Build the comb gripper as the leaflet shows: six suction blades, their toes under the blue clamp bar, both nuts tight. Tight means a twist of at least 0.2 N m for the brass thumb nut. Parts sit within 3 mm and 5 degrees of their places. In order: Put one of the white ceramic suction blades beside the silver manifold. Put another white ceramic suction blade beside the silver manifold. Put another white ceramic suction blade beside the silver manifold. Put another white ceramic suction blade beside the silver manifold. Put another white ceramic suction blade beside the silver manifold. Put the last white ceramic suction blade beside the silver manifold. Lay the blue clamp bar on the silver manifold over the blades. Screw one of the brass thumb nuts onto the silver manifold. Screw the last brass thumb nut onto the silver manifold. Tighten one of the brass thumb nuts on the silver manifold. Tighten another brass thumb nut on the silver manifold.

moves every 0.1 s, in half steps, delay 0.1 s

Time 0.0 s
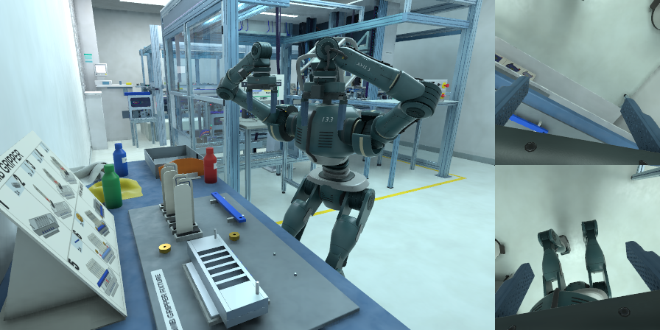C516 R513532538501600500429500571110e478511595 L556535471499600500571501429110e621515462

hold
R500496500 L500496500
R500488500e500488500 L500488500e500488500
R500476500e500474500 L500476500e500474500
R500464500e500464500 L500464500e500464500
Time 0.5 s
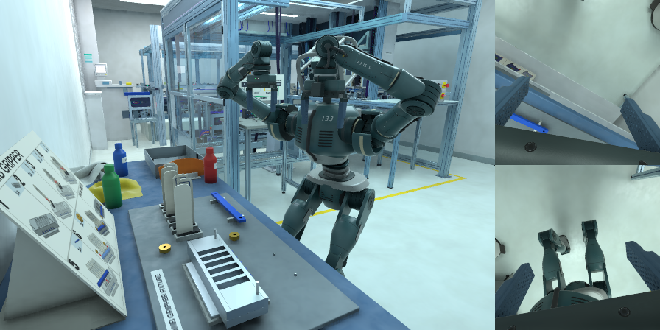C516 R513530538501600500429500571110e478510595 L556533471499600500571501429110e621514462

R500454500e502458499 L500454500e498458501
R500448500e503454497 L500448500e497454503
R500456500e502458499 L500454500e498458501
R500460500e500460500 L500460500e500460500
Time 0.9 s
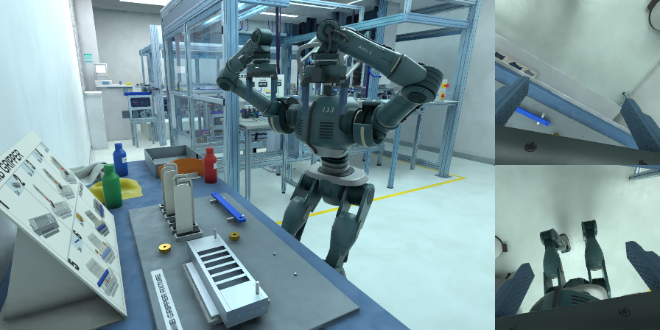C516 R513520538501600500429501571110e478501595 L556523471499600500571501429110e621505462

R500462500e500460500 L500462500e500460500
R500460500e500460500 L500460500e500460500
R500462500e500460500 L500462500e502462499
R500462500e500460500 L500462500e502462499
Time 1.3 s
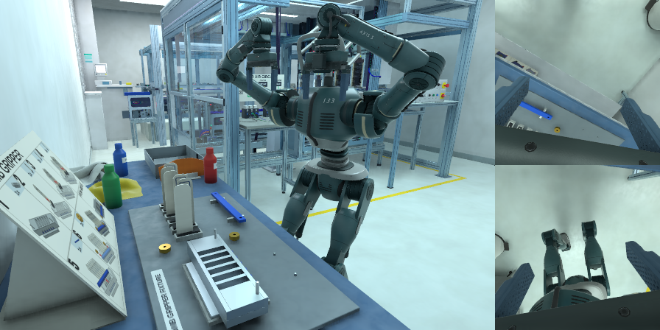C516 R513511538501600500429500571110e478492595 L556514471499600500571501429110e621496462

R500460500e500460500 L500462500e500460500
R500460500e500460500 L500462500e500460500
R500460500e500460500 L500460500e500460500
R500460500e500460500 L500460500e500460500
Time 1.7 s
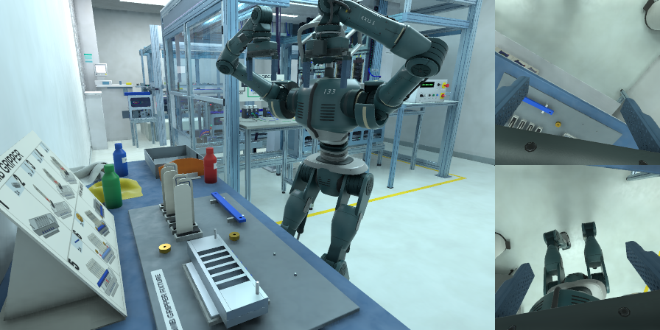C516 R513502538501600500429500571110e478483595 L556505471499600500571501429110e621487462

R500460500e500460500 L500460500e500460500
R500462500e500462500 L500462500e500460500
R500466500e498464501 L500464500e502462499
R500474500e496466501 L500474500e503466497
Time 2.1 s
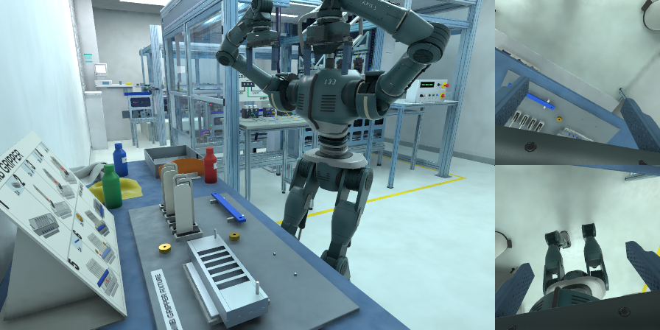C516 R513493538501600500429500571110e478474595 L556497471499600500571501429110e621478462

R500486500e497480503 L500486500e503480497
hold
hold
R500498500
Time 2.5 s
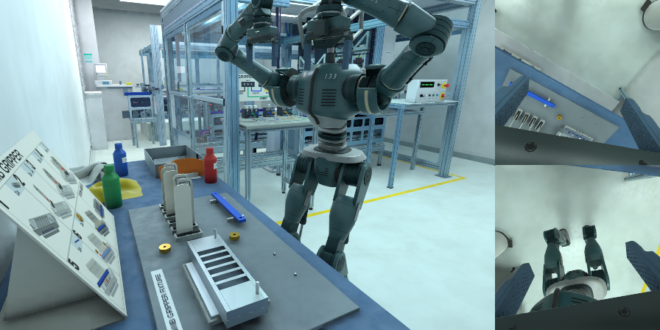C516 R513491538501600500429500571110e478469595 L556494471499600500571501429110e622474462

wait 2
L499500498
L496504498
L491508495498500504500
L484514490499502508500
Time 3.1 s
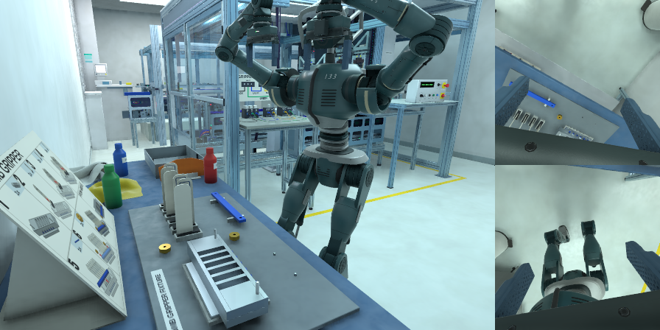C516 R513491538501600500429500571110e478469595 L555494471499600500571501429110e621474462

L479522484499502511500
L472528479497502513500
L464532475497502515500
L460536471495502519500
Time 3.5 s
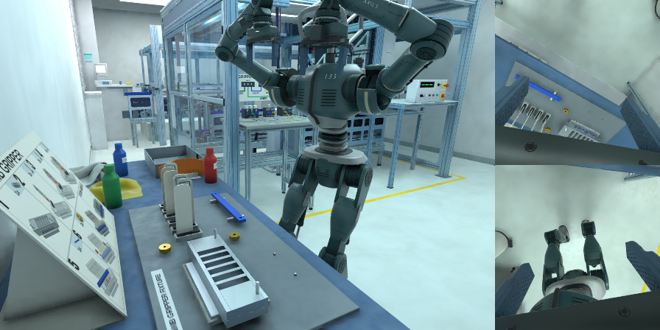C516 R513490538501600500429500571110e478469595 L551499468491600499569505428110e622477460

L456542466492504522500
L452544464491506523500
L448546460490508526500
L447550455487508529500
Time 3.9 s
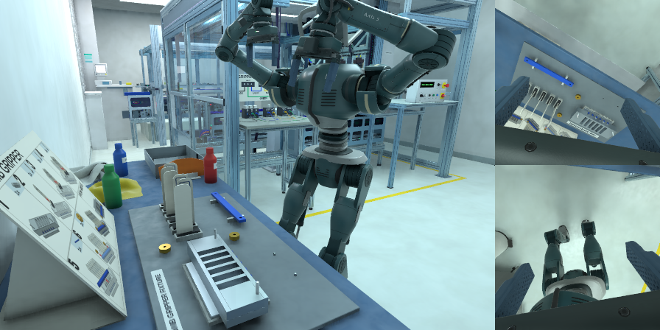C516 R513490538501600500429500571110e478469595 L541508460476597494566512426110e623483458

L449550454483510530500
L449550454480514532500
L449548454477516532500
L451546457473518533500
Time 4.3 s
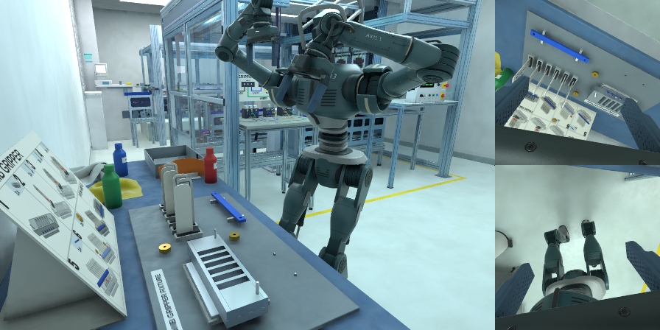C516 R513490538501600500429501571110e478469595 L529519450454588486556517419110e625493455

L457544463471520534500e525558492
L463540471468522534500
L468536480466526534500
L473530489461528535500
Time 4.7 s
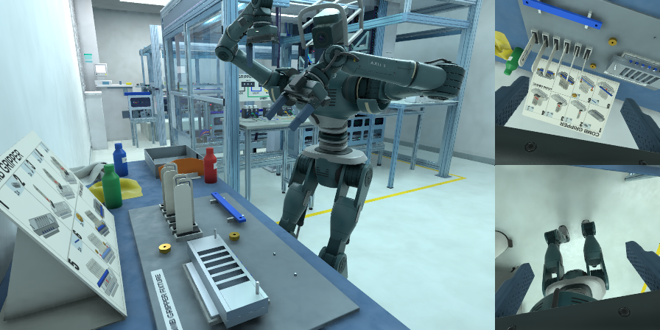C516 R513490538501600500429501571110e478469595 L519528442432569477540509409110e630504453

L476516499457530536500
L478492511451534538500
L477460516445536540500
L475426523436536542500
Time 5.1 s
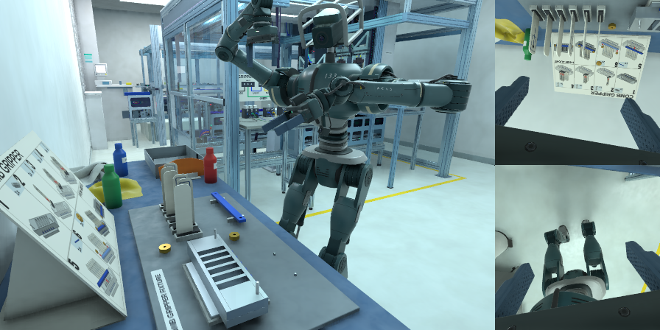C516 R513491538501600500429500571110e478469595 L513531441411540477518485403110e637513454

L474402534429538543500e503500500
L483396548425542541500e499484498
Re502500499 L491404565423546535500e496480498
L501428577423546530500e493486498
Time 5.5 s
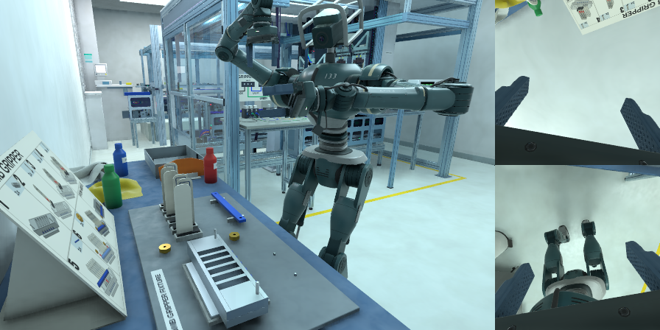C516 R513491538501600500429500571110e478469595 L509512449400502495503439421110e638513454

L512460584424548521500e493484498
L522486583423548514500e493486498
L528512578424548506500e494482499
L535536564426548499500e494480499
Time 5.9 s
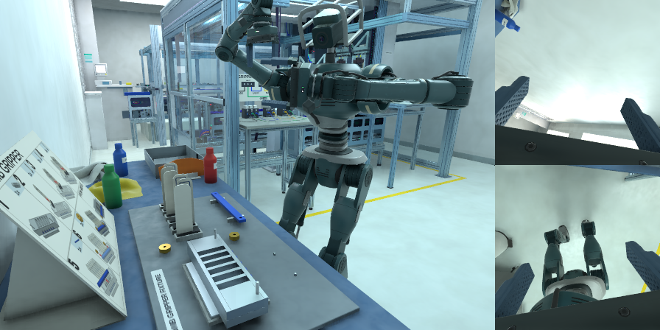C516 R513490538501600500429500571110e478469595 L511502466406494533495405470110e637510454

L541556546428546492500e494484499
L547570526432542486500e494486499
L552578506432540481500e494484499
L555580488436536475500e496480501
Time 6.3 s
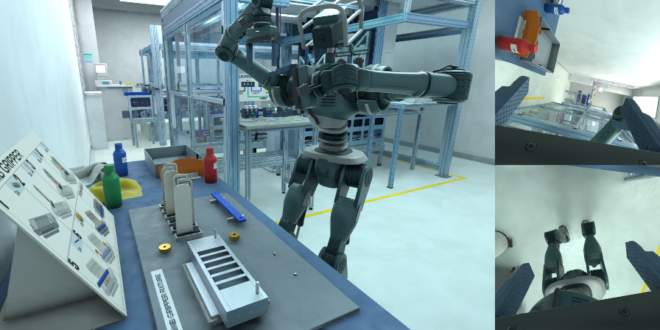C516 R513490538501600500429500571110e478469595 L520513477423525559490404528110e636506454

L558576470440530472500e496482501
L560568456443526469500e496486501
L561558445448522468500e496482501
L561548436452516467500e496484501
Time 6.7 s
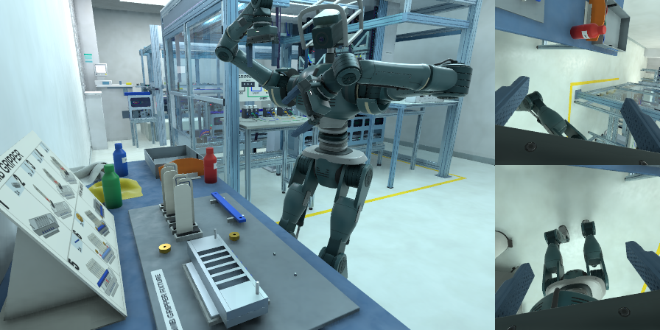C516 R513490538501600500429500571110e478469595 L532530471446566553484431571110e635502454

L562538433456512466500e496488501
L560528435460510468500e496488501
L556516436464508470500e496488501
L550508441469504471500e496490501
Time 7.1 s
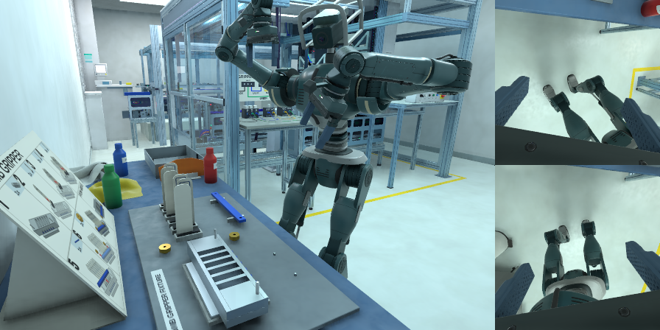C516 R513491538501600500429500571110e478469595 L546539457471591530479464591110e635499455

L546504449473502473500e496490501
L543498454477500478500e498490501
L535496461480500483500e497496500
L529496469484498484500
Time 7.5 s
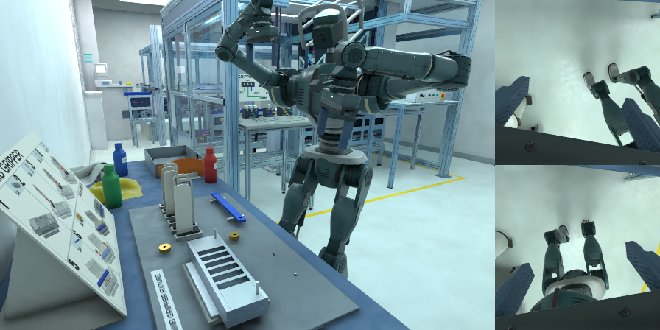C516 R513490538501600500429500571110e478469595 L557540445490599510476488596110e634497455

L521496478490498488500
L514496486494500492500
L508498494496500495500
L503498497
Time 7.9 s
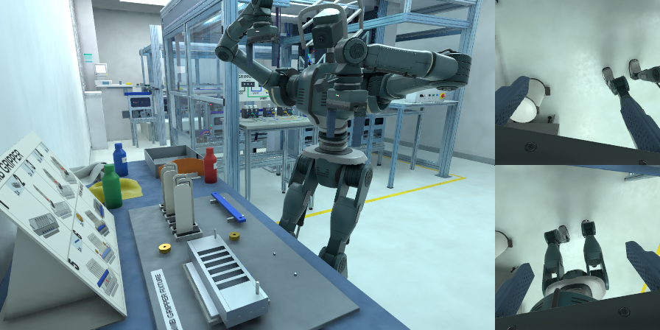C516 R513491538501600500429500571110e478469595 L562539440499600501475499597110e634497455

hold
hold
hold
B501501500
B502503499
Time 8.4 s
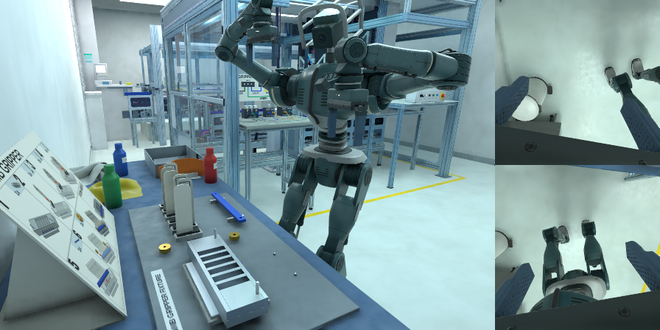C516 R513490538501600500429500571110e478469595 L562539439500600500474500597110e634496455

B503506498
B505509496
B508511495
B509514495
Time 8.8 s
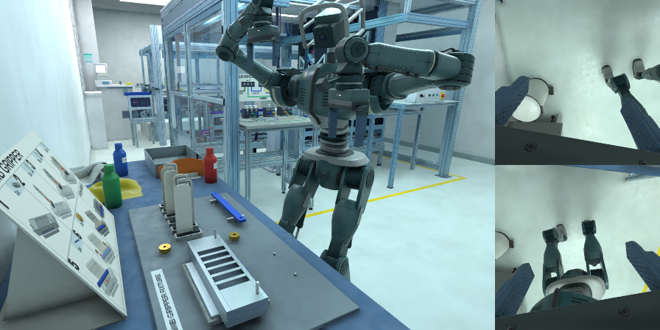C516 R514490536501600500430501571110e479469593 L562539436500600500475500597110e634496452

B511516494
B512519492
B514521491
B515523491
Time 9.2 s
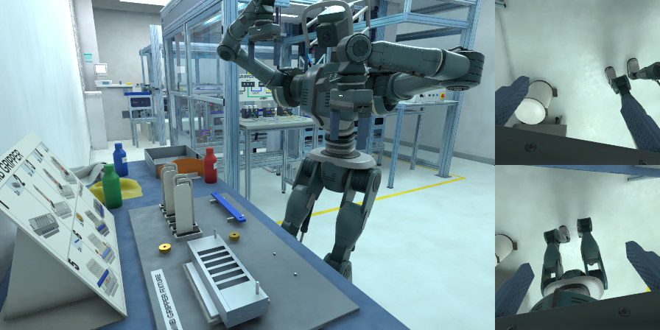C516 R515490528501600500431501573110e481469587 L560539428500600500477500597110e633496443

B517525491
B518528489
B519530488
B520531488
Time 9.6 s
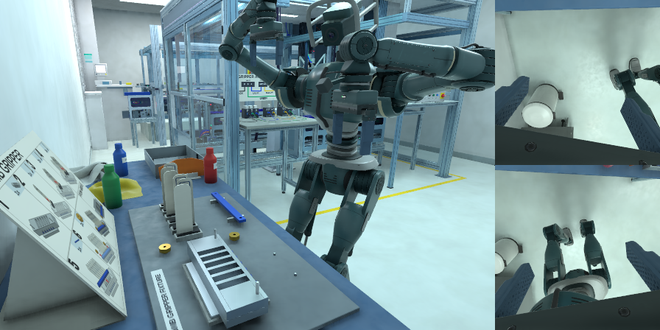C516 R516490517501600500434501575110e483469577 L558539415500600500480500598110e631496428

B522532487
B523534487
B523535486
B524536486
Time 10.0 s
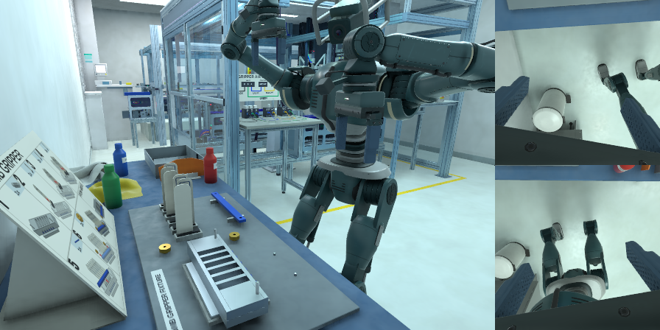C516 R516491503501600500437501577110e487469565 L555539399500600500484500599110e628496410

B525537485
B525538485
B525538485
B525539485
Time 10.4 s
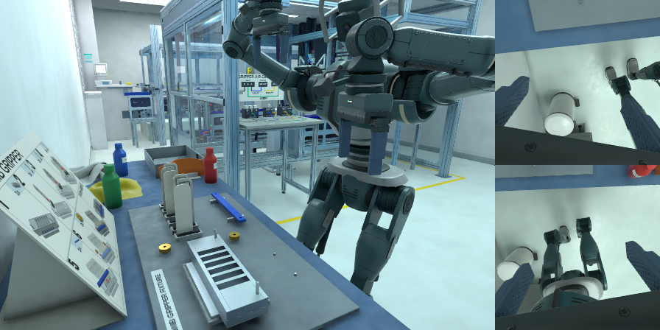C516 R517491487501600500440500580110e490469550 L550539381500600500489500599110e624496389

B525539485
B526538485
B526538485
B525538485
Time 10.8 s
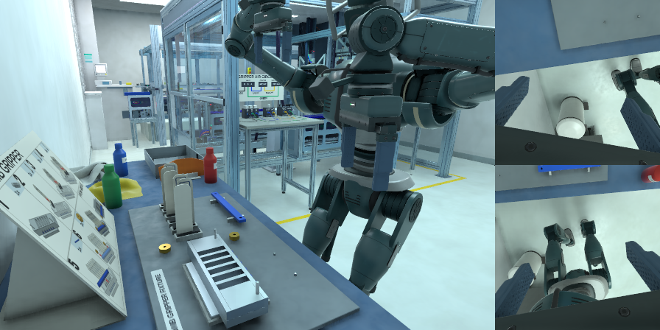C516 R516490470501600500444500583110e492469535 L545539363500600500494500600110e619496367

B524537485
B524536485
B524535486
B523534487
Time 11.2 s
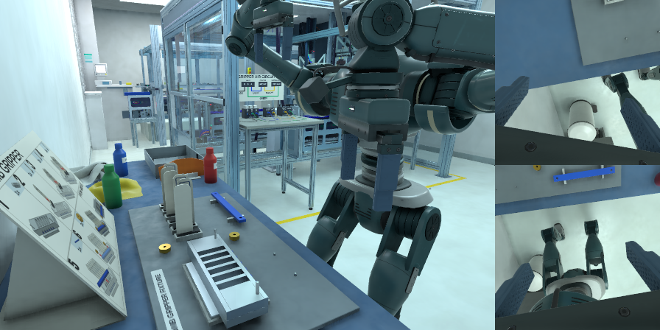C516 R515490454501600500448500586110e494469520 L539539346500600500498500600110e613496347

B522533487
B520532487
B519530488
B518528489
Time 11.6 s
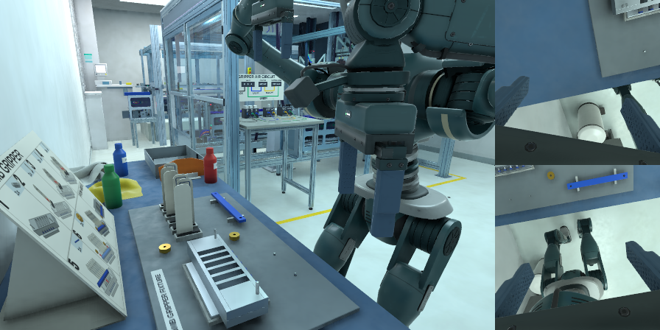C516 R514490440501600500452500588110e495469506 L533539331500600500502500600110e607496329

B517526490
B516524491
B514521492
B513519492
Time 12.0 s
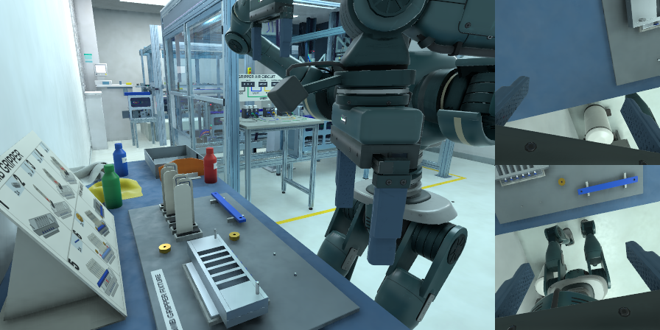C516 R512490429501600500454500589110e496469495 L528539320500600500505500600110e602496314

B511517493
B509515494
B507512496
B506509497
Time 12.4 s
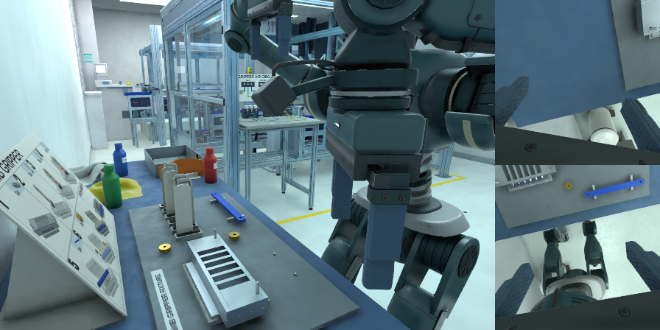C516 R511491422501600500456500590110e496469489 L525539313500600500507500600110e598496305

B505506497
B503504498
hold
hold
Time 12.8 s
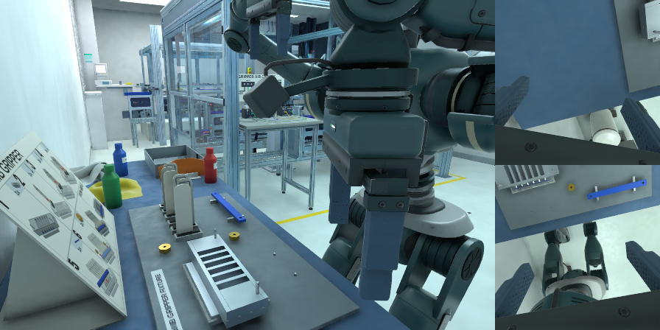C516 R510491420501600500457500590110e496469486 L523539310500600500508500600110e596496302

hold
hold
hold
hold
hold
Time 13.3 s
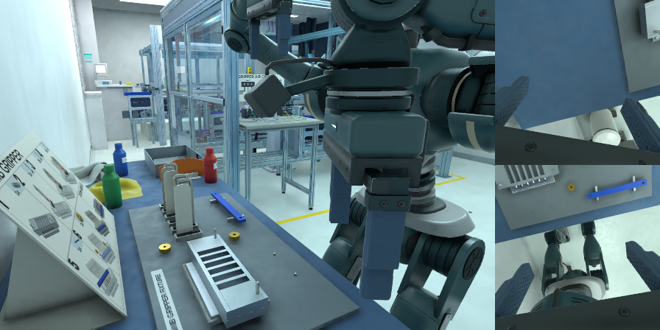C516 R510490420501600500457500590110e496469486 L523539311500600500508500600110e596496301

E497504
E483523
E462551
E446572
E444574
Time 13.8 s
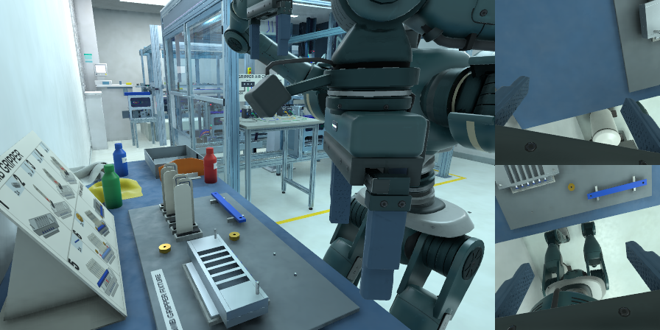C516 R510490420501600500457500590110e496469486 L523539311500600500508500600110e596496301

E460554
hold
hold
hold
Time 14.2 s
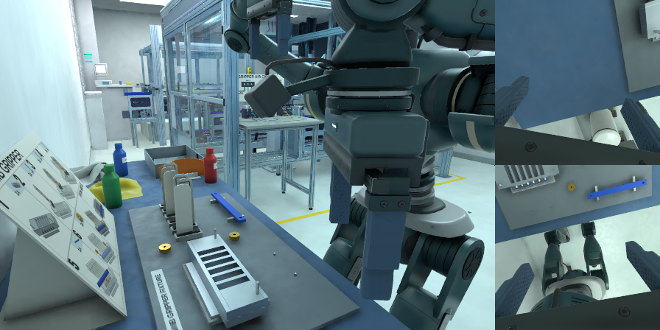C516 R510490420501600500457500590110e496469486 L523539311500600500508500600110e596496301

hold
hold
hold
R490514499500500500460e502500509
R476530495500500500460e503498518
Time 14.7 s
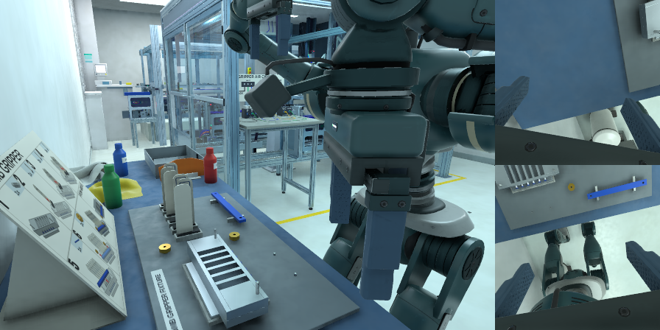C516 R510490420501600500457500590110e496469486 L523539311500600500508500600110e596496301

R458550493500500500460e504498524
R446566491500500500460e502500523
R440574492500500500460e493516517
R436576490500500500460e483532508
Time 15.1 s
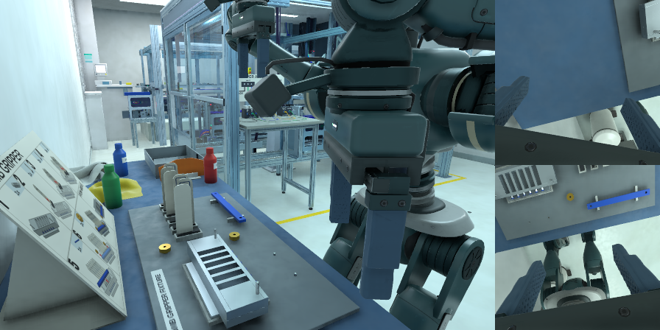C516 R500503419501600500457500590076e496469490 L523539311500600500508500600110e596496301

R437576489500500500460e479538500
R439576489498500501460
R438576491498500501462
R438576491
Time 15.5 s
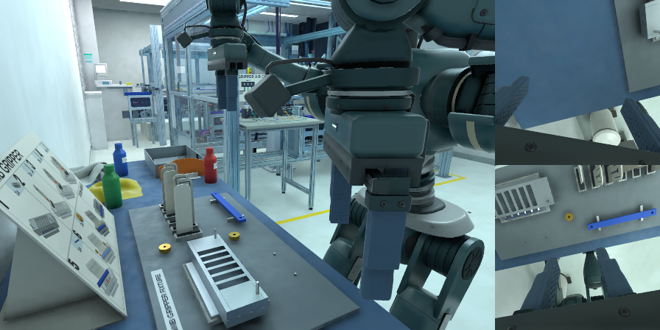C516 R486520417501600500457501590040e492477490 L523539311500600500508500600110e596496301

R439576489
R439576489
R439576489
R440578492
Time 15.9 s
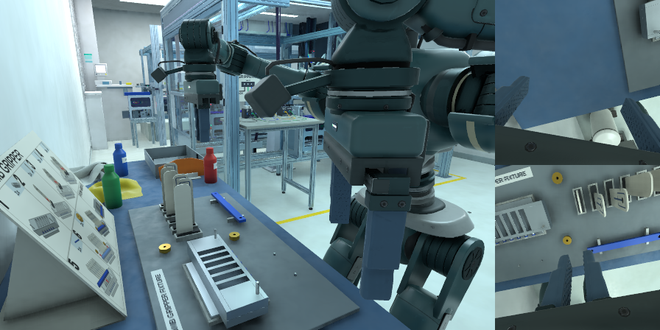C516 R473538414501600500457501590016e488486488 L523539311500600500508500600110e596496301

R446576491
R457572492
R474560495
R488542499
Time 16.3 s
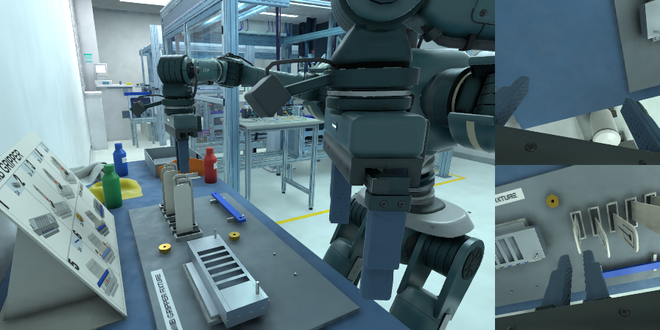C516 R462554413501600500457501590016e485495484 L523539311500600500508500600110e596496301

R496522501
R500506500
hold
hold
R500514500500498500500
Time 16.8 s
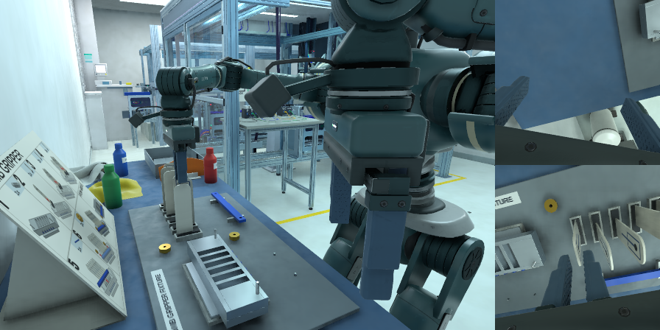C516 R461558413501600499457501590016e485498484 L523539311500600500508500600110e596496301

R500530500
R502536501
R502532501
R500520500
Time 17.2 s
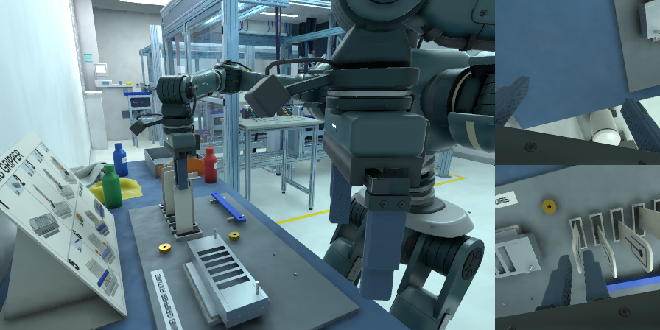C516 R461564413501600499456501590016e485501484 L523539311500600500508500600110e596496301

hold
hold
R502500501502500501485
hold
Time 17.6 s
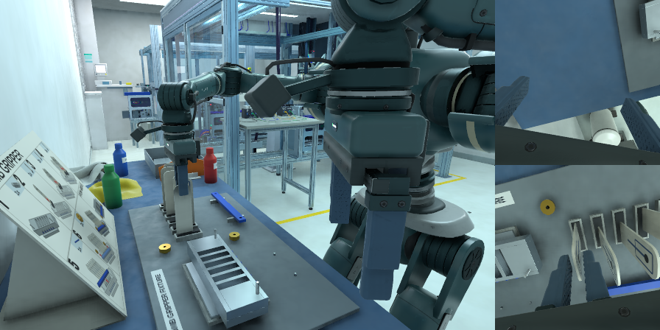C516 R461566413501600499456501590016e484502484 L523539311500600500508500600110e596496301

hold
hold
hold
hold
R498482499
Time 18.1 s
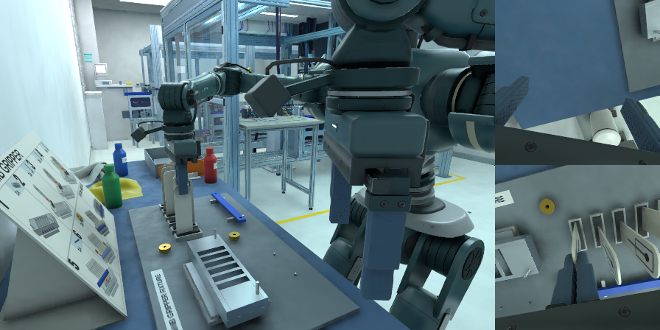C516 R462566413501600500456500590002e484502483 L523539311500600500508500600110e596496301

R500460500
R502432499
R507418491
R518432464
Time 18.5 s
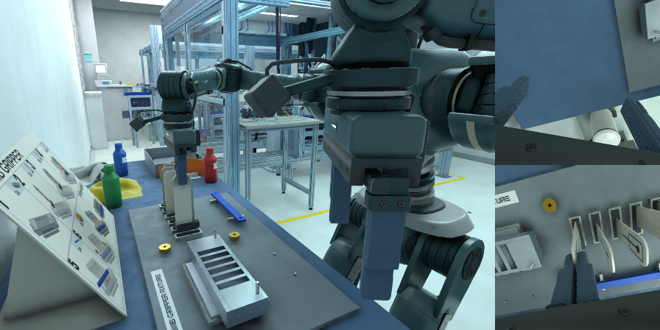C516 R462558413501600500456500590002e485498484 L523539311500600500508500600110e596496301

R535460435
R543484419e507484429
R546494411e511488424
R546500411e514496421
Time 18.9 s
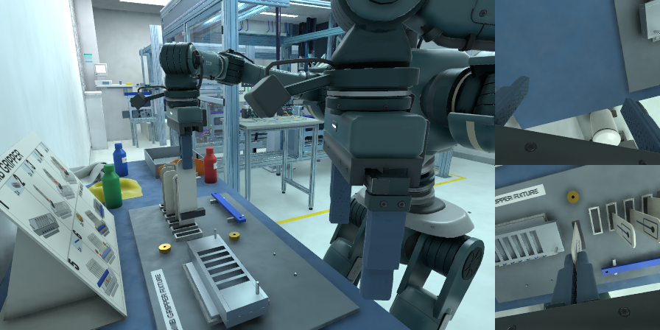C516 R468548400501600501456500590002e486493473 L523539311500600500508500600110e596496301

R547502413e518500422
R547502413
R548500412
R548500412
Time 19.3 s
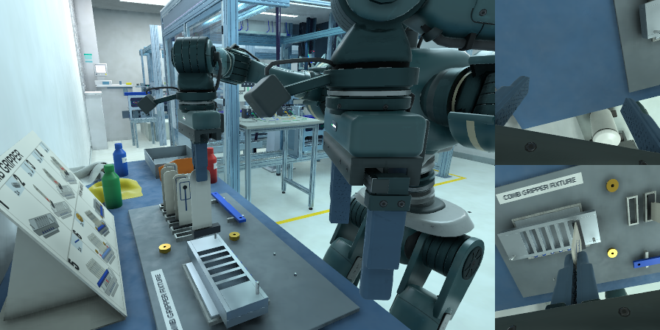C516 R478548381501600501456500590002e490493454 L523539311500600500508500600110e596496301

R545502415
R540506424
R535512435
R521522460
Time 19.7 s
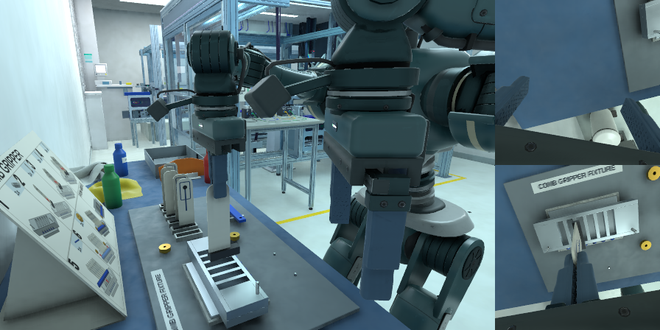C516 R488549362501600501456500590002e499495436 L523539311500600500508500600110e596496301

R509530484
R499520496498500499500
hold
hold
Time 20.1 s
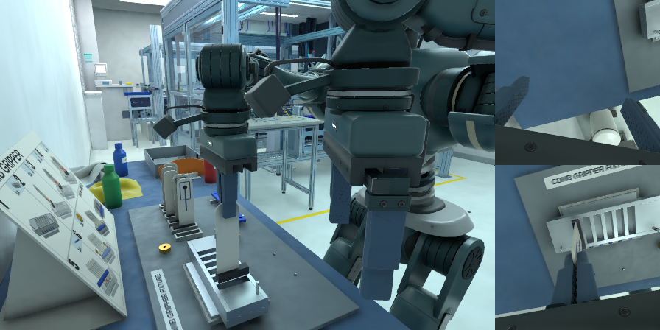C516 R491554356501600500456500590002e503498430 L523539311500600500508500600110e596496301

hold
R502502501
R502506501498502501500
R502508501
R500508500498502499500
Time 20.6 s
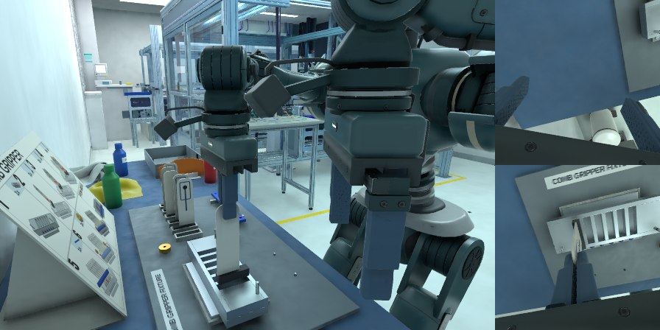C516 R491554356500600499456501590002e502498431 L523539311500600500508500600110e596496301

R500510500
R500510500
R500508500
R500508500
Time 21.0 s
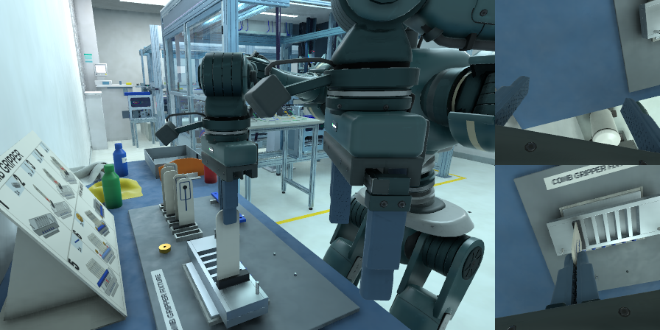C516 R491556356501600498457502590002e502499432 L523539311500600500508500600110e596496301

R500510500
R500510500
R500508500
R500508500
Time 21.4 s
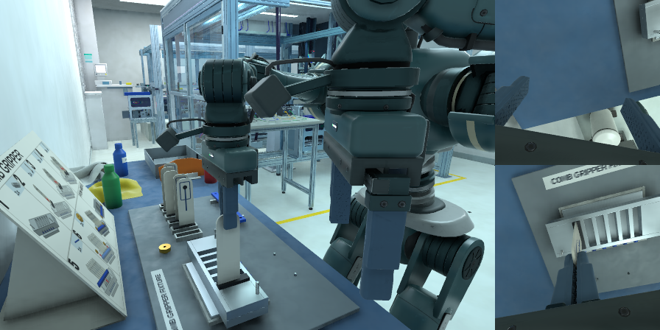C516 R491558356501600498457502590002e501500432 L523539311500600500508500600110e596496301

R500506500
hold
hold
R500500500500500500515
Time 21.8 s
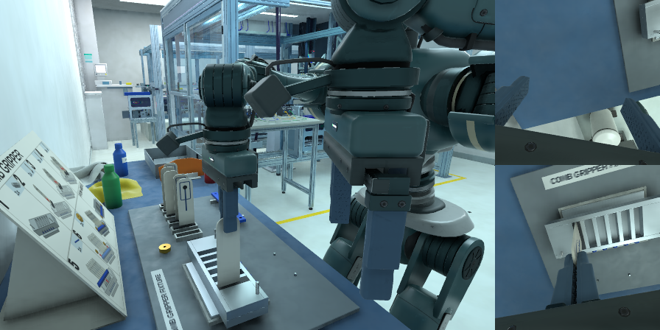C516 R492560356501600498457502590002e501501432 L523539311500600500508500600110e596496301

R500500500500500500511
hold
hold
hold
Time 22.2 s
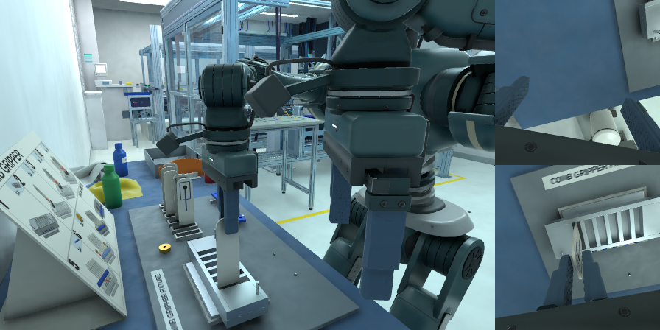C516 R491560356501600498457502590013e501501432 L523539311500600500508500600110e596496301

hold
R500484500
R499464502500500500503
R495448511
R489446526
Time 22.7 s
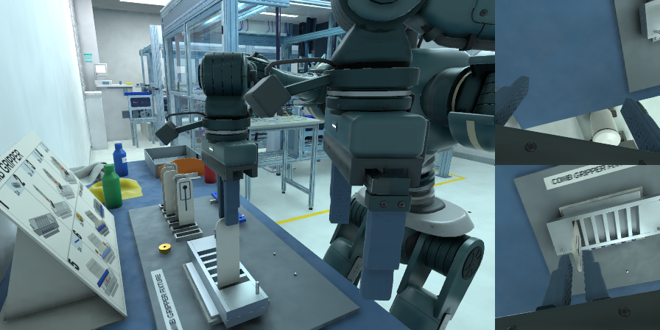C516 R491554357501600498457502590016e501499432 L523539311500600500508500600110e596496301

R475470553
R463500579
R458514592502500501500e454492589
R458516592
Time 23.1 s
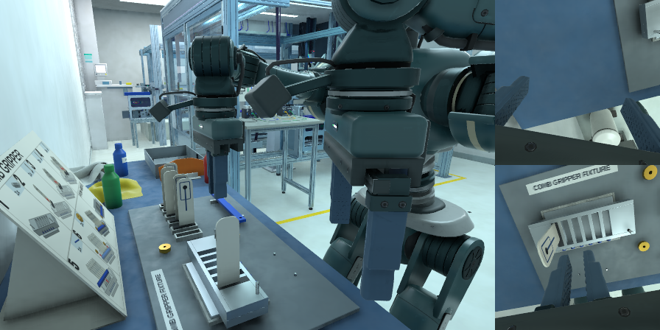C516 R485550370500600498457502590016e495495443 L523539311500600500508500600110e596496301

R458514590
R458516590
R458516590
R458516590502498499500
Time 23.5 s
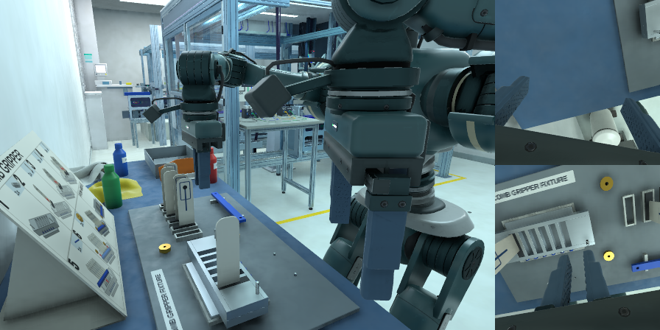C516 R476553390500600498457501590016e487495463 L523539311500600500508500600110e596496301

R458514590
R459514588
R461514589e501504577
R462514585e505502570
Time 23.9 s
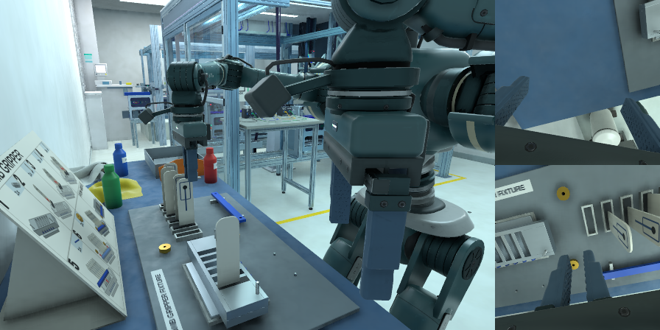C516 R467557410501600499456501590016e485497481 L523539311500600500508500600110e596496301

R469510566
R480508542
R490504520
hold
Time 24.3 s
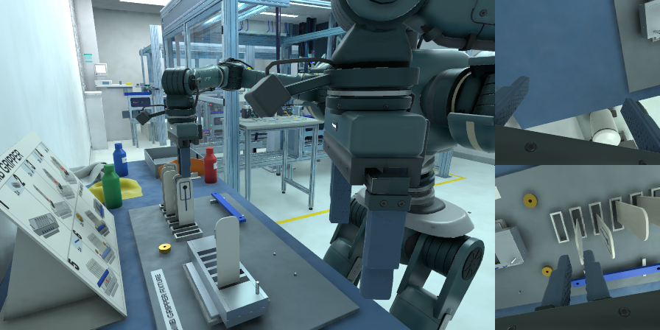C516 R461559423501600499456501590016e486498494 L523539311500600500508500600110e596496301

hold
hold
R500514500
R500528500
R498534499
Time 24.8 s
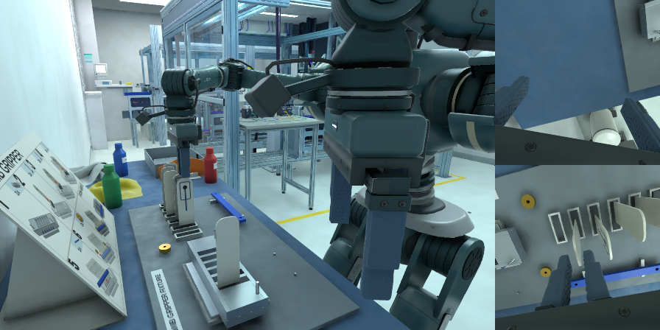C516 R461560424500600500456501590016e486499494 L523539311500600500508500600110e596496301

R498532499
R500520500
hold
hold
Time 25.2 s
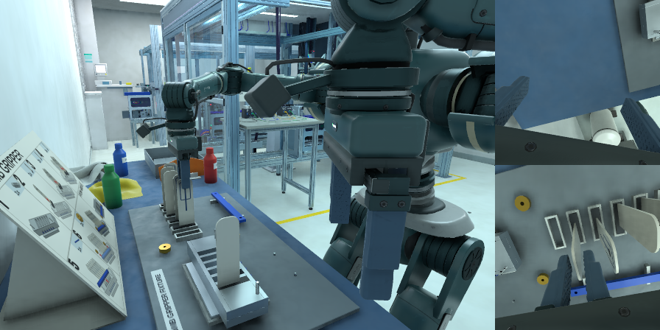C516 R461566423501600500456501590016e486501494 L523539311500600500508500600110e596496301

R500500500500500500484
hold
hold
hold
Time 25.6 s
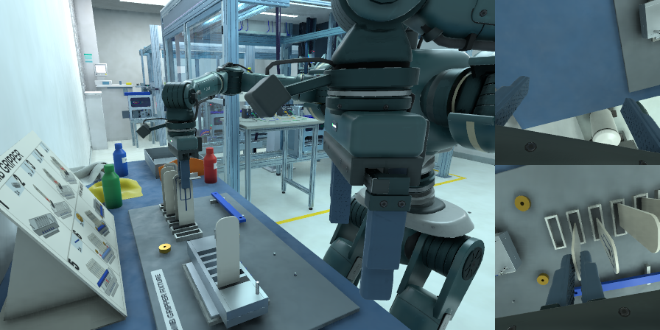C516 R461566424500600500456501590005e486501494 L523539311500600500508500600110e596496301

hold
hold
R500482500
R500458500
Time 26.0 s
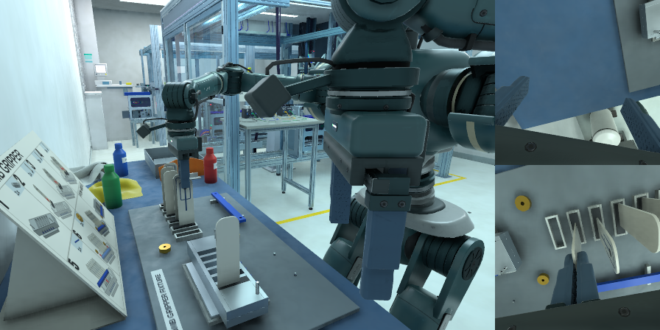C516 R461566423501600500456501590002e486501494 L523539311500600500508500600110e596496301

R501430498500502500500
R504414495500510500500
R513432475500542500500
R521464454500574500500e501468461
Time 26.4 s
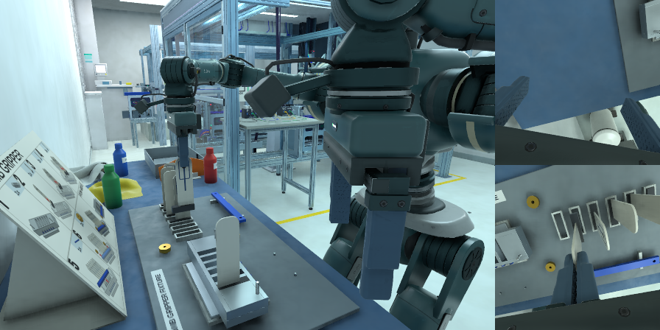C516 R461551422501600499464501593002e486496494 L523539311500600500508500600110e596496301

R524486442502590501500
R527496439500596500500
R527500439498598499500
R527500441498600499500
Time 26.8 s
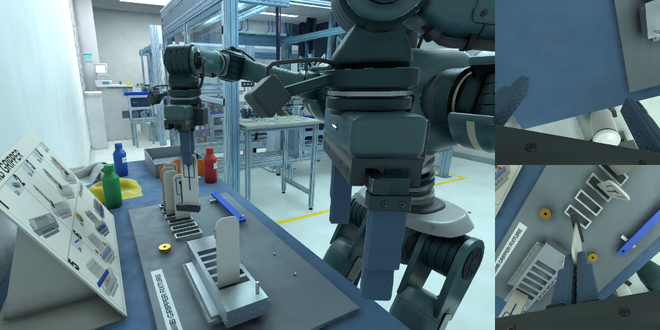C516 R467548410501600500531500595002e486491483 L523539311500600500508500600110e596496301

R527500439500600500500
R527500439500600500500e510482443
R527500439500600500500
R527500441500600500500
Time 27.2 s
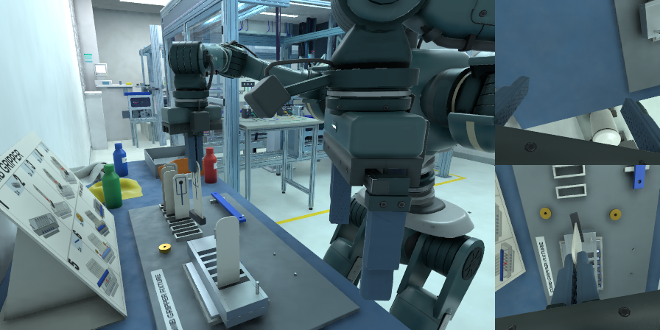C516 R473548396501600500588499547002e488488471 L523539311500600500508500600110e596496301

R527500441500600500500
R527498439499598502500
R527498439499598502500
R529500442500598500500
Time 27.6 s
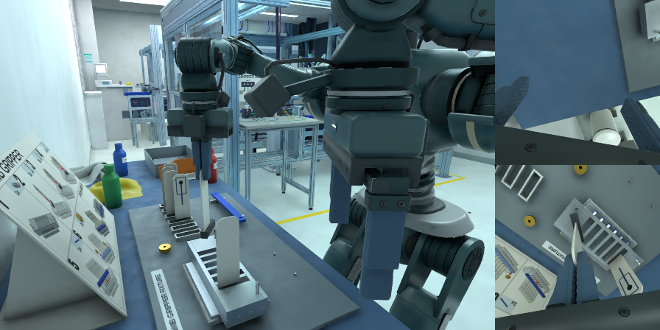C516 R479548383501600500596499473002e491486458 L523539311500600500508500600110e596496301

R527502441498600499500e527490441
R527502439498594499500e531490440
R530504436500568500500
R530512436500540500500
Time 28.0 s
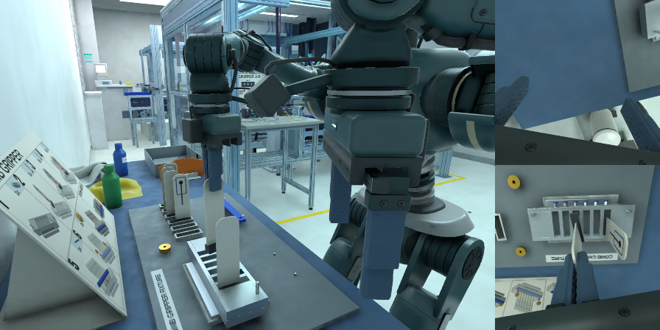C516 R485548369501600499555499417002e497484445 L523539311500600500508500600110e596496301

R521524456500518500500
R509530482
R501518496
R500506500
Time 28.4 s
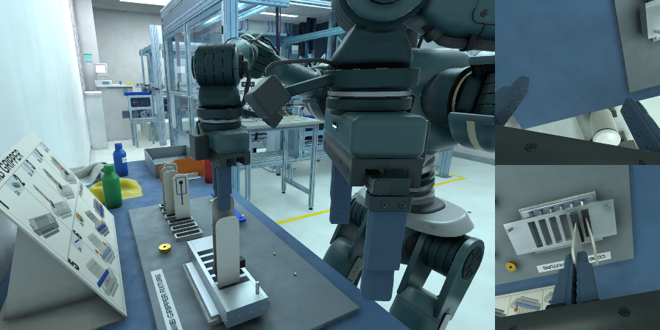C516 R489553361501600500545499410002e502488435 L523539311500600500508500600110e596496301

hold
hold
R499502502500502500500
R499504502502504501500
R498508501502504501500
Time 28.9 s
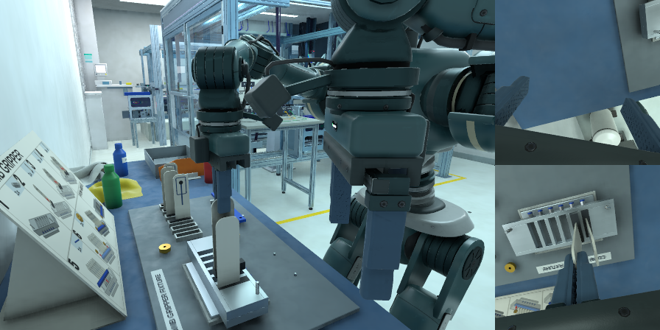C516 R489554361501600499544499410002e502489435 L523539311500600500508500600110e596496301

R498510499502504501500
R498510499
R500508500
R500508500
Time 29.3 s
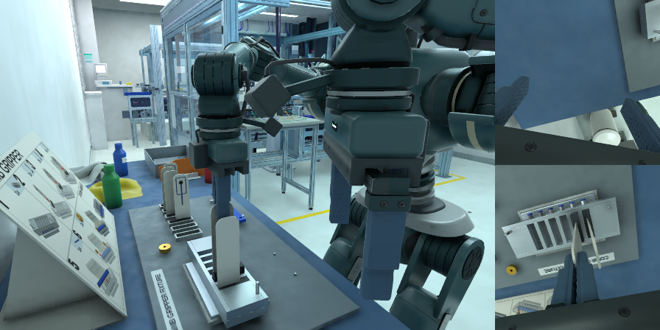C516 R488556361500600501542501409002e502490434 L523539311500600500508500600110e596496301

R499510502
R499510502
R500508500
R500508500
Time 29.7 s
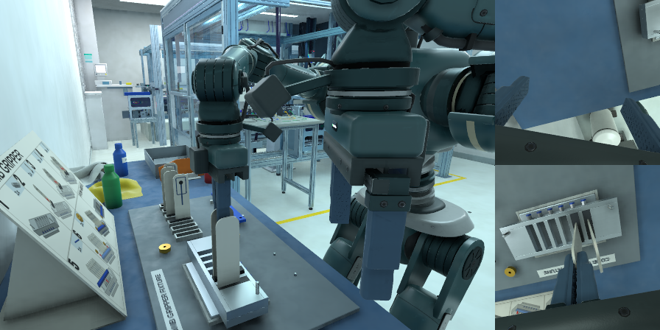C516 R488558362500600501542500409002e502491434 L523539311500600500508500600110e596496301

R500510500
hold
R500502500
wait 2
R500502500500500500515
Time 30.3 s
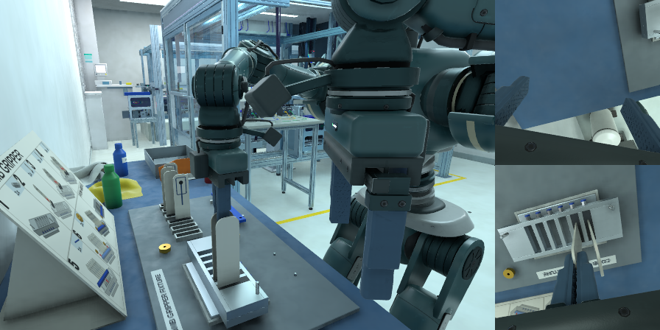C516 R488560362500600501542500409002e501492434 L523539311500600500508500600110e596496301

R500502500500500500511
hold
hold
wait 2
R500480500
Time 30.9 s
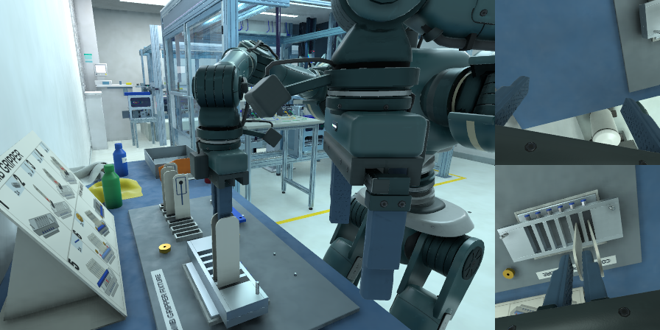C516 R488560362500600501542500409013e501492434 L523539311500600500508500600110e596496301

R499460502500500500503
R494446513
R487446532
R473472559
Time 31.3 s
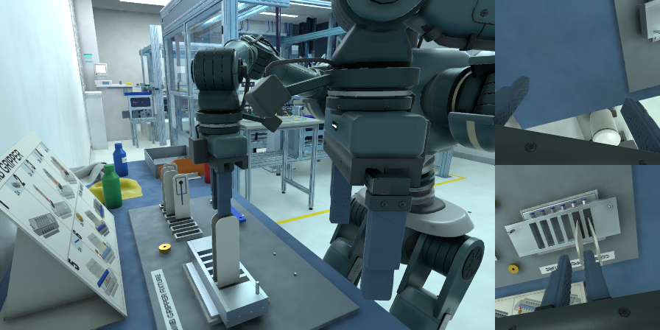C516 R488552363500600501542500409016e501488436 L523539310500600500508500600110e596496301

R462502583
R457514594500498500500
R457514594
R458514592
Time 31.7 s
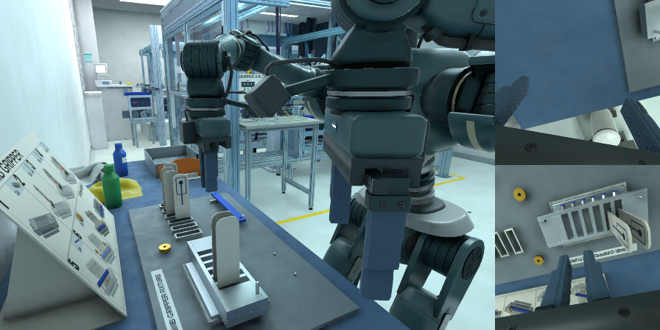C516 R480550379500600500542500409016e494483452 L523539311500600500508500600110e596496301

R457514594e481496584
R457516596e486498586
R457514594500498500500e489504582
R457514594e494508581
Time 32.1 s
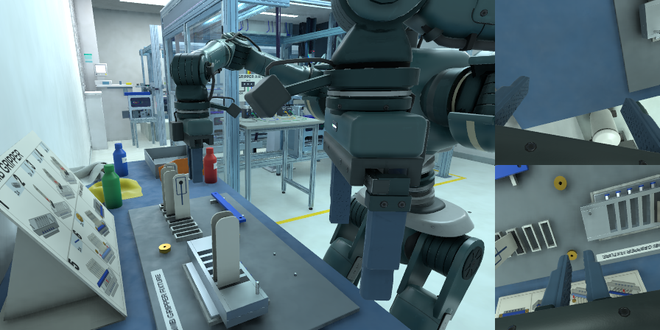C516 R471554400500600500543500409016e489483472 L523539311500600500508500600110e596496301

R458514592e499510579
R457516594e502512575
R458514590501498498500e505512570
R468510570
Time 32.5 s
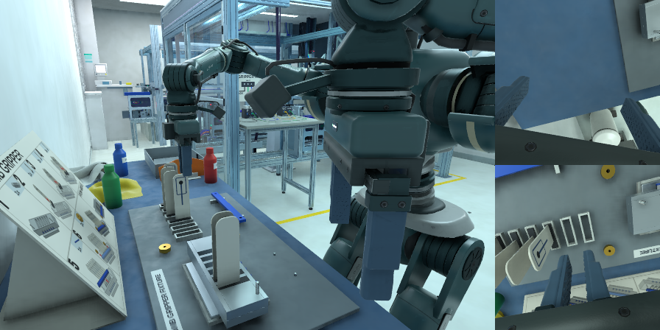C516 R462557421500600500543500410016e489485490 L523539311500600500508500600110e596496301

R479506546500500500500
R490504522
R496502507
hold
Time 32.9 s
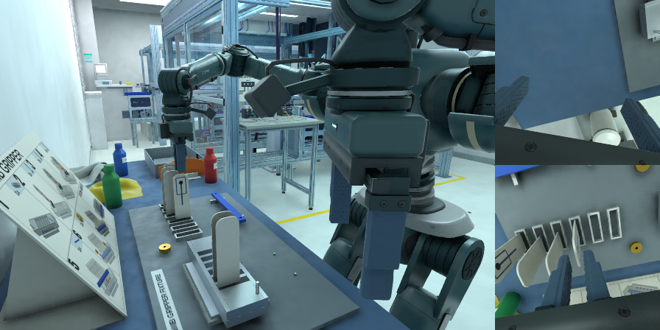C516 R457558432501600499544499410016e490487498 L523539311500600500508500600110e596496301

hold
R500514500
R499528498
R499536498
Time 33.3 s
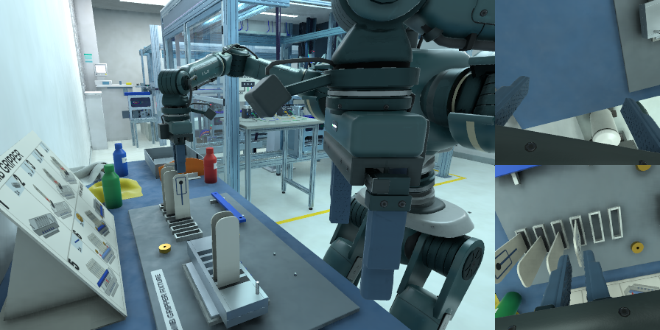C516 R456560433501600500544499410016e490487498 L523539311500600500508500600110e596496301

R498534499
R500518500
R500506500
R500500500
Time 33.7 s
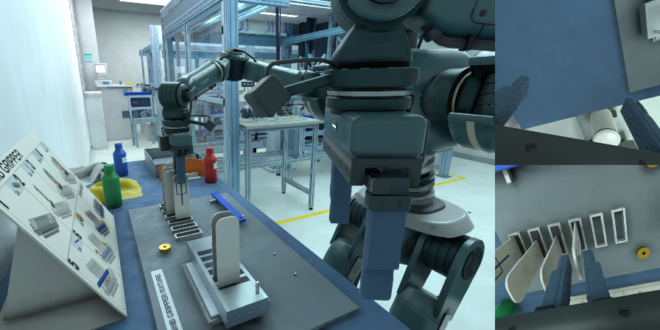C516 R456566432501600500544500410016e488490497 L523539311500600500508500600110e596496301

R500500500502500501484
hold
hold
hold
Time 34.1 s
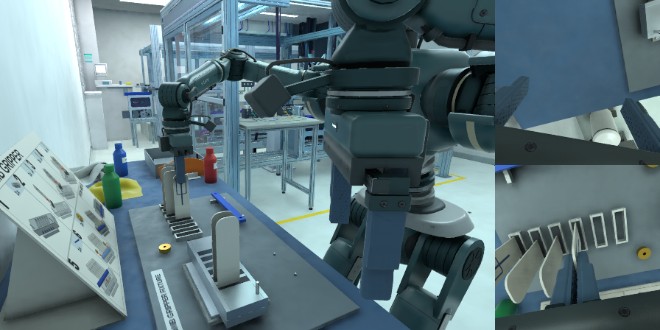C516 R456566432500600501544500410003e488490497 L523539311500600500508500600110e596496301

hold
hold
R500480500
R500458500
R502432499498498499500
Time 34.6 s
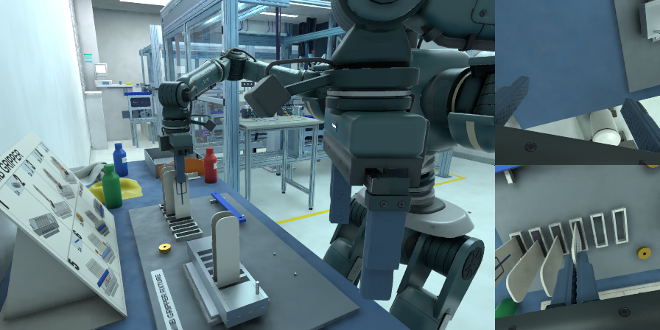C516 R456565432500600501544501410002e489489497 L523539311500600500508500600110e596496301

R504416493498490499500
R512432472500460500500e507470483
R524462451502426501500
R527486439502408501500
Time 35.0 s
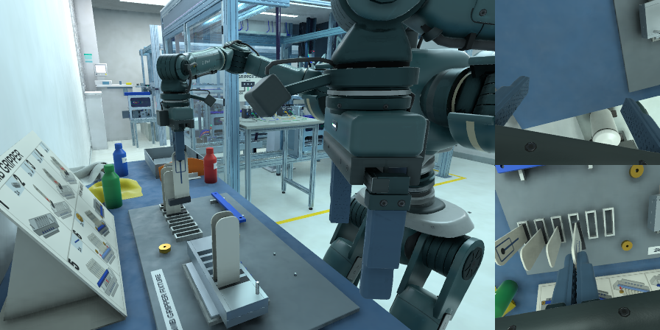C516 R457549430500600500556499417002e490484496 L523539311500600500508500600110e596496301

R528498435500402500500
R530500436498402499500
R530500436498402499500
R528500435500402500500e496504447
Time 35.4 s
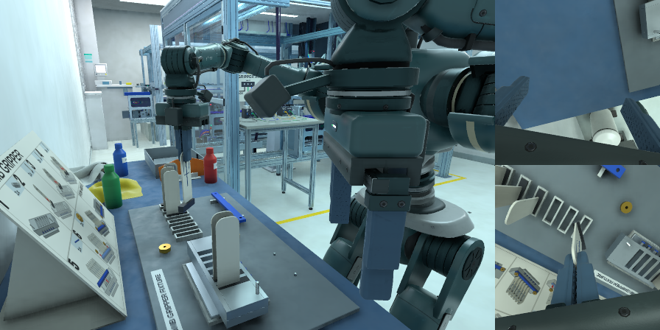C516 R464548416500600500597500476002e488485486 L523539311500600500508500600110e596496301

R528500435500400500500e497506443
R530500436500402500500e499510446
R530502436500402500500e501512444
R530500436500402500500e504510441
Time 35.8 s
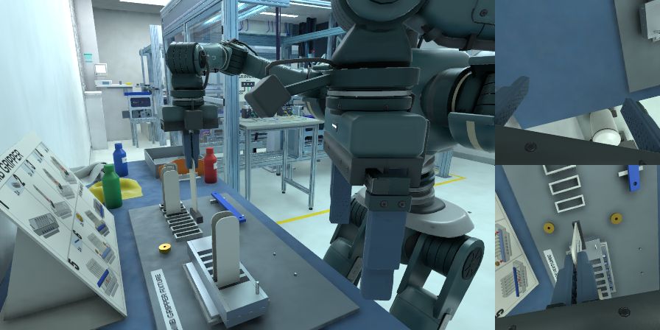C516 R470548401500600500587500549002e488486474 L523539311500600500508500600110e596496301

R530500436500400500500e506512441
R528500435498400499500e510510443
R528500435498400499500e512512441
R530500438500402500500
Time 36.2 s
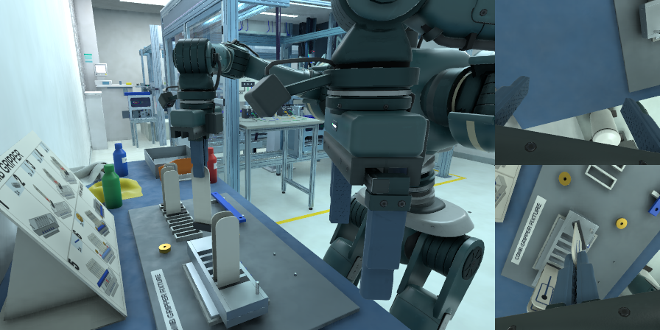C516 R477548387501600500528500596002e489489461 L523539311500600500508500600110e596496301

R530502436500406500500
R531506432500430500500
R531512434500460500500
R521522456499482502500
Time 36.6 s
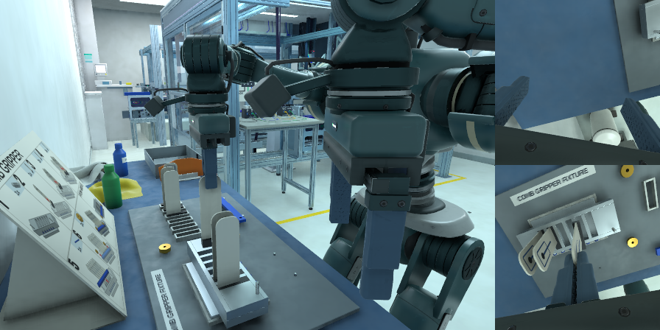C516 R483549372501600500464500593002e493493447 L523539311500600500508500600110e596496301

R509528482
R501520496498500499500
hold
hold
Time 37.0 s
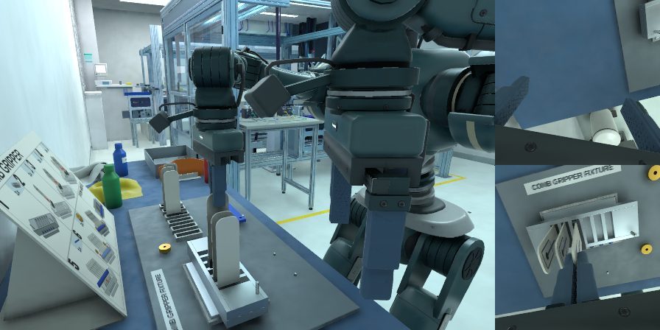C516 R486553366500600500456500590002e496496441 L523539311500600500508500600110e596496301

hold
R500502500
R500504500498502499500
R502508499498504499500
R502510501
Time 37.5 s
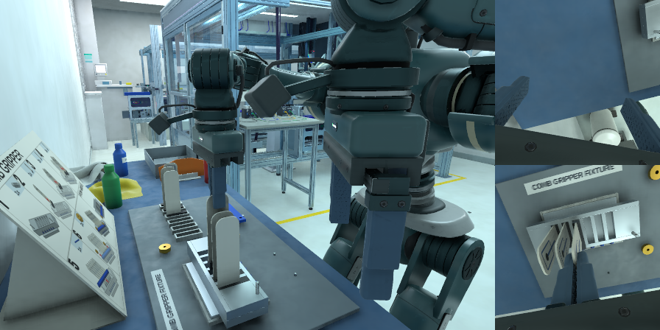C516 R487554366501600499457501590002e496496441 L523539311500600500508500600110e596496301

R500510500
R500508500
R500508500
R500510500
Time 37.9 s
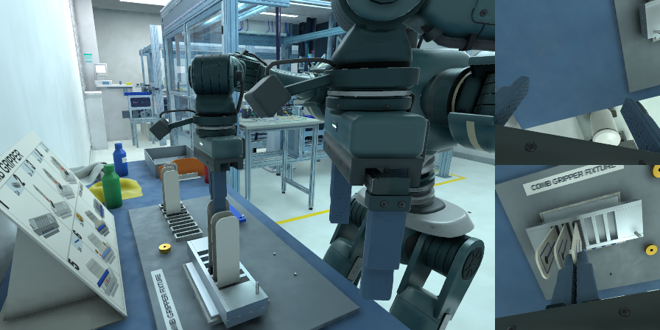C516 R487556366501600499458502591002e495497441 L523539311500600500508500600110e596496301

R500510500500500500500
R500508500
R500508500
R500508500
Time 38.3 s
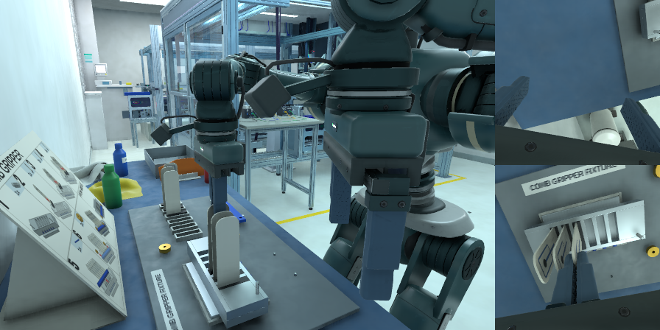C516 R487558366501600499458501591002e495498441 L523539311500600500508500600110e596496301

R500506500
hold
hold
R500500500
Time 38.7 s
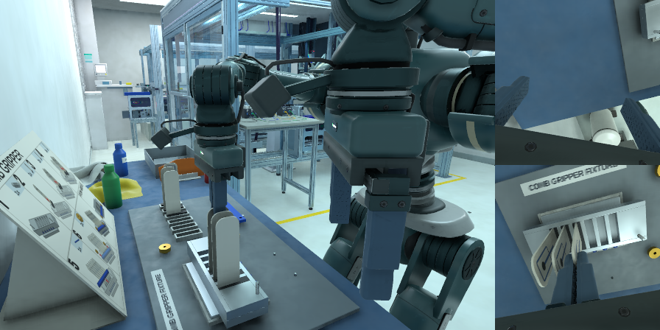C516 R487560366501600499458502591002e495499441 L523539311500600500508500600110e596496301

hold
R500500500500500500514
R500500500500500500511
hold
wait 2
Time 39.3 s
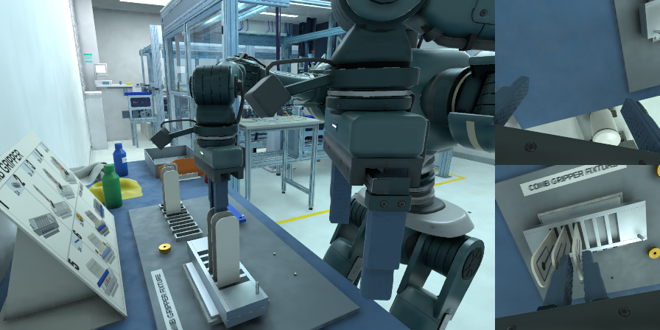C516 R487560366501600499458502591013e495499441 L523539311500600500508500600110e596496301

hold
R500480500
R499458504500500500503
R493446519
R481450538
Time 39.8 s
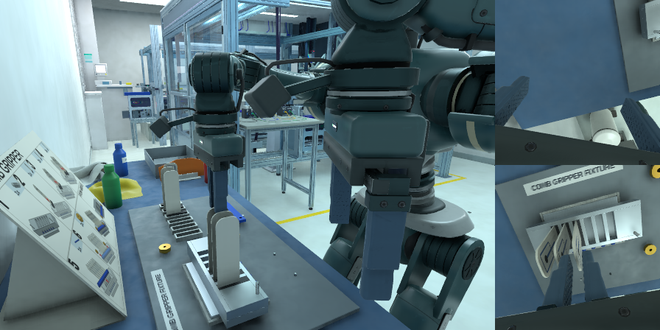C516 R486554367501600499458502591016e495497442 L523539310500600500508500600110e596496301

R466476563
R455502587
R450514596e470496593
R450516598
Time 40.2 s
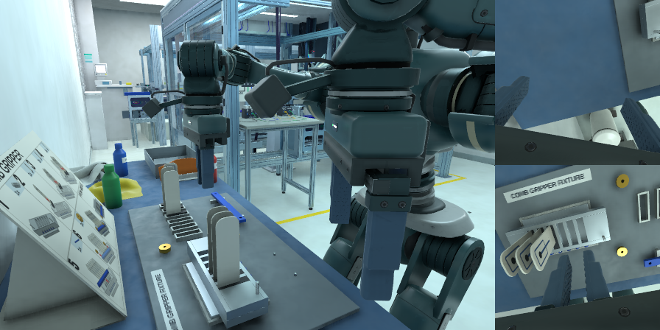C516 R478550382500600498458502591016e490493455 L523539311500600500508500600110e596496301

R450514596502498501500
R450514596
R448514596
R448514596
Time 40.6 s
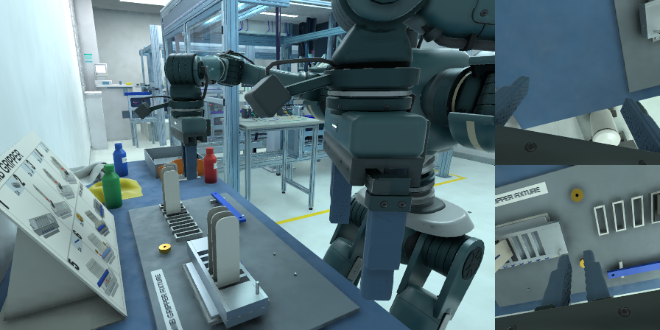C516 R467553404500600499457501590016e486494475 L523539311500600500508500600110e596496301

R450514596
R450516596
R450516596502498499500
R452514590e512508560
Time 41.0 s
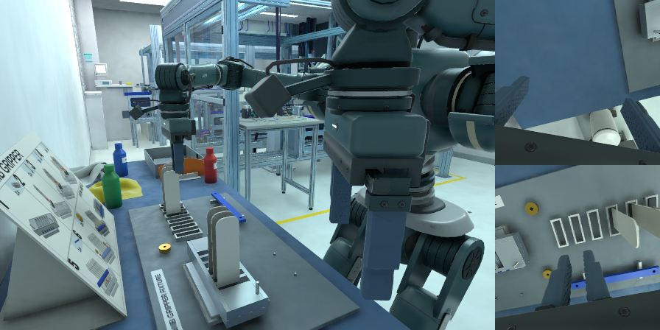C516 R456557426500600499457501590016e486497493 L523539311500600500508500600110e596496301

R463510573e512504547
R474506549e508502529
R487504525
hold
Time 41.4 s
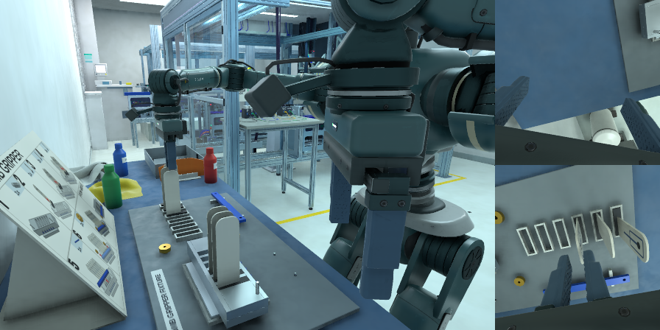C516 R449559440501600500456501590016e488499503 L523539311500600500508500600110e596496301

hold
hold
R501514498
R499528498
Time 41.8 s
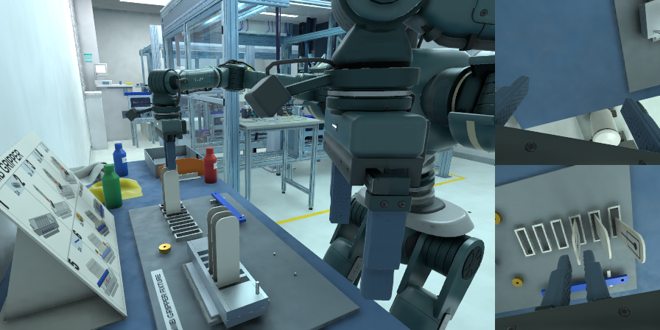C516 R449559440501600500456500590016e488499503 L523539311500600500508500600110e596496301

R499534498
R498532499
R500520500
hold
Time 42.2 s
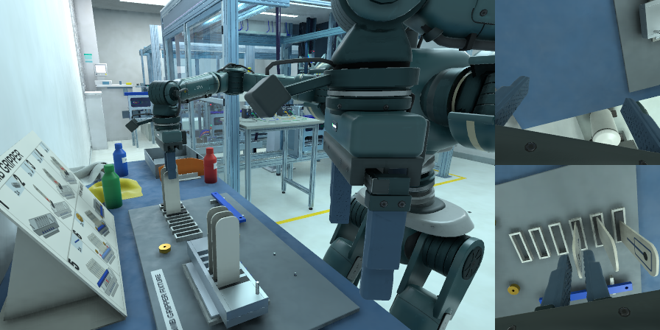C516 R448565440501600500456500590016e488502503 L523539311500600500508500600110e596496301

hold
R500500500499500502484
hold
R500500500500500500500
hold
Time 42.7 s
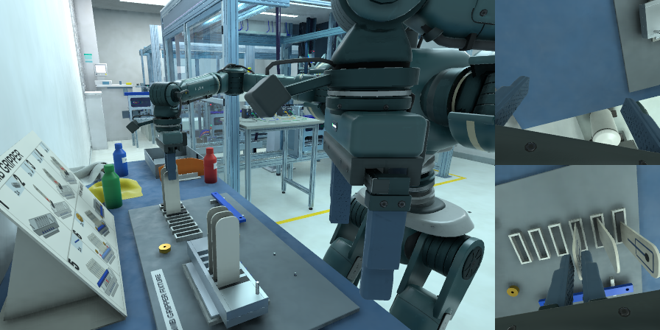C516 R448566440500600500456500590006e488502503 L523539311500600500508500600110e596496301

hold
hold
R499482502
R500460500
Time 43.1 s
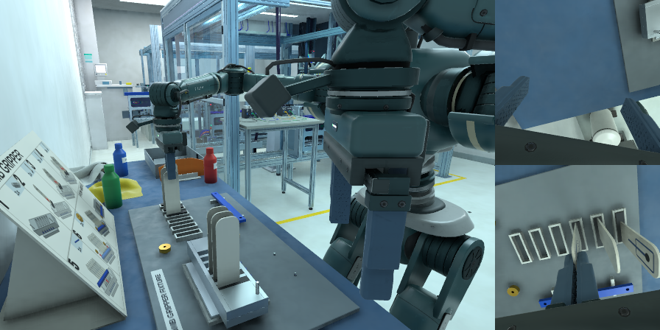C516 R449566440500600500456500590002e488502503 L523539311500600500508500600110e596496301

R503432497
R507416490
R521432460
R536460431e493472452
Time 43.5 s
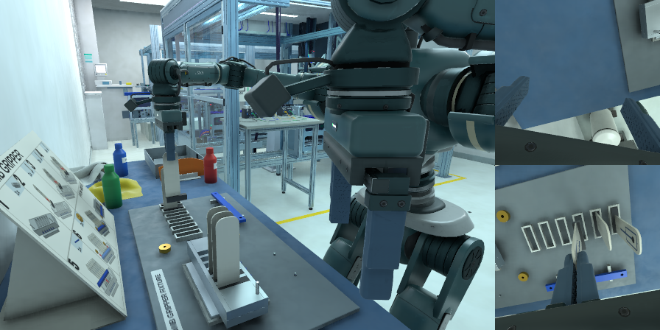C516 R449553439500600500456500590002e488497503 L523539311500600500508500600110e596496301

R545486415e491482443
R546496409e491490437
R548502410e492492431
R546500411e497492431
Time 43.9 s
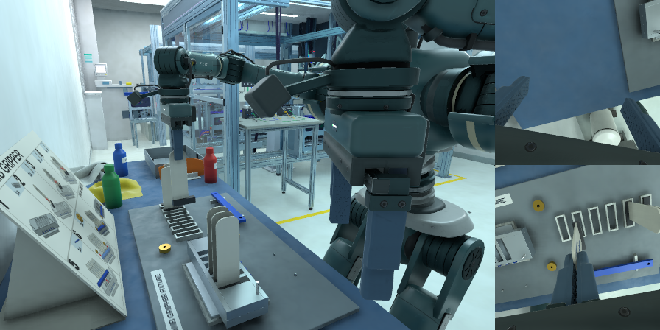C516 R459548419500600500456500590002e487493491 L523539311500600500508500600110e596496301

R546500409
R548500412
R548500412
R546500411
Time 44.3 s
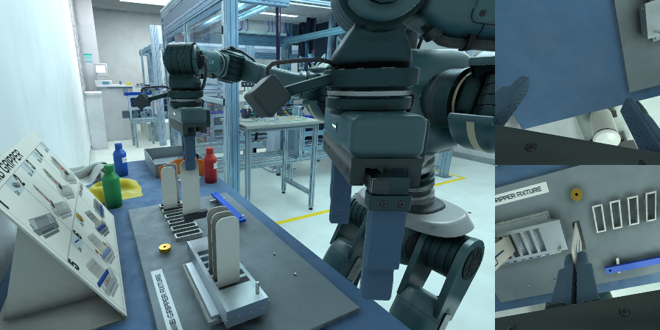C516 R470548399500600500456500590002e486492474 L523539311500600500508500600110e596496301

R548500410
R548502412
R541506420
R535512435
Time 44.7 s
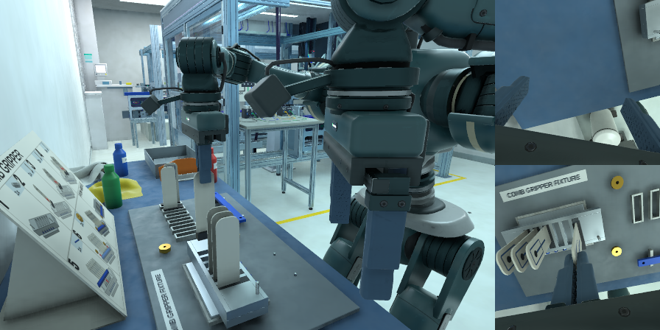C516 R480548379500600500456500590002e490492455 L523539311500600500508500600110e596496301

R522522458
R509530482
R501520496
R500506500
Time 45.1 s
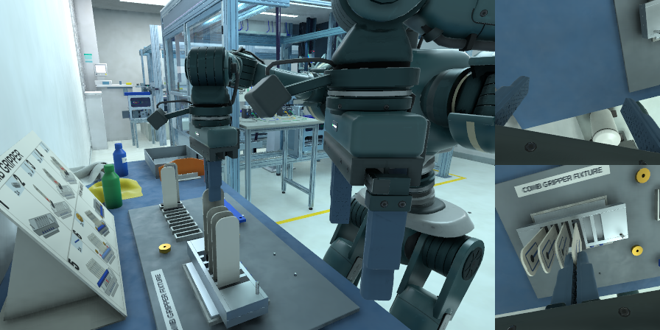C516 R484554371500600500456500590002e493495446 L523539311500600500508500600110e596496301

Re502490501
hold
hold
hold
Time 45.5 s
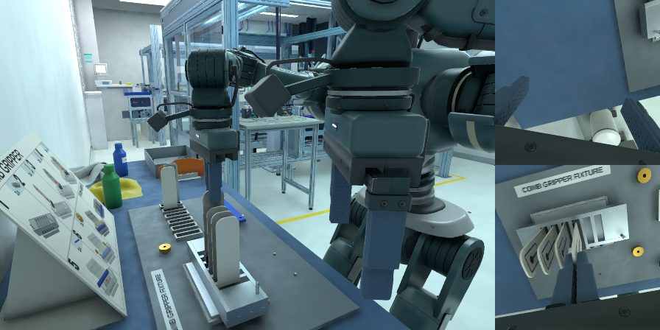C516 R484554371500600500456500590002e493494446 L523539311500600500508500600110e596496301

R500502500498502499500
R500506500
R499508502498502501500
R500510500
R500510500
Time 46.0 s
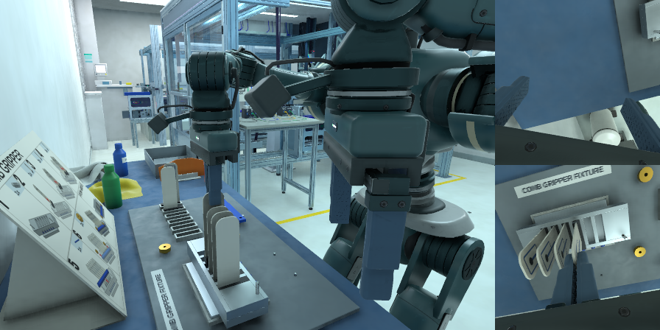C516 R484555371500600498457501590002e493495447 L523539311500600500508500600110e596496301

R500508500
R500508500
R500510500
R500510500
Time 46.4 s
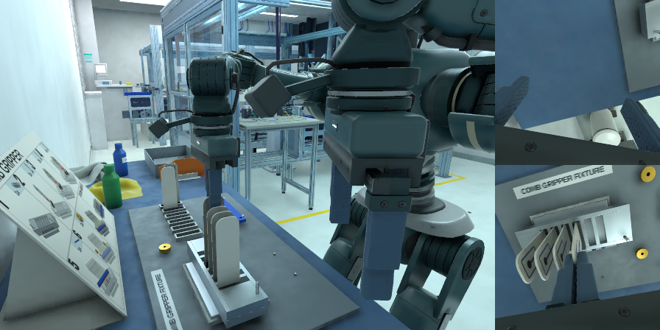C516 R484557371500600498458502591002e493496447 L523539311500600500508500600110e596496301

R500510500
R500508500
R500508500
hold
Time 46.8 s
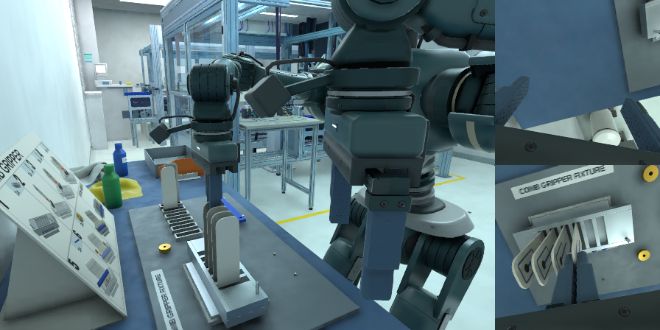C516 R484559371500600498458502591002e492497447 L523539311500600500508500600110e596496301

hold
R500502500500500500514
R500502500500500500511
hold
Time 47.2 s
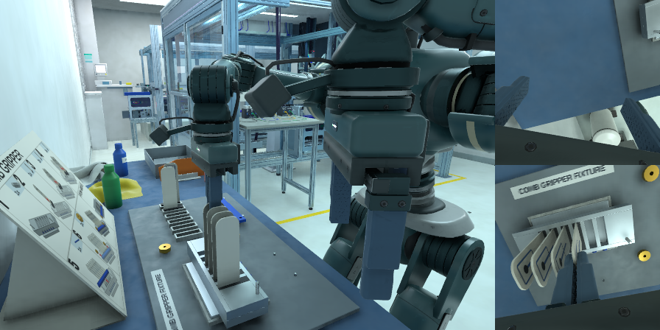C516 R484560371500600498458502591004e492497447 L523539311500600500508500600110e596496301

hold
hold
hold
R500480500
R499460502500500500503
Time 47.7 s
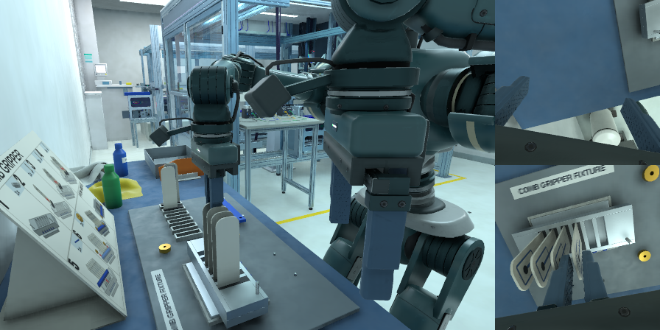C516 R484559371500600498458502591013e492497447 L523539311500600500508500600110e596496301

R494448513
R486448529
R470472556
R459500580
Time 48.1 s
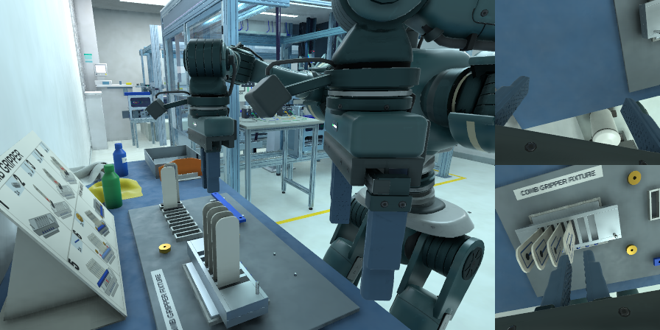C516 R482549376500600498458502591016e492492450 L523539310500600500508500600110e596496301

R452512588
R452514590
R454514589502500499500
R454512591
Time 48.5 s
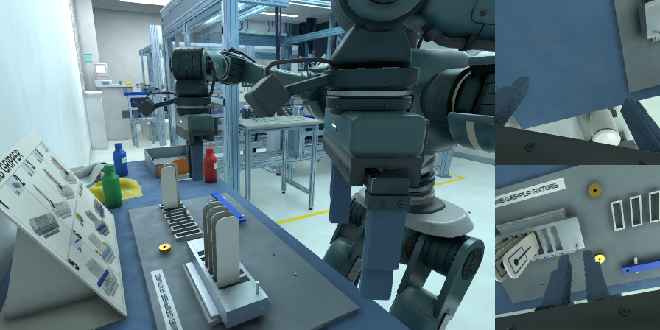C516 R472551396500600498458502591016e487493468 L523539311500600500508500600110e596496301

R452512588e496504574
R452512590502498501500e500504573
R454512589e503508569
R454514591e506510566
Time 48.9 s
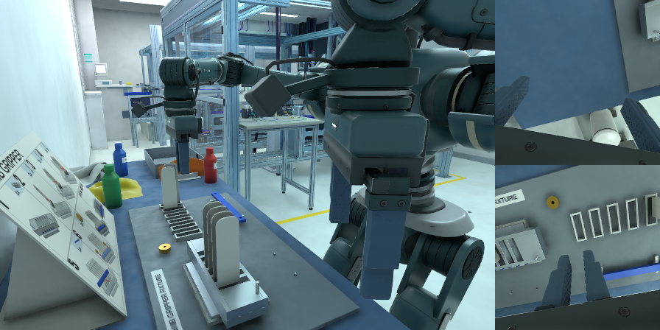C516 R461554416500600499457501590016e486495485 L523539311500600500508500600110e596496301

R454514591
R452512590
R452512588502500499500
R455512585
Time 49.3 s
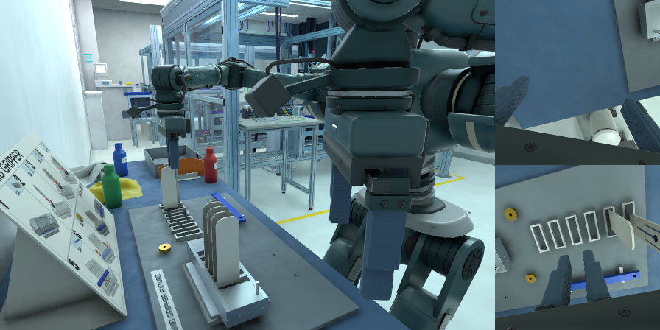C516 R451557436500600499457501590016e488497500 L523539311500600500508500600110e596496301

R467510566
R477506544
R488502521
hold
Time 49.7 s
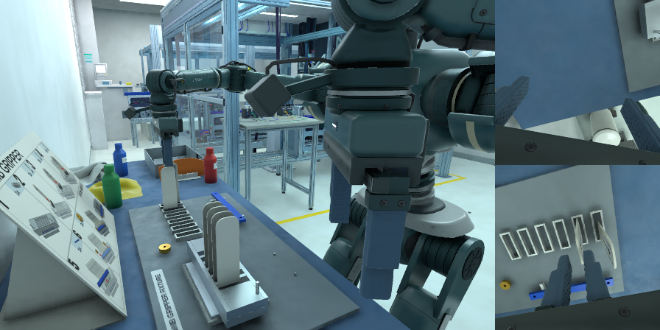C516 R444559449500600500457500590016e490500508 L523539311500600500508500600110e596496301

hold
hold
R501514498
R501530498500498500500
R500536500
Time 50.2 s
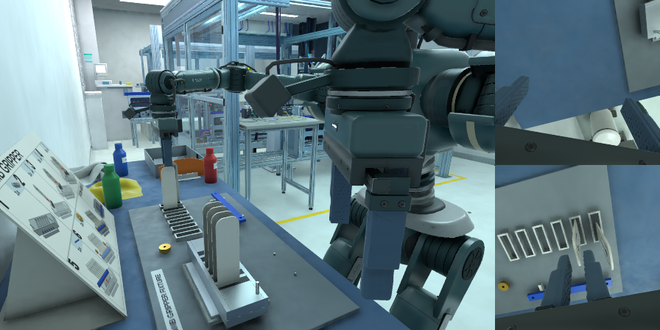C516 R444560449500600500457500590016e490500508 L523539311500600500508500600110e596496301

R500532500
R500520500
hold
hold
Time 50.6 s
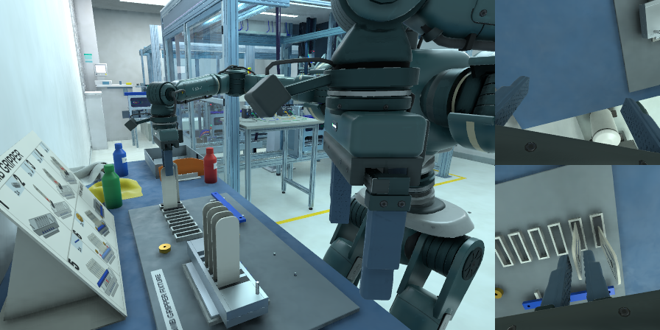C516 R444566449500600500456500590016e489503508 L523539311500600500508500600110e596496301

R500498500500500500484
hold
hold
hold
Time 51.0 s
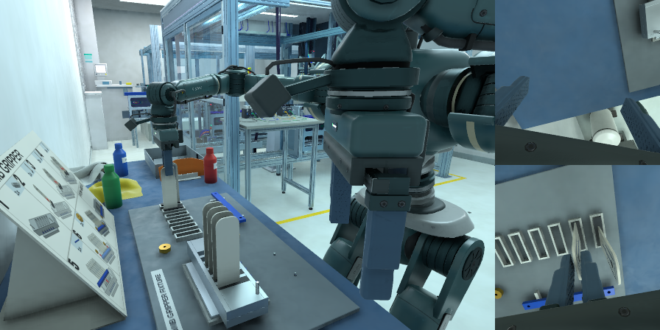C516 R444566449500600500456500590006e489503508 L523539311500600500508500600110e596496301

hold
hold
R500482500e502486501
R500458500
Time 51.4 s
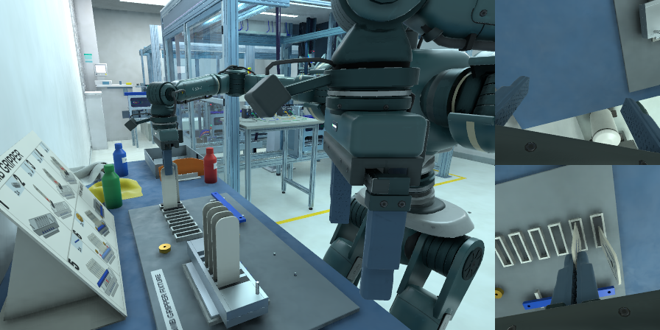C516 R444566449501600500456500590002e489503508 L523539311500600500508500600110e596496301

R504428495
R508414486
R523432455
R539466426
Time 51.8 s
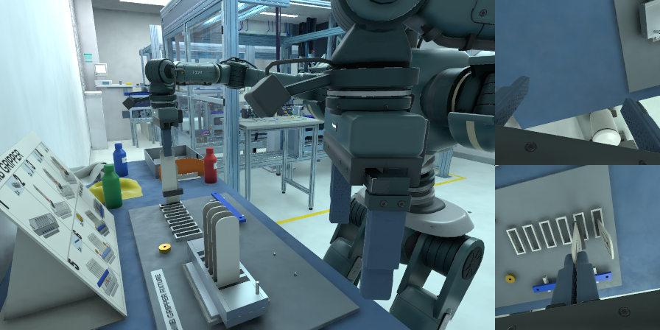C516 R445552447500600500456500590002e490497507 L523539311500600500508500600110e596496301

R546490409e488482447
R547498405
R549500406
R549500406
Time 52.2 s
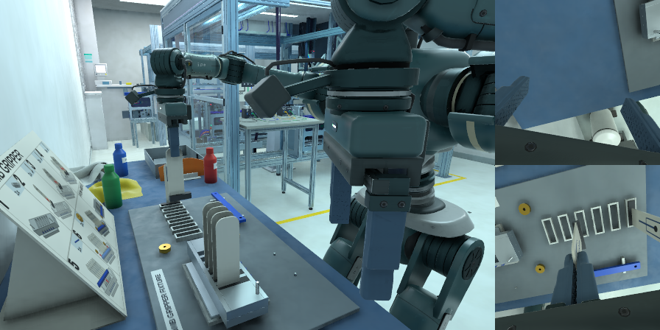C516 R456548426500600500456500590002e487493496 L523539311500600500508500600110e596496301

R549500406
R549500406
R549500408e503490422
R549500408
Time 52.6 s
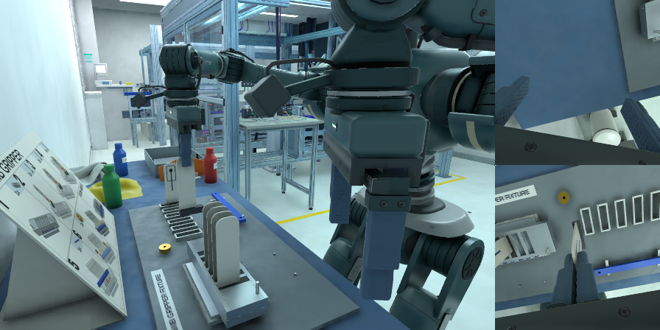C516 R465548408501600500456500590002e486492480 L523539311500600500508500600110e596496301

R549500408
R549502408
R545506415
R537512427
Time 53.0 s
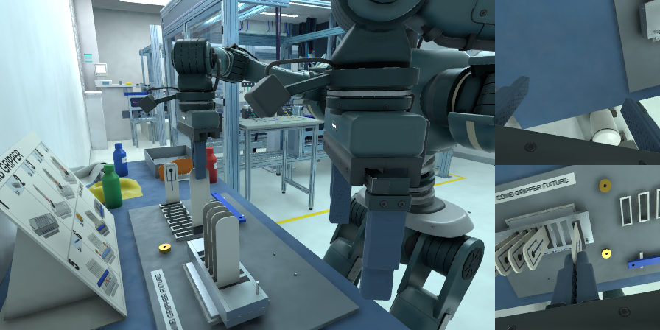C516 R477548385501600500456500590002e488492461 L523539311500600500508500600110e596496301

R523522455
R510528480
R504522495
R500508500
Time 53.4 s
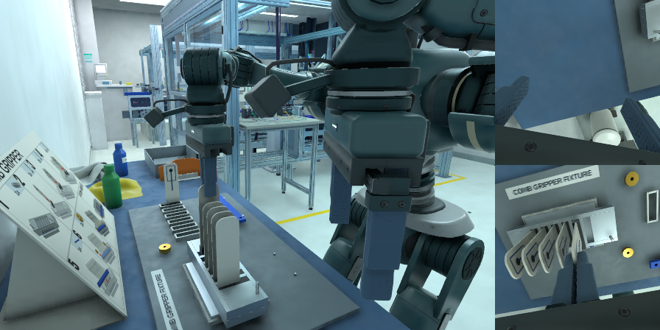C516 R482553376501600500456500590002e491494451 L523539311500600500508500600110e596496301

hold
hold
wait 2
R500502500498502499500
R502506501496504501500
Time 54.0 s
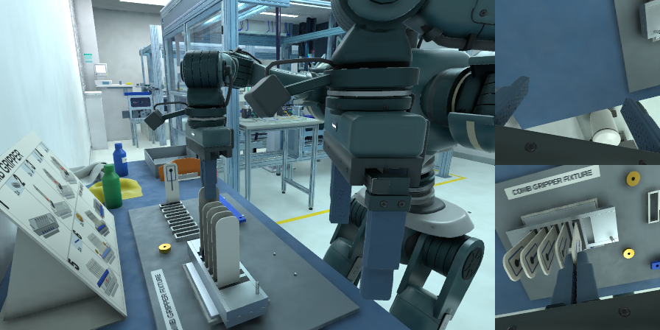C516 R482554376501600500456501590002e491495451 L523539311500600500508500600110e596496301

R502510501
R500510500500502500500
R500508500
R500508500
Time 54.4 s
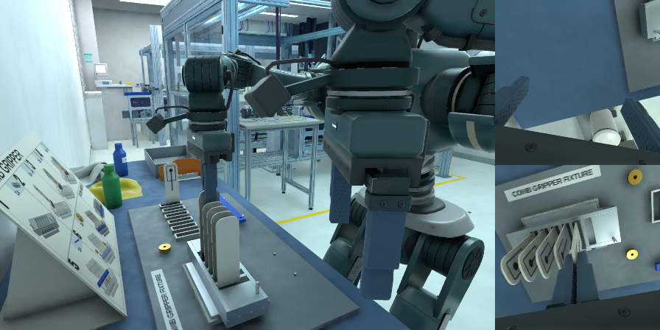C516 R482556376500600498458502591002e491496452 L523539311500600500508500600110e596496301

R500510500
R500510500
R500508500
R500508500
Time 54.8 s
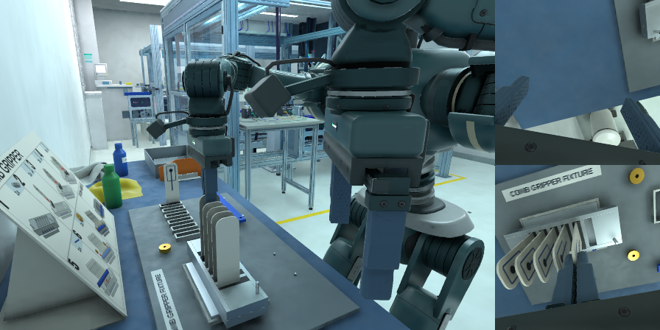C516 R482558376501600498458502591002e490497452 L523539311500600500508500600110e596496301

R500508500
R500508500
hold
hold
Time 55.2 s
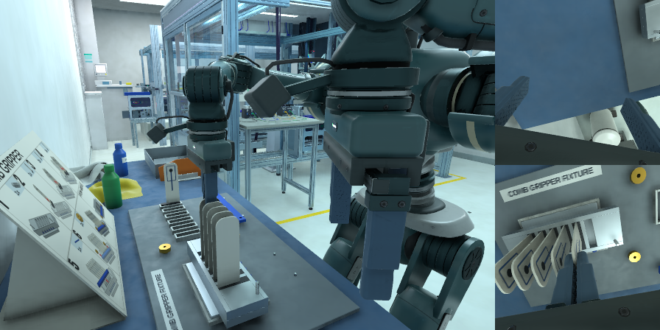C516 R482560376501600498458502591002e490498452 L523539311500600500508500600110e596496301

R500502500500500500515
R498502499500500500511
hold
hold
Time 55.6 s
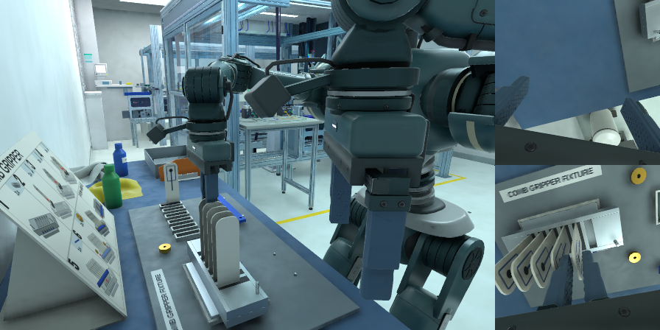C516 R482560376500600498458502591013e490498451 L523539311500600500508500600110e596496301

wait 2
R502480501
R501460502500500500503
R493448517
R484450535
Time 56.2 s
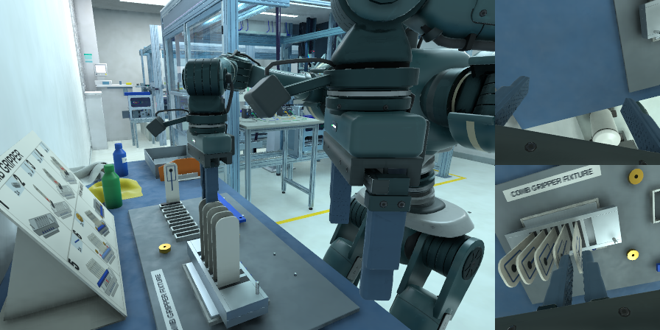C516 R482555376500600498458502591015e490496452 L523539311500600500508500600110e596496301

R470472562e486478558
R460498584e481490582
R455512595500498500500
R454514597
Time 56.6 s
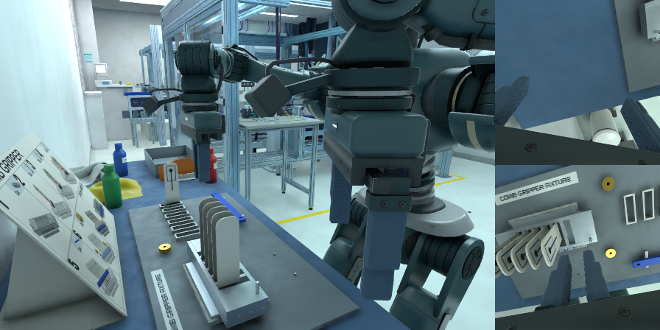C516 R476549389500600498458502591016e488492464 L523539311500600500508500600110e596496301

R457514596
R457514596502500499500
R455512595
R455512595502500501500e508504575
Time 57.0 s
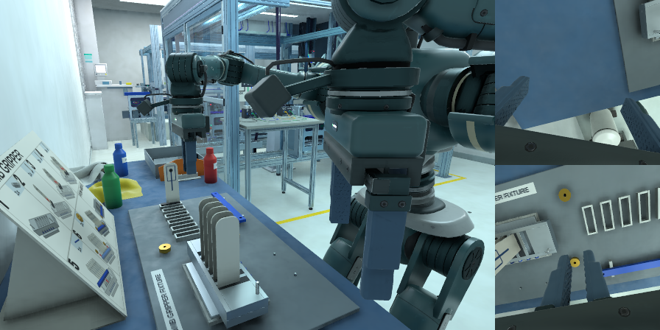C516 R466552411500600498457502590016e486494484 L523539311500600500508500600110e596496301

R455514595
R455512595502498501500
R457512596
R457512594
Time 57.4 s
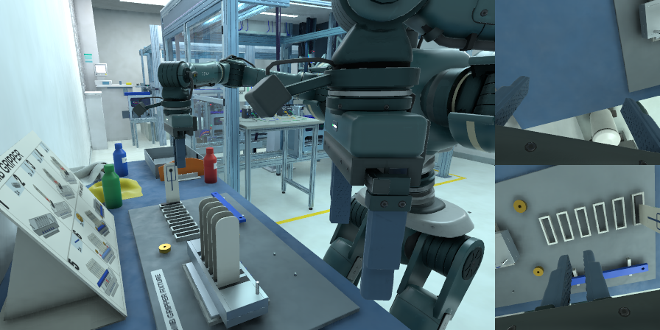C516 R456555432500600499457501590016e488496500 L523539311500600500508500600110e596496301

R457512594
R458512592
R466510571
R476506547
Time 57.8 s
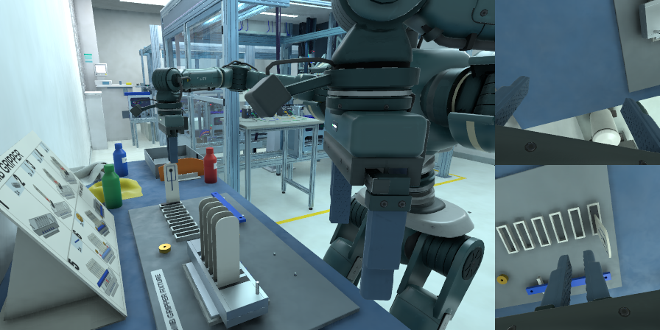C516 R447558453500600499456501590016e492500513 L523539311500600500508500600110e596496301

R489502524e504496507
hold
hold
hold
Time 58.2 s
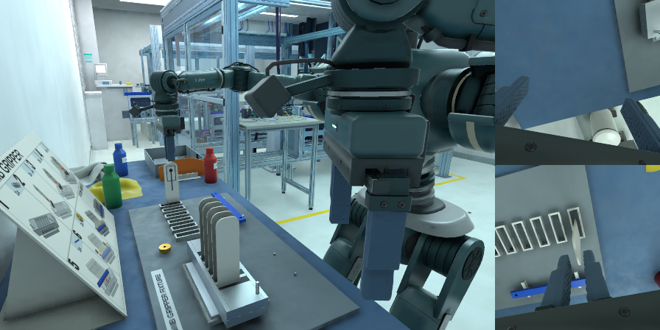C516 R443559460500600499456501590016e493500516 L523539311500600500508500600110e596497301

R500516500
R500530500
R498534499
R498532499
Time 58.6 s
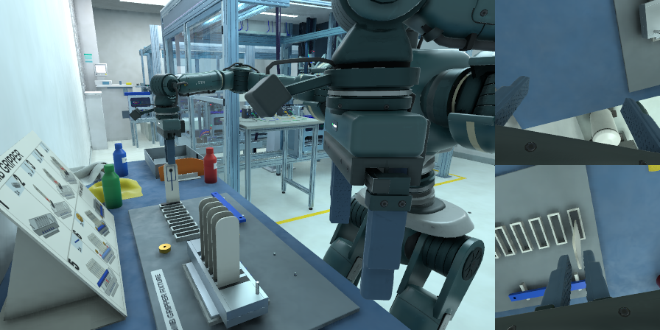C516 R443562460500600500456500590016e493501516 L523539311500600500508500600110e596496301

R501520498
hold
hold
R500500500502498501484
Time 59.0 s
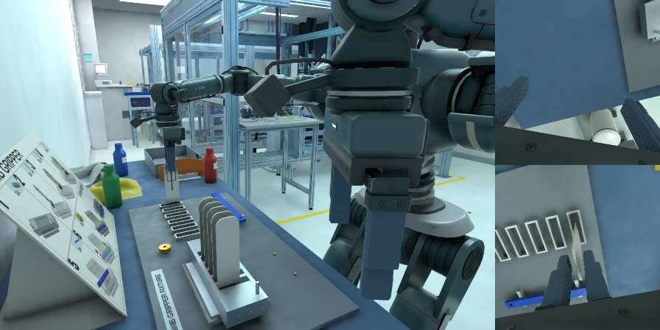C516 R443566459500600500456500590016e493503515 L523539311500600500508500600110e596496301

hold
R500500500500500500500
hold
hold
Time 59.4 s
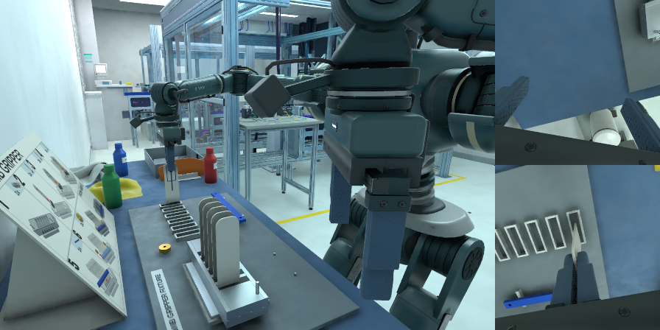C516 R443566459500600500456500590003e493503515 L523539311500600500508500600110e596496301

hold
R500482500
R500460500
R502430499500502500500
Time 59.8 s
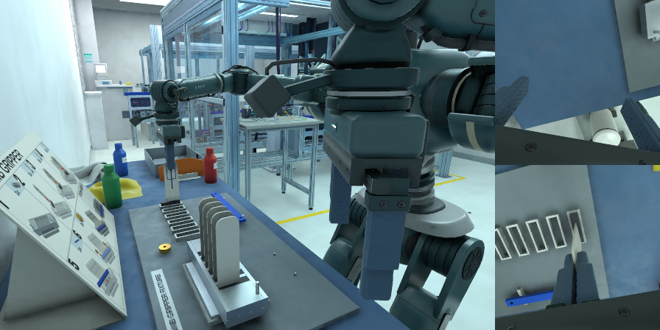C516 R443564459500600500456500590002e493502515 L523539311500600500508500600110e596497301

R504414493500512500500
R515432467500542500500e497468482
R527464441500572500500e492470471
R533486428500590500500
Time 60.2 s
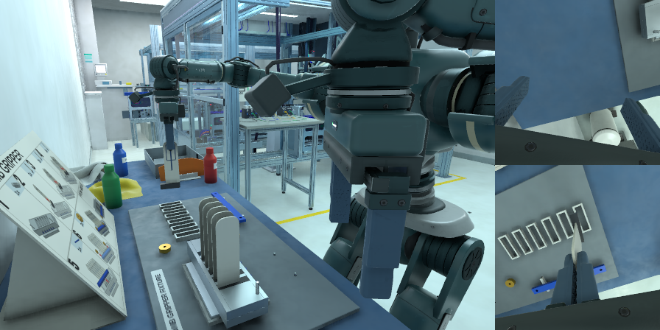C516 R446549454500600500477500597002e493497514 L523539311500600500508500600110e596496301

R536496423498598499500
R536500423498600499500
R534500422498600499500
R535500420500600500500e488482445
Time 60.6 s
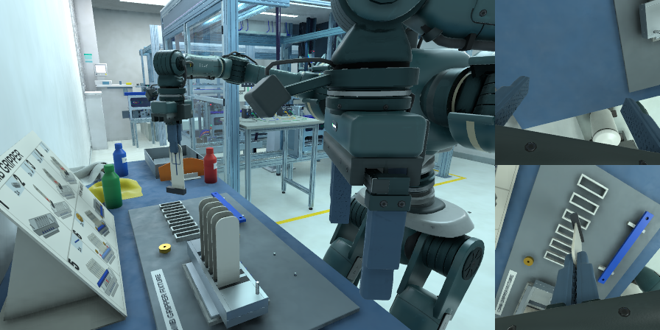C516 R453548437500600500549500587002e490493505 L523539311500600500508500600110e596496301

R536500423500600500500e491478443
R536500423498600499500e493480442
R536500423498600499500
R536500423498600499500
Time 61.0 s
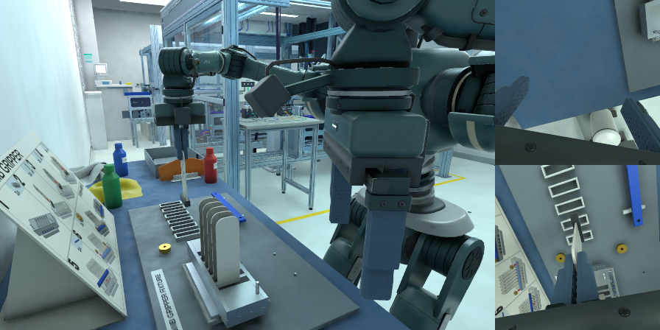C516 R461548420501600500596500529002e488489492 L523539311500600500508500600110e596496301

R534498422500600500500
R534500422500600500500
R536500423499600502500
R536500423498600501500e514480429
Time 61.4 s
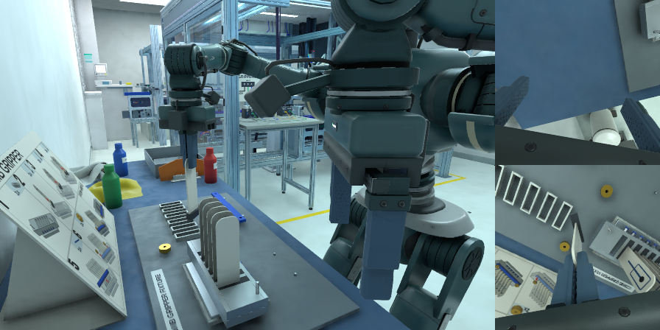C516 R469548403500600500589500455002e488486477 L523539311500600500508500600110e596496301

R534500422498594499500
R536504425500568500500
R534512431500540500500
R523524455498518499500
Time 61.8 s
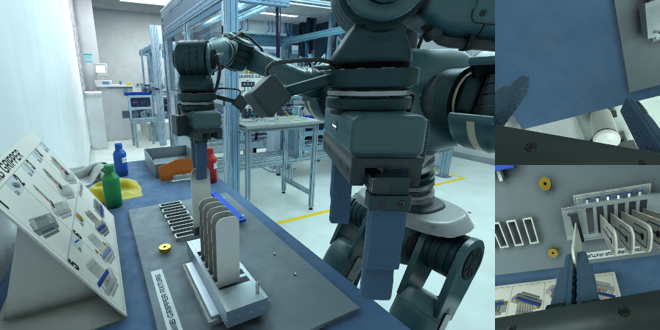C516 R476549388500600500551500414002e491483461 L523539311500600500508500600110e596496301

R509530482
R501520496
R501506498500500500500
hold
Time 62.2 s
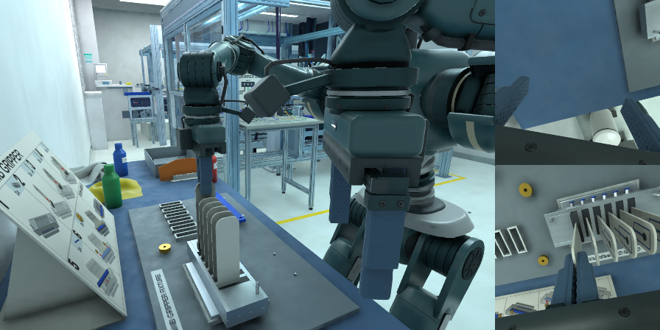C516 R479554381500600499544499410002e492486455 L523539311500600500508500600110e596496301

hold
R499500502
R499502502502502501500
R498506499504504499500
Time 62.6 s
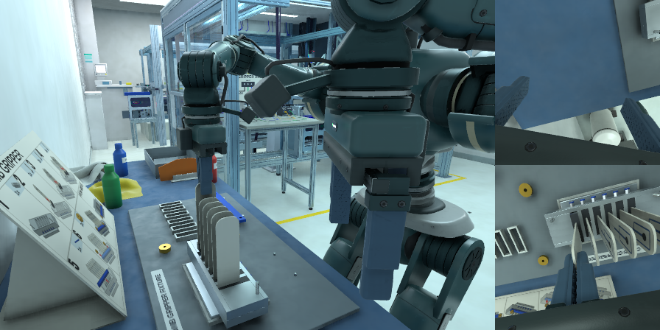C516 R479554381500600499544499410002e492486455 L523539311500600500508500600110e596496301

R499508498
R498510499502502501500
R500510500
R500510500
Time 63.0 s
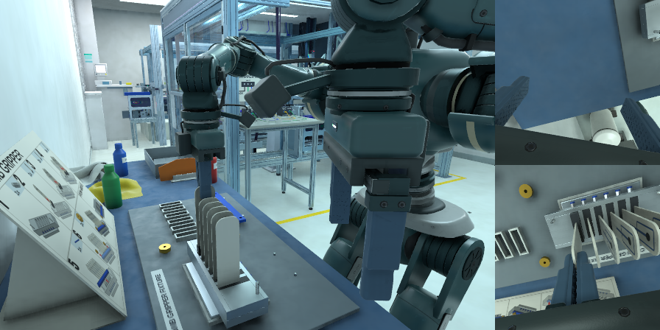C516 R479556381500600502542501409002e492487453 L523539311500600500508500600110e596496301

R500508500
R500508500
R500510500
R500510500
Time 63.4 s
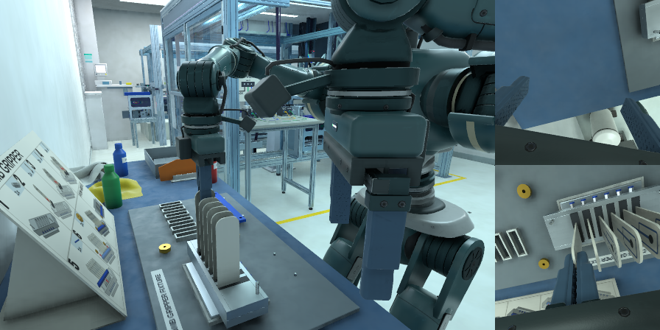C516 R479558381500600501542501409002e492488453 L523539311500600500508500600110e596496301

R500508500
R500508500
hold
hold
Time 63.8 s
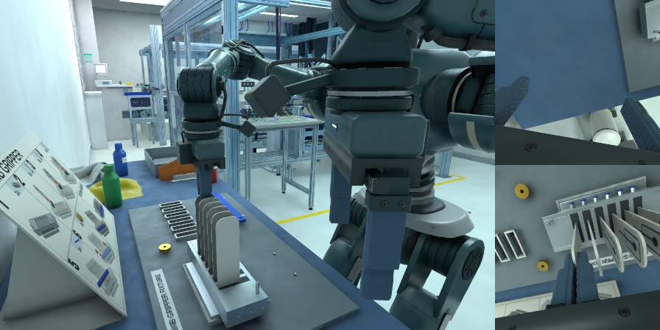C516 R479560381500600502542501409002e492489453 L523539311500600500508500600110e596496301

R500500500500500500514
R500500500500500500511
hold
hold
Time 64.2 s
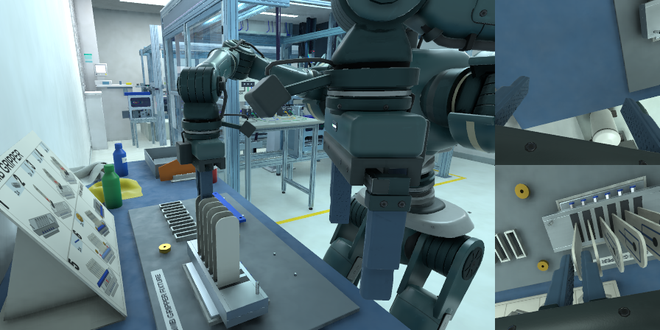C516 R479560381500600502542501409013e492489453 L523539311500600500508500600110e596496301

hold
hold
R500480500
R499460502500500500523
R499442510500496500500
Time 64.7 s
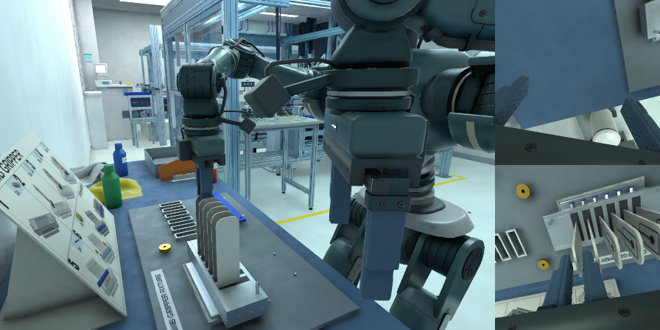C516 R479557381500600501542501409015e492488453 L523539311500600500508500600110e596496301

R500442523498488499500
R497474555497472497500
R497512586497456497500
R495532598496450499500e480506602
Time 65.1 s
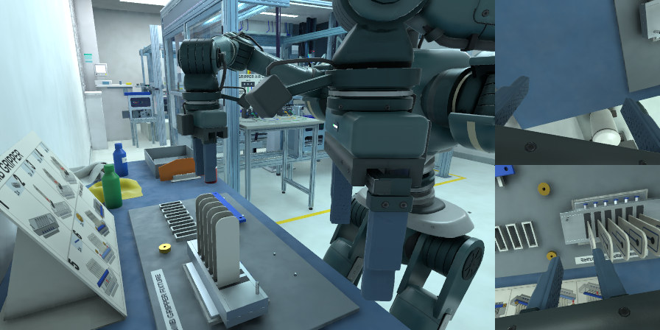C516 R478549390501600500555499417036e491483461 L523539310500600500508500600110e596496301

R495538600496450499500
R495538598496450499500
R495538598496450499500
R495536598496450499500
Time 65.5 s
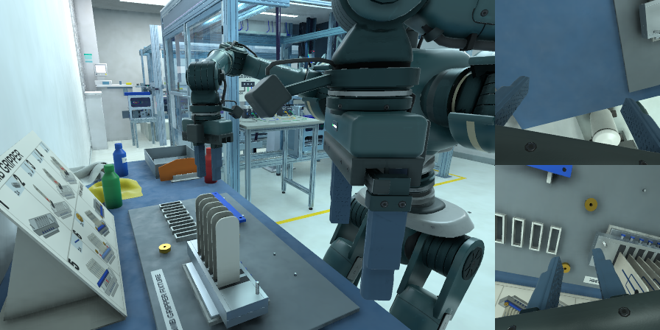C516 R478557412502600496583496444036e488487484 L523539311500600500508500600110e596496301

R495536598496450499500
R493538598496450501500
R495538598494450500500e530528594
R495536598494450500500
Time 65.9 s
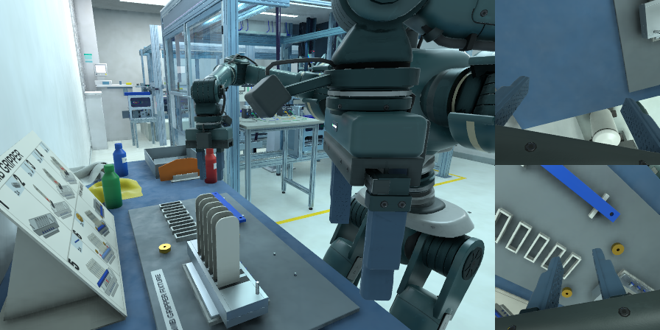C516 R477564431503600494597495475036e491494507 L523539311500600500508500600110e596496301

R496536596495450503500
R495538598495450503500
R495538598495450503500
R497540593495452503500
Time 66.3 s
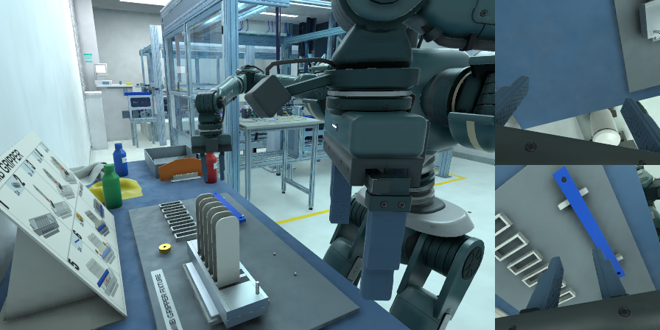C516 R476573456505599489598497518036e500501527 L523539311500600500508500600110e596496301

R496542582495458503500
R497544555498472501500
R497540524498488499500
R498524506500496500500
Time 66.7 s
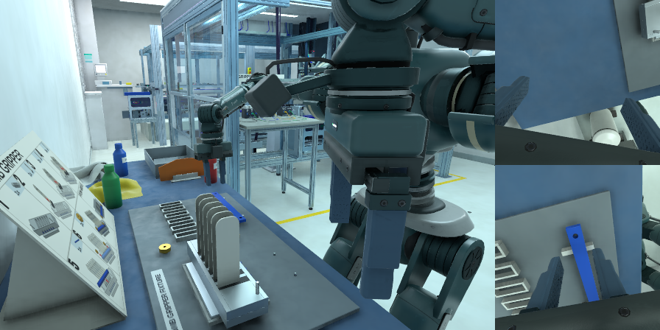C516 R475581471506599488591499542036e511507538 L523539311500600500508500600110e596496301

hold
hold
hold
R500514500
R502530499
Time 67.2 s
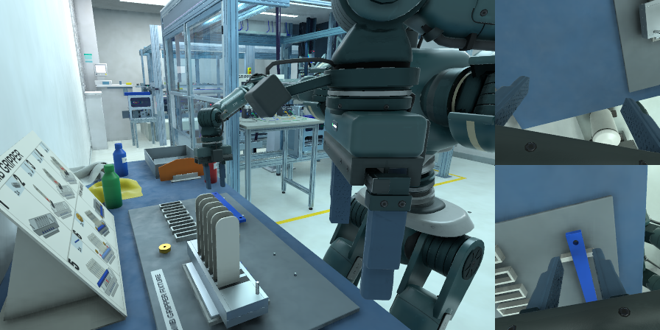C516 R475585471507599488590499544036e511508538 L523539311500600500508500600110e596496301

R502534499
R500530500
R500518500
R500506500
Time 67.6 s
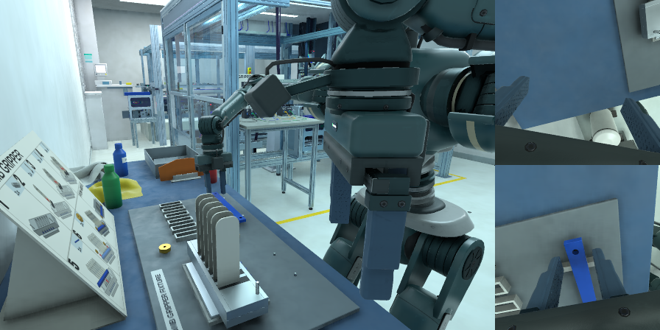C516 R475591471507599488590499544036e509509537 L523539311500600500508500600110e596496301

hold
R500500500500500500464
hold
hold
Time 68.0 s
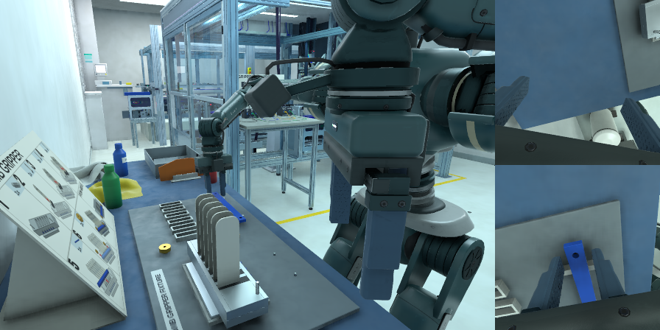C516 R475592471507599488590499544035e509509537 L523539311500600500508500600110e596496301

hold
hold
hold
R500480500
R501458498e509488507
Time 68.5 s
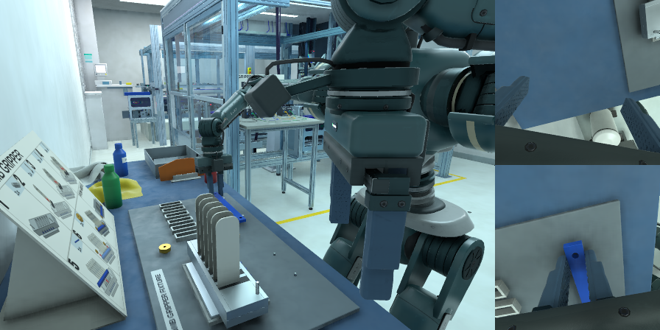C516 R475592471507599488590499544020e509509537 L523539311500600500508500600110e596496301

R503434480e501480498
R509424459
R513440433
R515468411
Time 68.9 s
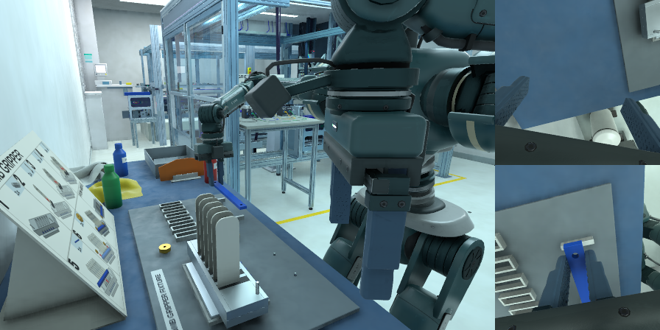C516 R476579467506599488590500544020e509506537 L523539311500600500508500600110e596496301

R516488399
R516496397e444478420
R519498395e449478415
R519498395e454486410
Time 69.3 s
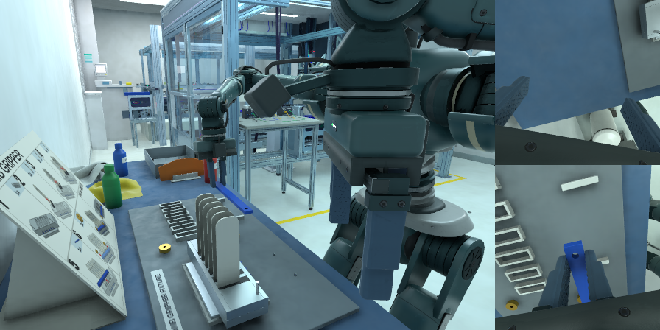C516 R480575446507599489590499544020e497501522 L523539311500600500508500600110e596496301

R517498395e461490410
R516500397e468492408
R518500399e475494404
R517498401
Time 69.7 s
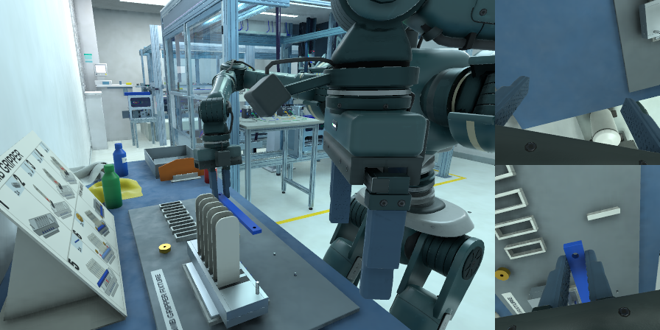C516 R484575423507599488590499544020e488498500 L523539311500600500508500600110e596496301

R512500412
R506502427
R498504439
R494506446
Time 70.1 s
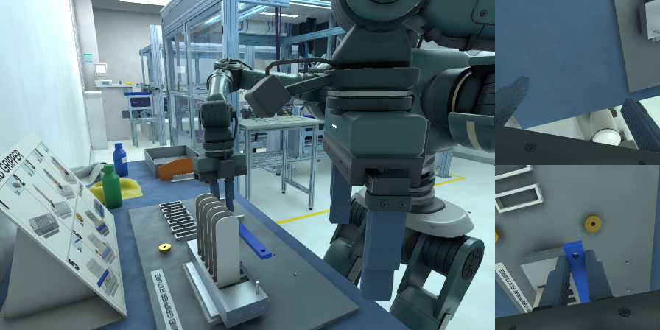C516 R486575403507599488590499544020e485499481 L523539310500600500508500600110e596496301

R490506454
R489506464
R493504479
hold
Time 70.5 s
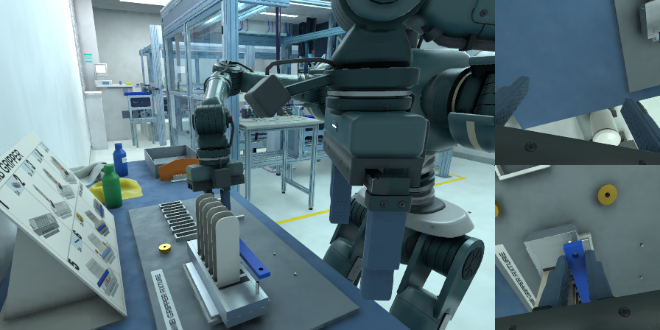C516 R484577393507599488590499544020e485501471 L523539311500600500508500600110e596496301

hold
hold
hold
R496504499
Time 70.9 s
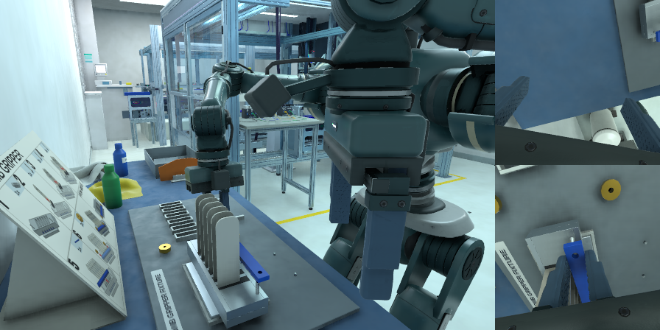C516 R484577392507599488590499544020e485501470 L523539311500600500508500600110e596496301

R494506498498500499500
R496508499
R498508499
R500510500
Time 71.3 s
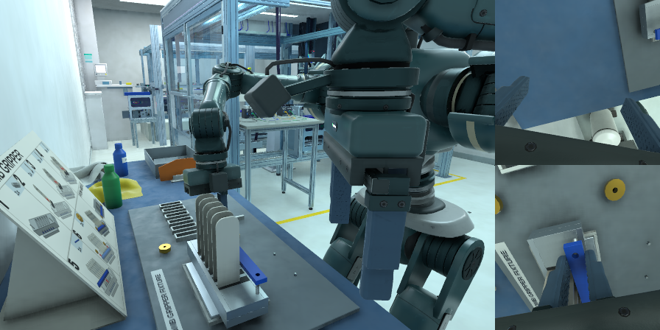C516 R483578392507599487590499544020e485502470 L523539311500600500508500600110e596496301

R500510500
R500510500
R500510500
R500510500
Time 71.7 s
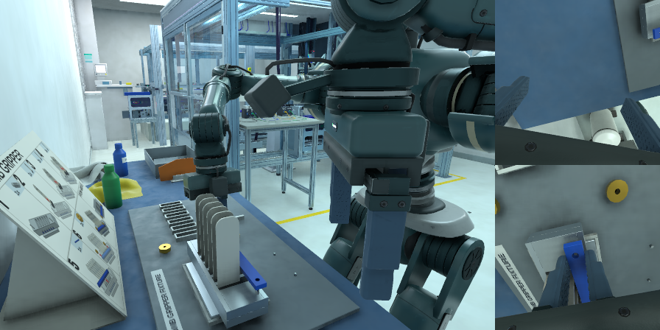C516 R483580392507599487590499544020e485503470 L523539311500600500508500600110e596496301

R500508500
R500508500
R500510500
R500510500
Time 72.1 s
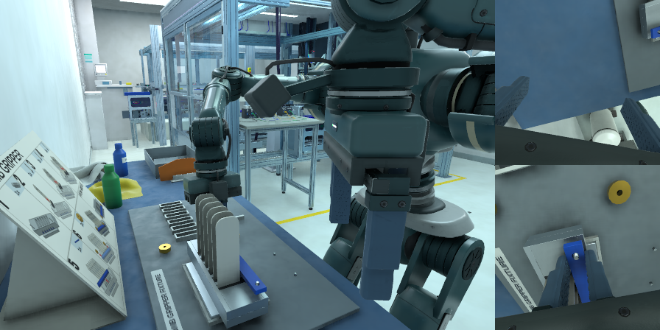C516 R483583392507599487590499544020e485504470 L523539311500600500508500600110e596496301

R500508500
R500508500
R500506500
hold
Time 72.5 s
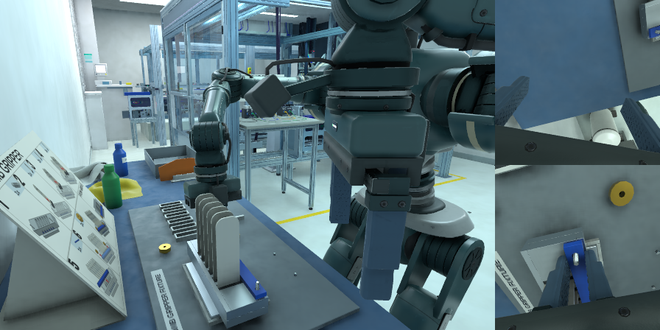C516 R483585392507599487590499544020e485506469 L523539311500600500508500600110e596496301

hold
R500502500500500500515
R500502500500500500509
hold
hold
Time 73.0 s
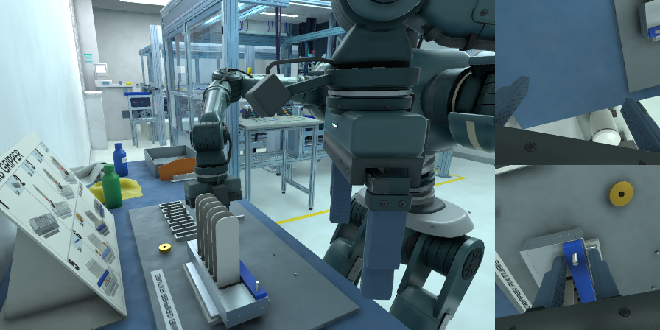C516 R483585392507599488590499544032e485506469 L523539311500600500508500600110e596496301

hold
hold
R500498500 L495508517499500502460
R500492500 L487518538499500502460
R500478500 L480528565501500504460
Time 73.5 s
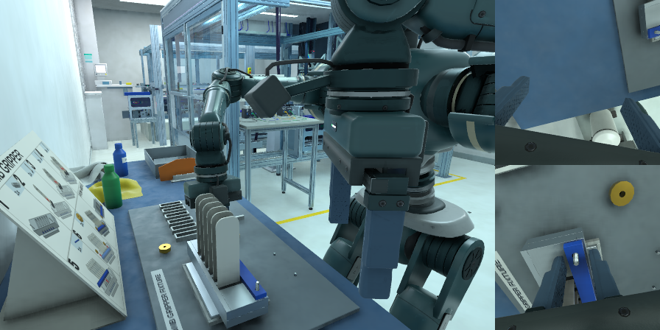C516 R483585392507599488590499544029e485506469 L523540312500600500508500600105e596497301

R500468500 L474536584501498504460
R498464499 L472540592500498506460
R495462503500500500507 L470540593500498506460
R481468507 L470540591500498506467e450502517
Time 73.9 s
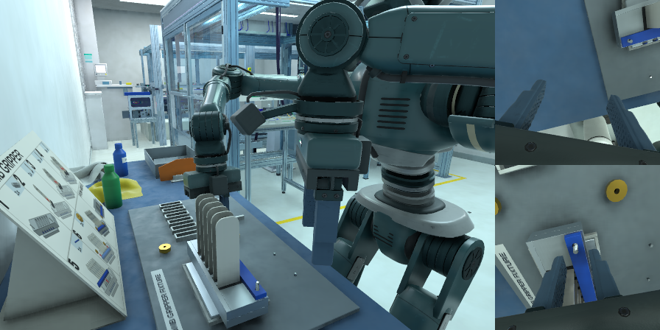C516 R483579392507599487590500544029e485503470 L518547329496600500507500600069e589498303

R466480511500502500500 L472540592500500506500e447502520
R454490514502504501500 L472540594500500506500e441508525
R450498515502506501500 L472542594500498506500e435512532
R451504513504510499500 L472542592502498507500e439512533
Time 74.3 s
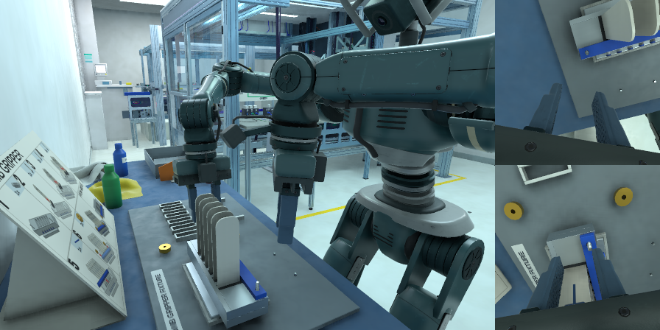C516 R476573394506599488590500543036e485501473 L511556350492600500506501600036e577499308

R451508513504516499500 L472540594502500507500
R454514510506520502500 L470540593500500506500
R454522508508522502500 L470540593500498506500
R455528504510526503500 L472540594500498506500
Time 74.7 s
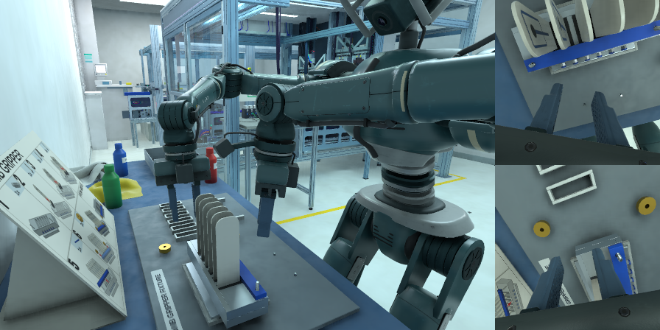C516 R465575397505599491595498532036e485503471 L504565371488599500505501600036e562503317

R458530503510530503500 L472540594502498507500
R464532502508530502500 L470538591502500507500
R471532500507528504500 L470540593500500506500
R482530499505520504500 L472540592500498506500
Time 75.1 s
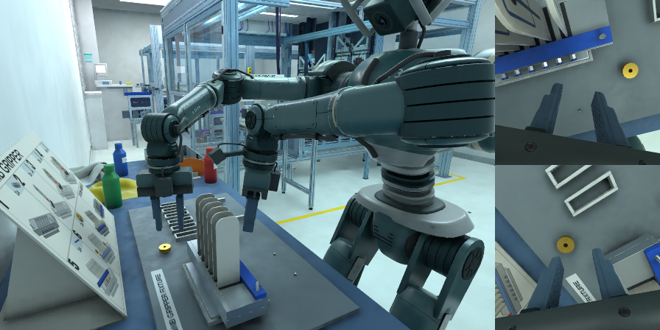C516 R456582398503600497599498511036e485507465 L498574392483599501504500600036e548508330

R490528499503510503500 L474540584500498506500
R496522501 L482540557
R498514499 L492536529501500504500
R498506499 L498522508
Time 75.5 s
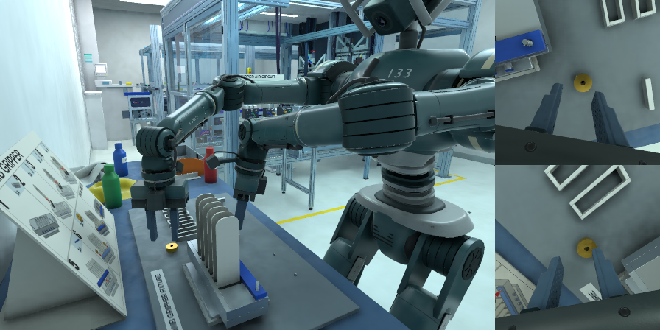C516 R453588398501600500600499501036e486510461 L492584409480598500503501600036e540514346

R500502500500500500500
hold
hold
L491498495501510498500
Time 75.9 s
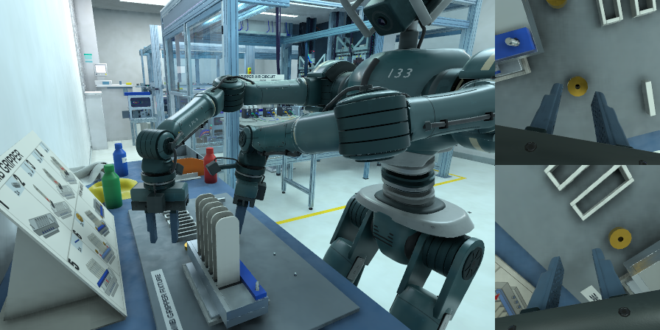C516 R453589398500600500600500501036e486511461 L492586410479598500503500600036e539516347

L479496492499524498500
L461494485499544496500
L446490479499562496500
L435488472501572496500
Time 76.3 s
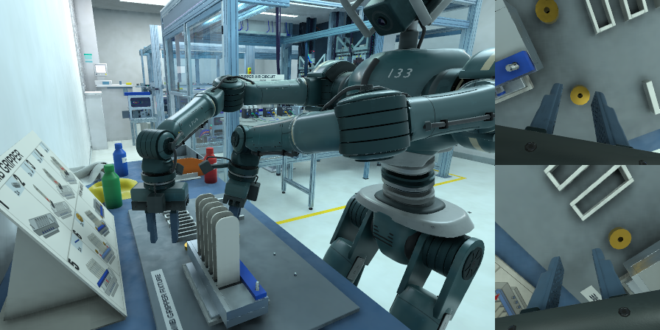C516 R453589398500600500600500501036e486511461 L487585408481598504522500598036e539516347

L431488470501578498500
L433488473502578501500
L444488478503568503500
L456492479503538503500
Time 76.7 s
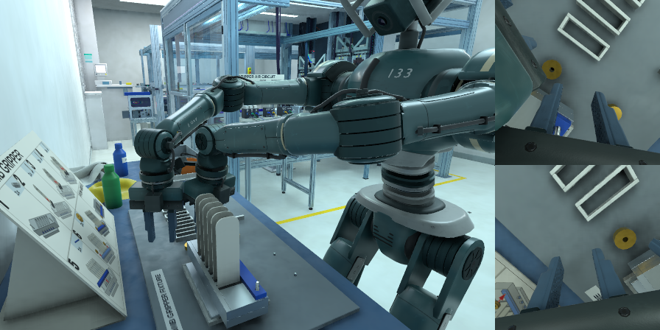C516 R451588399500600500600500499036e486511461 L474583403488598513571499571036e538517350

L473494484501514496500
L480496488
hold
L484498489
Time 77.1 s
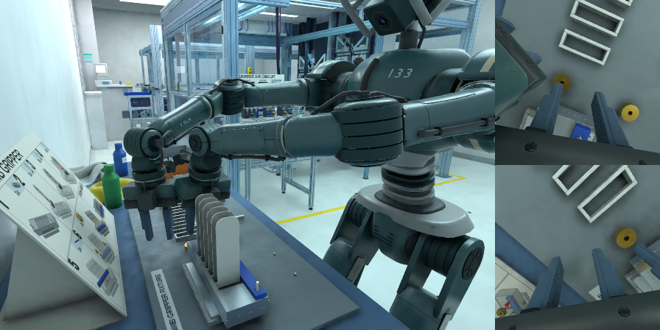C516 R450588399508600499600492497036e487513460 L471582402484597516581504558036e539518349

L499498496
L517498505
L540496521
L562498538
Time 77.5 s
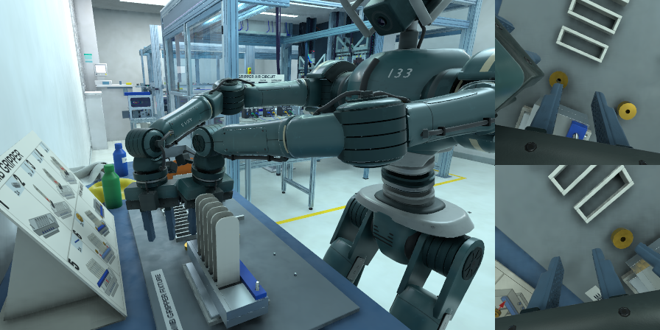C516 R452588399508600499600492499036e486512460 L473583402484597516580504559036e539518347

L576508540498498491500
L578520532498488493500
L562522522499486496500
R498500499 L542520512501486498500
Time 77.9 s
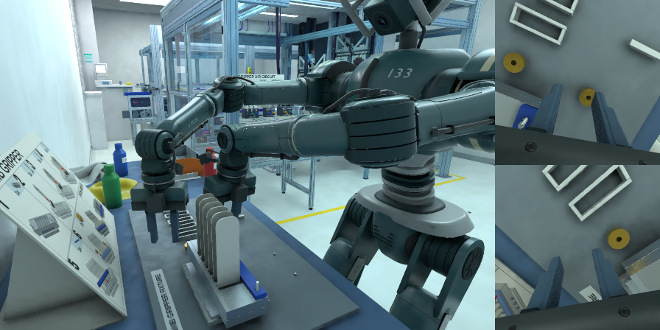C516 R453589398502600500600498501036e486511461 L488584410487598515578501562036e541517344

L524512505501490498500
L510506503
hold
L500500500
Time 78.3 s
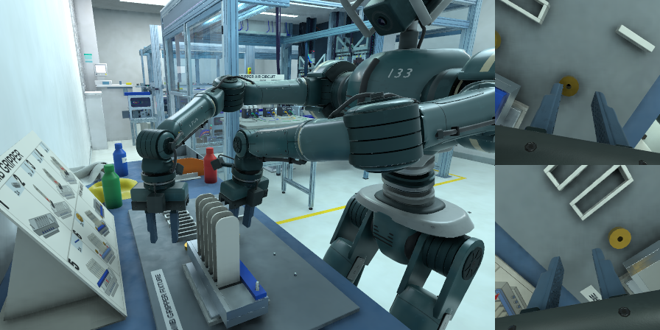C516 R453589397501600500600499501036e486511461 L493587411487598515573500568036e541518343

L498500499
L489506495
L481514493502500501500
L485522494
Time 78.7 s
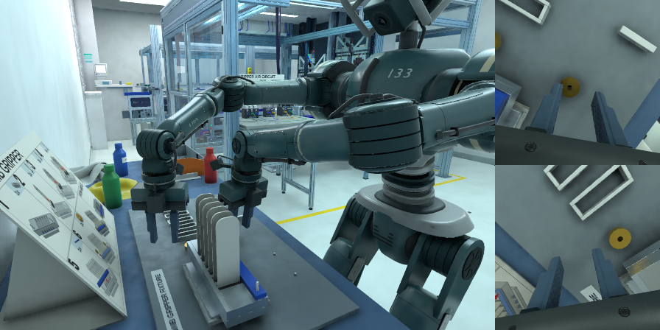C516 R453589397500600500600500501036e486511461 L492588411487598515574500568036e541519343

L494526498e498506506
L498518499
L500506500
hold
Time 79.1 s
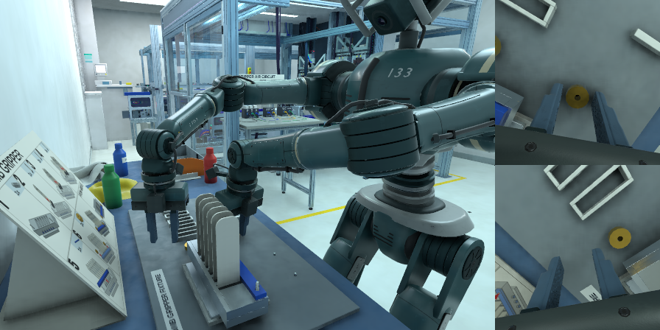C516 R453589397500600500600500501036e486511461 L490592410487598515574499568036e541520344

L500500500500500500464
hold
hold
hold
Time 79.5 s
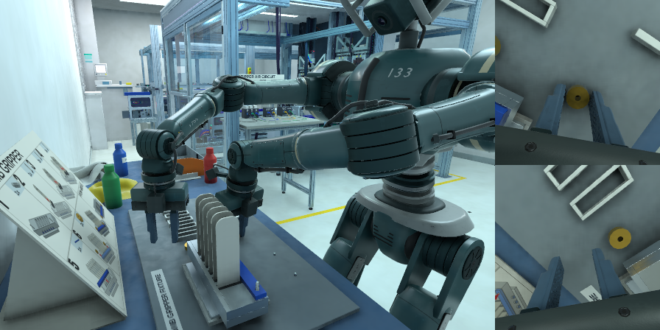C516 R453589397500600500600500501036e486511461 L490592410487598515574499568025e541520344

hold
hold
L500482500
L504462495
L522454475500490500500
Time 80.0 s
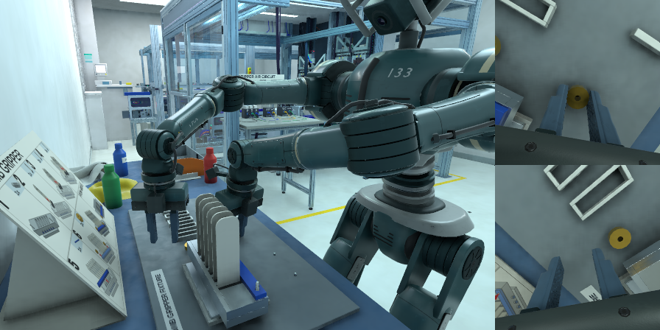C516 R453589397501600500600499501036e486511461 L490591410487598515574499568024e541520344

L540454453498480499500
L553460436499472498500
L560466427499468498500
L556468418499466498500
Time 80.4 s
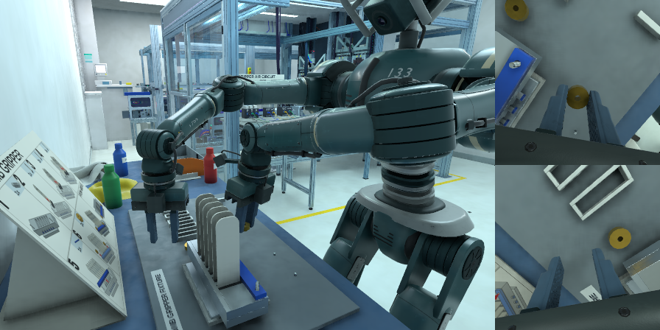C516 R453589397501600500600499501036e486511461 L498581401485598513564500577024e547513333

L546470411499464498500
L531474405498462499500
R502500501 L513476400498462499500
R512500503500494500500 L495480399500464500500
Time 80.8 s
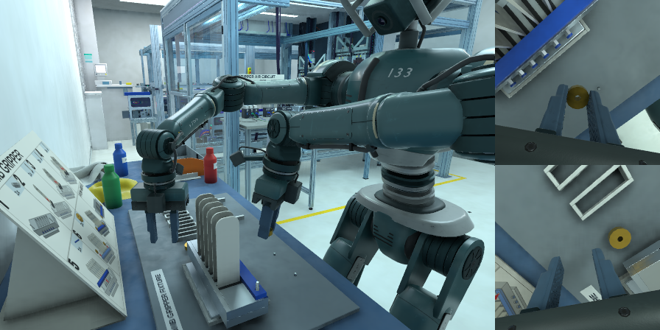C516 R453589397501600500600499501036e486511461 L508575382482598508541500591024e560508317

R526500505500486500500e496486513 L480484399500464500500e548484468
R544500506500476500500e496480522 L472486401500466500500e538488477
R558500508500468500500 L470490408499470502500
R550500508500472500500 L477504435499478502500
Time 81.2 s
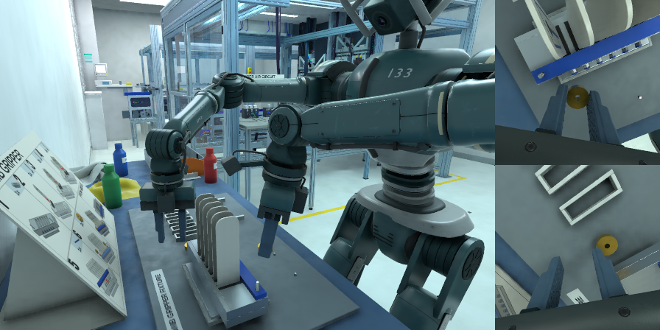C516 R459589398500600500599500512036e485508464 L505571359481598503514499599024e571506310

R534500505500482500500 L487516465498488501500
R515500504501492498500 L494514486
L499504496500498500500
hold
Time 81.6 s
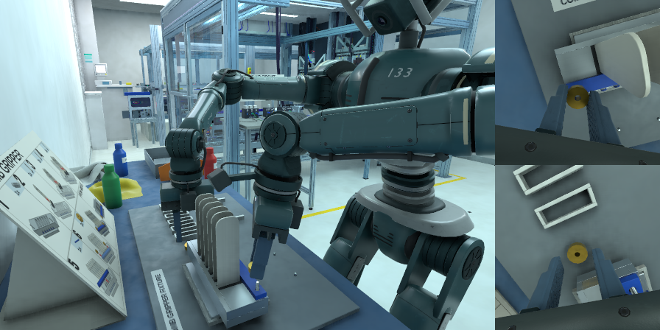C516 R467589400500600500596500526036e485506468 L502572350480598500503500600024e574507308

R502500499500500500500
hold
R500502500
R498510499
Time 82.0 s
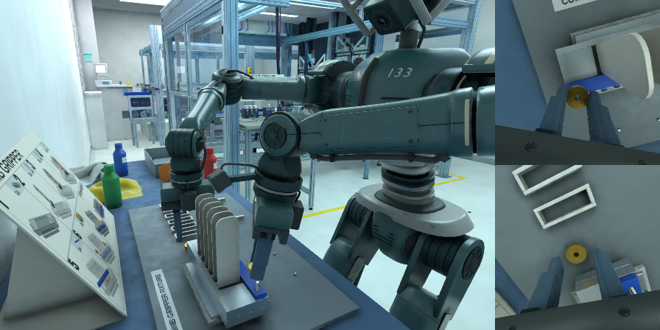C516 R467589400501600500596499527036e485506467 L502572350480598501503500600024e574507308

R498522499
R500528500
R500526500
R500514500
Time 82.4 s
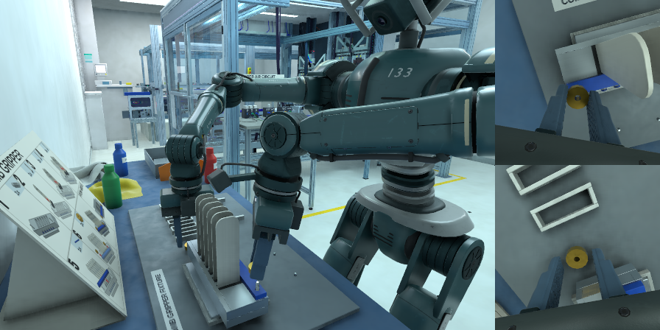C516 R467593400501600500596499527036e485509467 L502572350480598501503500600024e574507308

hold
hold
R500500500500500500465
hold
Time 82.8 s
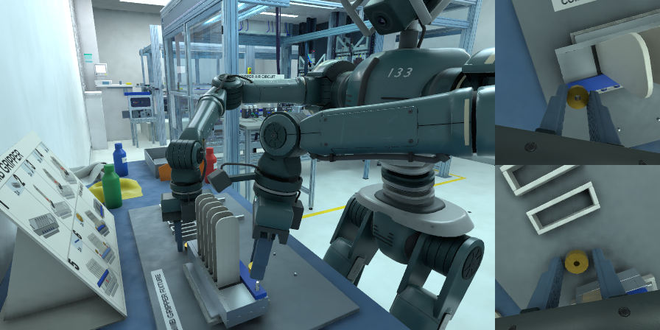C516 R467595400501600500596499527036e485510466 L502572350480598501503500600024e574507308

hold
hold
hold
hold
R500482500
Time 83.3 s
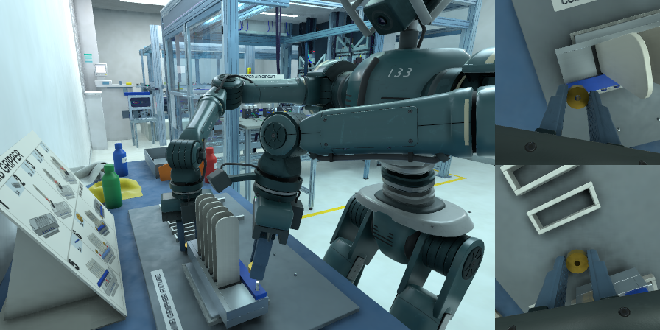C516 R467595400501600500596499527025e485510466 L502572350480598501503500600024e574507308

R500462500500502500500
R502444499500522500500 L500500500
R511434497500546500500
R528434489500568500500
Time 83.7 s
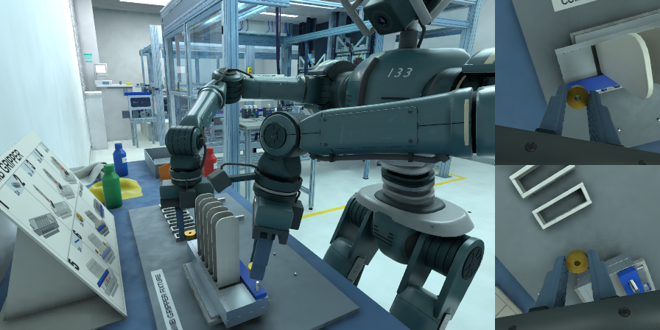C516 R468585399501600500599499515025e485506468 L502572350480598501503500600024e574507308

R544442483500582500500e508450494
R556456478502584501500
R556470478502576501500
R542490485500552500500
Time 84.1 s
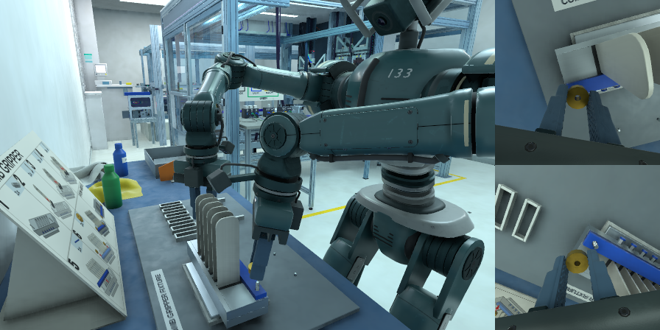C516 R478574395500600500590500457025e486496467 L502572350480598501503500600024e574507308

R523508492498528499500
R509512498
R502506501501502498500
hold
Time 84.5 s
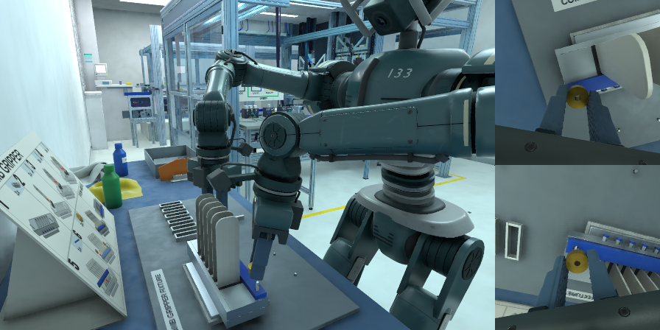C516 R482575394500600500580500440025e487494465 L502572350480598501503500600024e574507308

R498500499500500500500
hold
R500504500 L502504501499500502500
R500508500 L502506501
R498510499 L502508501501498502500
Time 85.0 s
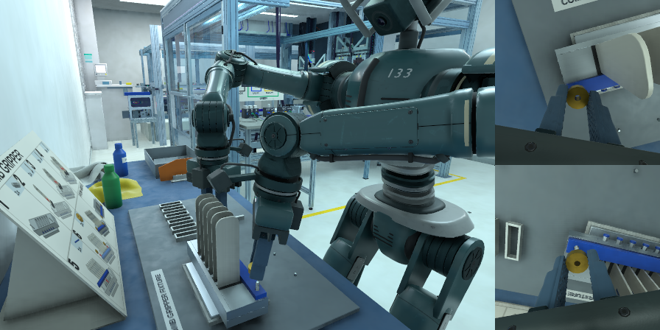C516 R482575394501600500580499440025e487494464 L502573350479598500503500600024e574507308

R498508499 L499510502
R500510500 L500510500
R500510500 L500510500
R500510500 L500510500
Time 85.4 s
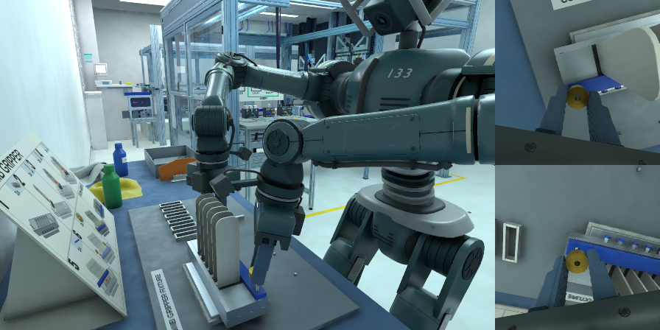C516 R482577394501600500580499440025e487496464 L502575350478598501502500600024e574508308

R500510500 L502510501
R500510500 L502510501
R500510500 L500510500
R500510500 L500510500
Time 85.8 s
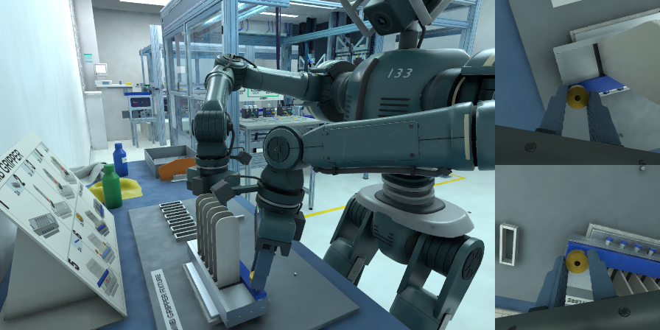C516 R482579394501600500580499440025e487497464 L502577350478598501502500600024e574509308

R500508500 L500508500
R500504500 L500504500
hold
hold
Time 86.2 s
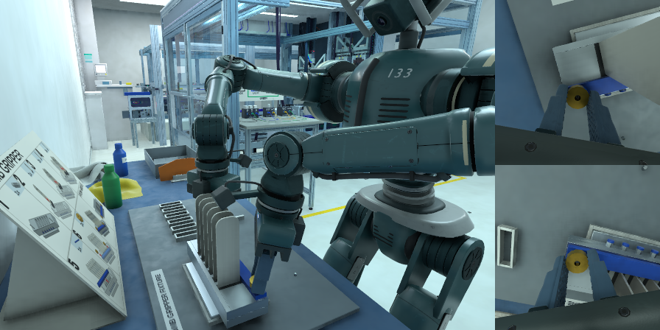C516 R482581394501600500580499440025e487498463 L502579350478598501502500600024e574510308

L500500500500500500515
L500500500500500500509
hold
hold
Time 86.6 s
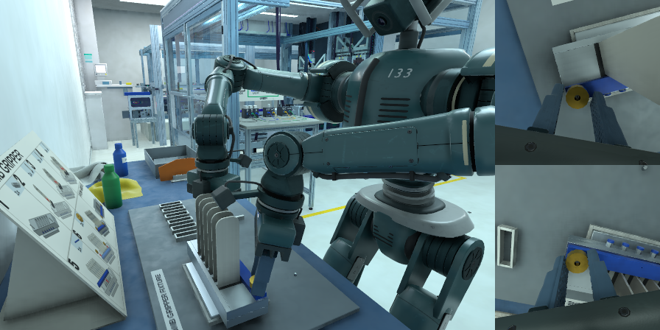C516 R482581394501600500580499440025e487498463 L502579350478598501502500600033e574510308

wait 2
L500502500499500489500
L500502500498500477500
L498500499499500473500
L500498500501500475500
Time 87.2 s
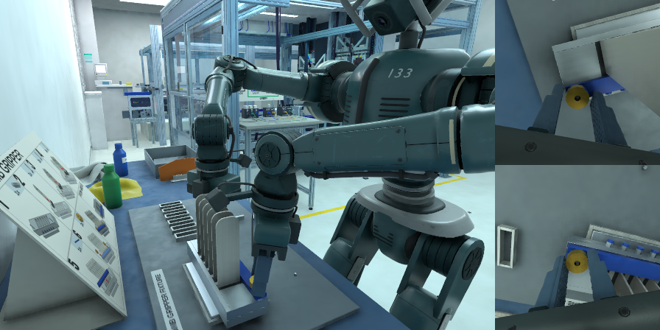C516 R482581394501600500580499440025e487498463 L502579350487599500502500600033e571510310

L500498500500500485500
L500500500
hold
hold
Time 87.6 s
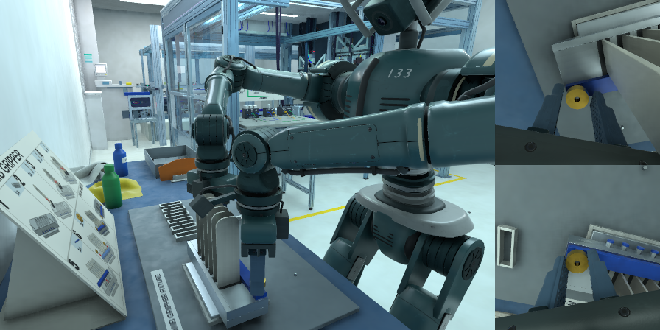C516 R482581394501600500580499440025e487498463 L502579350498600500502500600033e566510313

R500502500499472502515 L500500500500500500482
R500502500499440502507
R500502500500418500500
R500500500500402500500
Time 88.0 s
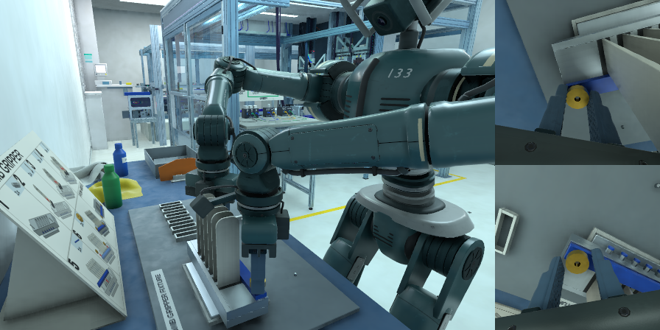C516 R482581394500600500591500459034e486498464 L502579350498600500502500600025e566510313

R498500499500396500500e499504504
R500500500500398500500
R500500500500410500500
R500500500500432500483 L500500500500502500500
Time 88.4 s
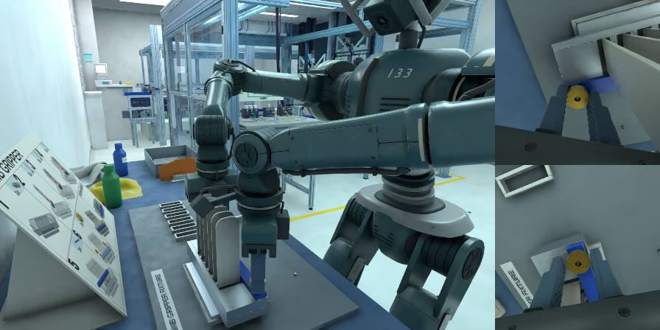C516 R482581394500600499594500534032e486500465 L502579350498600500502500600024e566510313

R500498500500474500500 L500500500500514500500
R502498501500520500500 L500500500500532500500
R500498500500564500500 L500500500500564500500
R500498500500594500500 L500500500500590500500e498496501
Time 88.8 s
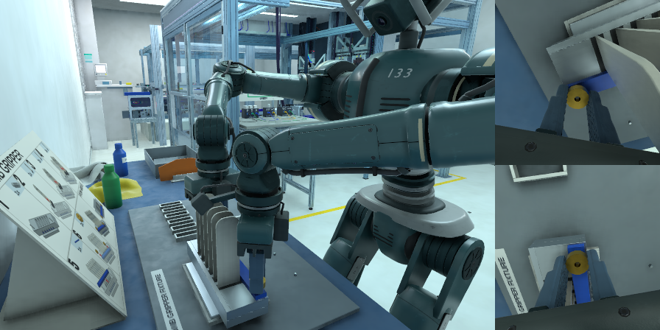C516 R482581394501600499588500547024e486501465 L502579350498600500521500598023e566510313

R500498500500604500500 L500500500500600500500
R500498500500606500500 L500500500498604499500
R500498500500606500500e504486493 L500500500498602499500
R500498500500592500514 L500500500500588500514
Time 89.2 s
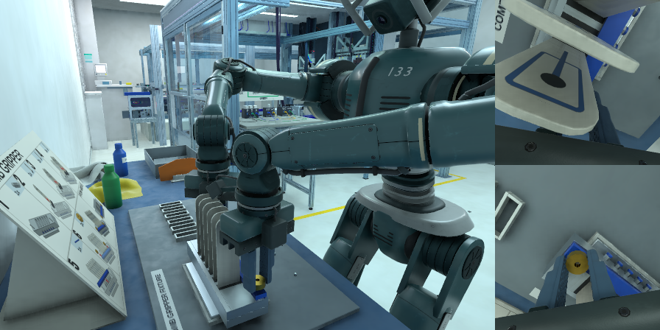C516 R482581394500600500596499471024e486499464 L502579350498600500583501556023e566509313

R500498500500530500507 L500500500500530500508
R500500500500462500500 L500500500500462500500e498494501
R500500500500420500500 L498500499500420500500
R500500500500400500500 L500502500500400500500
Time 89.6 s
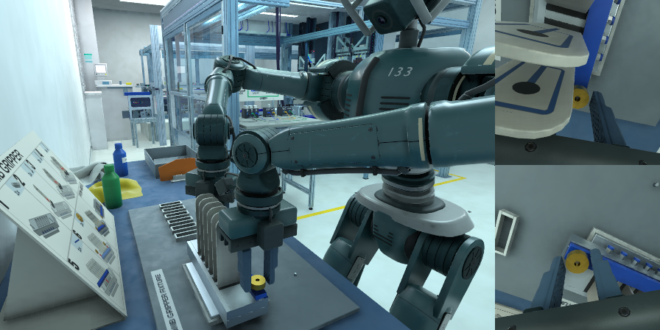C516 R482581394500600500594500465031e486498464 L502579350498600500585501552031e566510313

R500502500500394500500 L500502500500394500500
R500500500500396500500 L500500500500396500500
R500500500500410500500e499506502 L500500500500410500500e500494500
R500500500500432500484 L500500500500432500483
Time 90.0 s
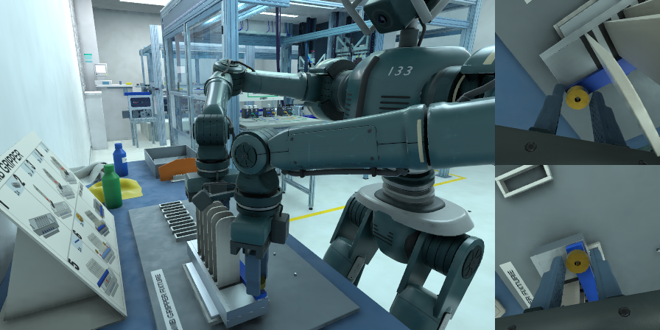C516 R482581394501600499591500541031e486500465 L502579350499600500524500597031e566510313

R500500500500474500500 L500498500500474500500
R500500500500520500500 L500500500500520500500
R498500499500562500500 L500500500500562500500
R498500499500592500500 L500500500500592500500
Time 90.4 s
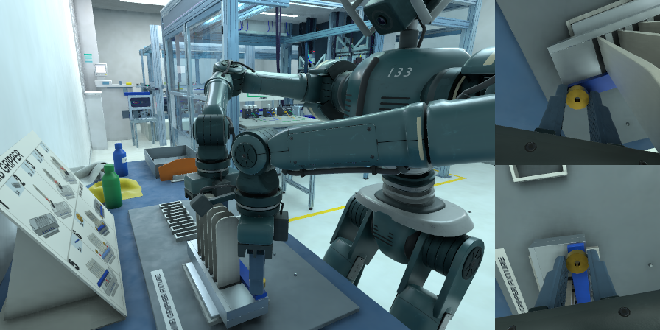C516 R482581394501600499588500547025e486501465 L502579350499600500518500598025e566509313

R500500500500606500500 L500500500500606500500
R500500500500608500500e504486495 L500500500500608500500
R500500500500604500500 L500500500500604500500
R500500500500590500514 L500500500500590500514e500496500
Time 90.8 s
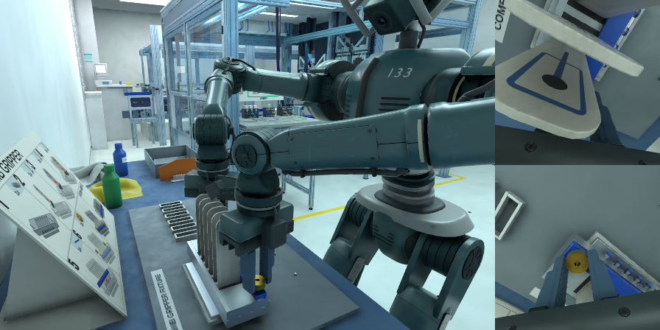C516 R482581394500600499596499470025e486499464 L502579350499600500583501556025e566510313

R500500500500530500507 L500500500500530500506
R500500500500464500500 L500500500500464500500
R500500500500420500500 L500500500500420500500
R500500500500400500500 L500500500500400500500
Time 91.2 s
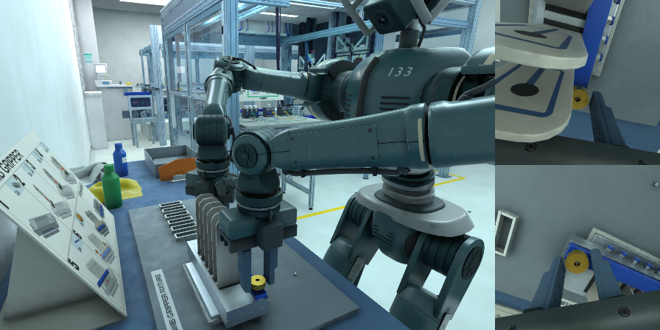C516 R482581394501600499594499465032e486498464 L502579350499600501585501552031e566510313

R499500502502394501500 L500500500500394500500
R500500500500396500500e499504502 L500500500500396500500e499494502
R500500500500410500500 L500500500500410500500
R500500500500432500483 L500500500500432500484
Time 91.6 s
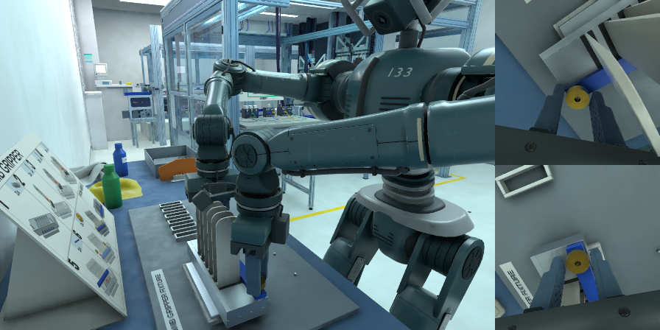C516 R482581394501600500591500542032e486500465 L502579350499600500524500597031e566509313

R500502500500474500500 L500500500500474500500
R500500500500520500500 L500500500500518500500
R498500499500562500500 L500500500500562500500
R500500500500592500500 L500500500500594500500
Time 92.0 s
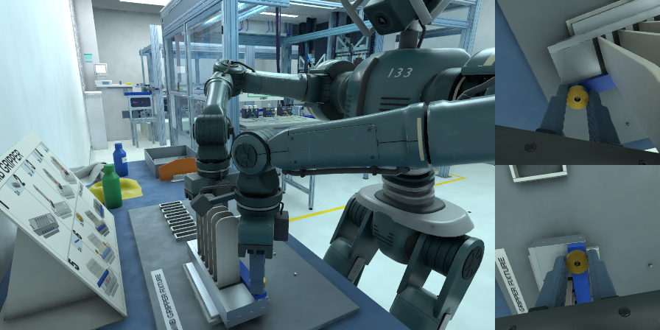C516 R482581394501600500588499547024e486501465 L502579350499600500517500599023e566509313

R500500500500606500500 L500500500500606500500
R500500500500606500500 L500500500500606500500
R500500500500606500500e504486493 L500500500500606500500e496494499
R500500500500592500515 L500500500500592500515
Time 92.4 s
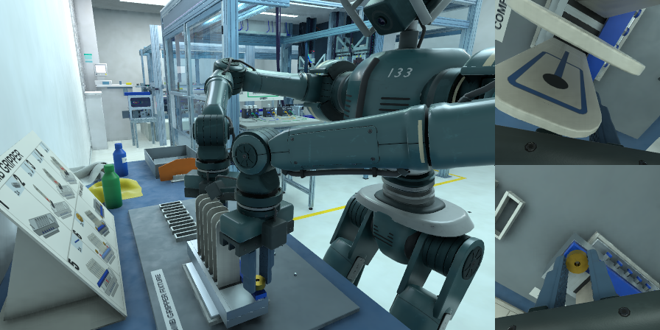C516 R482581394501600500596499471024e486499464 L502579350499600501582501557023e566510313

R500500500500530500507 L500500500500530500508
R500500500500462500500 L500500500500462500500
R500500500500420500500 L500500500500420500500
R500500500500400500500 L500500500500400500500
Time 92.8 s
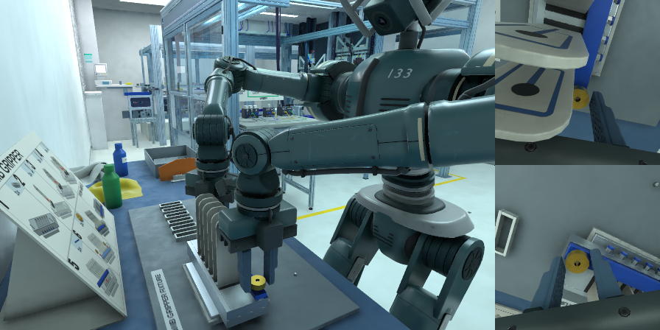C516 R482581394501600500594499465031e486498464 L502579350499600501586501552031e566509313

R500500500500394500500 L500500500500394500500
R500500500500396500500e499504504 L500500500500396500500
R500502500500410500500 L500500500500410500500
R500500500500432500484 L500500500500432500484
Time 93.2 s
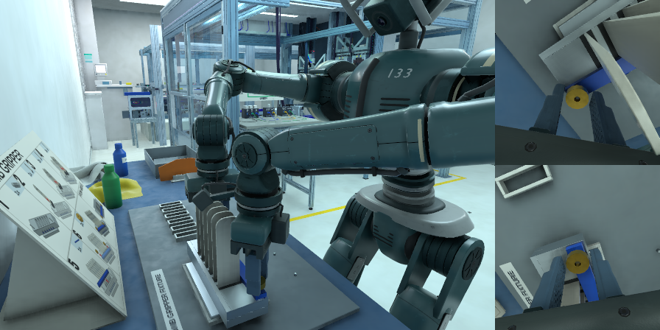C516 R482581394501600500591500541031e486500465 L502579350499600500524500597031e566510313

R500500500500474500500 L498500499500474500500
R500500500500518500500 L498500499500518500500
R500500500499562502500 L500500500500562500500e500496500
R500500500499594502500 L500500500500594500500
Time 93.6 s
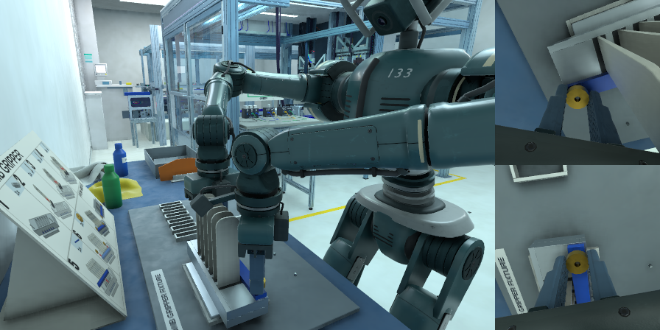C516 R482581394501600500588500548025e486501465 L502579350499600500517500599025e566510313

R500500500500606500500 L500500500500606500500
R500500500500606500500 L500500500500606500500
R500500500500606500500e504486495 L500500500500606500500
R500500500500592500515 L500500500500592500515
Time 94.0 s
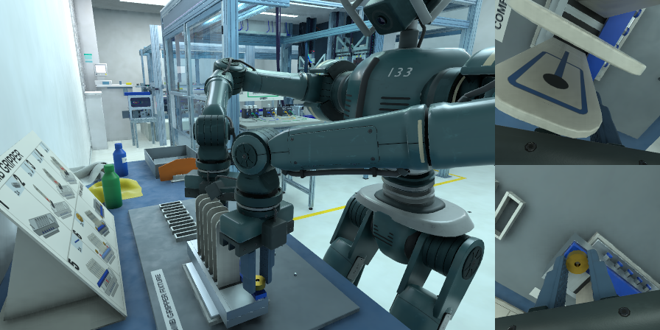C516 R482581394500600500596500471025e486499464 L502579350499600501583501556025e566510313

R500500500500530500507e501496496 L500500500500530500506e498492501
R500500500500464500500 L500500500500462500500
R500500500500420500500 L498500499500420500500
R500500500500400500500 L500500500500400500500
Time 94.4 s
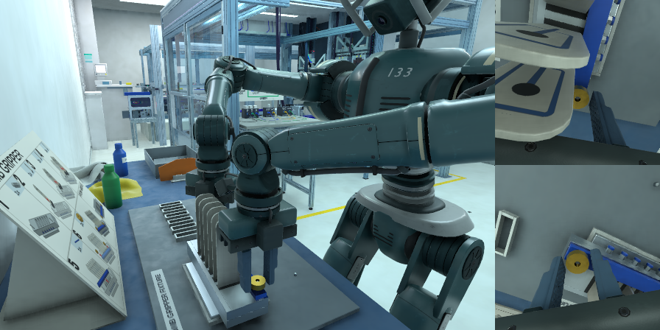C516 R482581394500600500594500465032e486498464 L502579350499600501586501552031e566509313

R500500500500392500500 L500500500500394500500
R500500500500394500500 L500500500500396500500
R500500500500410500500 L500500500500408500500
R500500500500430500500 L500500500500428500500
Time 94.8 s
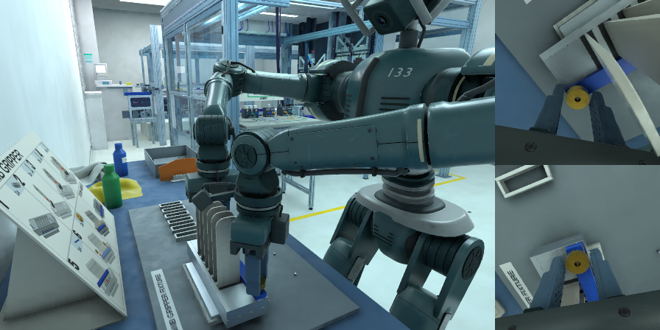C516 R482581394500600500591500541032e486501465 L502579350499600500524500597031e566510313

R500500500500460500500 L500500500500460500500
R500500500500488500500 L500500500500488500500
R500500500500498500500
hold
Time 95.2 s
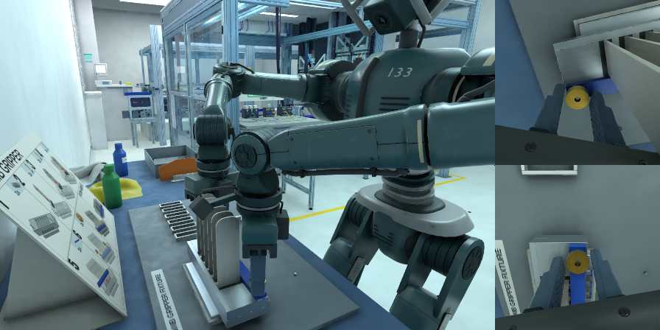C516 R482581394500600499578500563032e486502465 L502579350499600500499500600031e566510313

R500500500500502500483e500502500 L500500500500504500484e500492500
R500500500500516500500e502494494 L500500500500514500500
R500500500500534500500 L500500500500532500500
R500500500500564500500 L500500500500564500500
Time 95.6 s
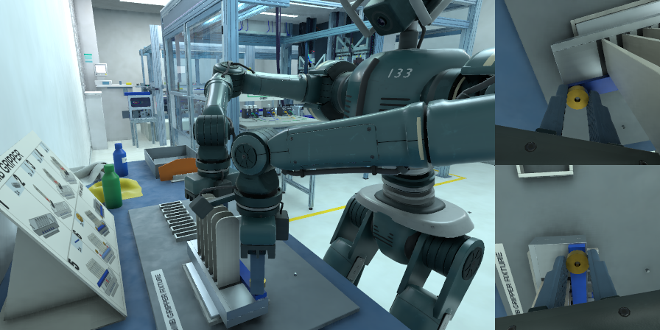C516 R482581394500600500583500556025e486502465 L502579350499600501507500600023e566509313

R500500500500592500500 L500500500500594500500
R500500500500604500500 L500500500500606500500
R500500500500606500500e504484495 L500500500500606500500
R500500500500606500500 L500500500500604500500
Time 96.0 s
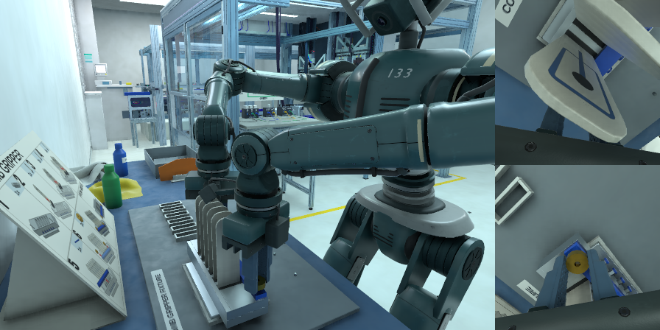C516 R482581394500600500600500491025e486500465 L502579350499600501569500572023e566510313

R500500500500592500515 L500500500500592500515
R500500500500530500507 L501500498500530500508
R500500500500464500500e500500500 L500500500499464502500e500492500
R500500500500420500500 L500500500500420500500
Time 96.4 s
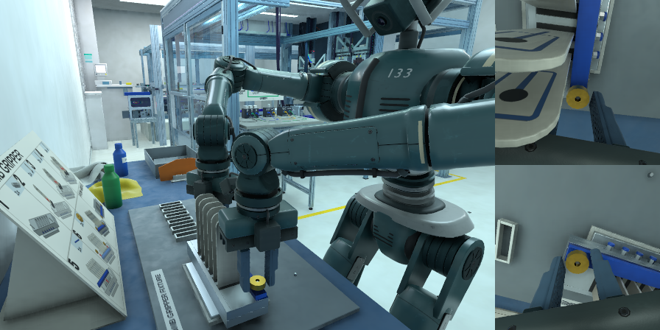C516 R482581394500600500587500452032e486498464 L502579350499600501592501539031e566510313

R500500500500400500500 L500500500500400500500
R500500500500394500500 L500500500500394500500
R500500500500396500500 L500500500500396500500
R500500500500410500500 L500500500500410500500
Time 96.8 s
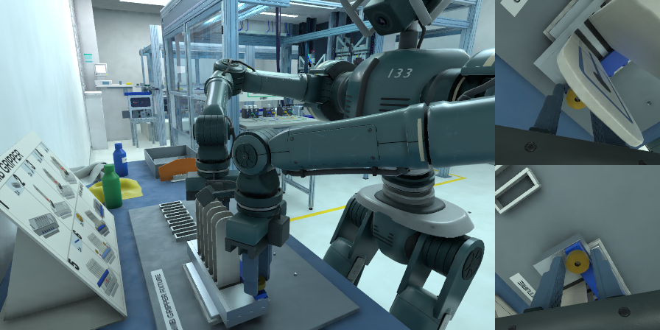C516 R482581394500600500597500524032e486500465 L502579350498600500541500591031e566510313

R500500500500432500483 L500500500500432500484
R500500500500474500500 L500500500500474500500
R500502500500518500500 L500500500500518500500
R500502500500562500500 L500500500500562500500e500496500
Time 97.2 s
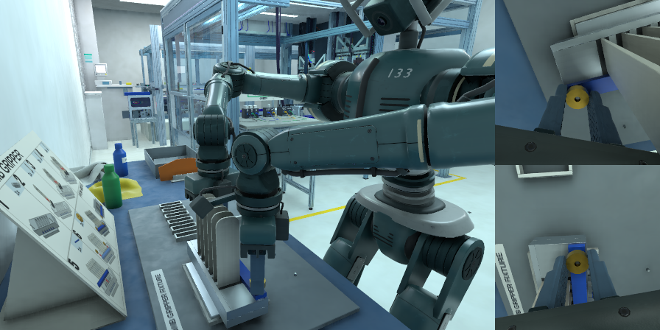C516 R482581394500600500583500556024e486502465 L502579350499600500507500600025e566510313

R500500500500594500500 L500500500500594500500
R500500500500606500500e504484495 L500500500500606500500
R500500500500606500500 L500500500500606500500
R500500500500604500500 L500500500500604500500
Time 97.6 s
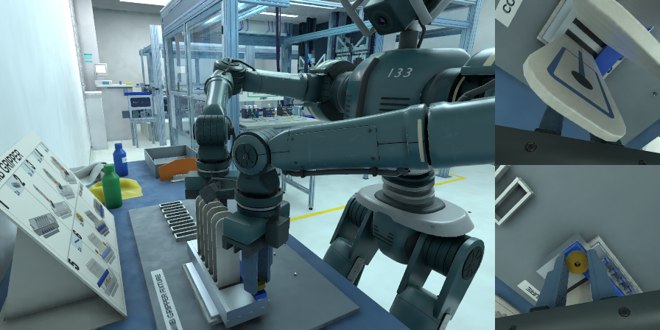C516 R482581394500600500600500490023e486500464 L502579350498600500569501572025e566510313

R500500500500592500514 L500500500500592500515e499494502
R500500500500530500508 L500500500500530500506
R500500500500464500500 L500500500500464500500
R500502500500420500500 L500500500500420500500
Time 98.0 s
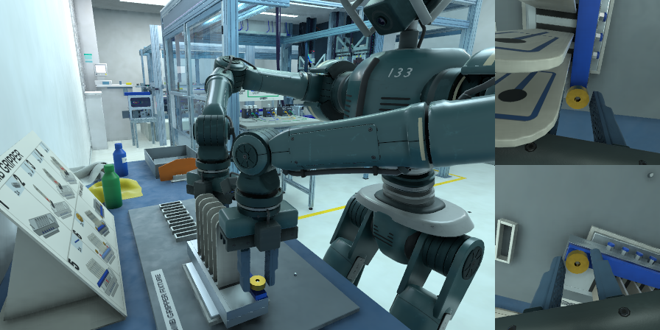C516 R482581394500600500588500452031e486498464 L502579350498600501592501539031e566509313

R500500500500400500500 L500500500500400500500
R500500500500394500500 L500500500500394500500
R500500500500396500500 L500500500500396500500
R500500500500410500500e499502502 L500500500500410500500e499494502
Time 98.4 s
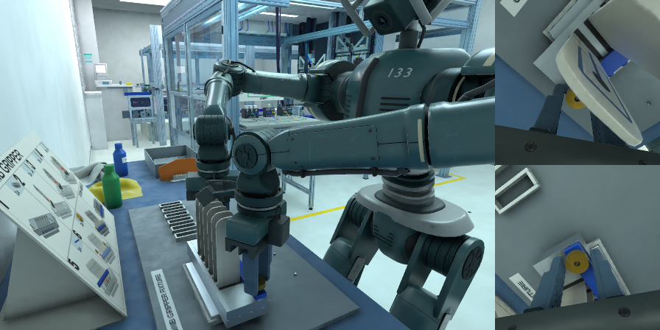C516 R482581394500600500597500524031e486501465 L502579350498600500541500591031e566510313

R500500500500430500484 L500500500500430500484
R500500500500474500500 L500500500500474500500
R500500500500520500500 L500502500500520500500
R500500500500562500500 L500502500500562500500
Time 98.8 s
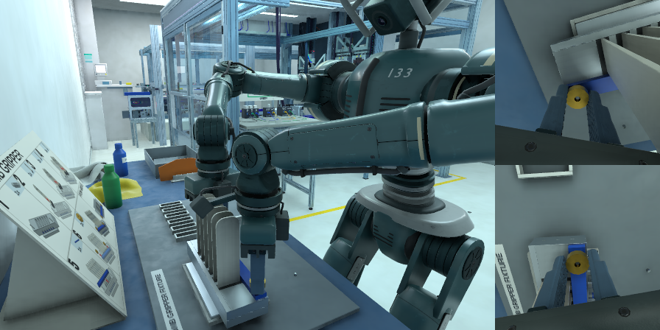C516 R482581394500600500583500556025e486501465 L502579350499600500507500600023e566509313

R500500500500594500500 L500502500500594500500
R500500500500606500500 L500502500500604500500
R500500500500606500500e504484495 L500500500500606500500
R500500500500604500500 L500500500500606500500
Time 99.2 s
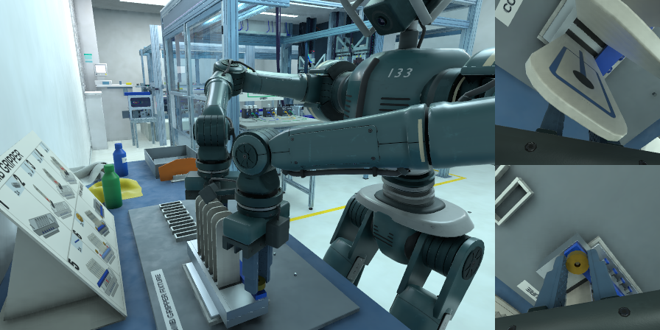C516 R482581394500600500600500490025e486500465 L502579350498600500569501572023e566510313

R500500500500592500515 L500500500498592499514
R500500500500532500506 L500500500498530499508
R500500500500464500500e500500500 L500500500500464500500e499494502
R500500500500420500500 L500500500502420501500
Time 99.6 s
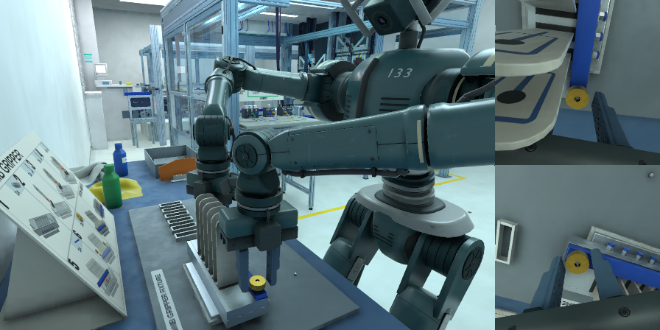C516 R482581394500600500585500447032e486498464 L502579350499600500594501534036e566510313

R500500500500400500500 L500500500502400501500
R500500500500394500500 L500500500500394500500
R498500499500396500500 L500500500500396500500
R500500500500410500500 L500500500500410500500e499494502
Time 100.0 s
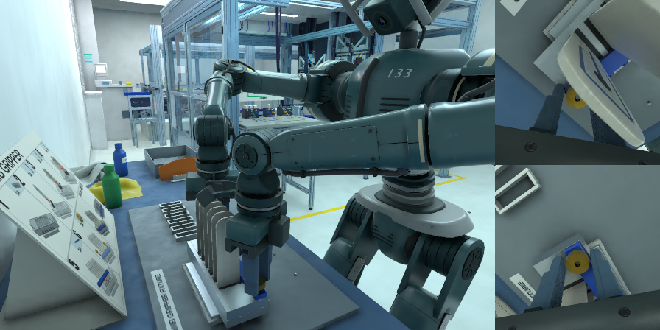C516 R482581394500600500597500524031e486500465 L502579350499600500541500591031e566510313

R500500500500430500484 L500500500500432500484
R500500500500474500500 L498500499500474500500
R500500500500520500500 L500502500500518500500
R500500500500562500500 L500502500500562500500
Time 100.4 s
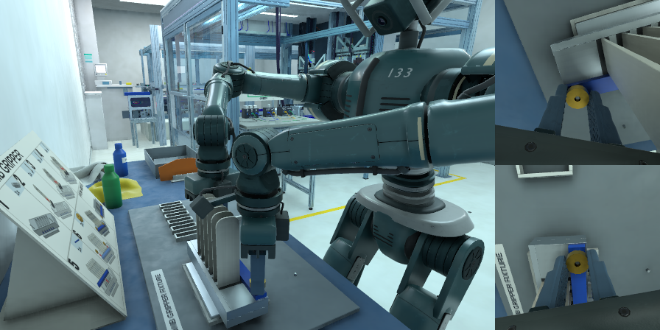C516 R482581394500600500583500556024e486502465 L502579350499600500507500600025e566509313

R500500500500592500500 L500502500500594500500
R500500500500606500500e503486497 L500502500500606500500
R500500500500608500500 L500500500498608499500
R500500500500604500500 L500500500498604499500
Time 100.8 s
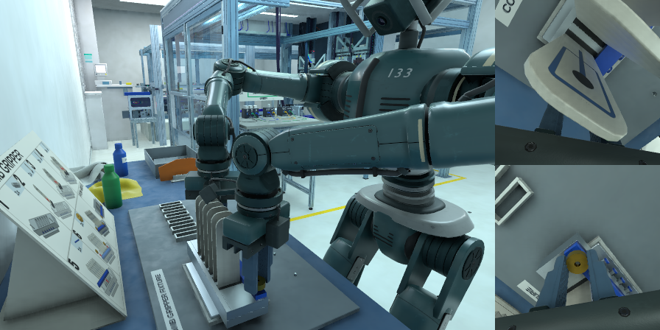C516 R482581394500600500600500490023e486500464 L502579350499600501569501572025e566510313

R500500500500592500514 L500500500500592500515
R500500500500530500508 L500500500500530500506
R500500500500462500500 L500500500500462500500e498496499
R500500500500420500500 L500500500500420500500
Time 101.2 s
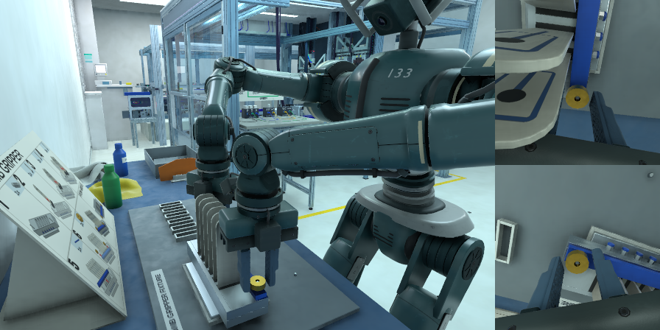C516 R482581394500600500588500452032e486499464 L502579350499600500592501539031e566510313

R498500499500402500500 L498500499500402500500
R500502500500396500500 L500502500500394500500e498498499
R500502500500396500500 L500500500499396502500
R500500500500408500500 L500500500499410502500
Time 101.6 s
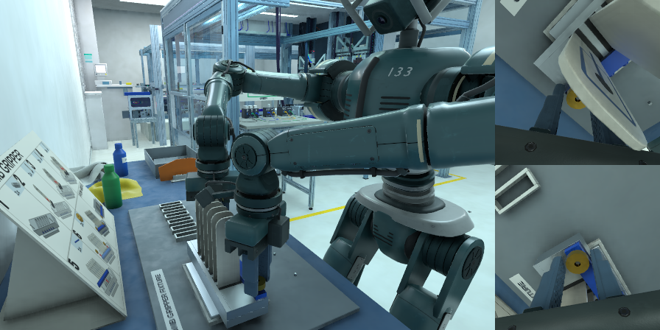C516 R482582394500600500597500524031e486501465 L502579350499600500541500591031e566510313

R500500500500430500484 L500500500500430500484
R500500500500474500500 L500500500500474500500
R500500500500520500500e502490499 L500500500500520500500
R500500500500562500500 L500500500500562500500e500498500
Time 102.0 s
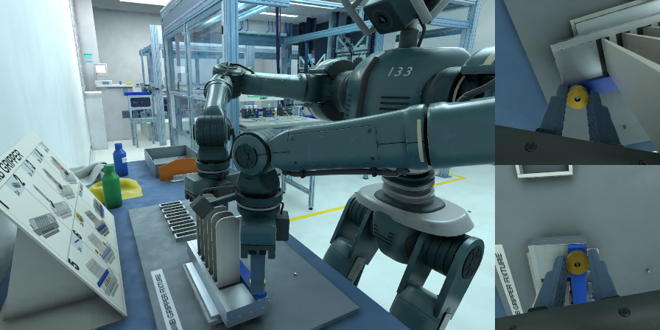C516 R482582394500600500582500557025e486502465 L502579350498600500507500600023e566510313

R500500500500594500500 L500500500500594500500
R500500500500606500500 L500500500500606500500
R500500500500608500500 L500500500500608500500
R500500500500606500500 L500500500500606500500
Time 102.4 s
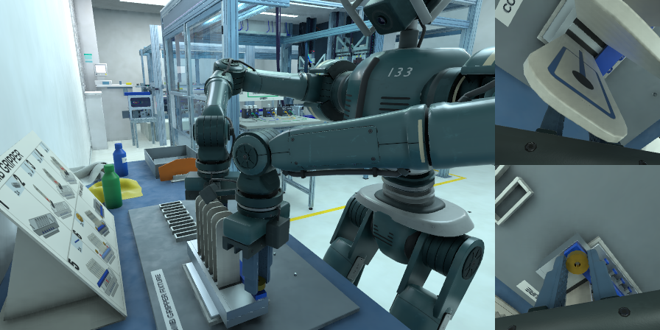C516 R482582394500600500600500491025e486500464 L502579350498600500569501572023e566510313

R500500500500592500514 L500500500500592500514e498496499
R500500500500530500506 L500500500498530499508
R500500500500462500500 L500500500500462500500
R500500500500420500500 L500500500500420500500
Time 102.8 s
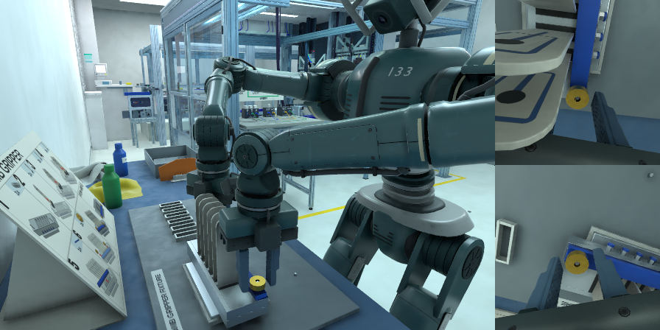C516 R482582394501600500588500452033e486499464 L502579350498600500592502539032e566509313

R500500500500400500500 L500500500500400500500
R500500500500394500500 L500500500500394500500
R500500500500396500500e499504502 L500500500502396501500e501494502
R500500500500410500500 L500500500502408501500
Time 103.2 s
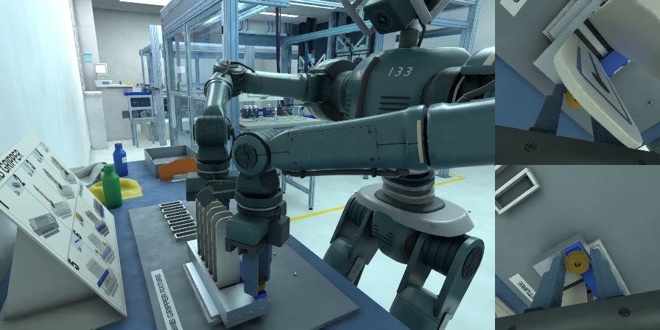C516 R482582394500600500597500524031e486501465 L502579350499600500541500591031e566510313

R500498500500430500500 L500500500500430500500
R500500500500458500500 L500500500500460500500
hold
R500500500 L500500500500498500500
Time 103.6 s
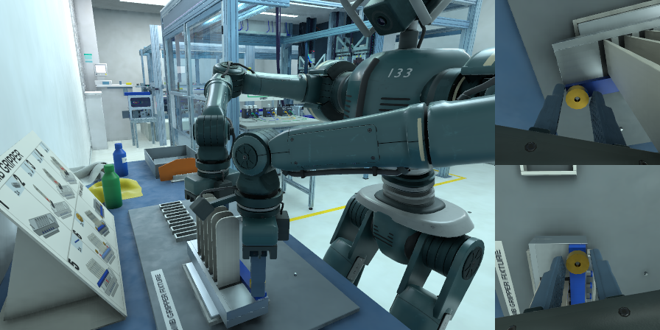C516 R482582394500600500577500563031e486502465 L502579350498600501499499600031e566509313

hold
hold
R500500500500516500484 L500500500500516500484
R500500500500534500500 L500500500498534499500
R500500500500564500500 L500500500498564499500
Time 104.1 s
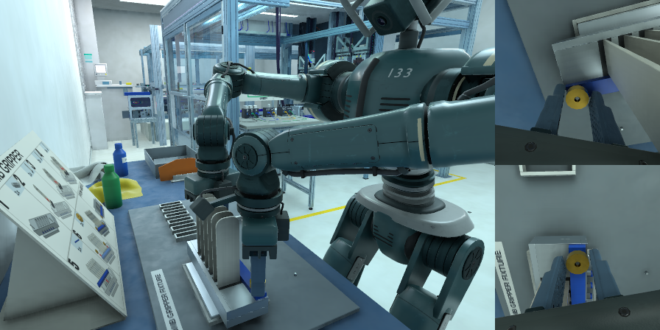C516 R482581394500600500581500559025e486502465 L502579350498600500503500600026e566509313

R500500500500592500500 L500500500500594500500
R501500498500604500500e503486497 L500500500500604500500
R501500498500608500500 L500500500500606500500
R500500500500606500500 L500500500500606500500
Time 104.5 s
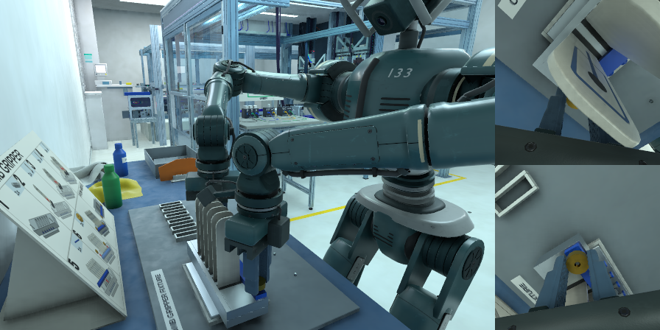C516 R482582394501600500600499501024e486500464 L502579350498600500561501579025e566510313

R500500500500592500514 L500500500498592499515
R500500500500530500507 L500500500500530500506
R500500500500462500500e499502502 L500500500500464500500e499494502
R500500500500420500500 L500500500500420500500
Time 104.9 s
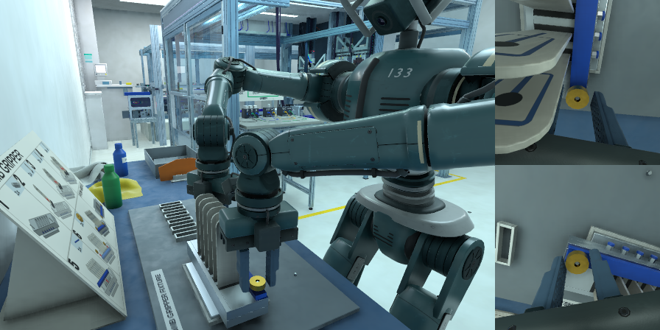C516 R482582394501600500584500445029e486499464 L502579350498600500595502532034e566510313

R500500500500402500500 L500500500500400500500
R500500500500394500500 L500500500500394500500
R500502500500394500500 L500500500500396500500
R500502500500410500500e499502502 L500500500500408500500e500494500
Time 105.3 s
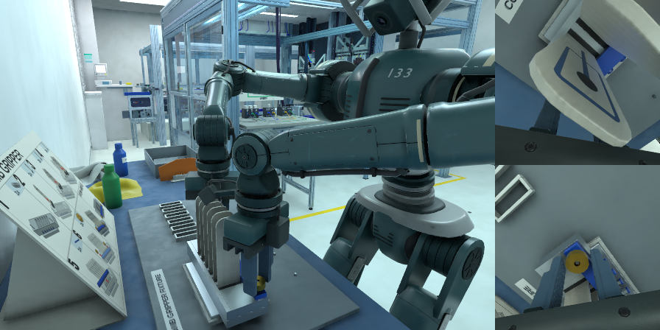C516 R482581394500600500599500514031e486501465 L502579350499600500550501586031e566510313

R500500500500432500484 L500500500499430502484
R500498500500474500500 L500500500499474502500
R500500500500518500500 L500500500500520500500
R500500500500562500500 L500500500501562498500
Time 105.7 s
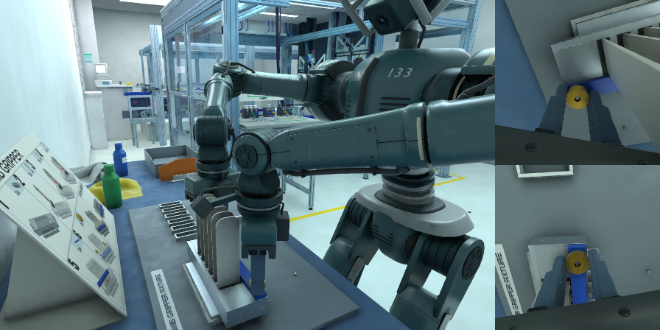C516 R482582394500600500581500559026e486501465 L502579350498600500504500600024e566509313

R500500500500594500500 L500500500500592500500
R500500500500606500500 L500500500500606500500
R500500500500606500500e503488497 L500500500500608500500
R500500500500604500500 L500500500500606500500
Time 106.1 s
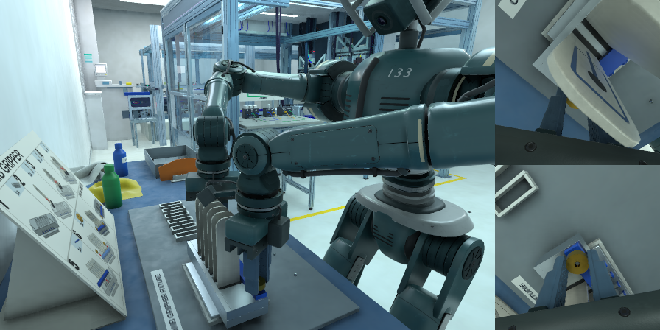C516 R482582394500600500600500500025e486501465 L502579350498600500562501579024e566510313

R500500500500592500514 L500500500500592500514e498496501
R500500500500530500506 L500500500500530500507
R500500500500462500500 L500500500500462500500
R500500500500420500500 L500500500500420500500
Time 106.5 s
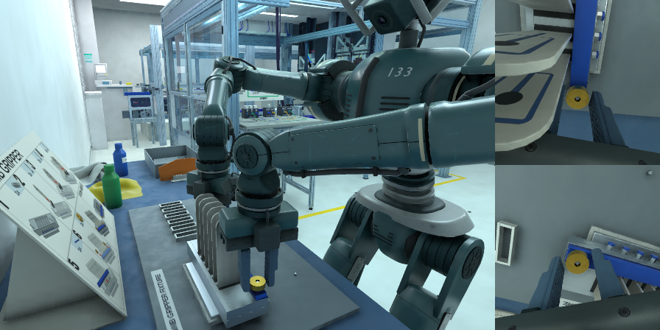C516 R482582394500600500585500447039e486498464 L502579350498600500594502534031e566509313

R500500500500402500500 L500500500500400500500
R500500500500394500500 L500500500500394500500
R500500500500396500500e499508504 L500500500500396500500e498494501
R500500500500410500500 L500500500500408500500
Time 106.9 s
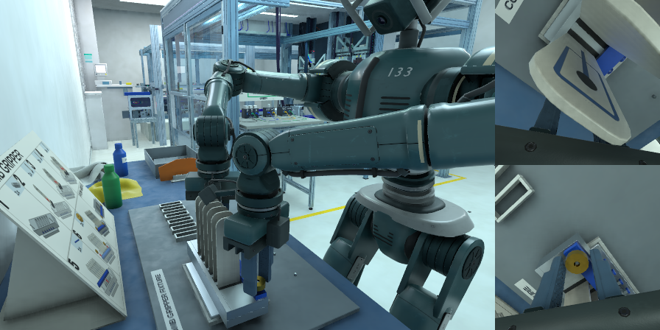C516 R482582394500600500599500514031e486501465 L502579350498600500550501586031e566510313

R500500500500430500484 L500500500500430500484
R500500500500474500500 L500500500500474500500
R500500500500520500500 L500500500500520500500
R500500500500562500500 L500500500500564500500
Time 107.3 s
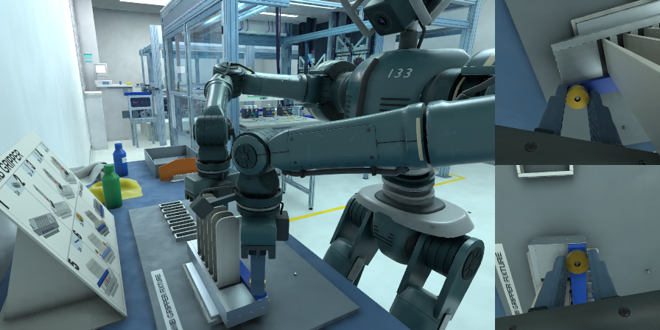C516 R482582394500600500581500559025e486502465 L502579350499600500504500600025e566509313

R500500500500592500500e502488499 L500500500500594500500
R500500500500606500500 L500500500500606500500
R500500500500608500500 L500500500500606500500
R500500500500606500500 L500500500500604500500e500496500
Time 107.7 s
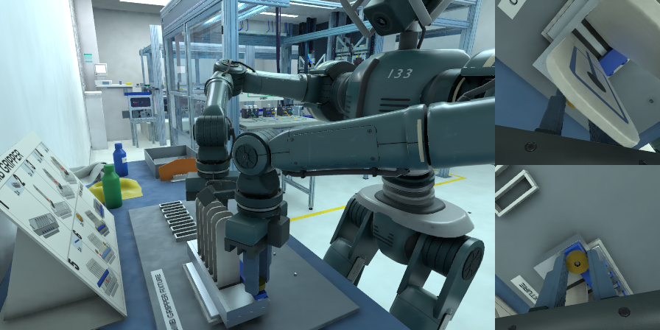C516 R482582394500600500600500501024e486500464 L502579350498600500562501579024e566510313

R500500500500590500514 L500500500500590500515
R500500500500530500507 L500500500500532500506
R500500500500464500500 L500500500500464500500
R500500500500420500500 L500500500500420500500
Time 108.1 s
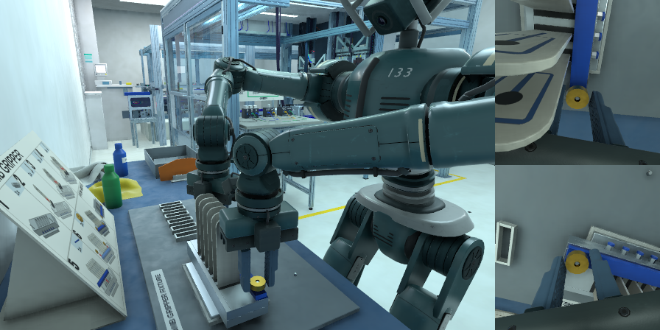C516 R482582394500600500585500447031e486499464 L502579350498600501594502534030e566510313

R500500500500400500500 L500500500500400500500
R500500500500394500500e499506504 L500500500500394500500
R499502502500396500500 L500500500500396500500e498496499
R500500500500408500500 L500500500500408500500
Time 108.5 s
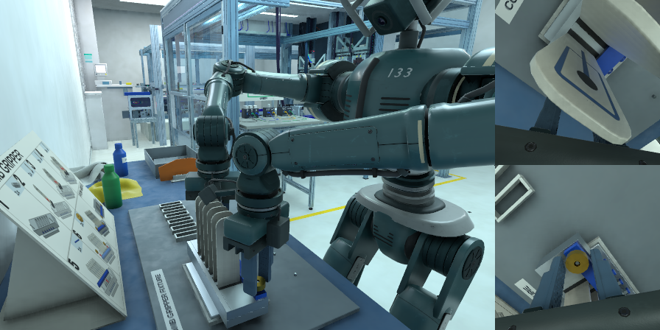C516 R482582394500600500599500514031e486501465 L502580350498600500551501586030e566510313

R500500500500430500484 L500500500500430500484
R500500500500474500500 L500502500500474500500
R500500500500520500500 L500500500500520500500
R500500500500564500500 L500500500500564500500
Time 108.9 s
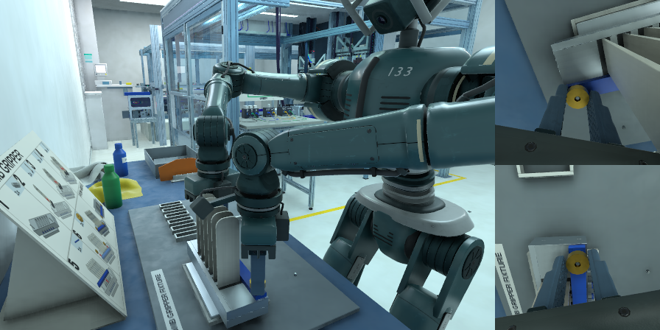C516 R482582394500600500581500559025e486502465 L502579350499600500504500600024e566510313

R500500500500594500500 L500500500500594500500
R500500500500606500500e501498496 L500500500500604500500e500496500
R500500500500606500500e504486495 L500500500500606500500
R500500500500604500500 L500500500500606500500
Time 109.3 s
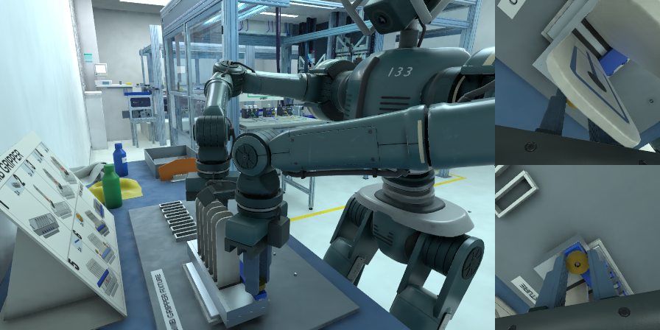C516 R482582394500600500600500500025e486501465 L502579350498600500561501579024e566510313

R500500500500590500515 L500500500500590500514
R500500500500530500507 L500500500500530500507
R500500500500464500500 L500500500500464500500
R500500500500420500500 L500500500500420500500
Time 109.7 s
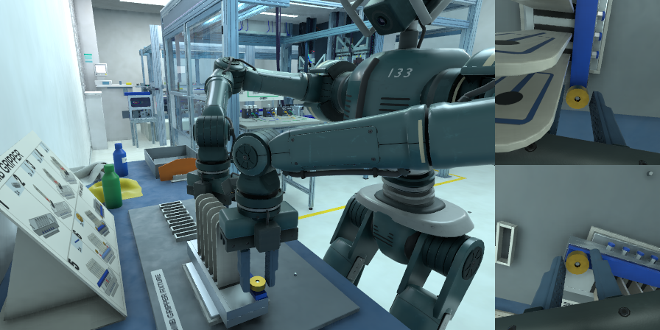C516 R482582394500600500585500447032e486499464 L502579350498600501594501534034e566510313

R500500500500400500500e499504504 L500500500500400500500e498494501
R500500500500394500500 L500500500500394500500
R500500500500396500500 L500500500500396500500
R500502500500408500500 L500500500500408500500
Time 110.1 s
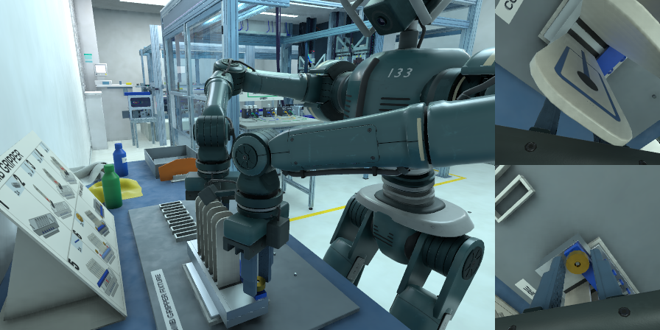C516 R482582394500600500599500514032e486500465 L502579350499600500551501586031e566509313

R500500500500432500483 L500500500500432500484
R500500500500474500500 L500500500500474500500
R500500500500520500500 L500500500500518500500
R500500500500562500500 L500500500500562500500
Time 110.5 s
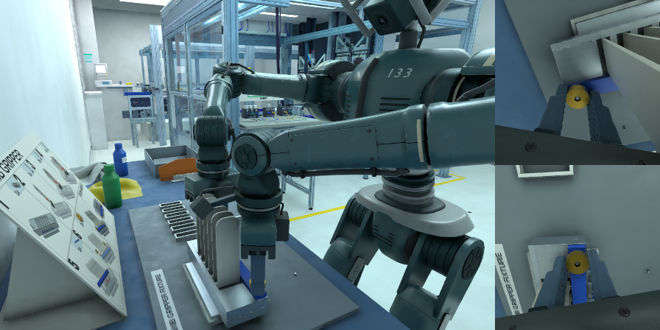C516 R482582394500600500581500559025e486502465 L502580350499600500504500600025e566510313

R500500500500592500500 L500500500500594500500
R500500500500606500500e503486497 L500500500500606500500e499496498
R500500500500608500500 L500500500500606500500
R500500500500604500500 L500500500500604500500
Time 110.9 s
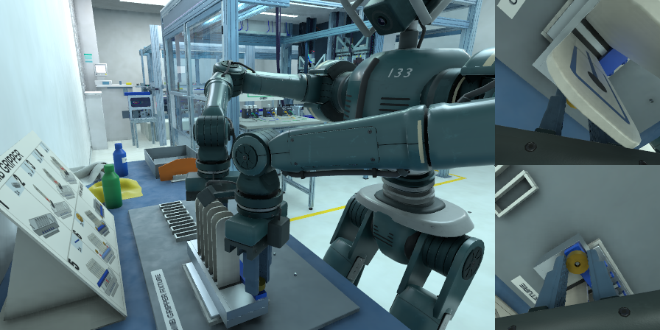C516 R482582394500600500600500500024e486500465 L502580350499600500562501579024e566510313

R500500500500590500515 L500500500500592500515
R500500500500530500507 L500500500500530500507
R500500500500464500500 L500500500500462500500
R500500500500420500500 L500500500500420500500
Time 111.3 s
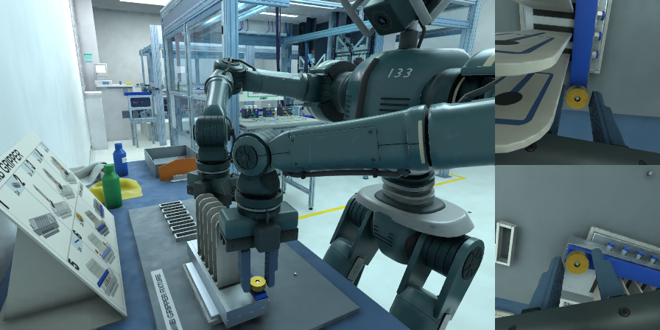C516 R482582394500600500585500447035e486499464 L502580350498600501594501534031e566510313

R500500500500400500500e499504502 L500500500500402500500e496494499
R500500500500394500500 L500500500500394500500
R500500500500396500500 L500500500500396500500
R500502500500410500500 L500500500500408500500
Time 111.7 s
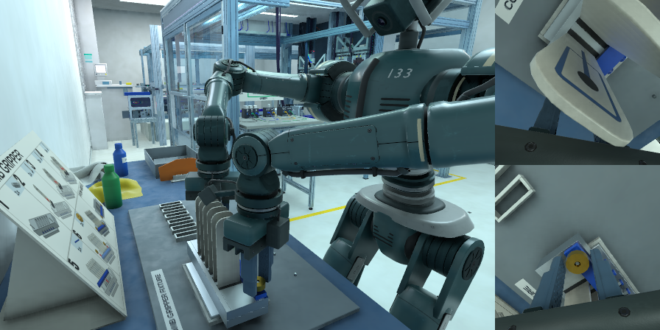C516 R482582394500600500599500514031e486501465 L502580350499600500550500586031e566509313

R500500500500430500500 L500500500500430500500
R500500500500460500500 L500500500500460500500
R500500500500486500500
L500500500500498500500
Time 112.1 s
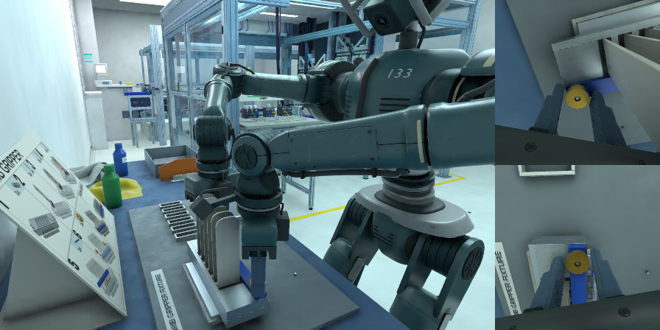C516 R482582394500600500578500562031e486502465 L502580350499600500500500600031e566510313

hold
R500500500500504500484 L500500500500504500483
R500500500500516500500 L500500500500516500500
R500500500500532500500 L500500500500532500500
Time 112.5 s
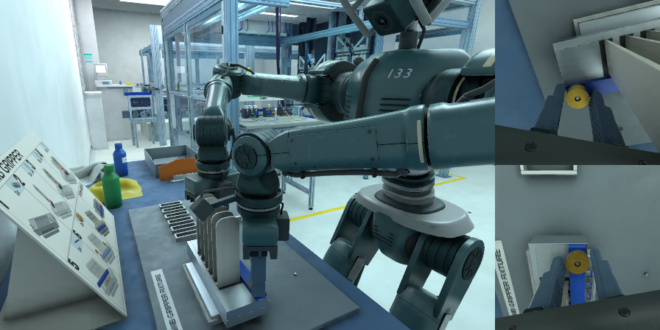C516 R482582394500600500578500562027e486502465 L502580350499600500500500600025e566510313

R500500500500564500500e502492494 L500500500500564500500
R500500500500594500500 L500500500500592500500
R500500500500606500500 L500500500500604500500e500496500
R500500500500606500500 L500500500500606500500
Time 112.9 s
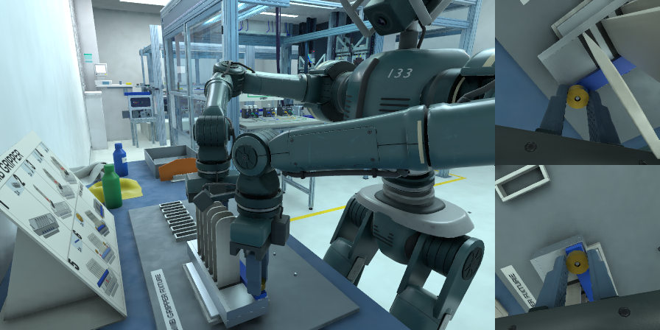C516 R482582394500600500598500520024e486501465 L502580350499600500544500590024e566510313

R500500500500606500500 L500500500500606500500
R500500500500592500514 L500500500500592500515
R500500500500530500507 L500500500500532500507
R500500500500462500500e501500498 L500500500500462500500
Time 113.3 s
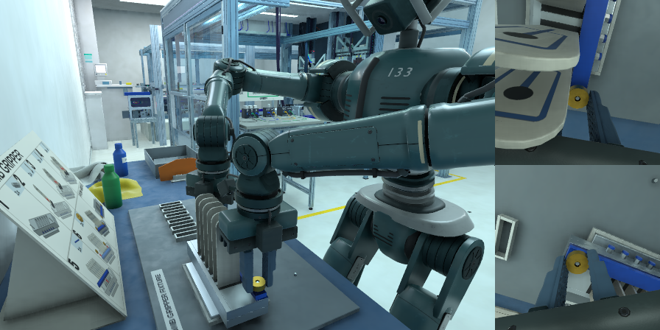C516 R482582394500600500584500446025e486499464 L502580350499600501594501534025e566510313

R500500500500420500500 L500500500500420500500e498496499
R500500500500400500500 L500500500499400502500
R500500500500394500500 L500500500499394502500
R500502500500396500500 L500502500500396500500
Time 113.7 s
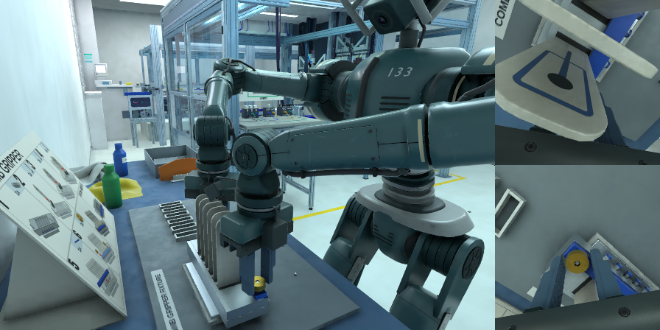C516 R482582394500600500600500494031e486500464 L502579350498600500567501575031e566510313

R498500499500410500500e499506502 L498500499500408500500e498496501
R500500500500432500484 L500500500500432500484
R500500500500474500500 L500500500500476500500
R500500500500520500500 L500500500500520500500
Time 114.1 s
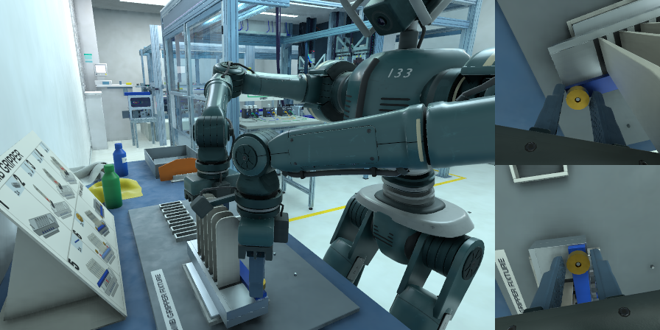C516 R482582394500600500582500557027e486502465 L502580350498600500505500600030e566510313

R500500500500562500500 L500500500500562500500
R500500500500592500500 L500500500500592500500
R500500500500606500500 L500500500500606500500
R500500500500608500500e503486497 L500500500500608500500
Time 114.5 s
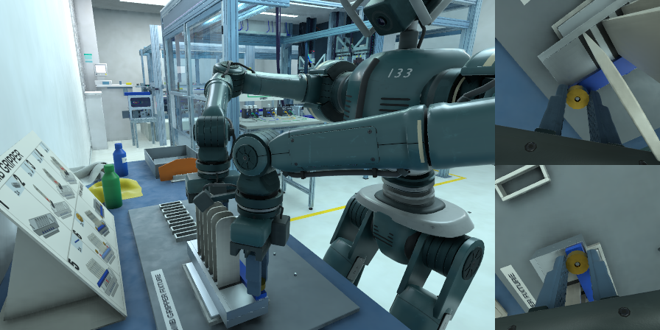C516 R482582394500600500598500521025e486501465 L502580350498600500544501590025e566510313

R500500500500606500500 L500500500500606500500
R500500500500590500514 L500500500498590499514e497492503
R500500500500530500507 L500500500498530499506
R500500500500464500500 L500500500500464500500
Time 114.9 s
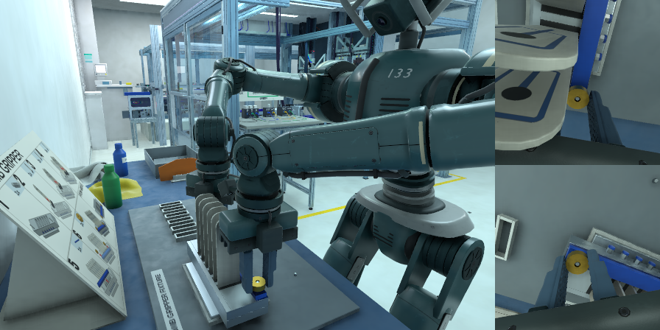C516 R482582394500600500585500447025e486499464 L502580350498600500594502534030e566510313

R500500500500420500500 L500500500502420501500
R500500500500400500500 L500500500502400501500
R500500500500394500500 L500500500500394500500
R500500500500396500500 L500500500500396500500
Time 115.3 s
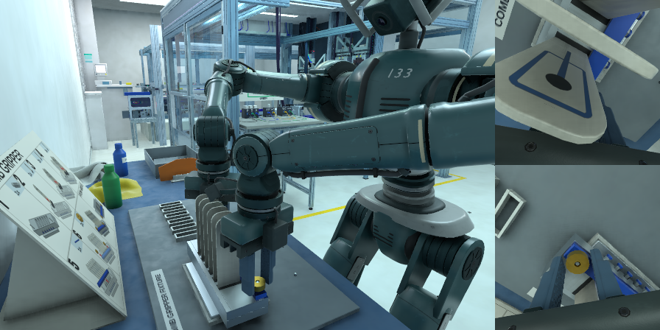C516 R482582394500600500600500494032e486501465 L502580350498600501567501574031e566510313

R500500500500408500500e499502502 L500500500500408500500
R500500500500430500483 L500500500500430500484
R500500500500474500500 L500500500500474500500
R500500500501520498500 L500500500500520500500
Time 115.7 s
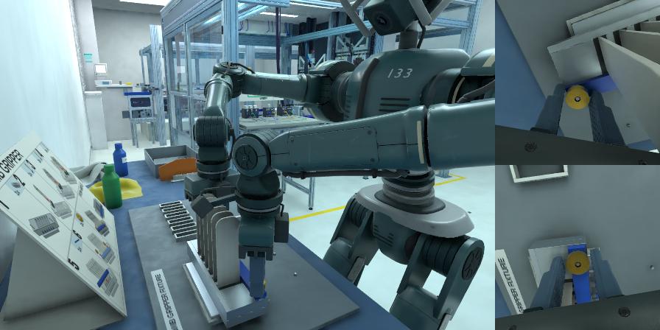C516 R482582394500600500582500558027e486502465 L502580350498600500505500600025e566510313

R500500500500564500500 L500500500500562500500e500496500
R500500500500594500500 L500500500500592500500
R500500500500604500500 L500500500500606500500
R500500500500606500500 L500500500500606500500
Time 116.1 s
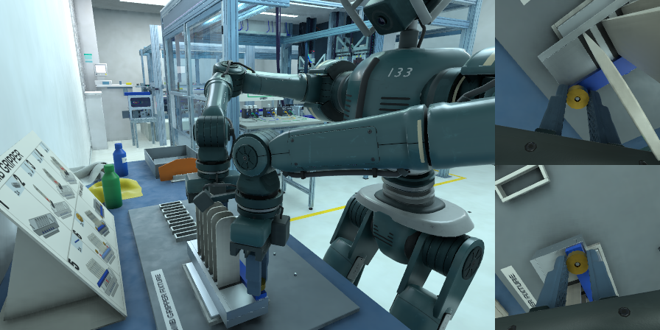C516 R482582394500600500598500520023e486501465 L502580350498600500544501590024e566510313

R500500500500604500500 L500500500498604499500
R500500500500592500514e504488495 L500500500498592499515e496494499
R500500500500530500508 L500500500500530500507
R500500500500462500500 L500500500500462500500
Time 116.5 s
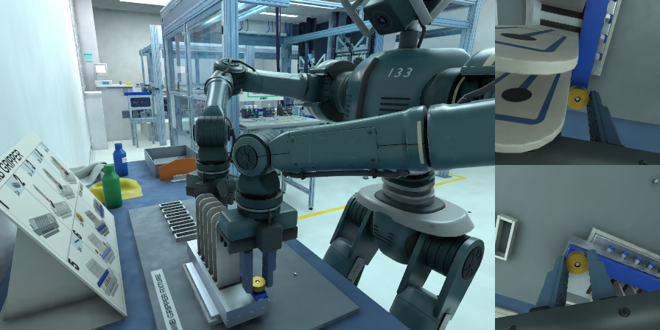C516 R482582394500600500588500453023e486499464 L502580350498600500591501541024e566510313

R500500500500420500500 L500500500500420500500
R500500500500400500500 L500500500500400500500
R500500500500394500500 L500500500502394501500
R500502500500396500500 L500500500502396501500e501498498
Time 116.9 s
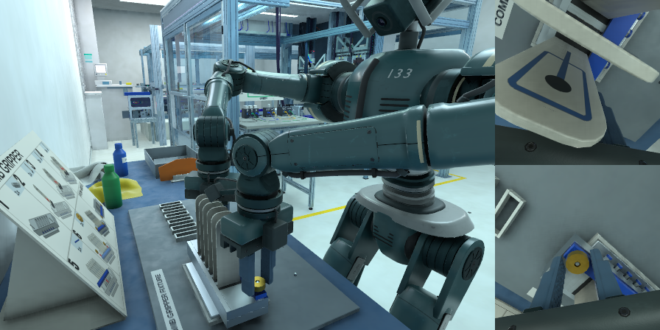C516 R482582394500600500600500494031e486501465 L502580350499600500566501575031e566510313

R500500500500408500500 L500500500500408500500
R500500500500432500484 L500500500500432500484
R500502500500474500500 L500500500500476500500
R500500500500518500500 L500500500500520500500
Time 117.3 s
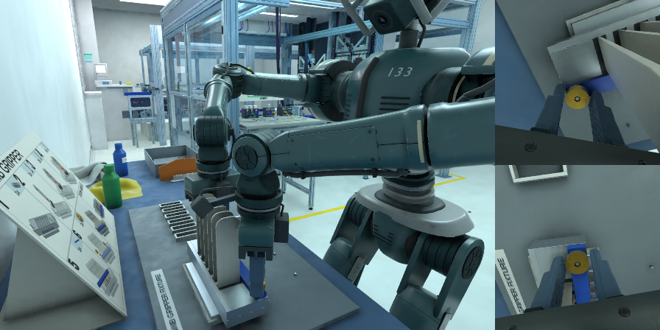C516 R482582394500600500582500557026e485503465 L502580350498600500505500600025e566510313

R500500500500564500500e502492492 L500500500500562500500
R500500500500594500500 L500500500500592500500e500498500
R500500500500604500500 L500500500498604499500
R500500500500606500500 L500500500498606499500
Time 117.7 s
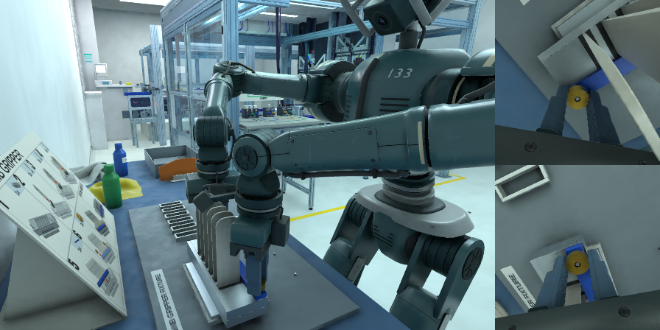C516 R482582394500600500598500520025e486501465 L502580350498600501544500590023e566510313

R500500500500606500500 L500500500500606500500
R500500500500592500514 L500500500500592500514
R500500500500530500506 L500500500500530500508
R500500500500462500500 L500500500500462500500
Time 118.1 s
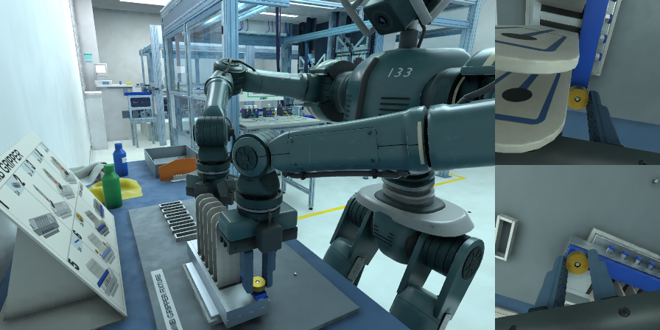C516 R482582394500600500585500447029e486500464 L502580350499600500594501534026e566510313

R500500500500420500500e499502502 L500500500500420500500e499492504
R500500500500402500500 L500500500500402500500
R500500500500394500500 L500500500500394500500
R500500500500396500500 L500500500500396500500
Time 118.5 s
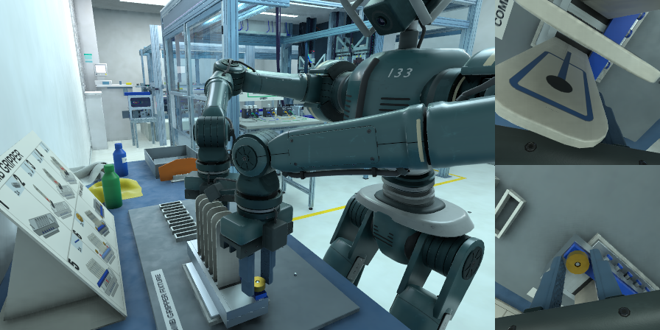C516 R482582394500600500600500493031e486500464 L502580350499600500567501574031e566509313

R500500500500410500500 L500500500500408500500
R500500500500430500484 L500500500499430502484
R500500500500474500500 L500500500499474502500
R500500500500520500500 L500500500500520500500
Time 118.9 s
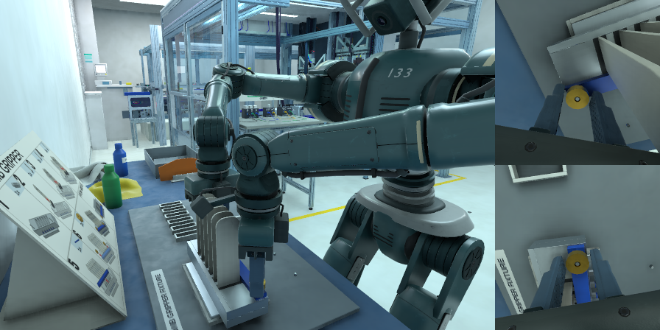C516 R482582394500600500582500558028e486503465 L502580350498600500505500600027e566510313

R500500500500562500500e502492494 L500500500501564498500
R500500500500592500500 L500500500500594500500
R500500500500606500500 L500500500500606500500
R500500500500606500500 L500500500500606500500e498496499
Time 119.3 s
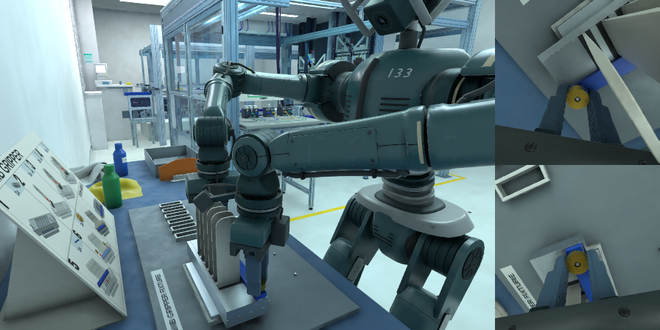C516 R482582394500600500598500521023e486501465 L502580350498600500545501590025e566510313

R500500500500604500500 L500500500498604499500
R500500500500592500514e504486495 L500500500498592499514
R500500500500532500508 L500500500500530500506
R500500500500464500500 L500500500500462500500
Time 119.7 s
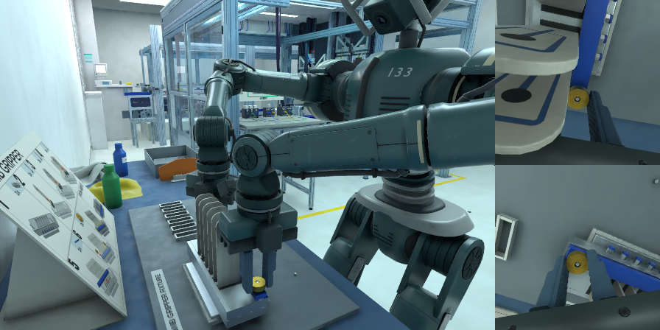C516 R482582394500600500585500447027e486499464 L502580350498600500594501534026e566510313

R500500500500420500500 L500500500500420500500
R500500500500400500500 L500500500500402500500e498494499
R500500500500394500500 L500500500500394500500
R498500499500396500500 L500500500500396500500
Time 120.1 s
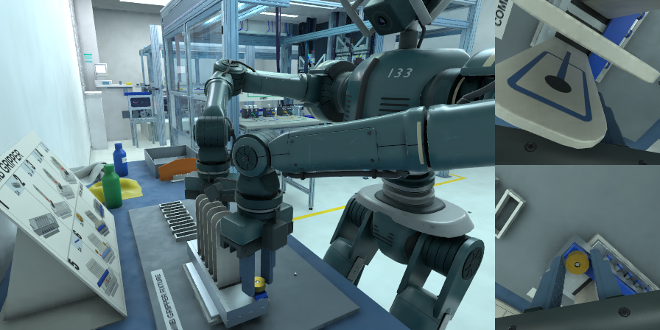C516 R482582394500600500599500484031e486500464 L502580350499600500574501567031e566510313

R500502500500408500500 L500500500500408500500
R500500500500428500500 L500500500499428502500
R500500500500460500500 L500500500499460502500
R500500500500488500500 L500500500500488500500
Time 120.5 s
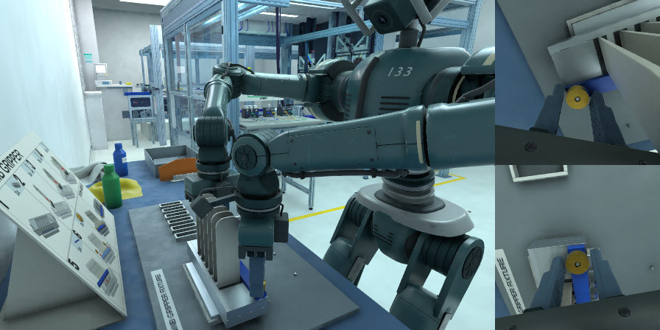C516 R482582394500600500581500558031e485502465 L502580350498600500504500600031e566510313

hold
hold
R500500500500514500484 L500500500500514500484
R500498500500534500500 L500500500500534500500
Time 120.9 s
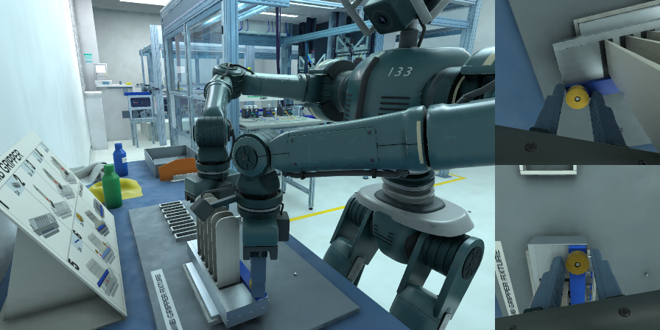C516 R482582394500600500578500563031e485503465 L502580350498600500499500600031e566510313

R500498500500566500500 L500500500500566500500
R500500500500594500500e503488497 L500500500500594500500e498494499
R500500500500604500500 L500500500501604498500
R500500500500606500500 L500500500501606498500
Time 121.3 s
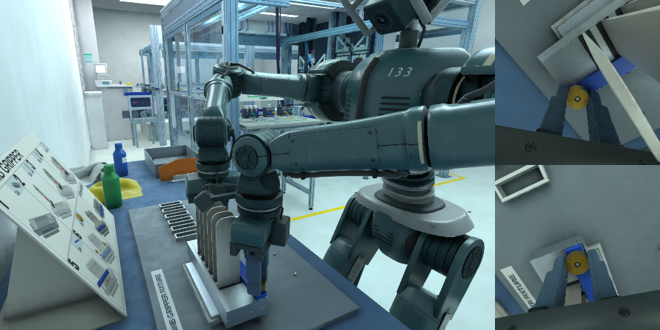C516 R482582394500600500598500520025e486501465 L502580350498600500545501589023e566510313

R500500500500606500500 L500500500500606500500
R500498500500590500515 L500500500500590500515
R500498500500530500506 L500500500500530500508
R500500500500462500500 L500500500500462500500
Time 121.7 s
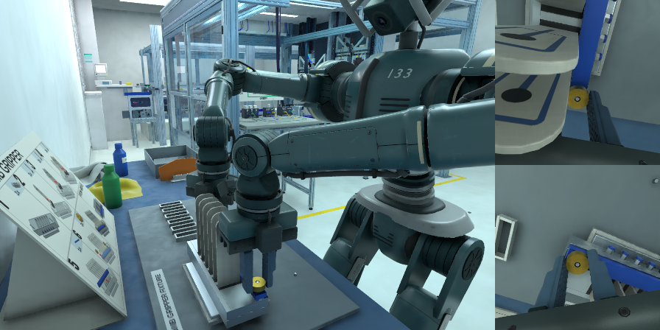C516 R482582394500600500585500447027e486500464 L502580350499600500594501534028e566510313

R500502500500420500500e499502502 L500500500500420500500e498494499
R500500500500402500500 L500500500500402500500
R500500500500394500500 L500500500500394500500
R500500500500396500500 L500500500500396500500
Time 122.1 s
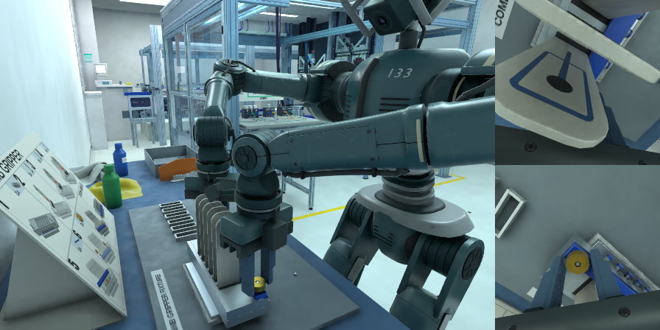C516 R482582394500600500600500494031e486500465 L502580350499600500567501575031e566510313

R500500500500410500500 L498500499500410500500
R500500500500432500484 L500500500499432502484
R500500500500474500500 L500500500499474502500
R500500500500518500500 L500500500500518500500
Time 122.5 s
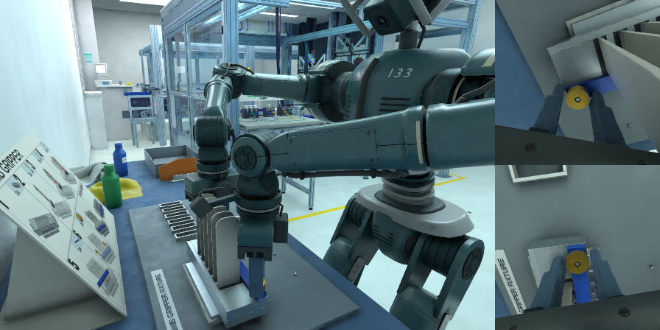C516 R482582394500600499582500557028e486503466 L502580350498600500506500600029e566510313

R500500500500564500500 L500500500500562500500
R500500500500594500500e502488492 L500500500500594500500e499492504
R500500500500604500500 L500500500501606498500
R500500500500608500500 L500500500501608498500
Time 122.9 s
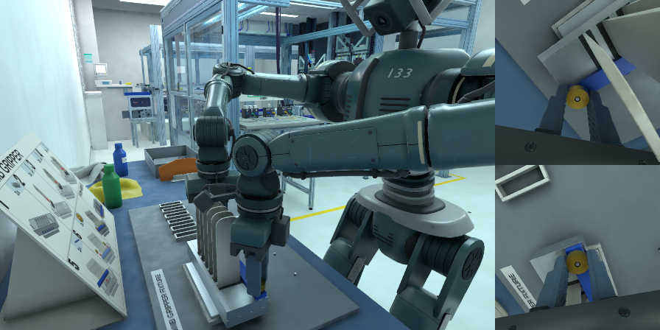C516 R482582394500600500598500521023e486502465 L502580350498600500544501590025e566510313

R500500500500606500500 L500500500500604500500
R500500500500592500515 L500500500500592500515
R500500500500530500508 L500500500500532500506
R500500500500462500500e501498498 L500500500500462500500
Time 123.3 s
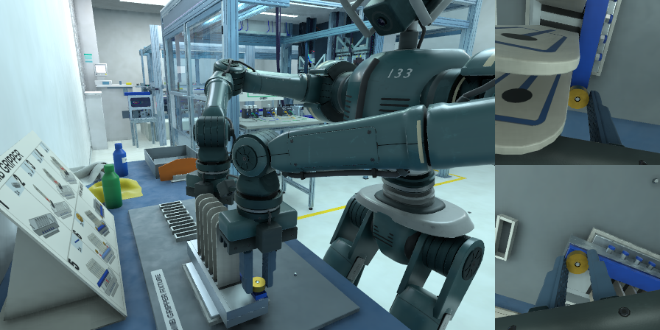C516 R482582394500600500585500447029e486500464 L502580350499600500594501534027e566510313

R500500500500420500500 L500500500500420500500
R500500500500400500500 L500500500500400500500
R500500500501394498500 L500500500500394500500e501496498
R500500500500396500500 L500500500500396500500
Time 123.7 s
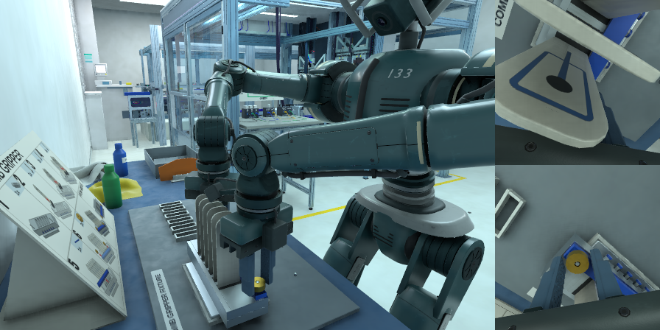C516 R482582394500600500600500494031e486501465 L502580350499600500567501575031e566510313

R498500499500410500500 L500500500500410500500
R500500500500432500484 L500500500500432500484
R500500500500474500500 L500500500499474502500
R500500500500520500500 L500500500500518500500
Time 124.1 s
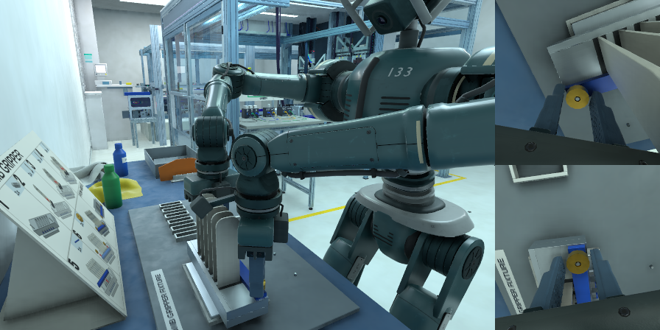C516 R482582394501600500582500558029e486503465 L502580350499600500505500600027e566510313

R500500500500564500500 L500500500500562500500
R500500500500594500500 L500500500500594500500
R500500500500604500500e504486495 L500500500500606500500e496494499
R500500500500606500500 L500500500500608500500
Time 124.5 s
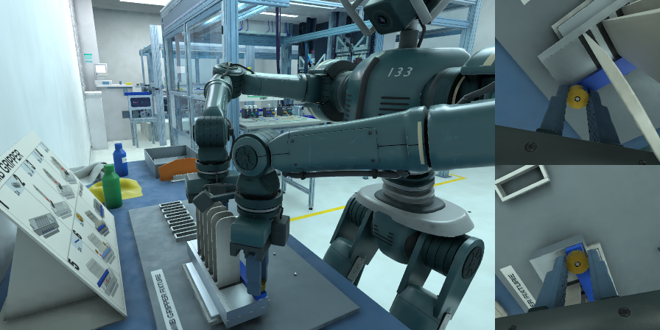C516 R482582394501600500598499521025e486502465 L502580350499600500544500590023e566510313

R500500500500604500500 L500500500498606499500
R500500500500592500514 L500500500498590499514
R500500500500532500506 L500500500500530500508
R500500500500468500500 L500500500500468500500
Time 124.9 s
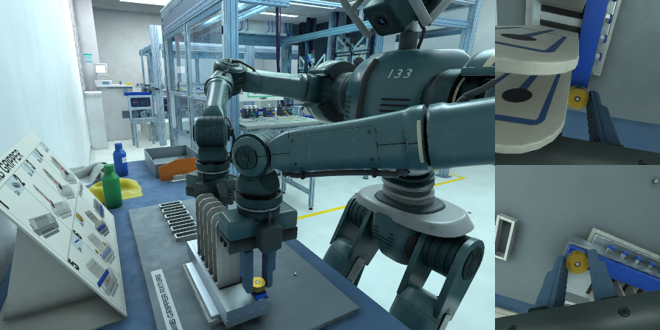C516 R482582394501600500585499447029e486500464 L502580350499600500594501534023e566510313

R500500500500450500500 L500500500500452500500
R500500500500456500500 L500500500500458500500
R500500500500464500500 L500500500500462500500
R500500500500466500500 L500500500500464500500
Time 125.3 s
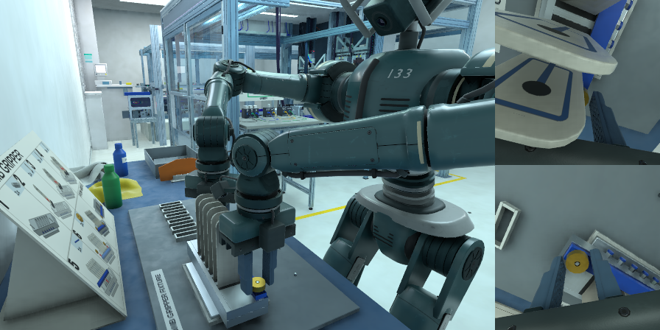C516 R482582394501600500596499472031e486501465 L502580350499600500582501558031e566510313

R500500500500464500500 L500500500500466500500
R500500500500460500500 L500500500500460500500e498496501
R500500500500434500500 L500500500500434500500
R500500500500410500500 L500500500500410500500
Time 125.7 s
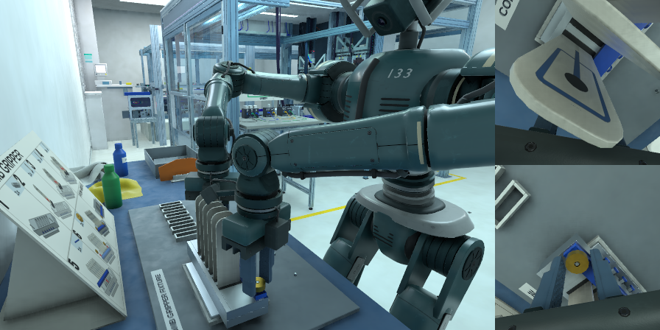C516 R482582394501600500600499500031e486501465 L502580350499600500562500579031e566510313

R500502500500412500500 L500502500500412500500
R500500500500432500484 L500500500500432500484
R500500500500474500500e501496496 L500500500500474500500
R500500500500520500500 L500500500500520500500e498494499
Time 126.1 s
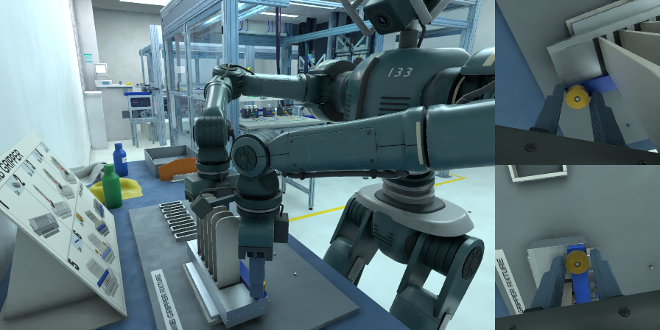C516 R482582394501600500582500558028e485503465 L502580350499600500505500600027e566510313

R500500500500564500500 L500500500500564500500
R500500500500588500500 L500500500500588500500
R500500500500574500500 L500500500500576500500
R500500500500552500500 L500500500500552500500
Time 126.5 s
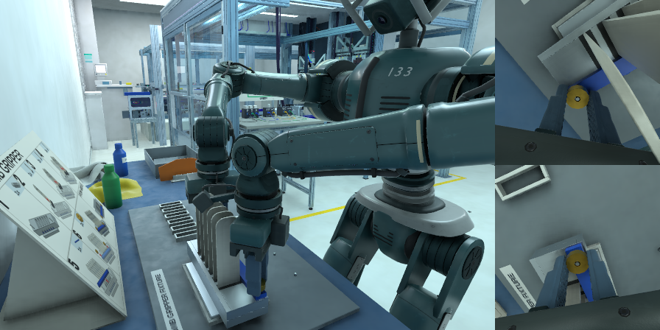C516 R482582394501600500597499523024e486501465 L502580350499600500542500591024e566510313

R500500500500482500500 L500500500500480500500
hold
L500500500500486500500
hold
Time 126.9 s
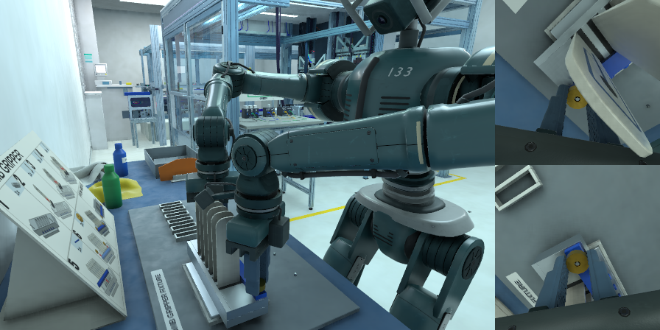C516 R482582394501600500598499519024e486502465 L502580350499600500546500589023e566510313

L500500500500498500490
R500500500500510500500 L500500500500510500500
R500500500500534500500 L500500500500534500500
R500500500500554500500 L500500500500552500500
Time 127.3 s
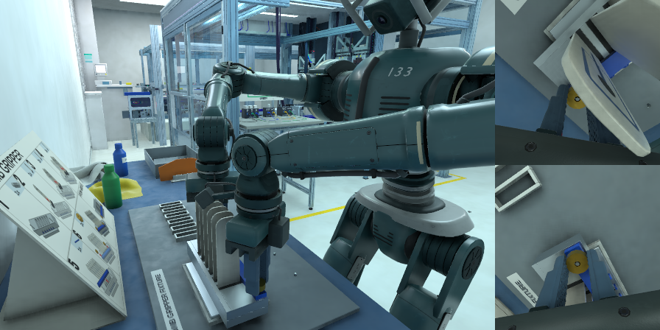C516 R482582394501600500599499514024e486502465 L502580350499600500551500586023e566510313

R500500500500556500500 L500500500500556500500
R500500500500552500500 L500500500500552500500
R500500500500544500500 L500500500500544500500
R500500500500532500500 L500500500500534500500
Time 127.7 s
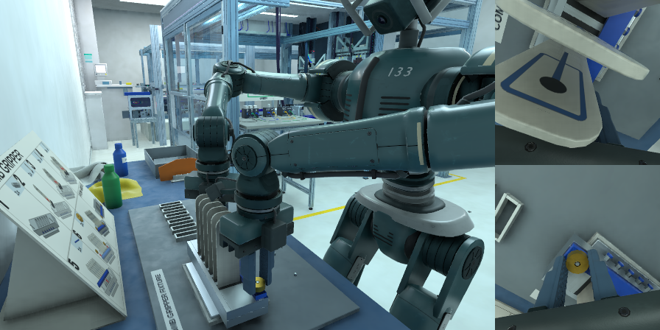C516 R482582394501600500597499475025e486501465 L502580350499600500579501561024e566511313

R500500500500516500500
L500500500500506500500
hold
hold
R500500500500512500500e502492494
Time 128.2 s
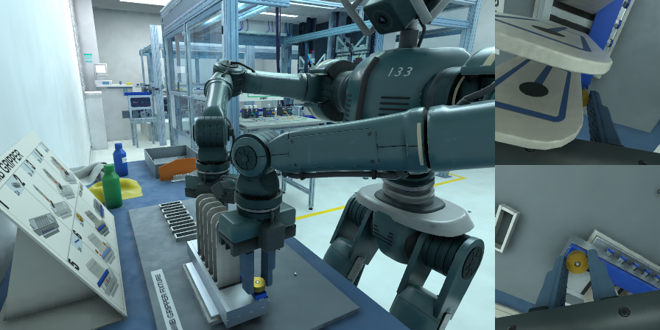C516 R482582394501600500593499464024e486501465 L502580350499600500585501552024e566511313

R500500500500524500500
R500500500500526500500
R500500500500522500500
hold
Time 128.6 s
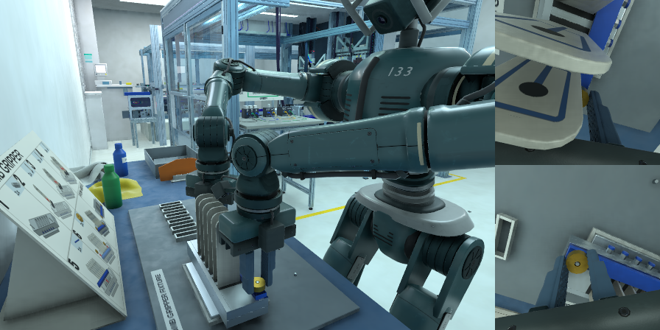C516 R482582394501600500588499452024e486500464 L502580350499600500585501552024e566511313

R500500500500504500500
hold
hold
R500500500500502500515 L500500500500502500515
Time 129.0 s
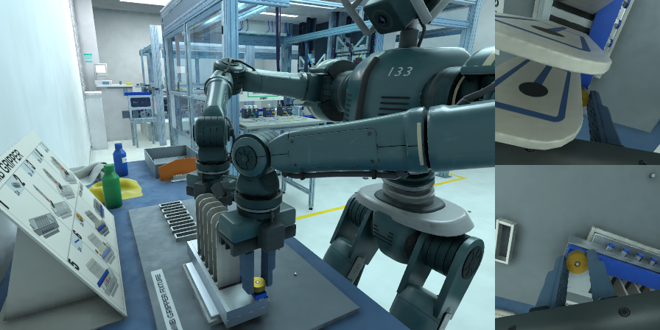C516 R482582394500600500586499448023e486500464 L502580350499600501585501552024e566511313

R500500500500502500510 L500500500500502500508
hold
hold
hold
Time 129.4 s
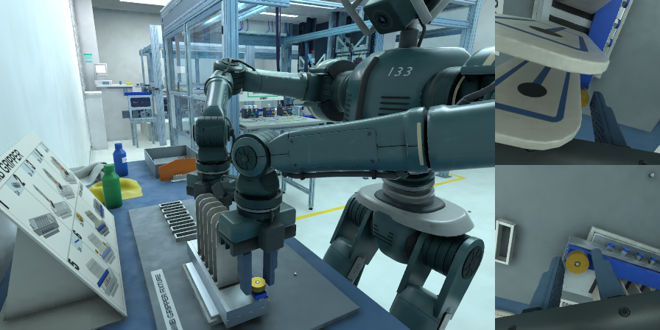C516 R482582394500600500585499447033e486500464 L502580350499600501586501551032e566511313

hold
R500490500 L500490500
R500472500 L500472500
R500450508 L506450493
R500432521 L516432486
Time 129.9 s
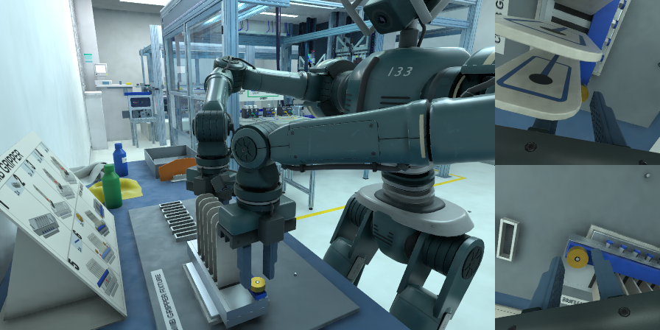C516 R482578394501600500585499447033e486498465 L502576350499600501586501551032e566509313

R501426542500500500540 L532424474500500500540e537460479
R501426563500500500540 L548426462500498500540e556460472
R500428573500500500540 L557430454500498500540
R500432575501500498540 L557432452501500498540
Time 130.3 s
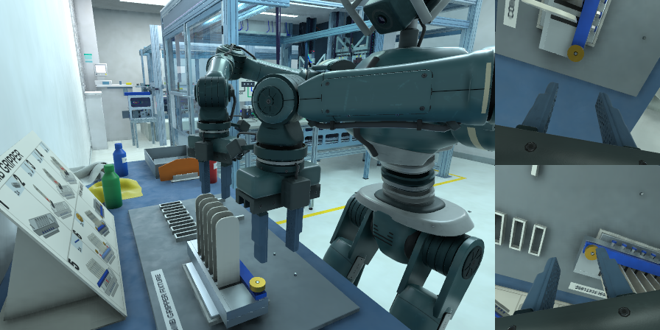C516 R482562405500600499585499447049e487489476 L511559343498600500585502552050e575501308

R500442566502500499537 L549440458499500498535
R501458548 L536458468
R498474529 L522476481
R499490512 L508490492
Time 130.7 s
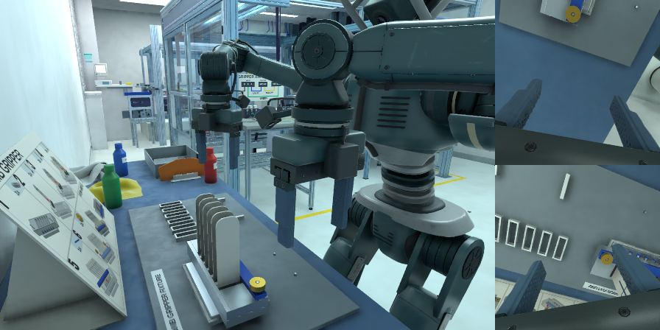C516 R482550418500600499585499447085e489484491 L520548335498600500585502552086e588497303

hold
hold
hold
hold
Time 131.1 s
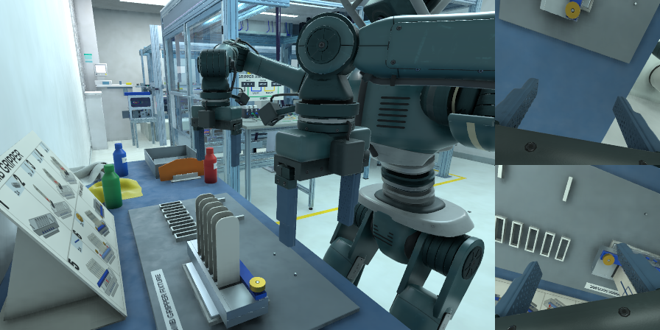C516 R482549418501600500585500447090e489484492 L521547334499600500585501552090e589497303

hold
hold
hold
hold
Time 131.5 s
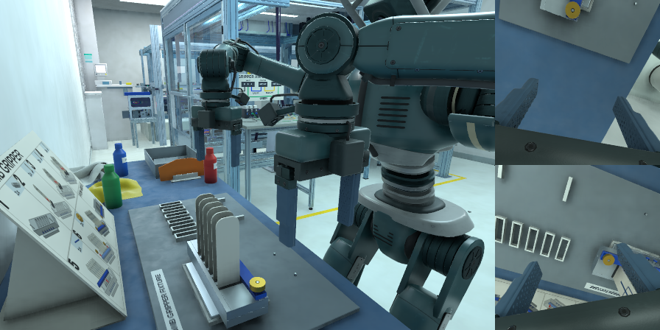C516 R482549418501600500585500447090e489484492 L521547334499600500585501552090e589497303

hold
hold
hold
hold
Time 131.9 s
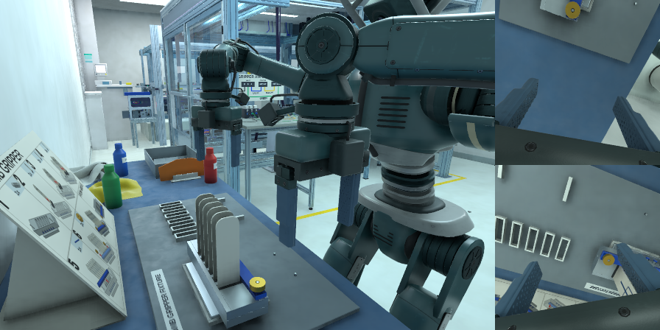C516 R482549418501600500585500447090e489484492 L521547334499600500585501552090e589497303

done
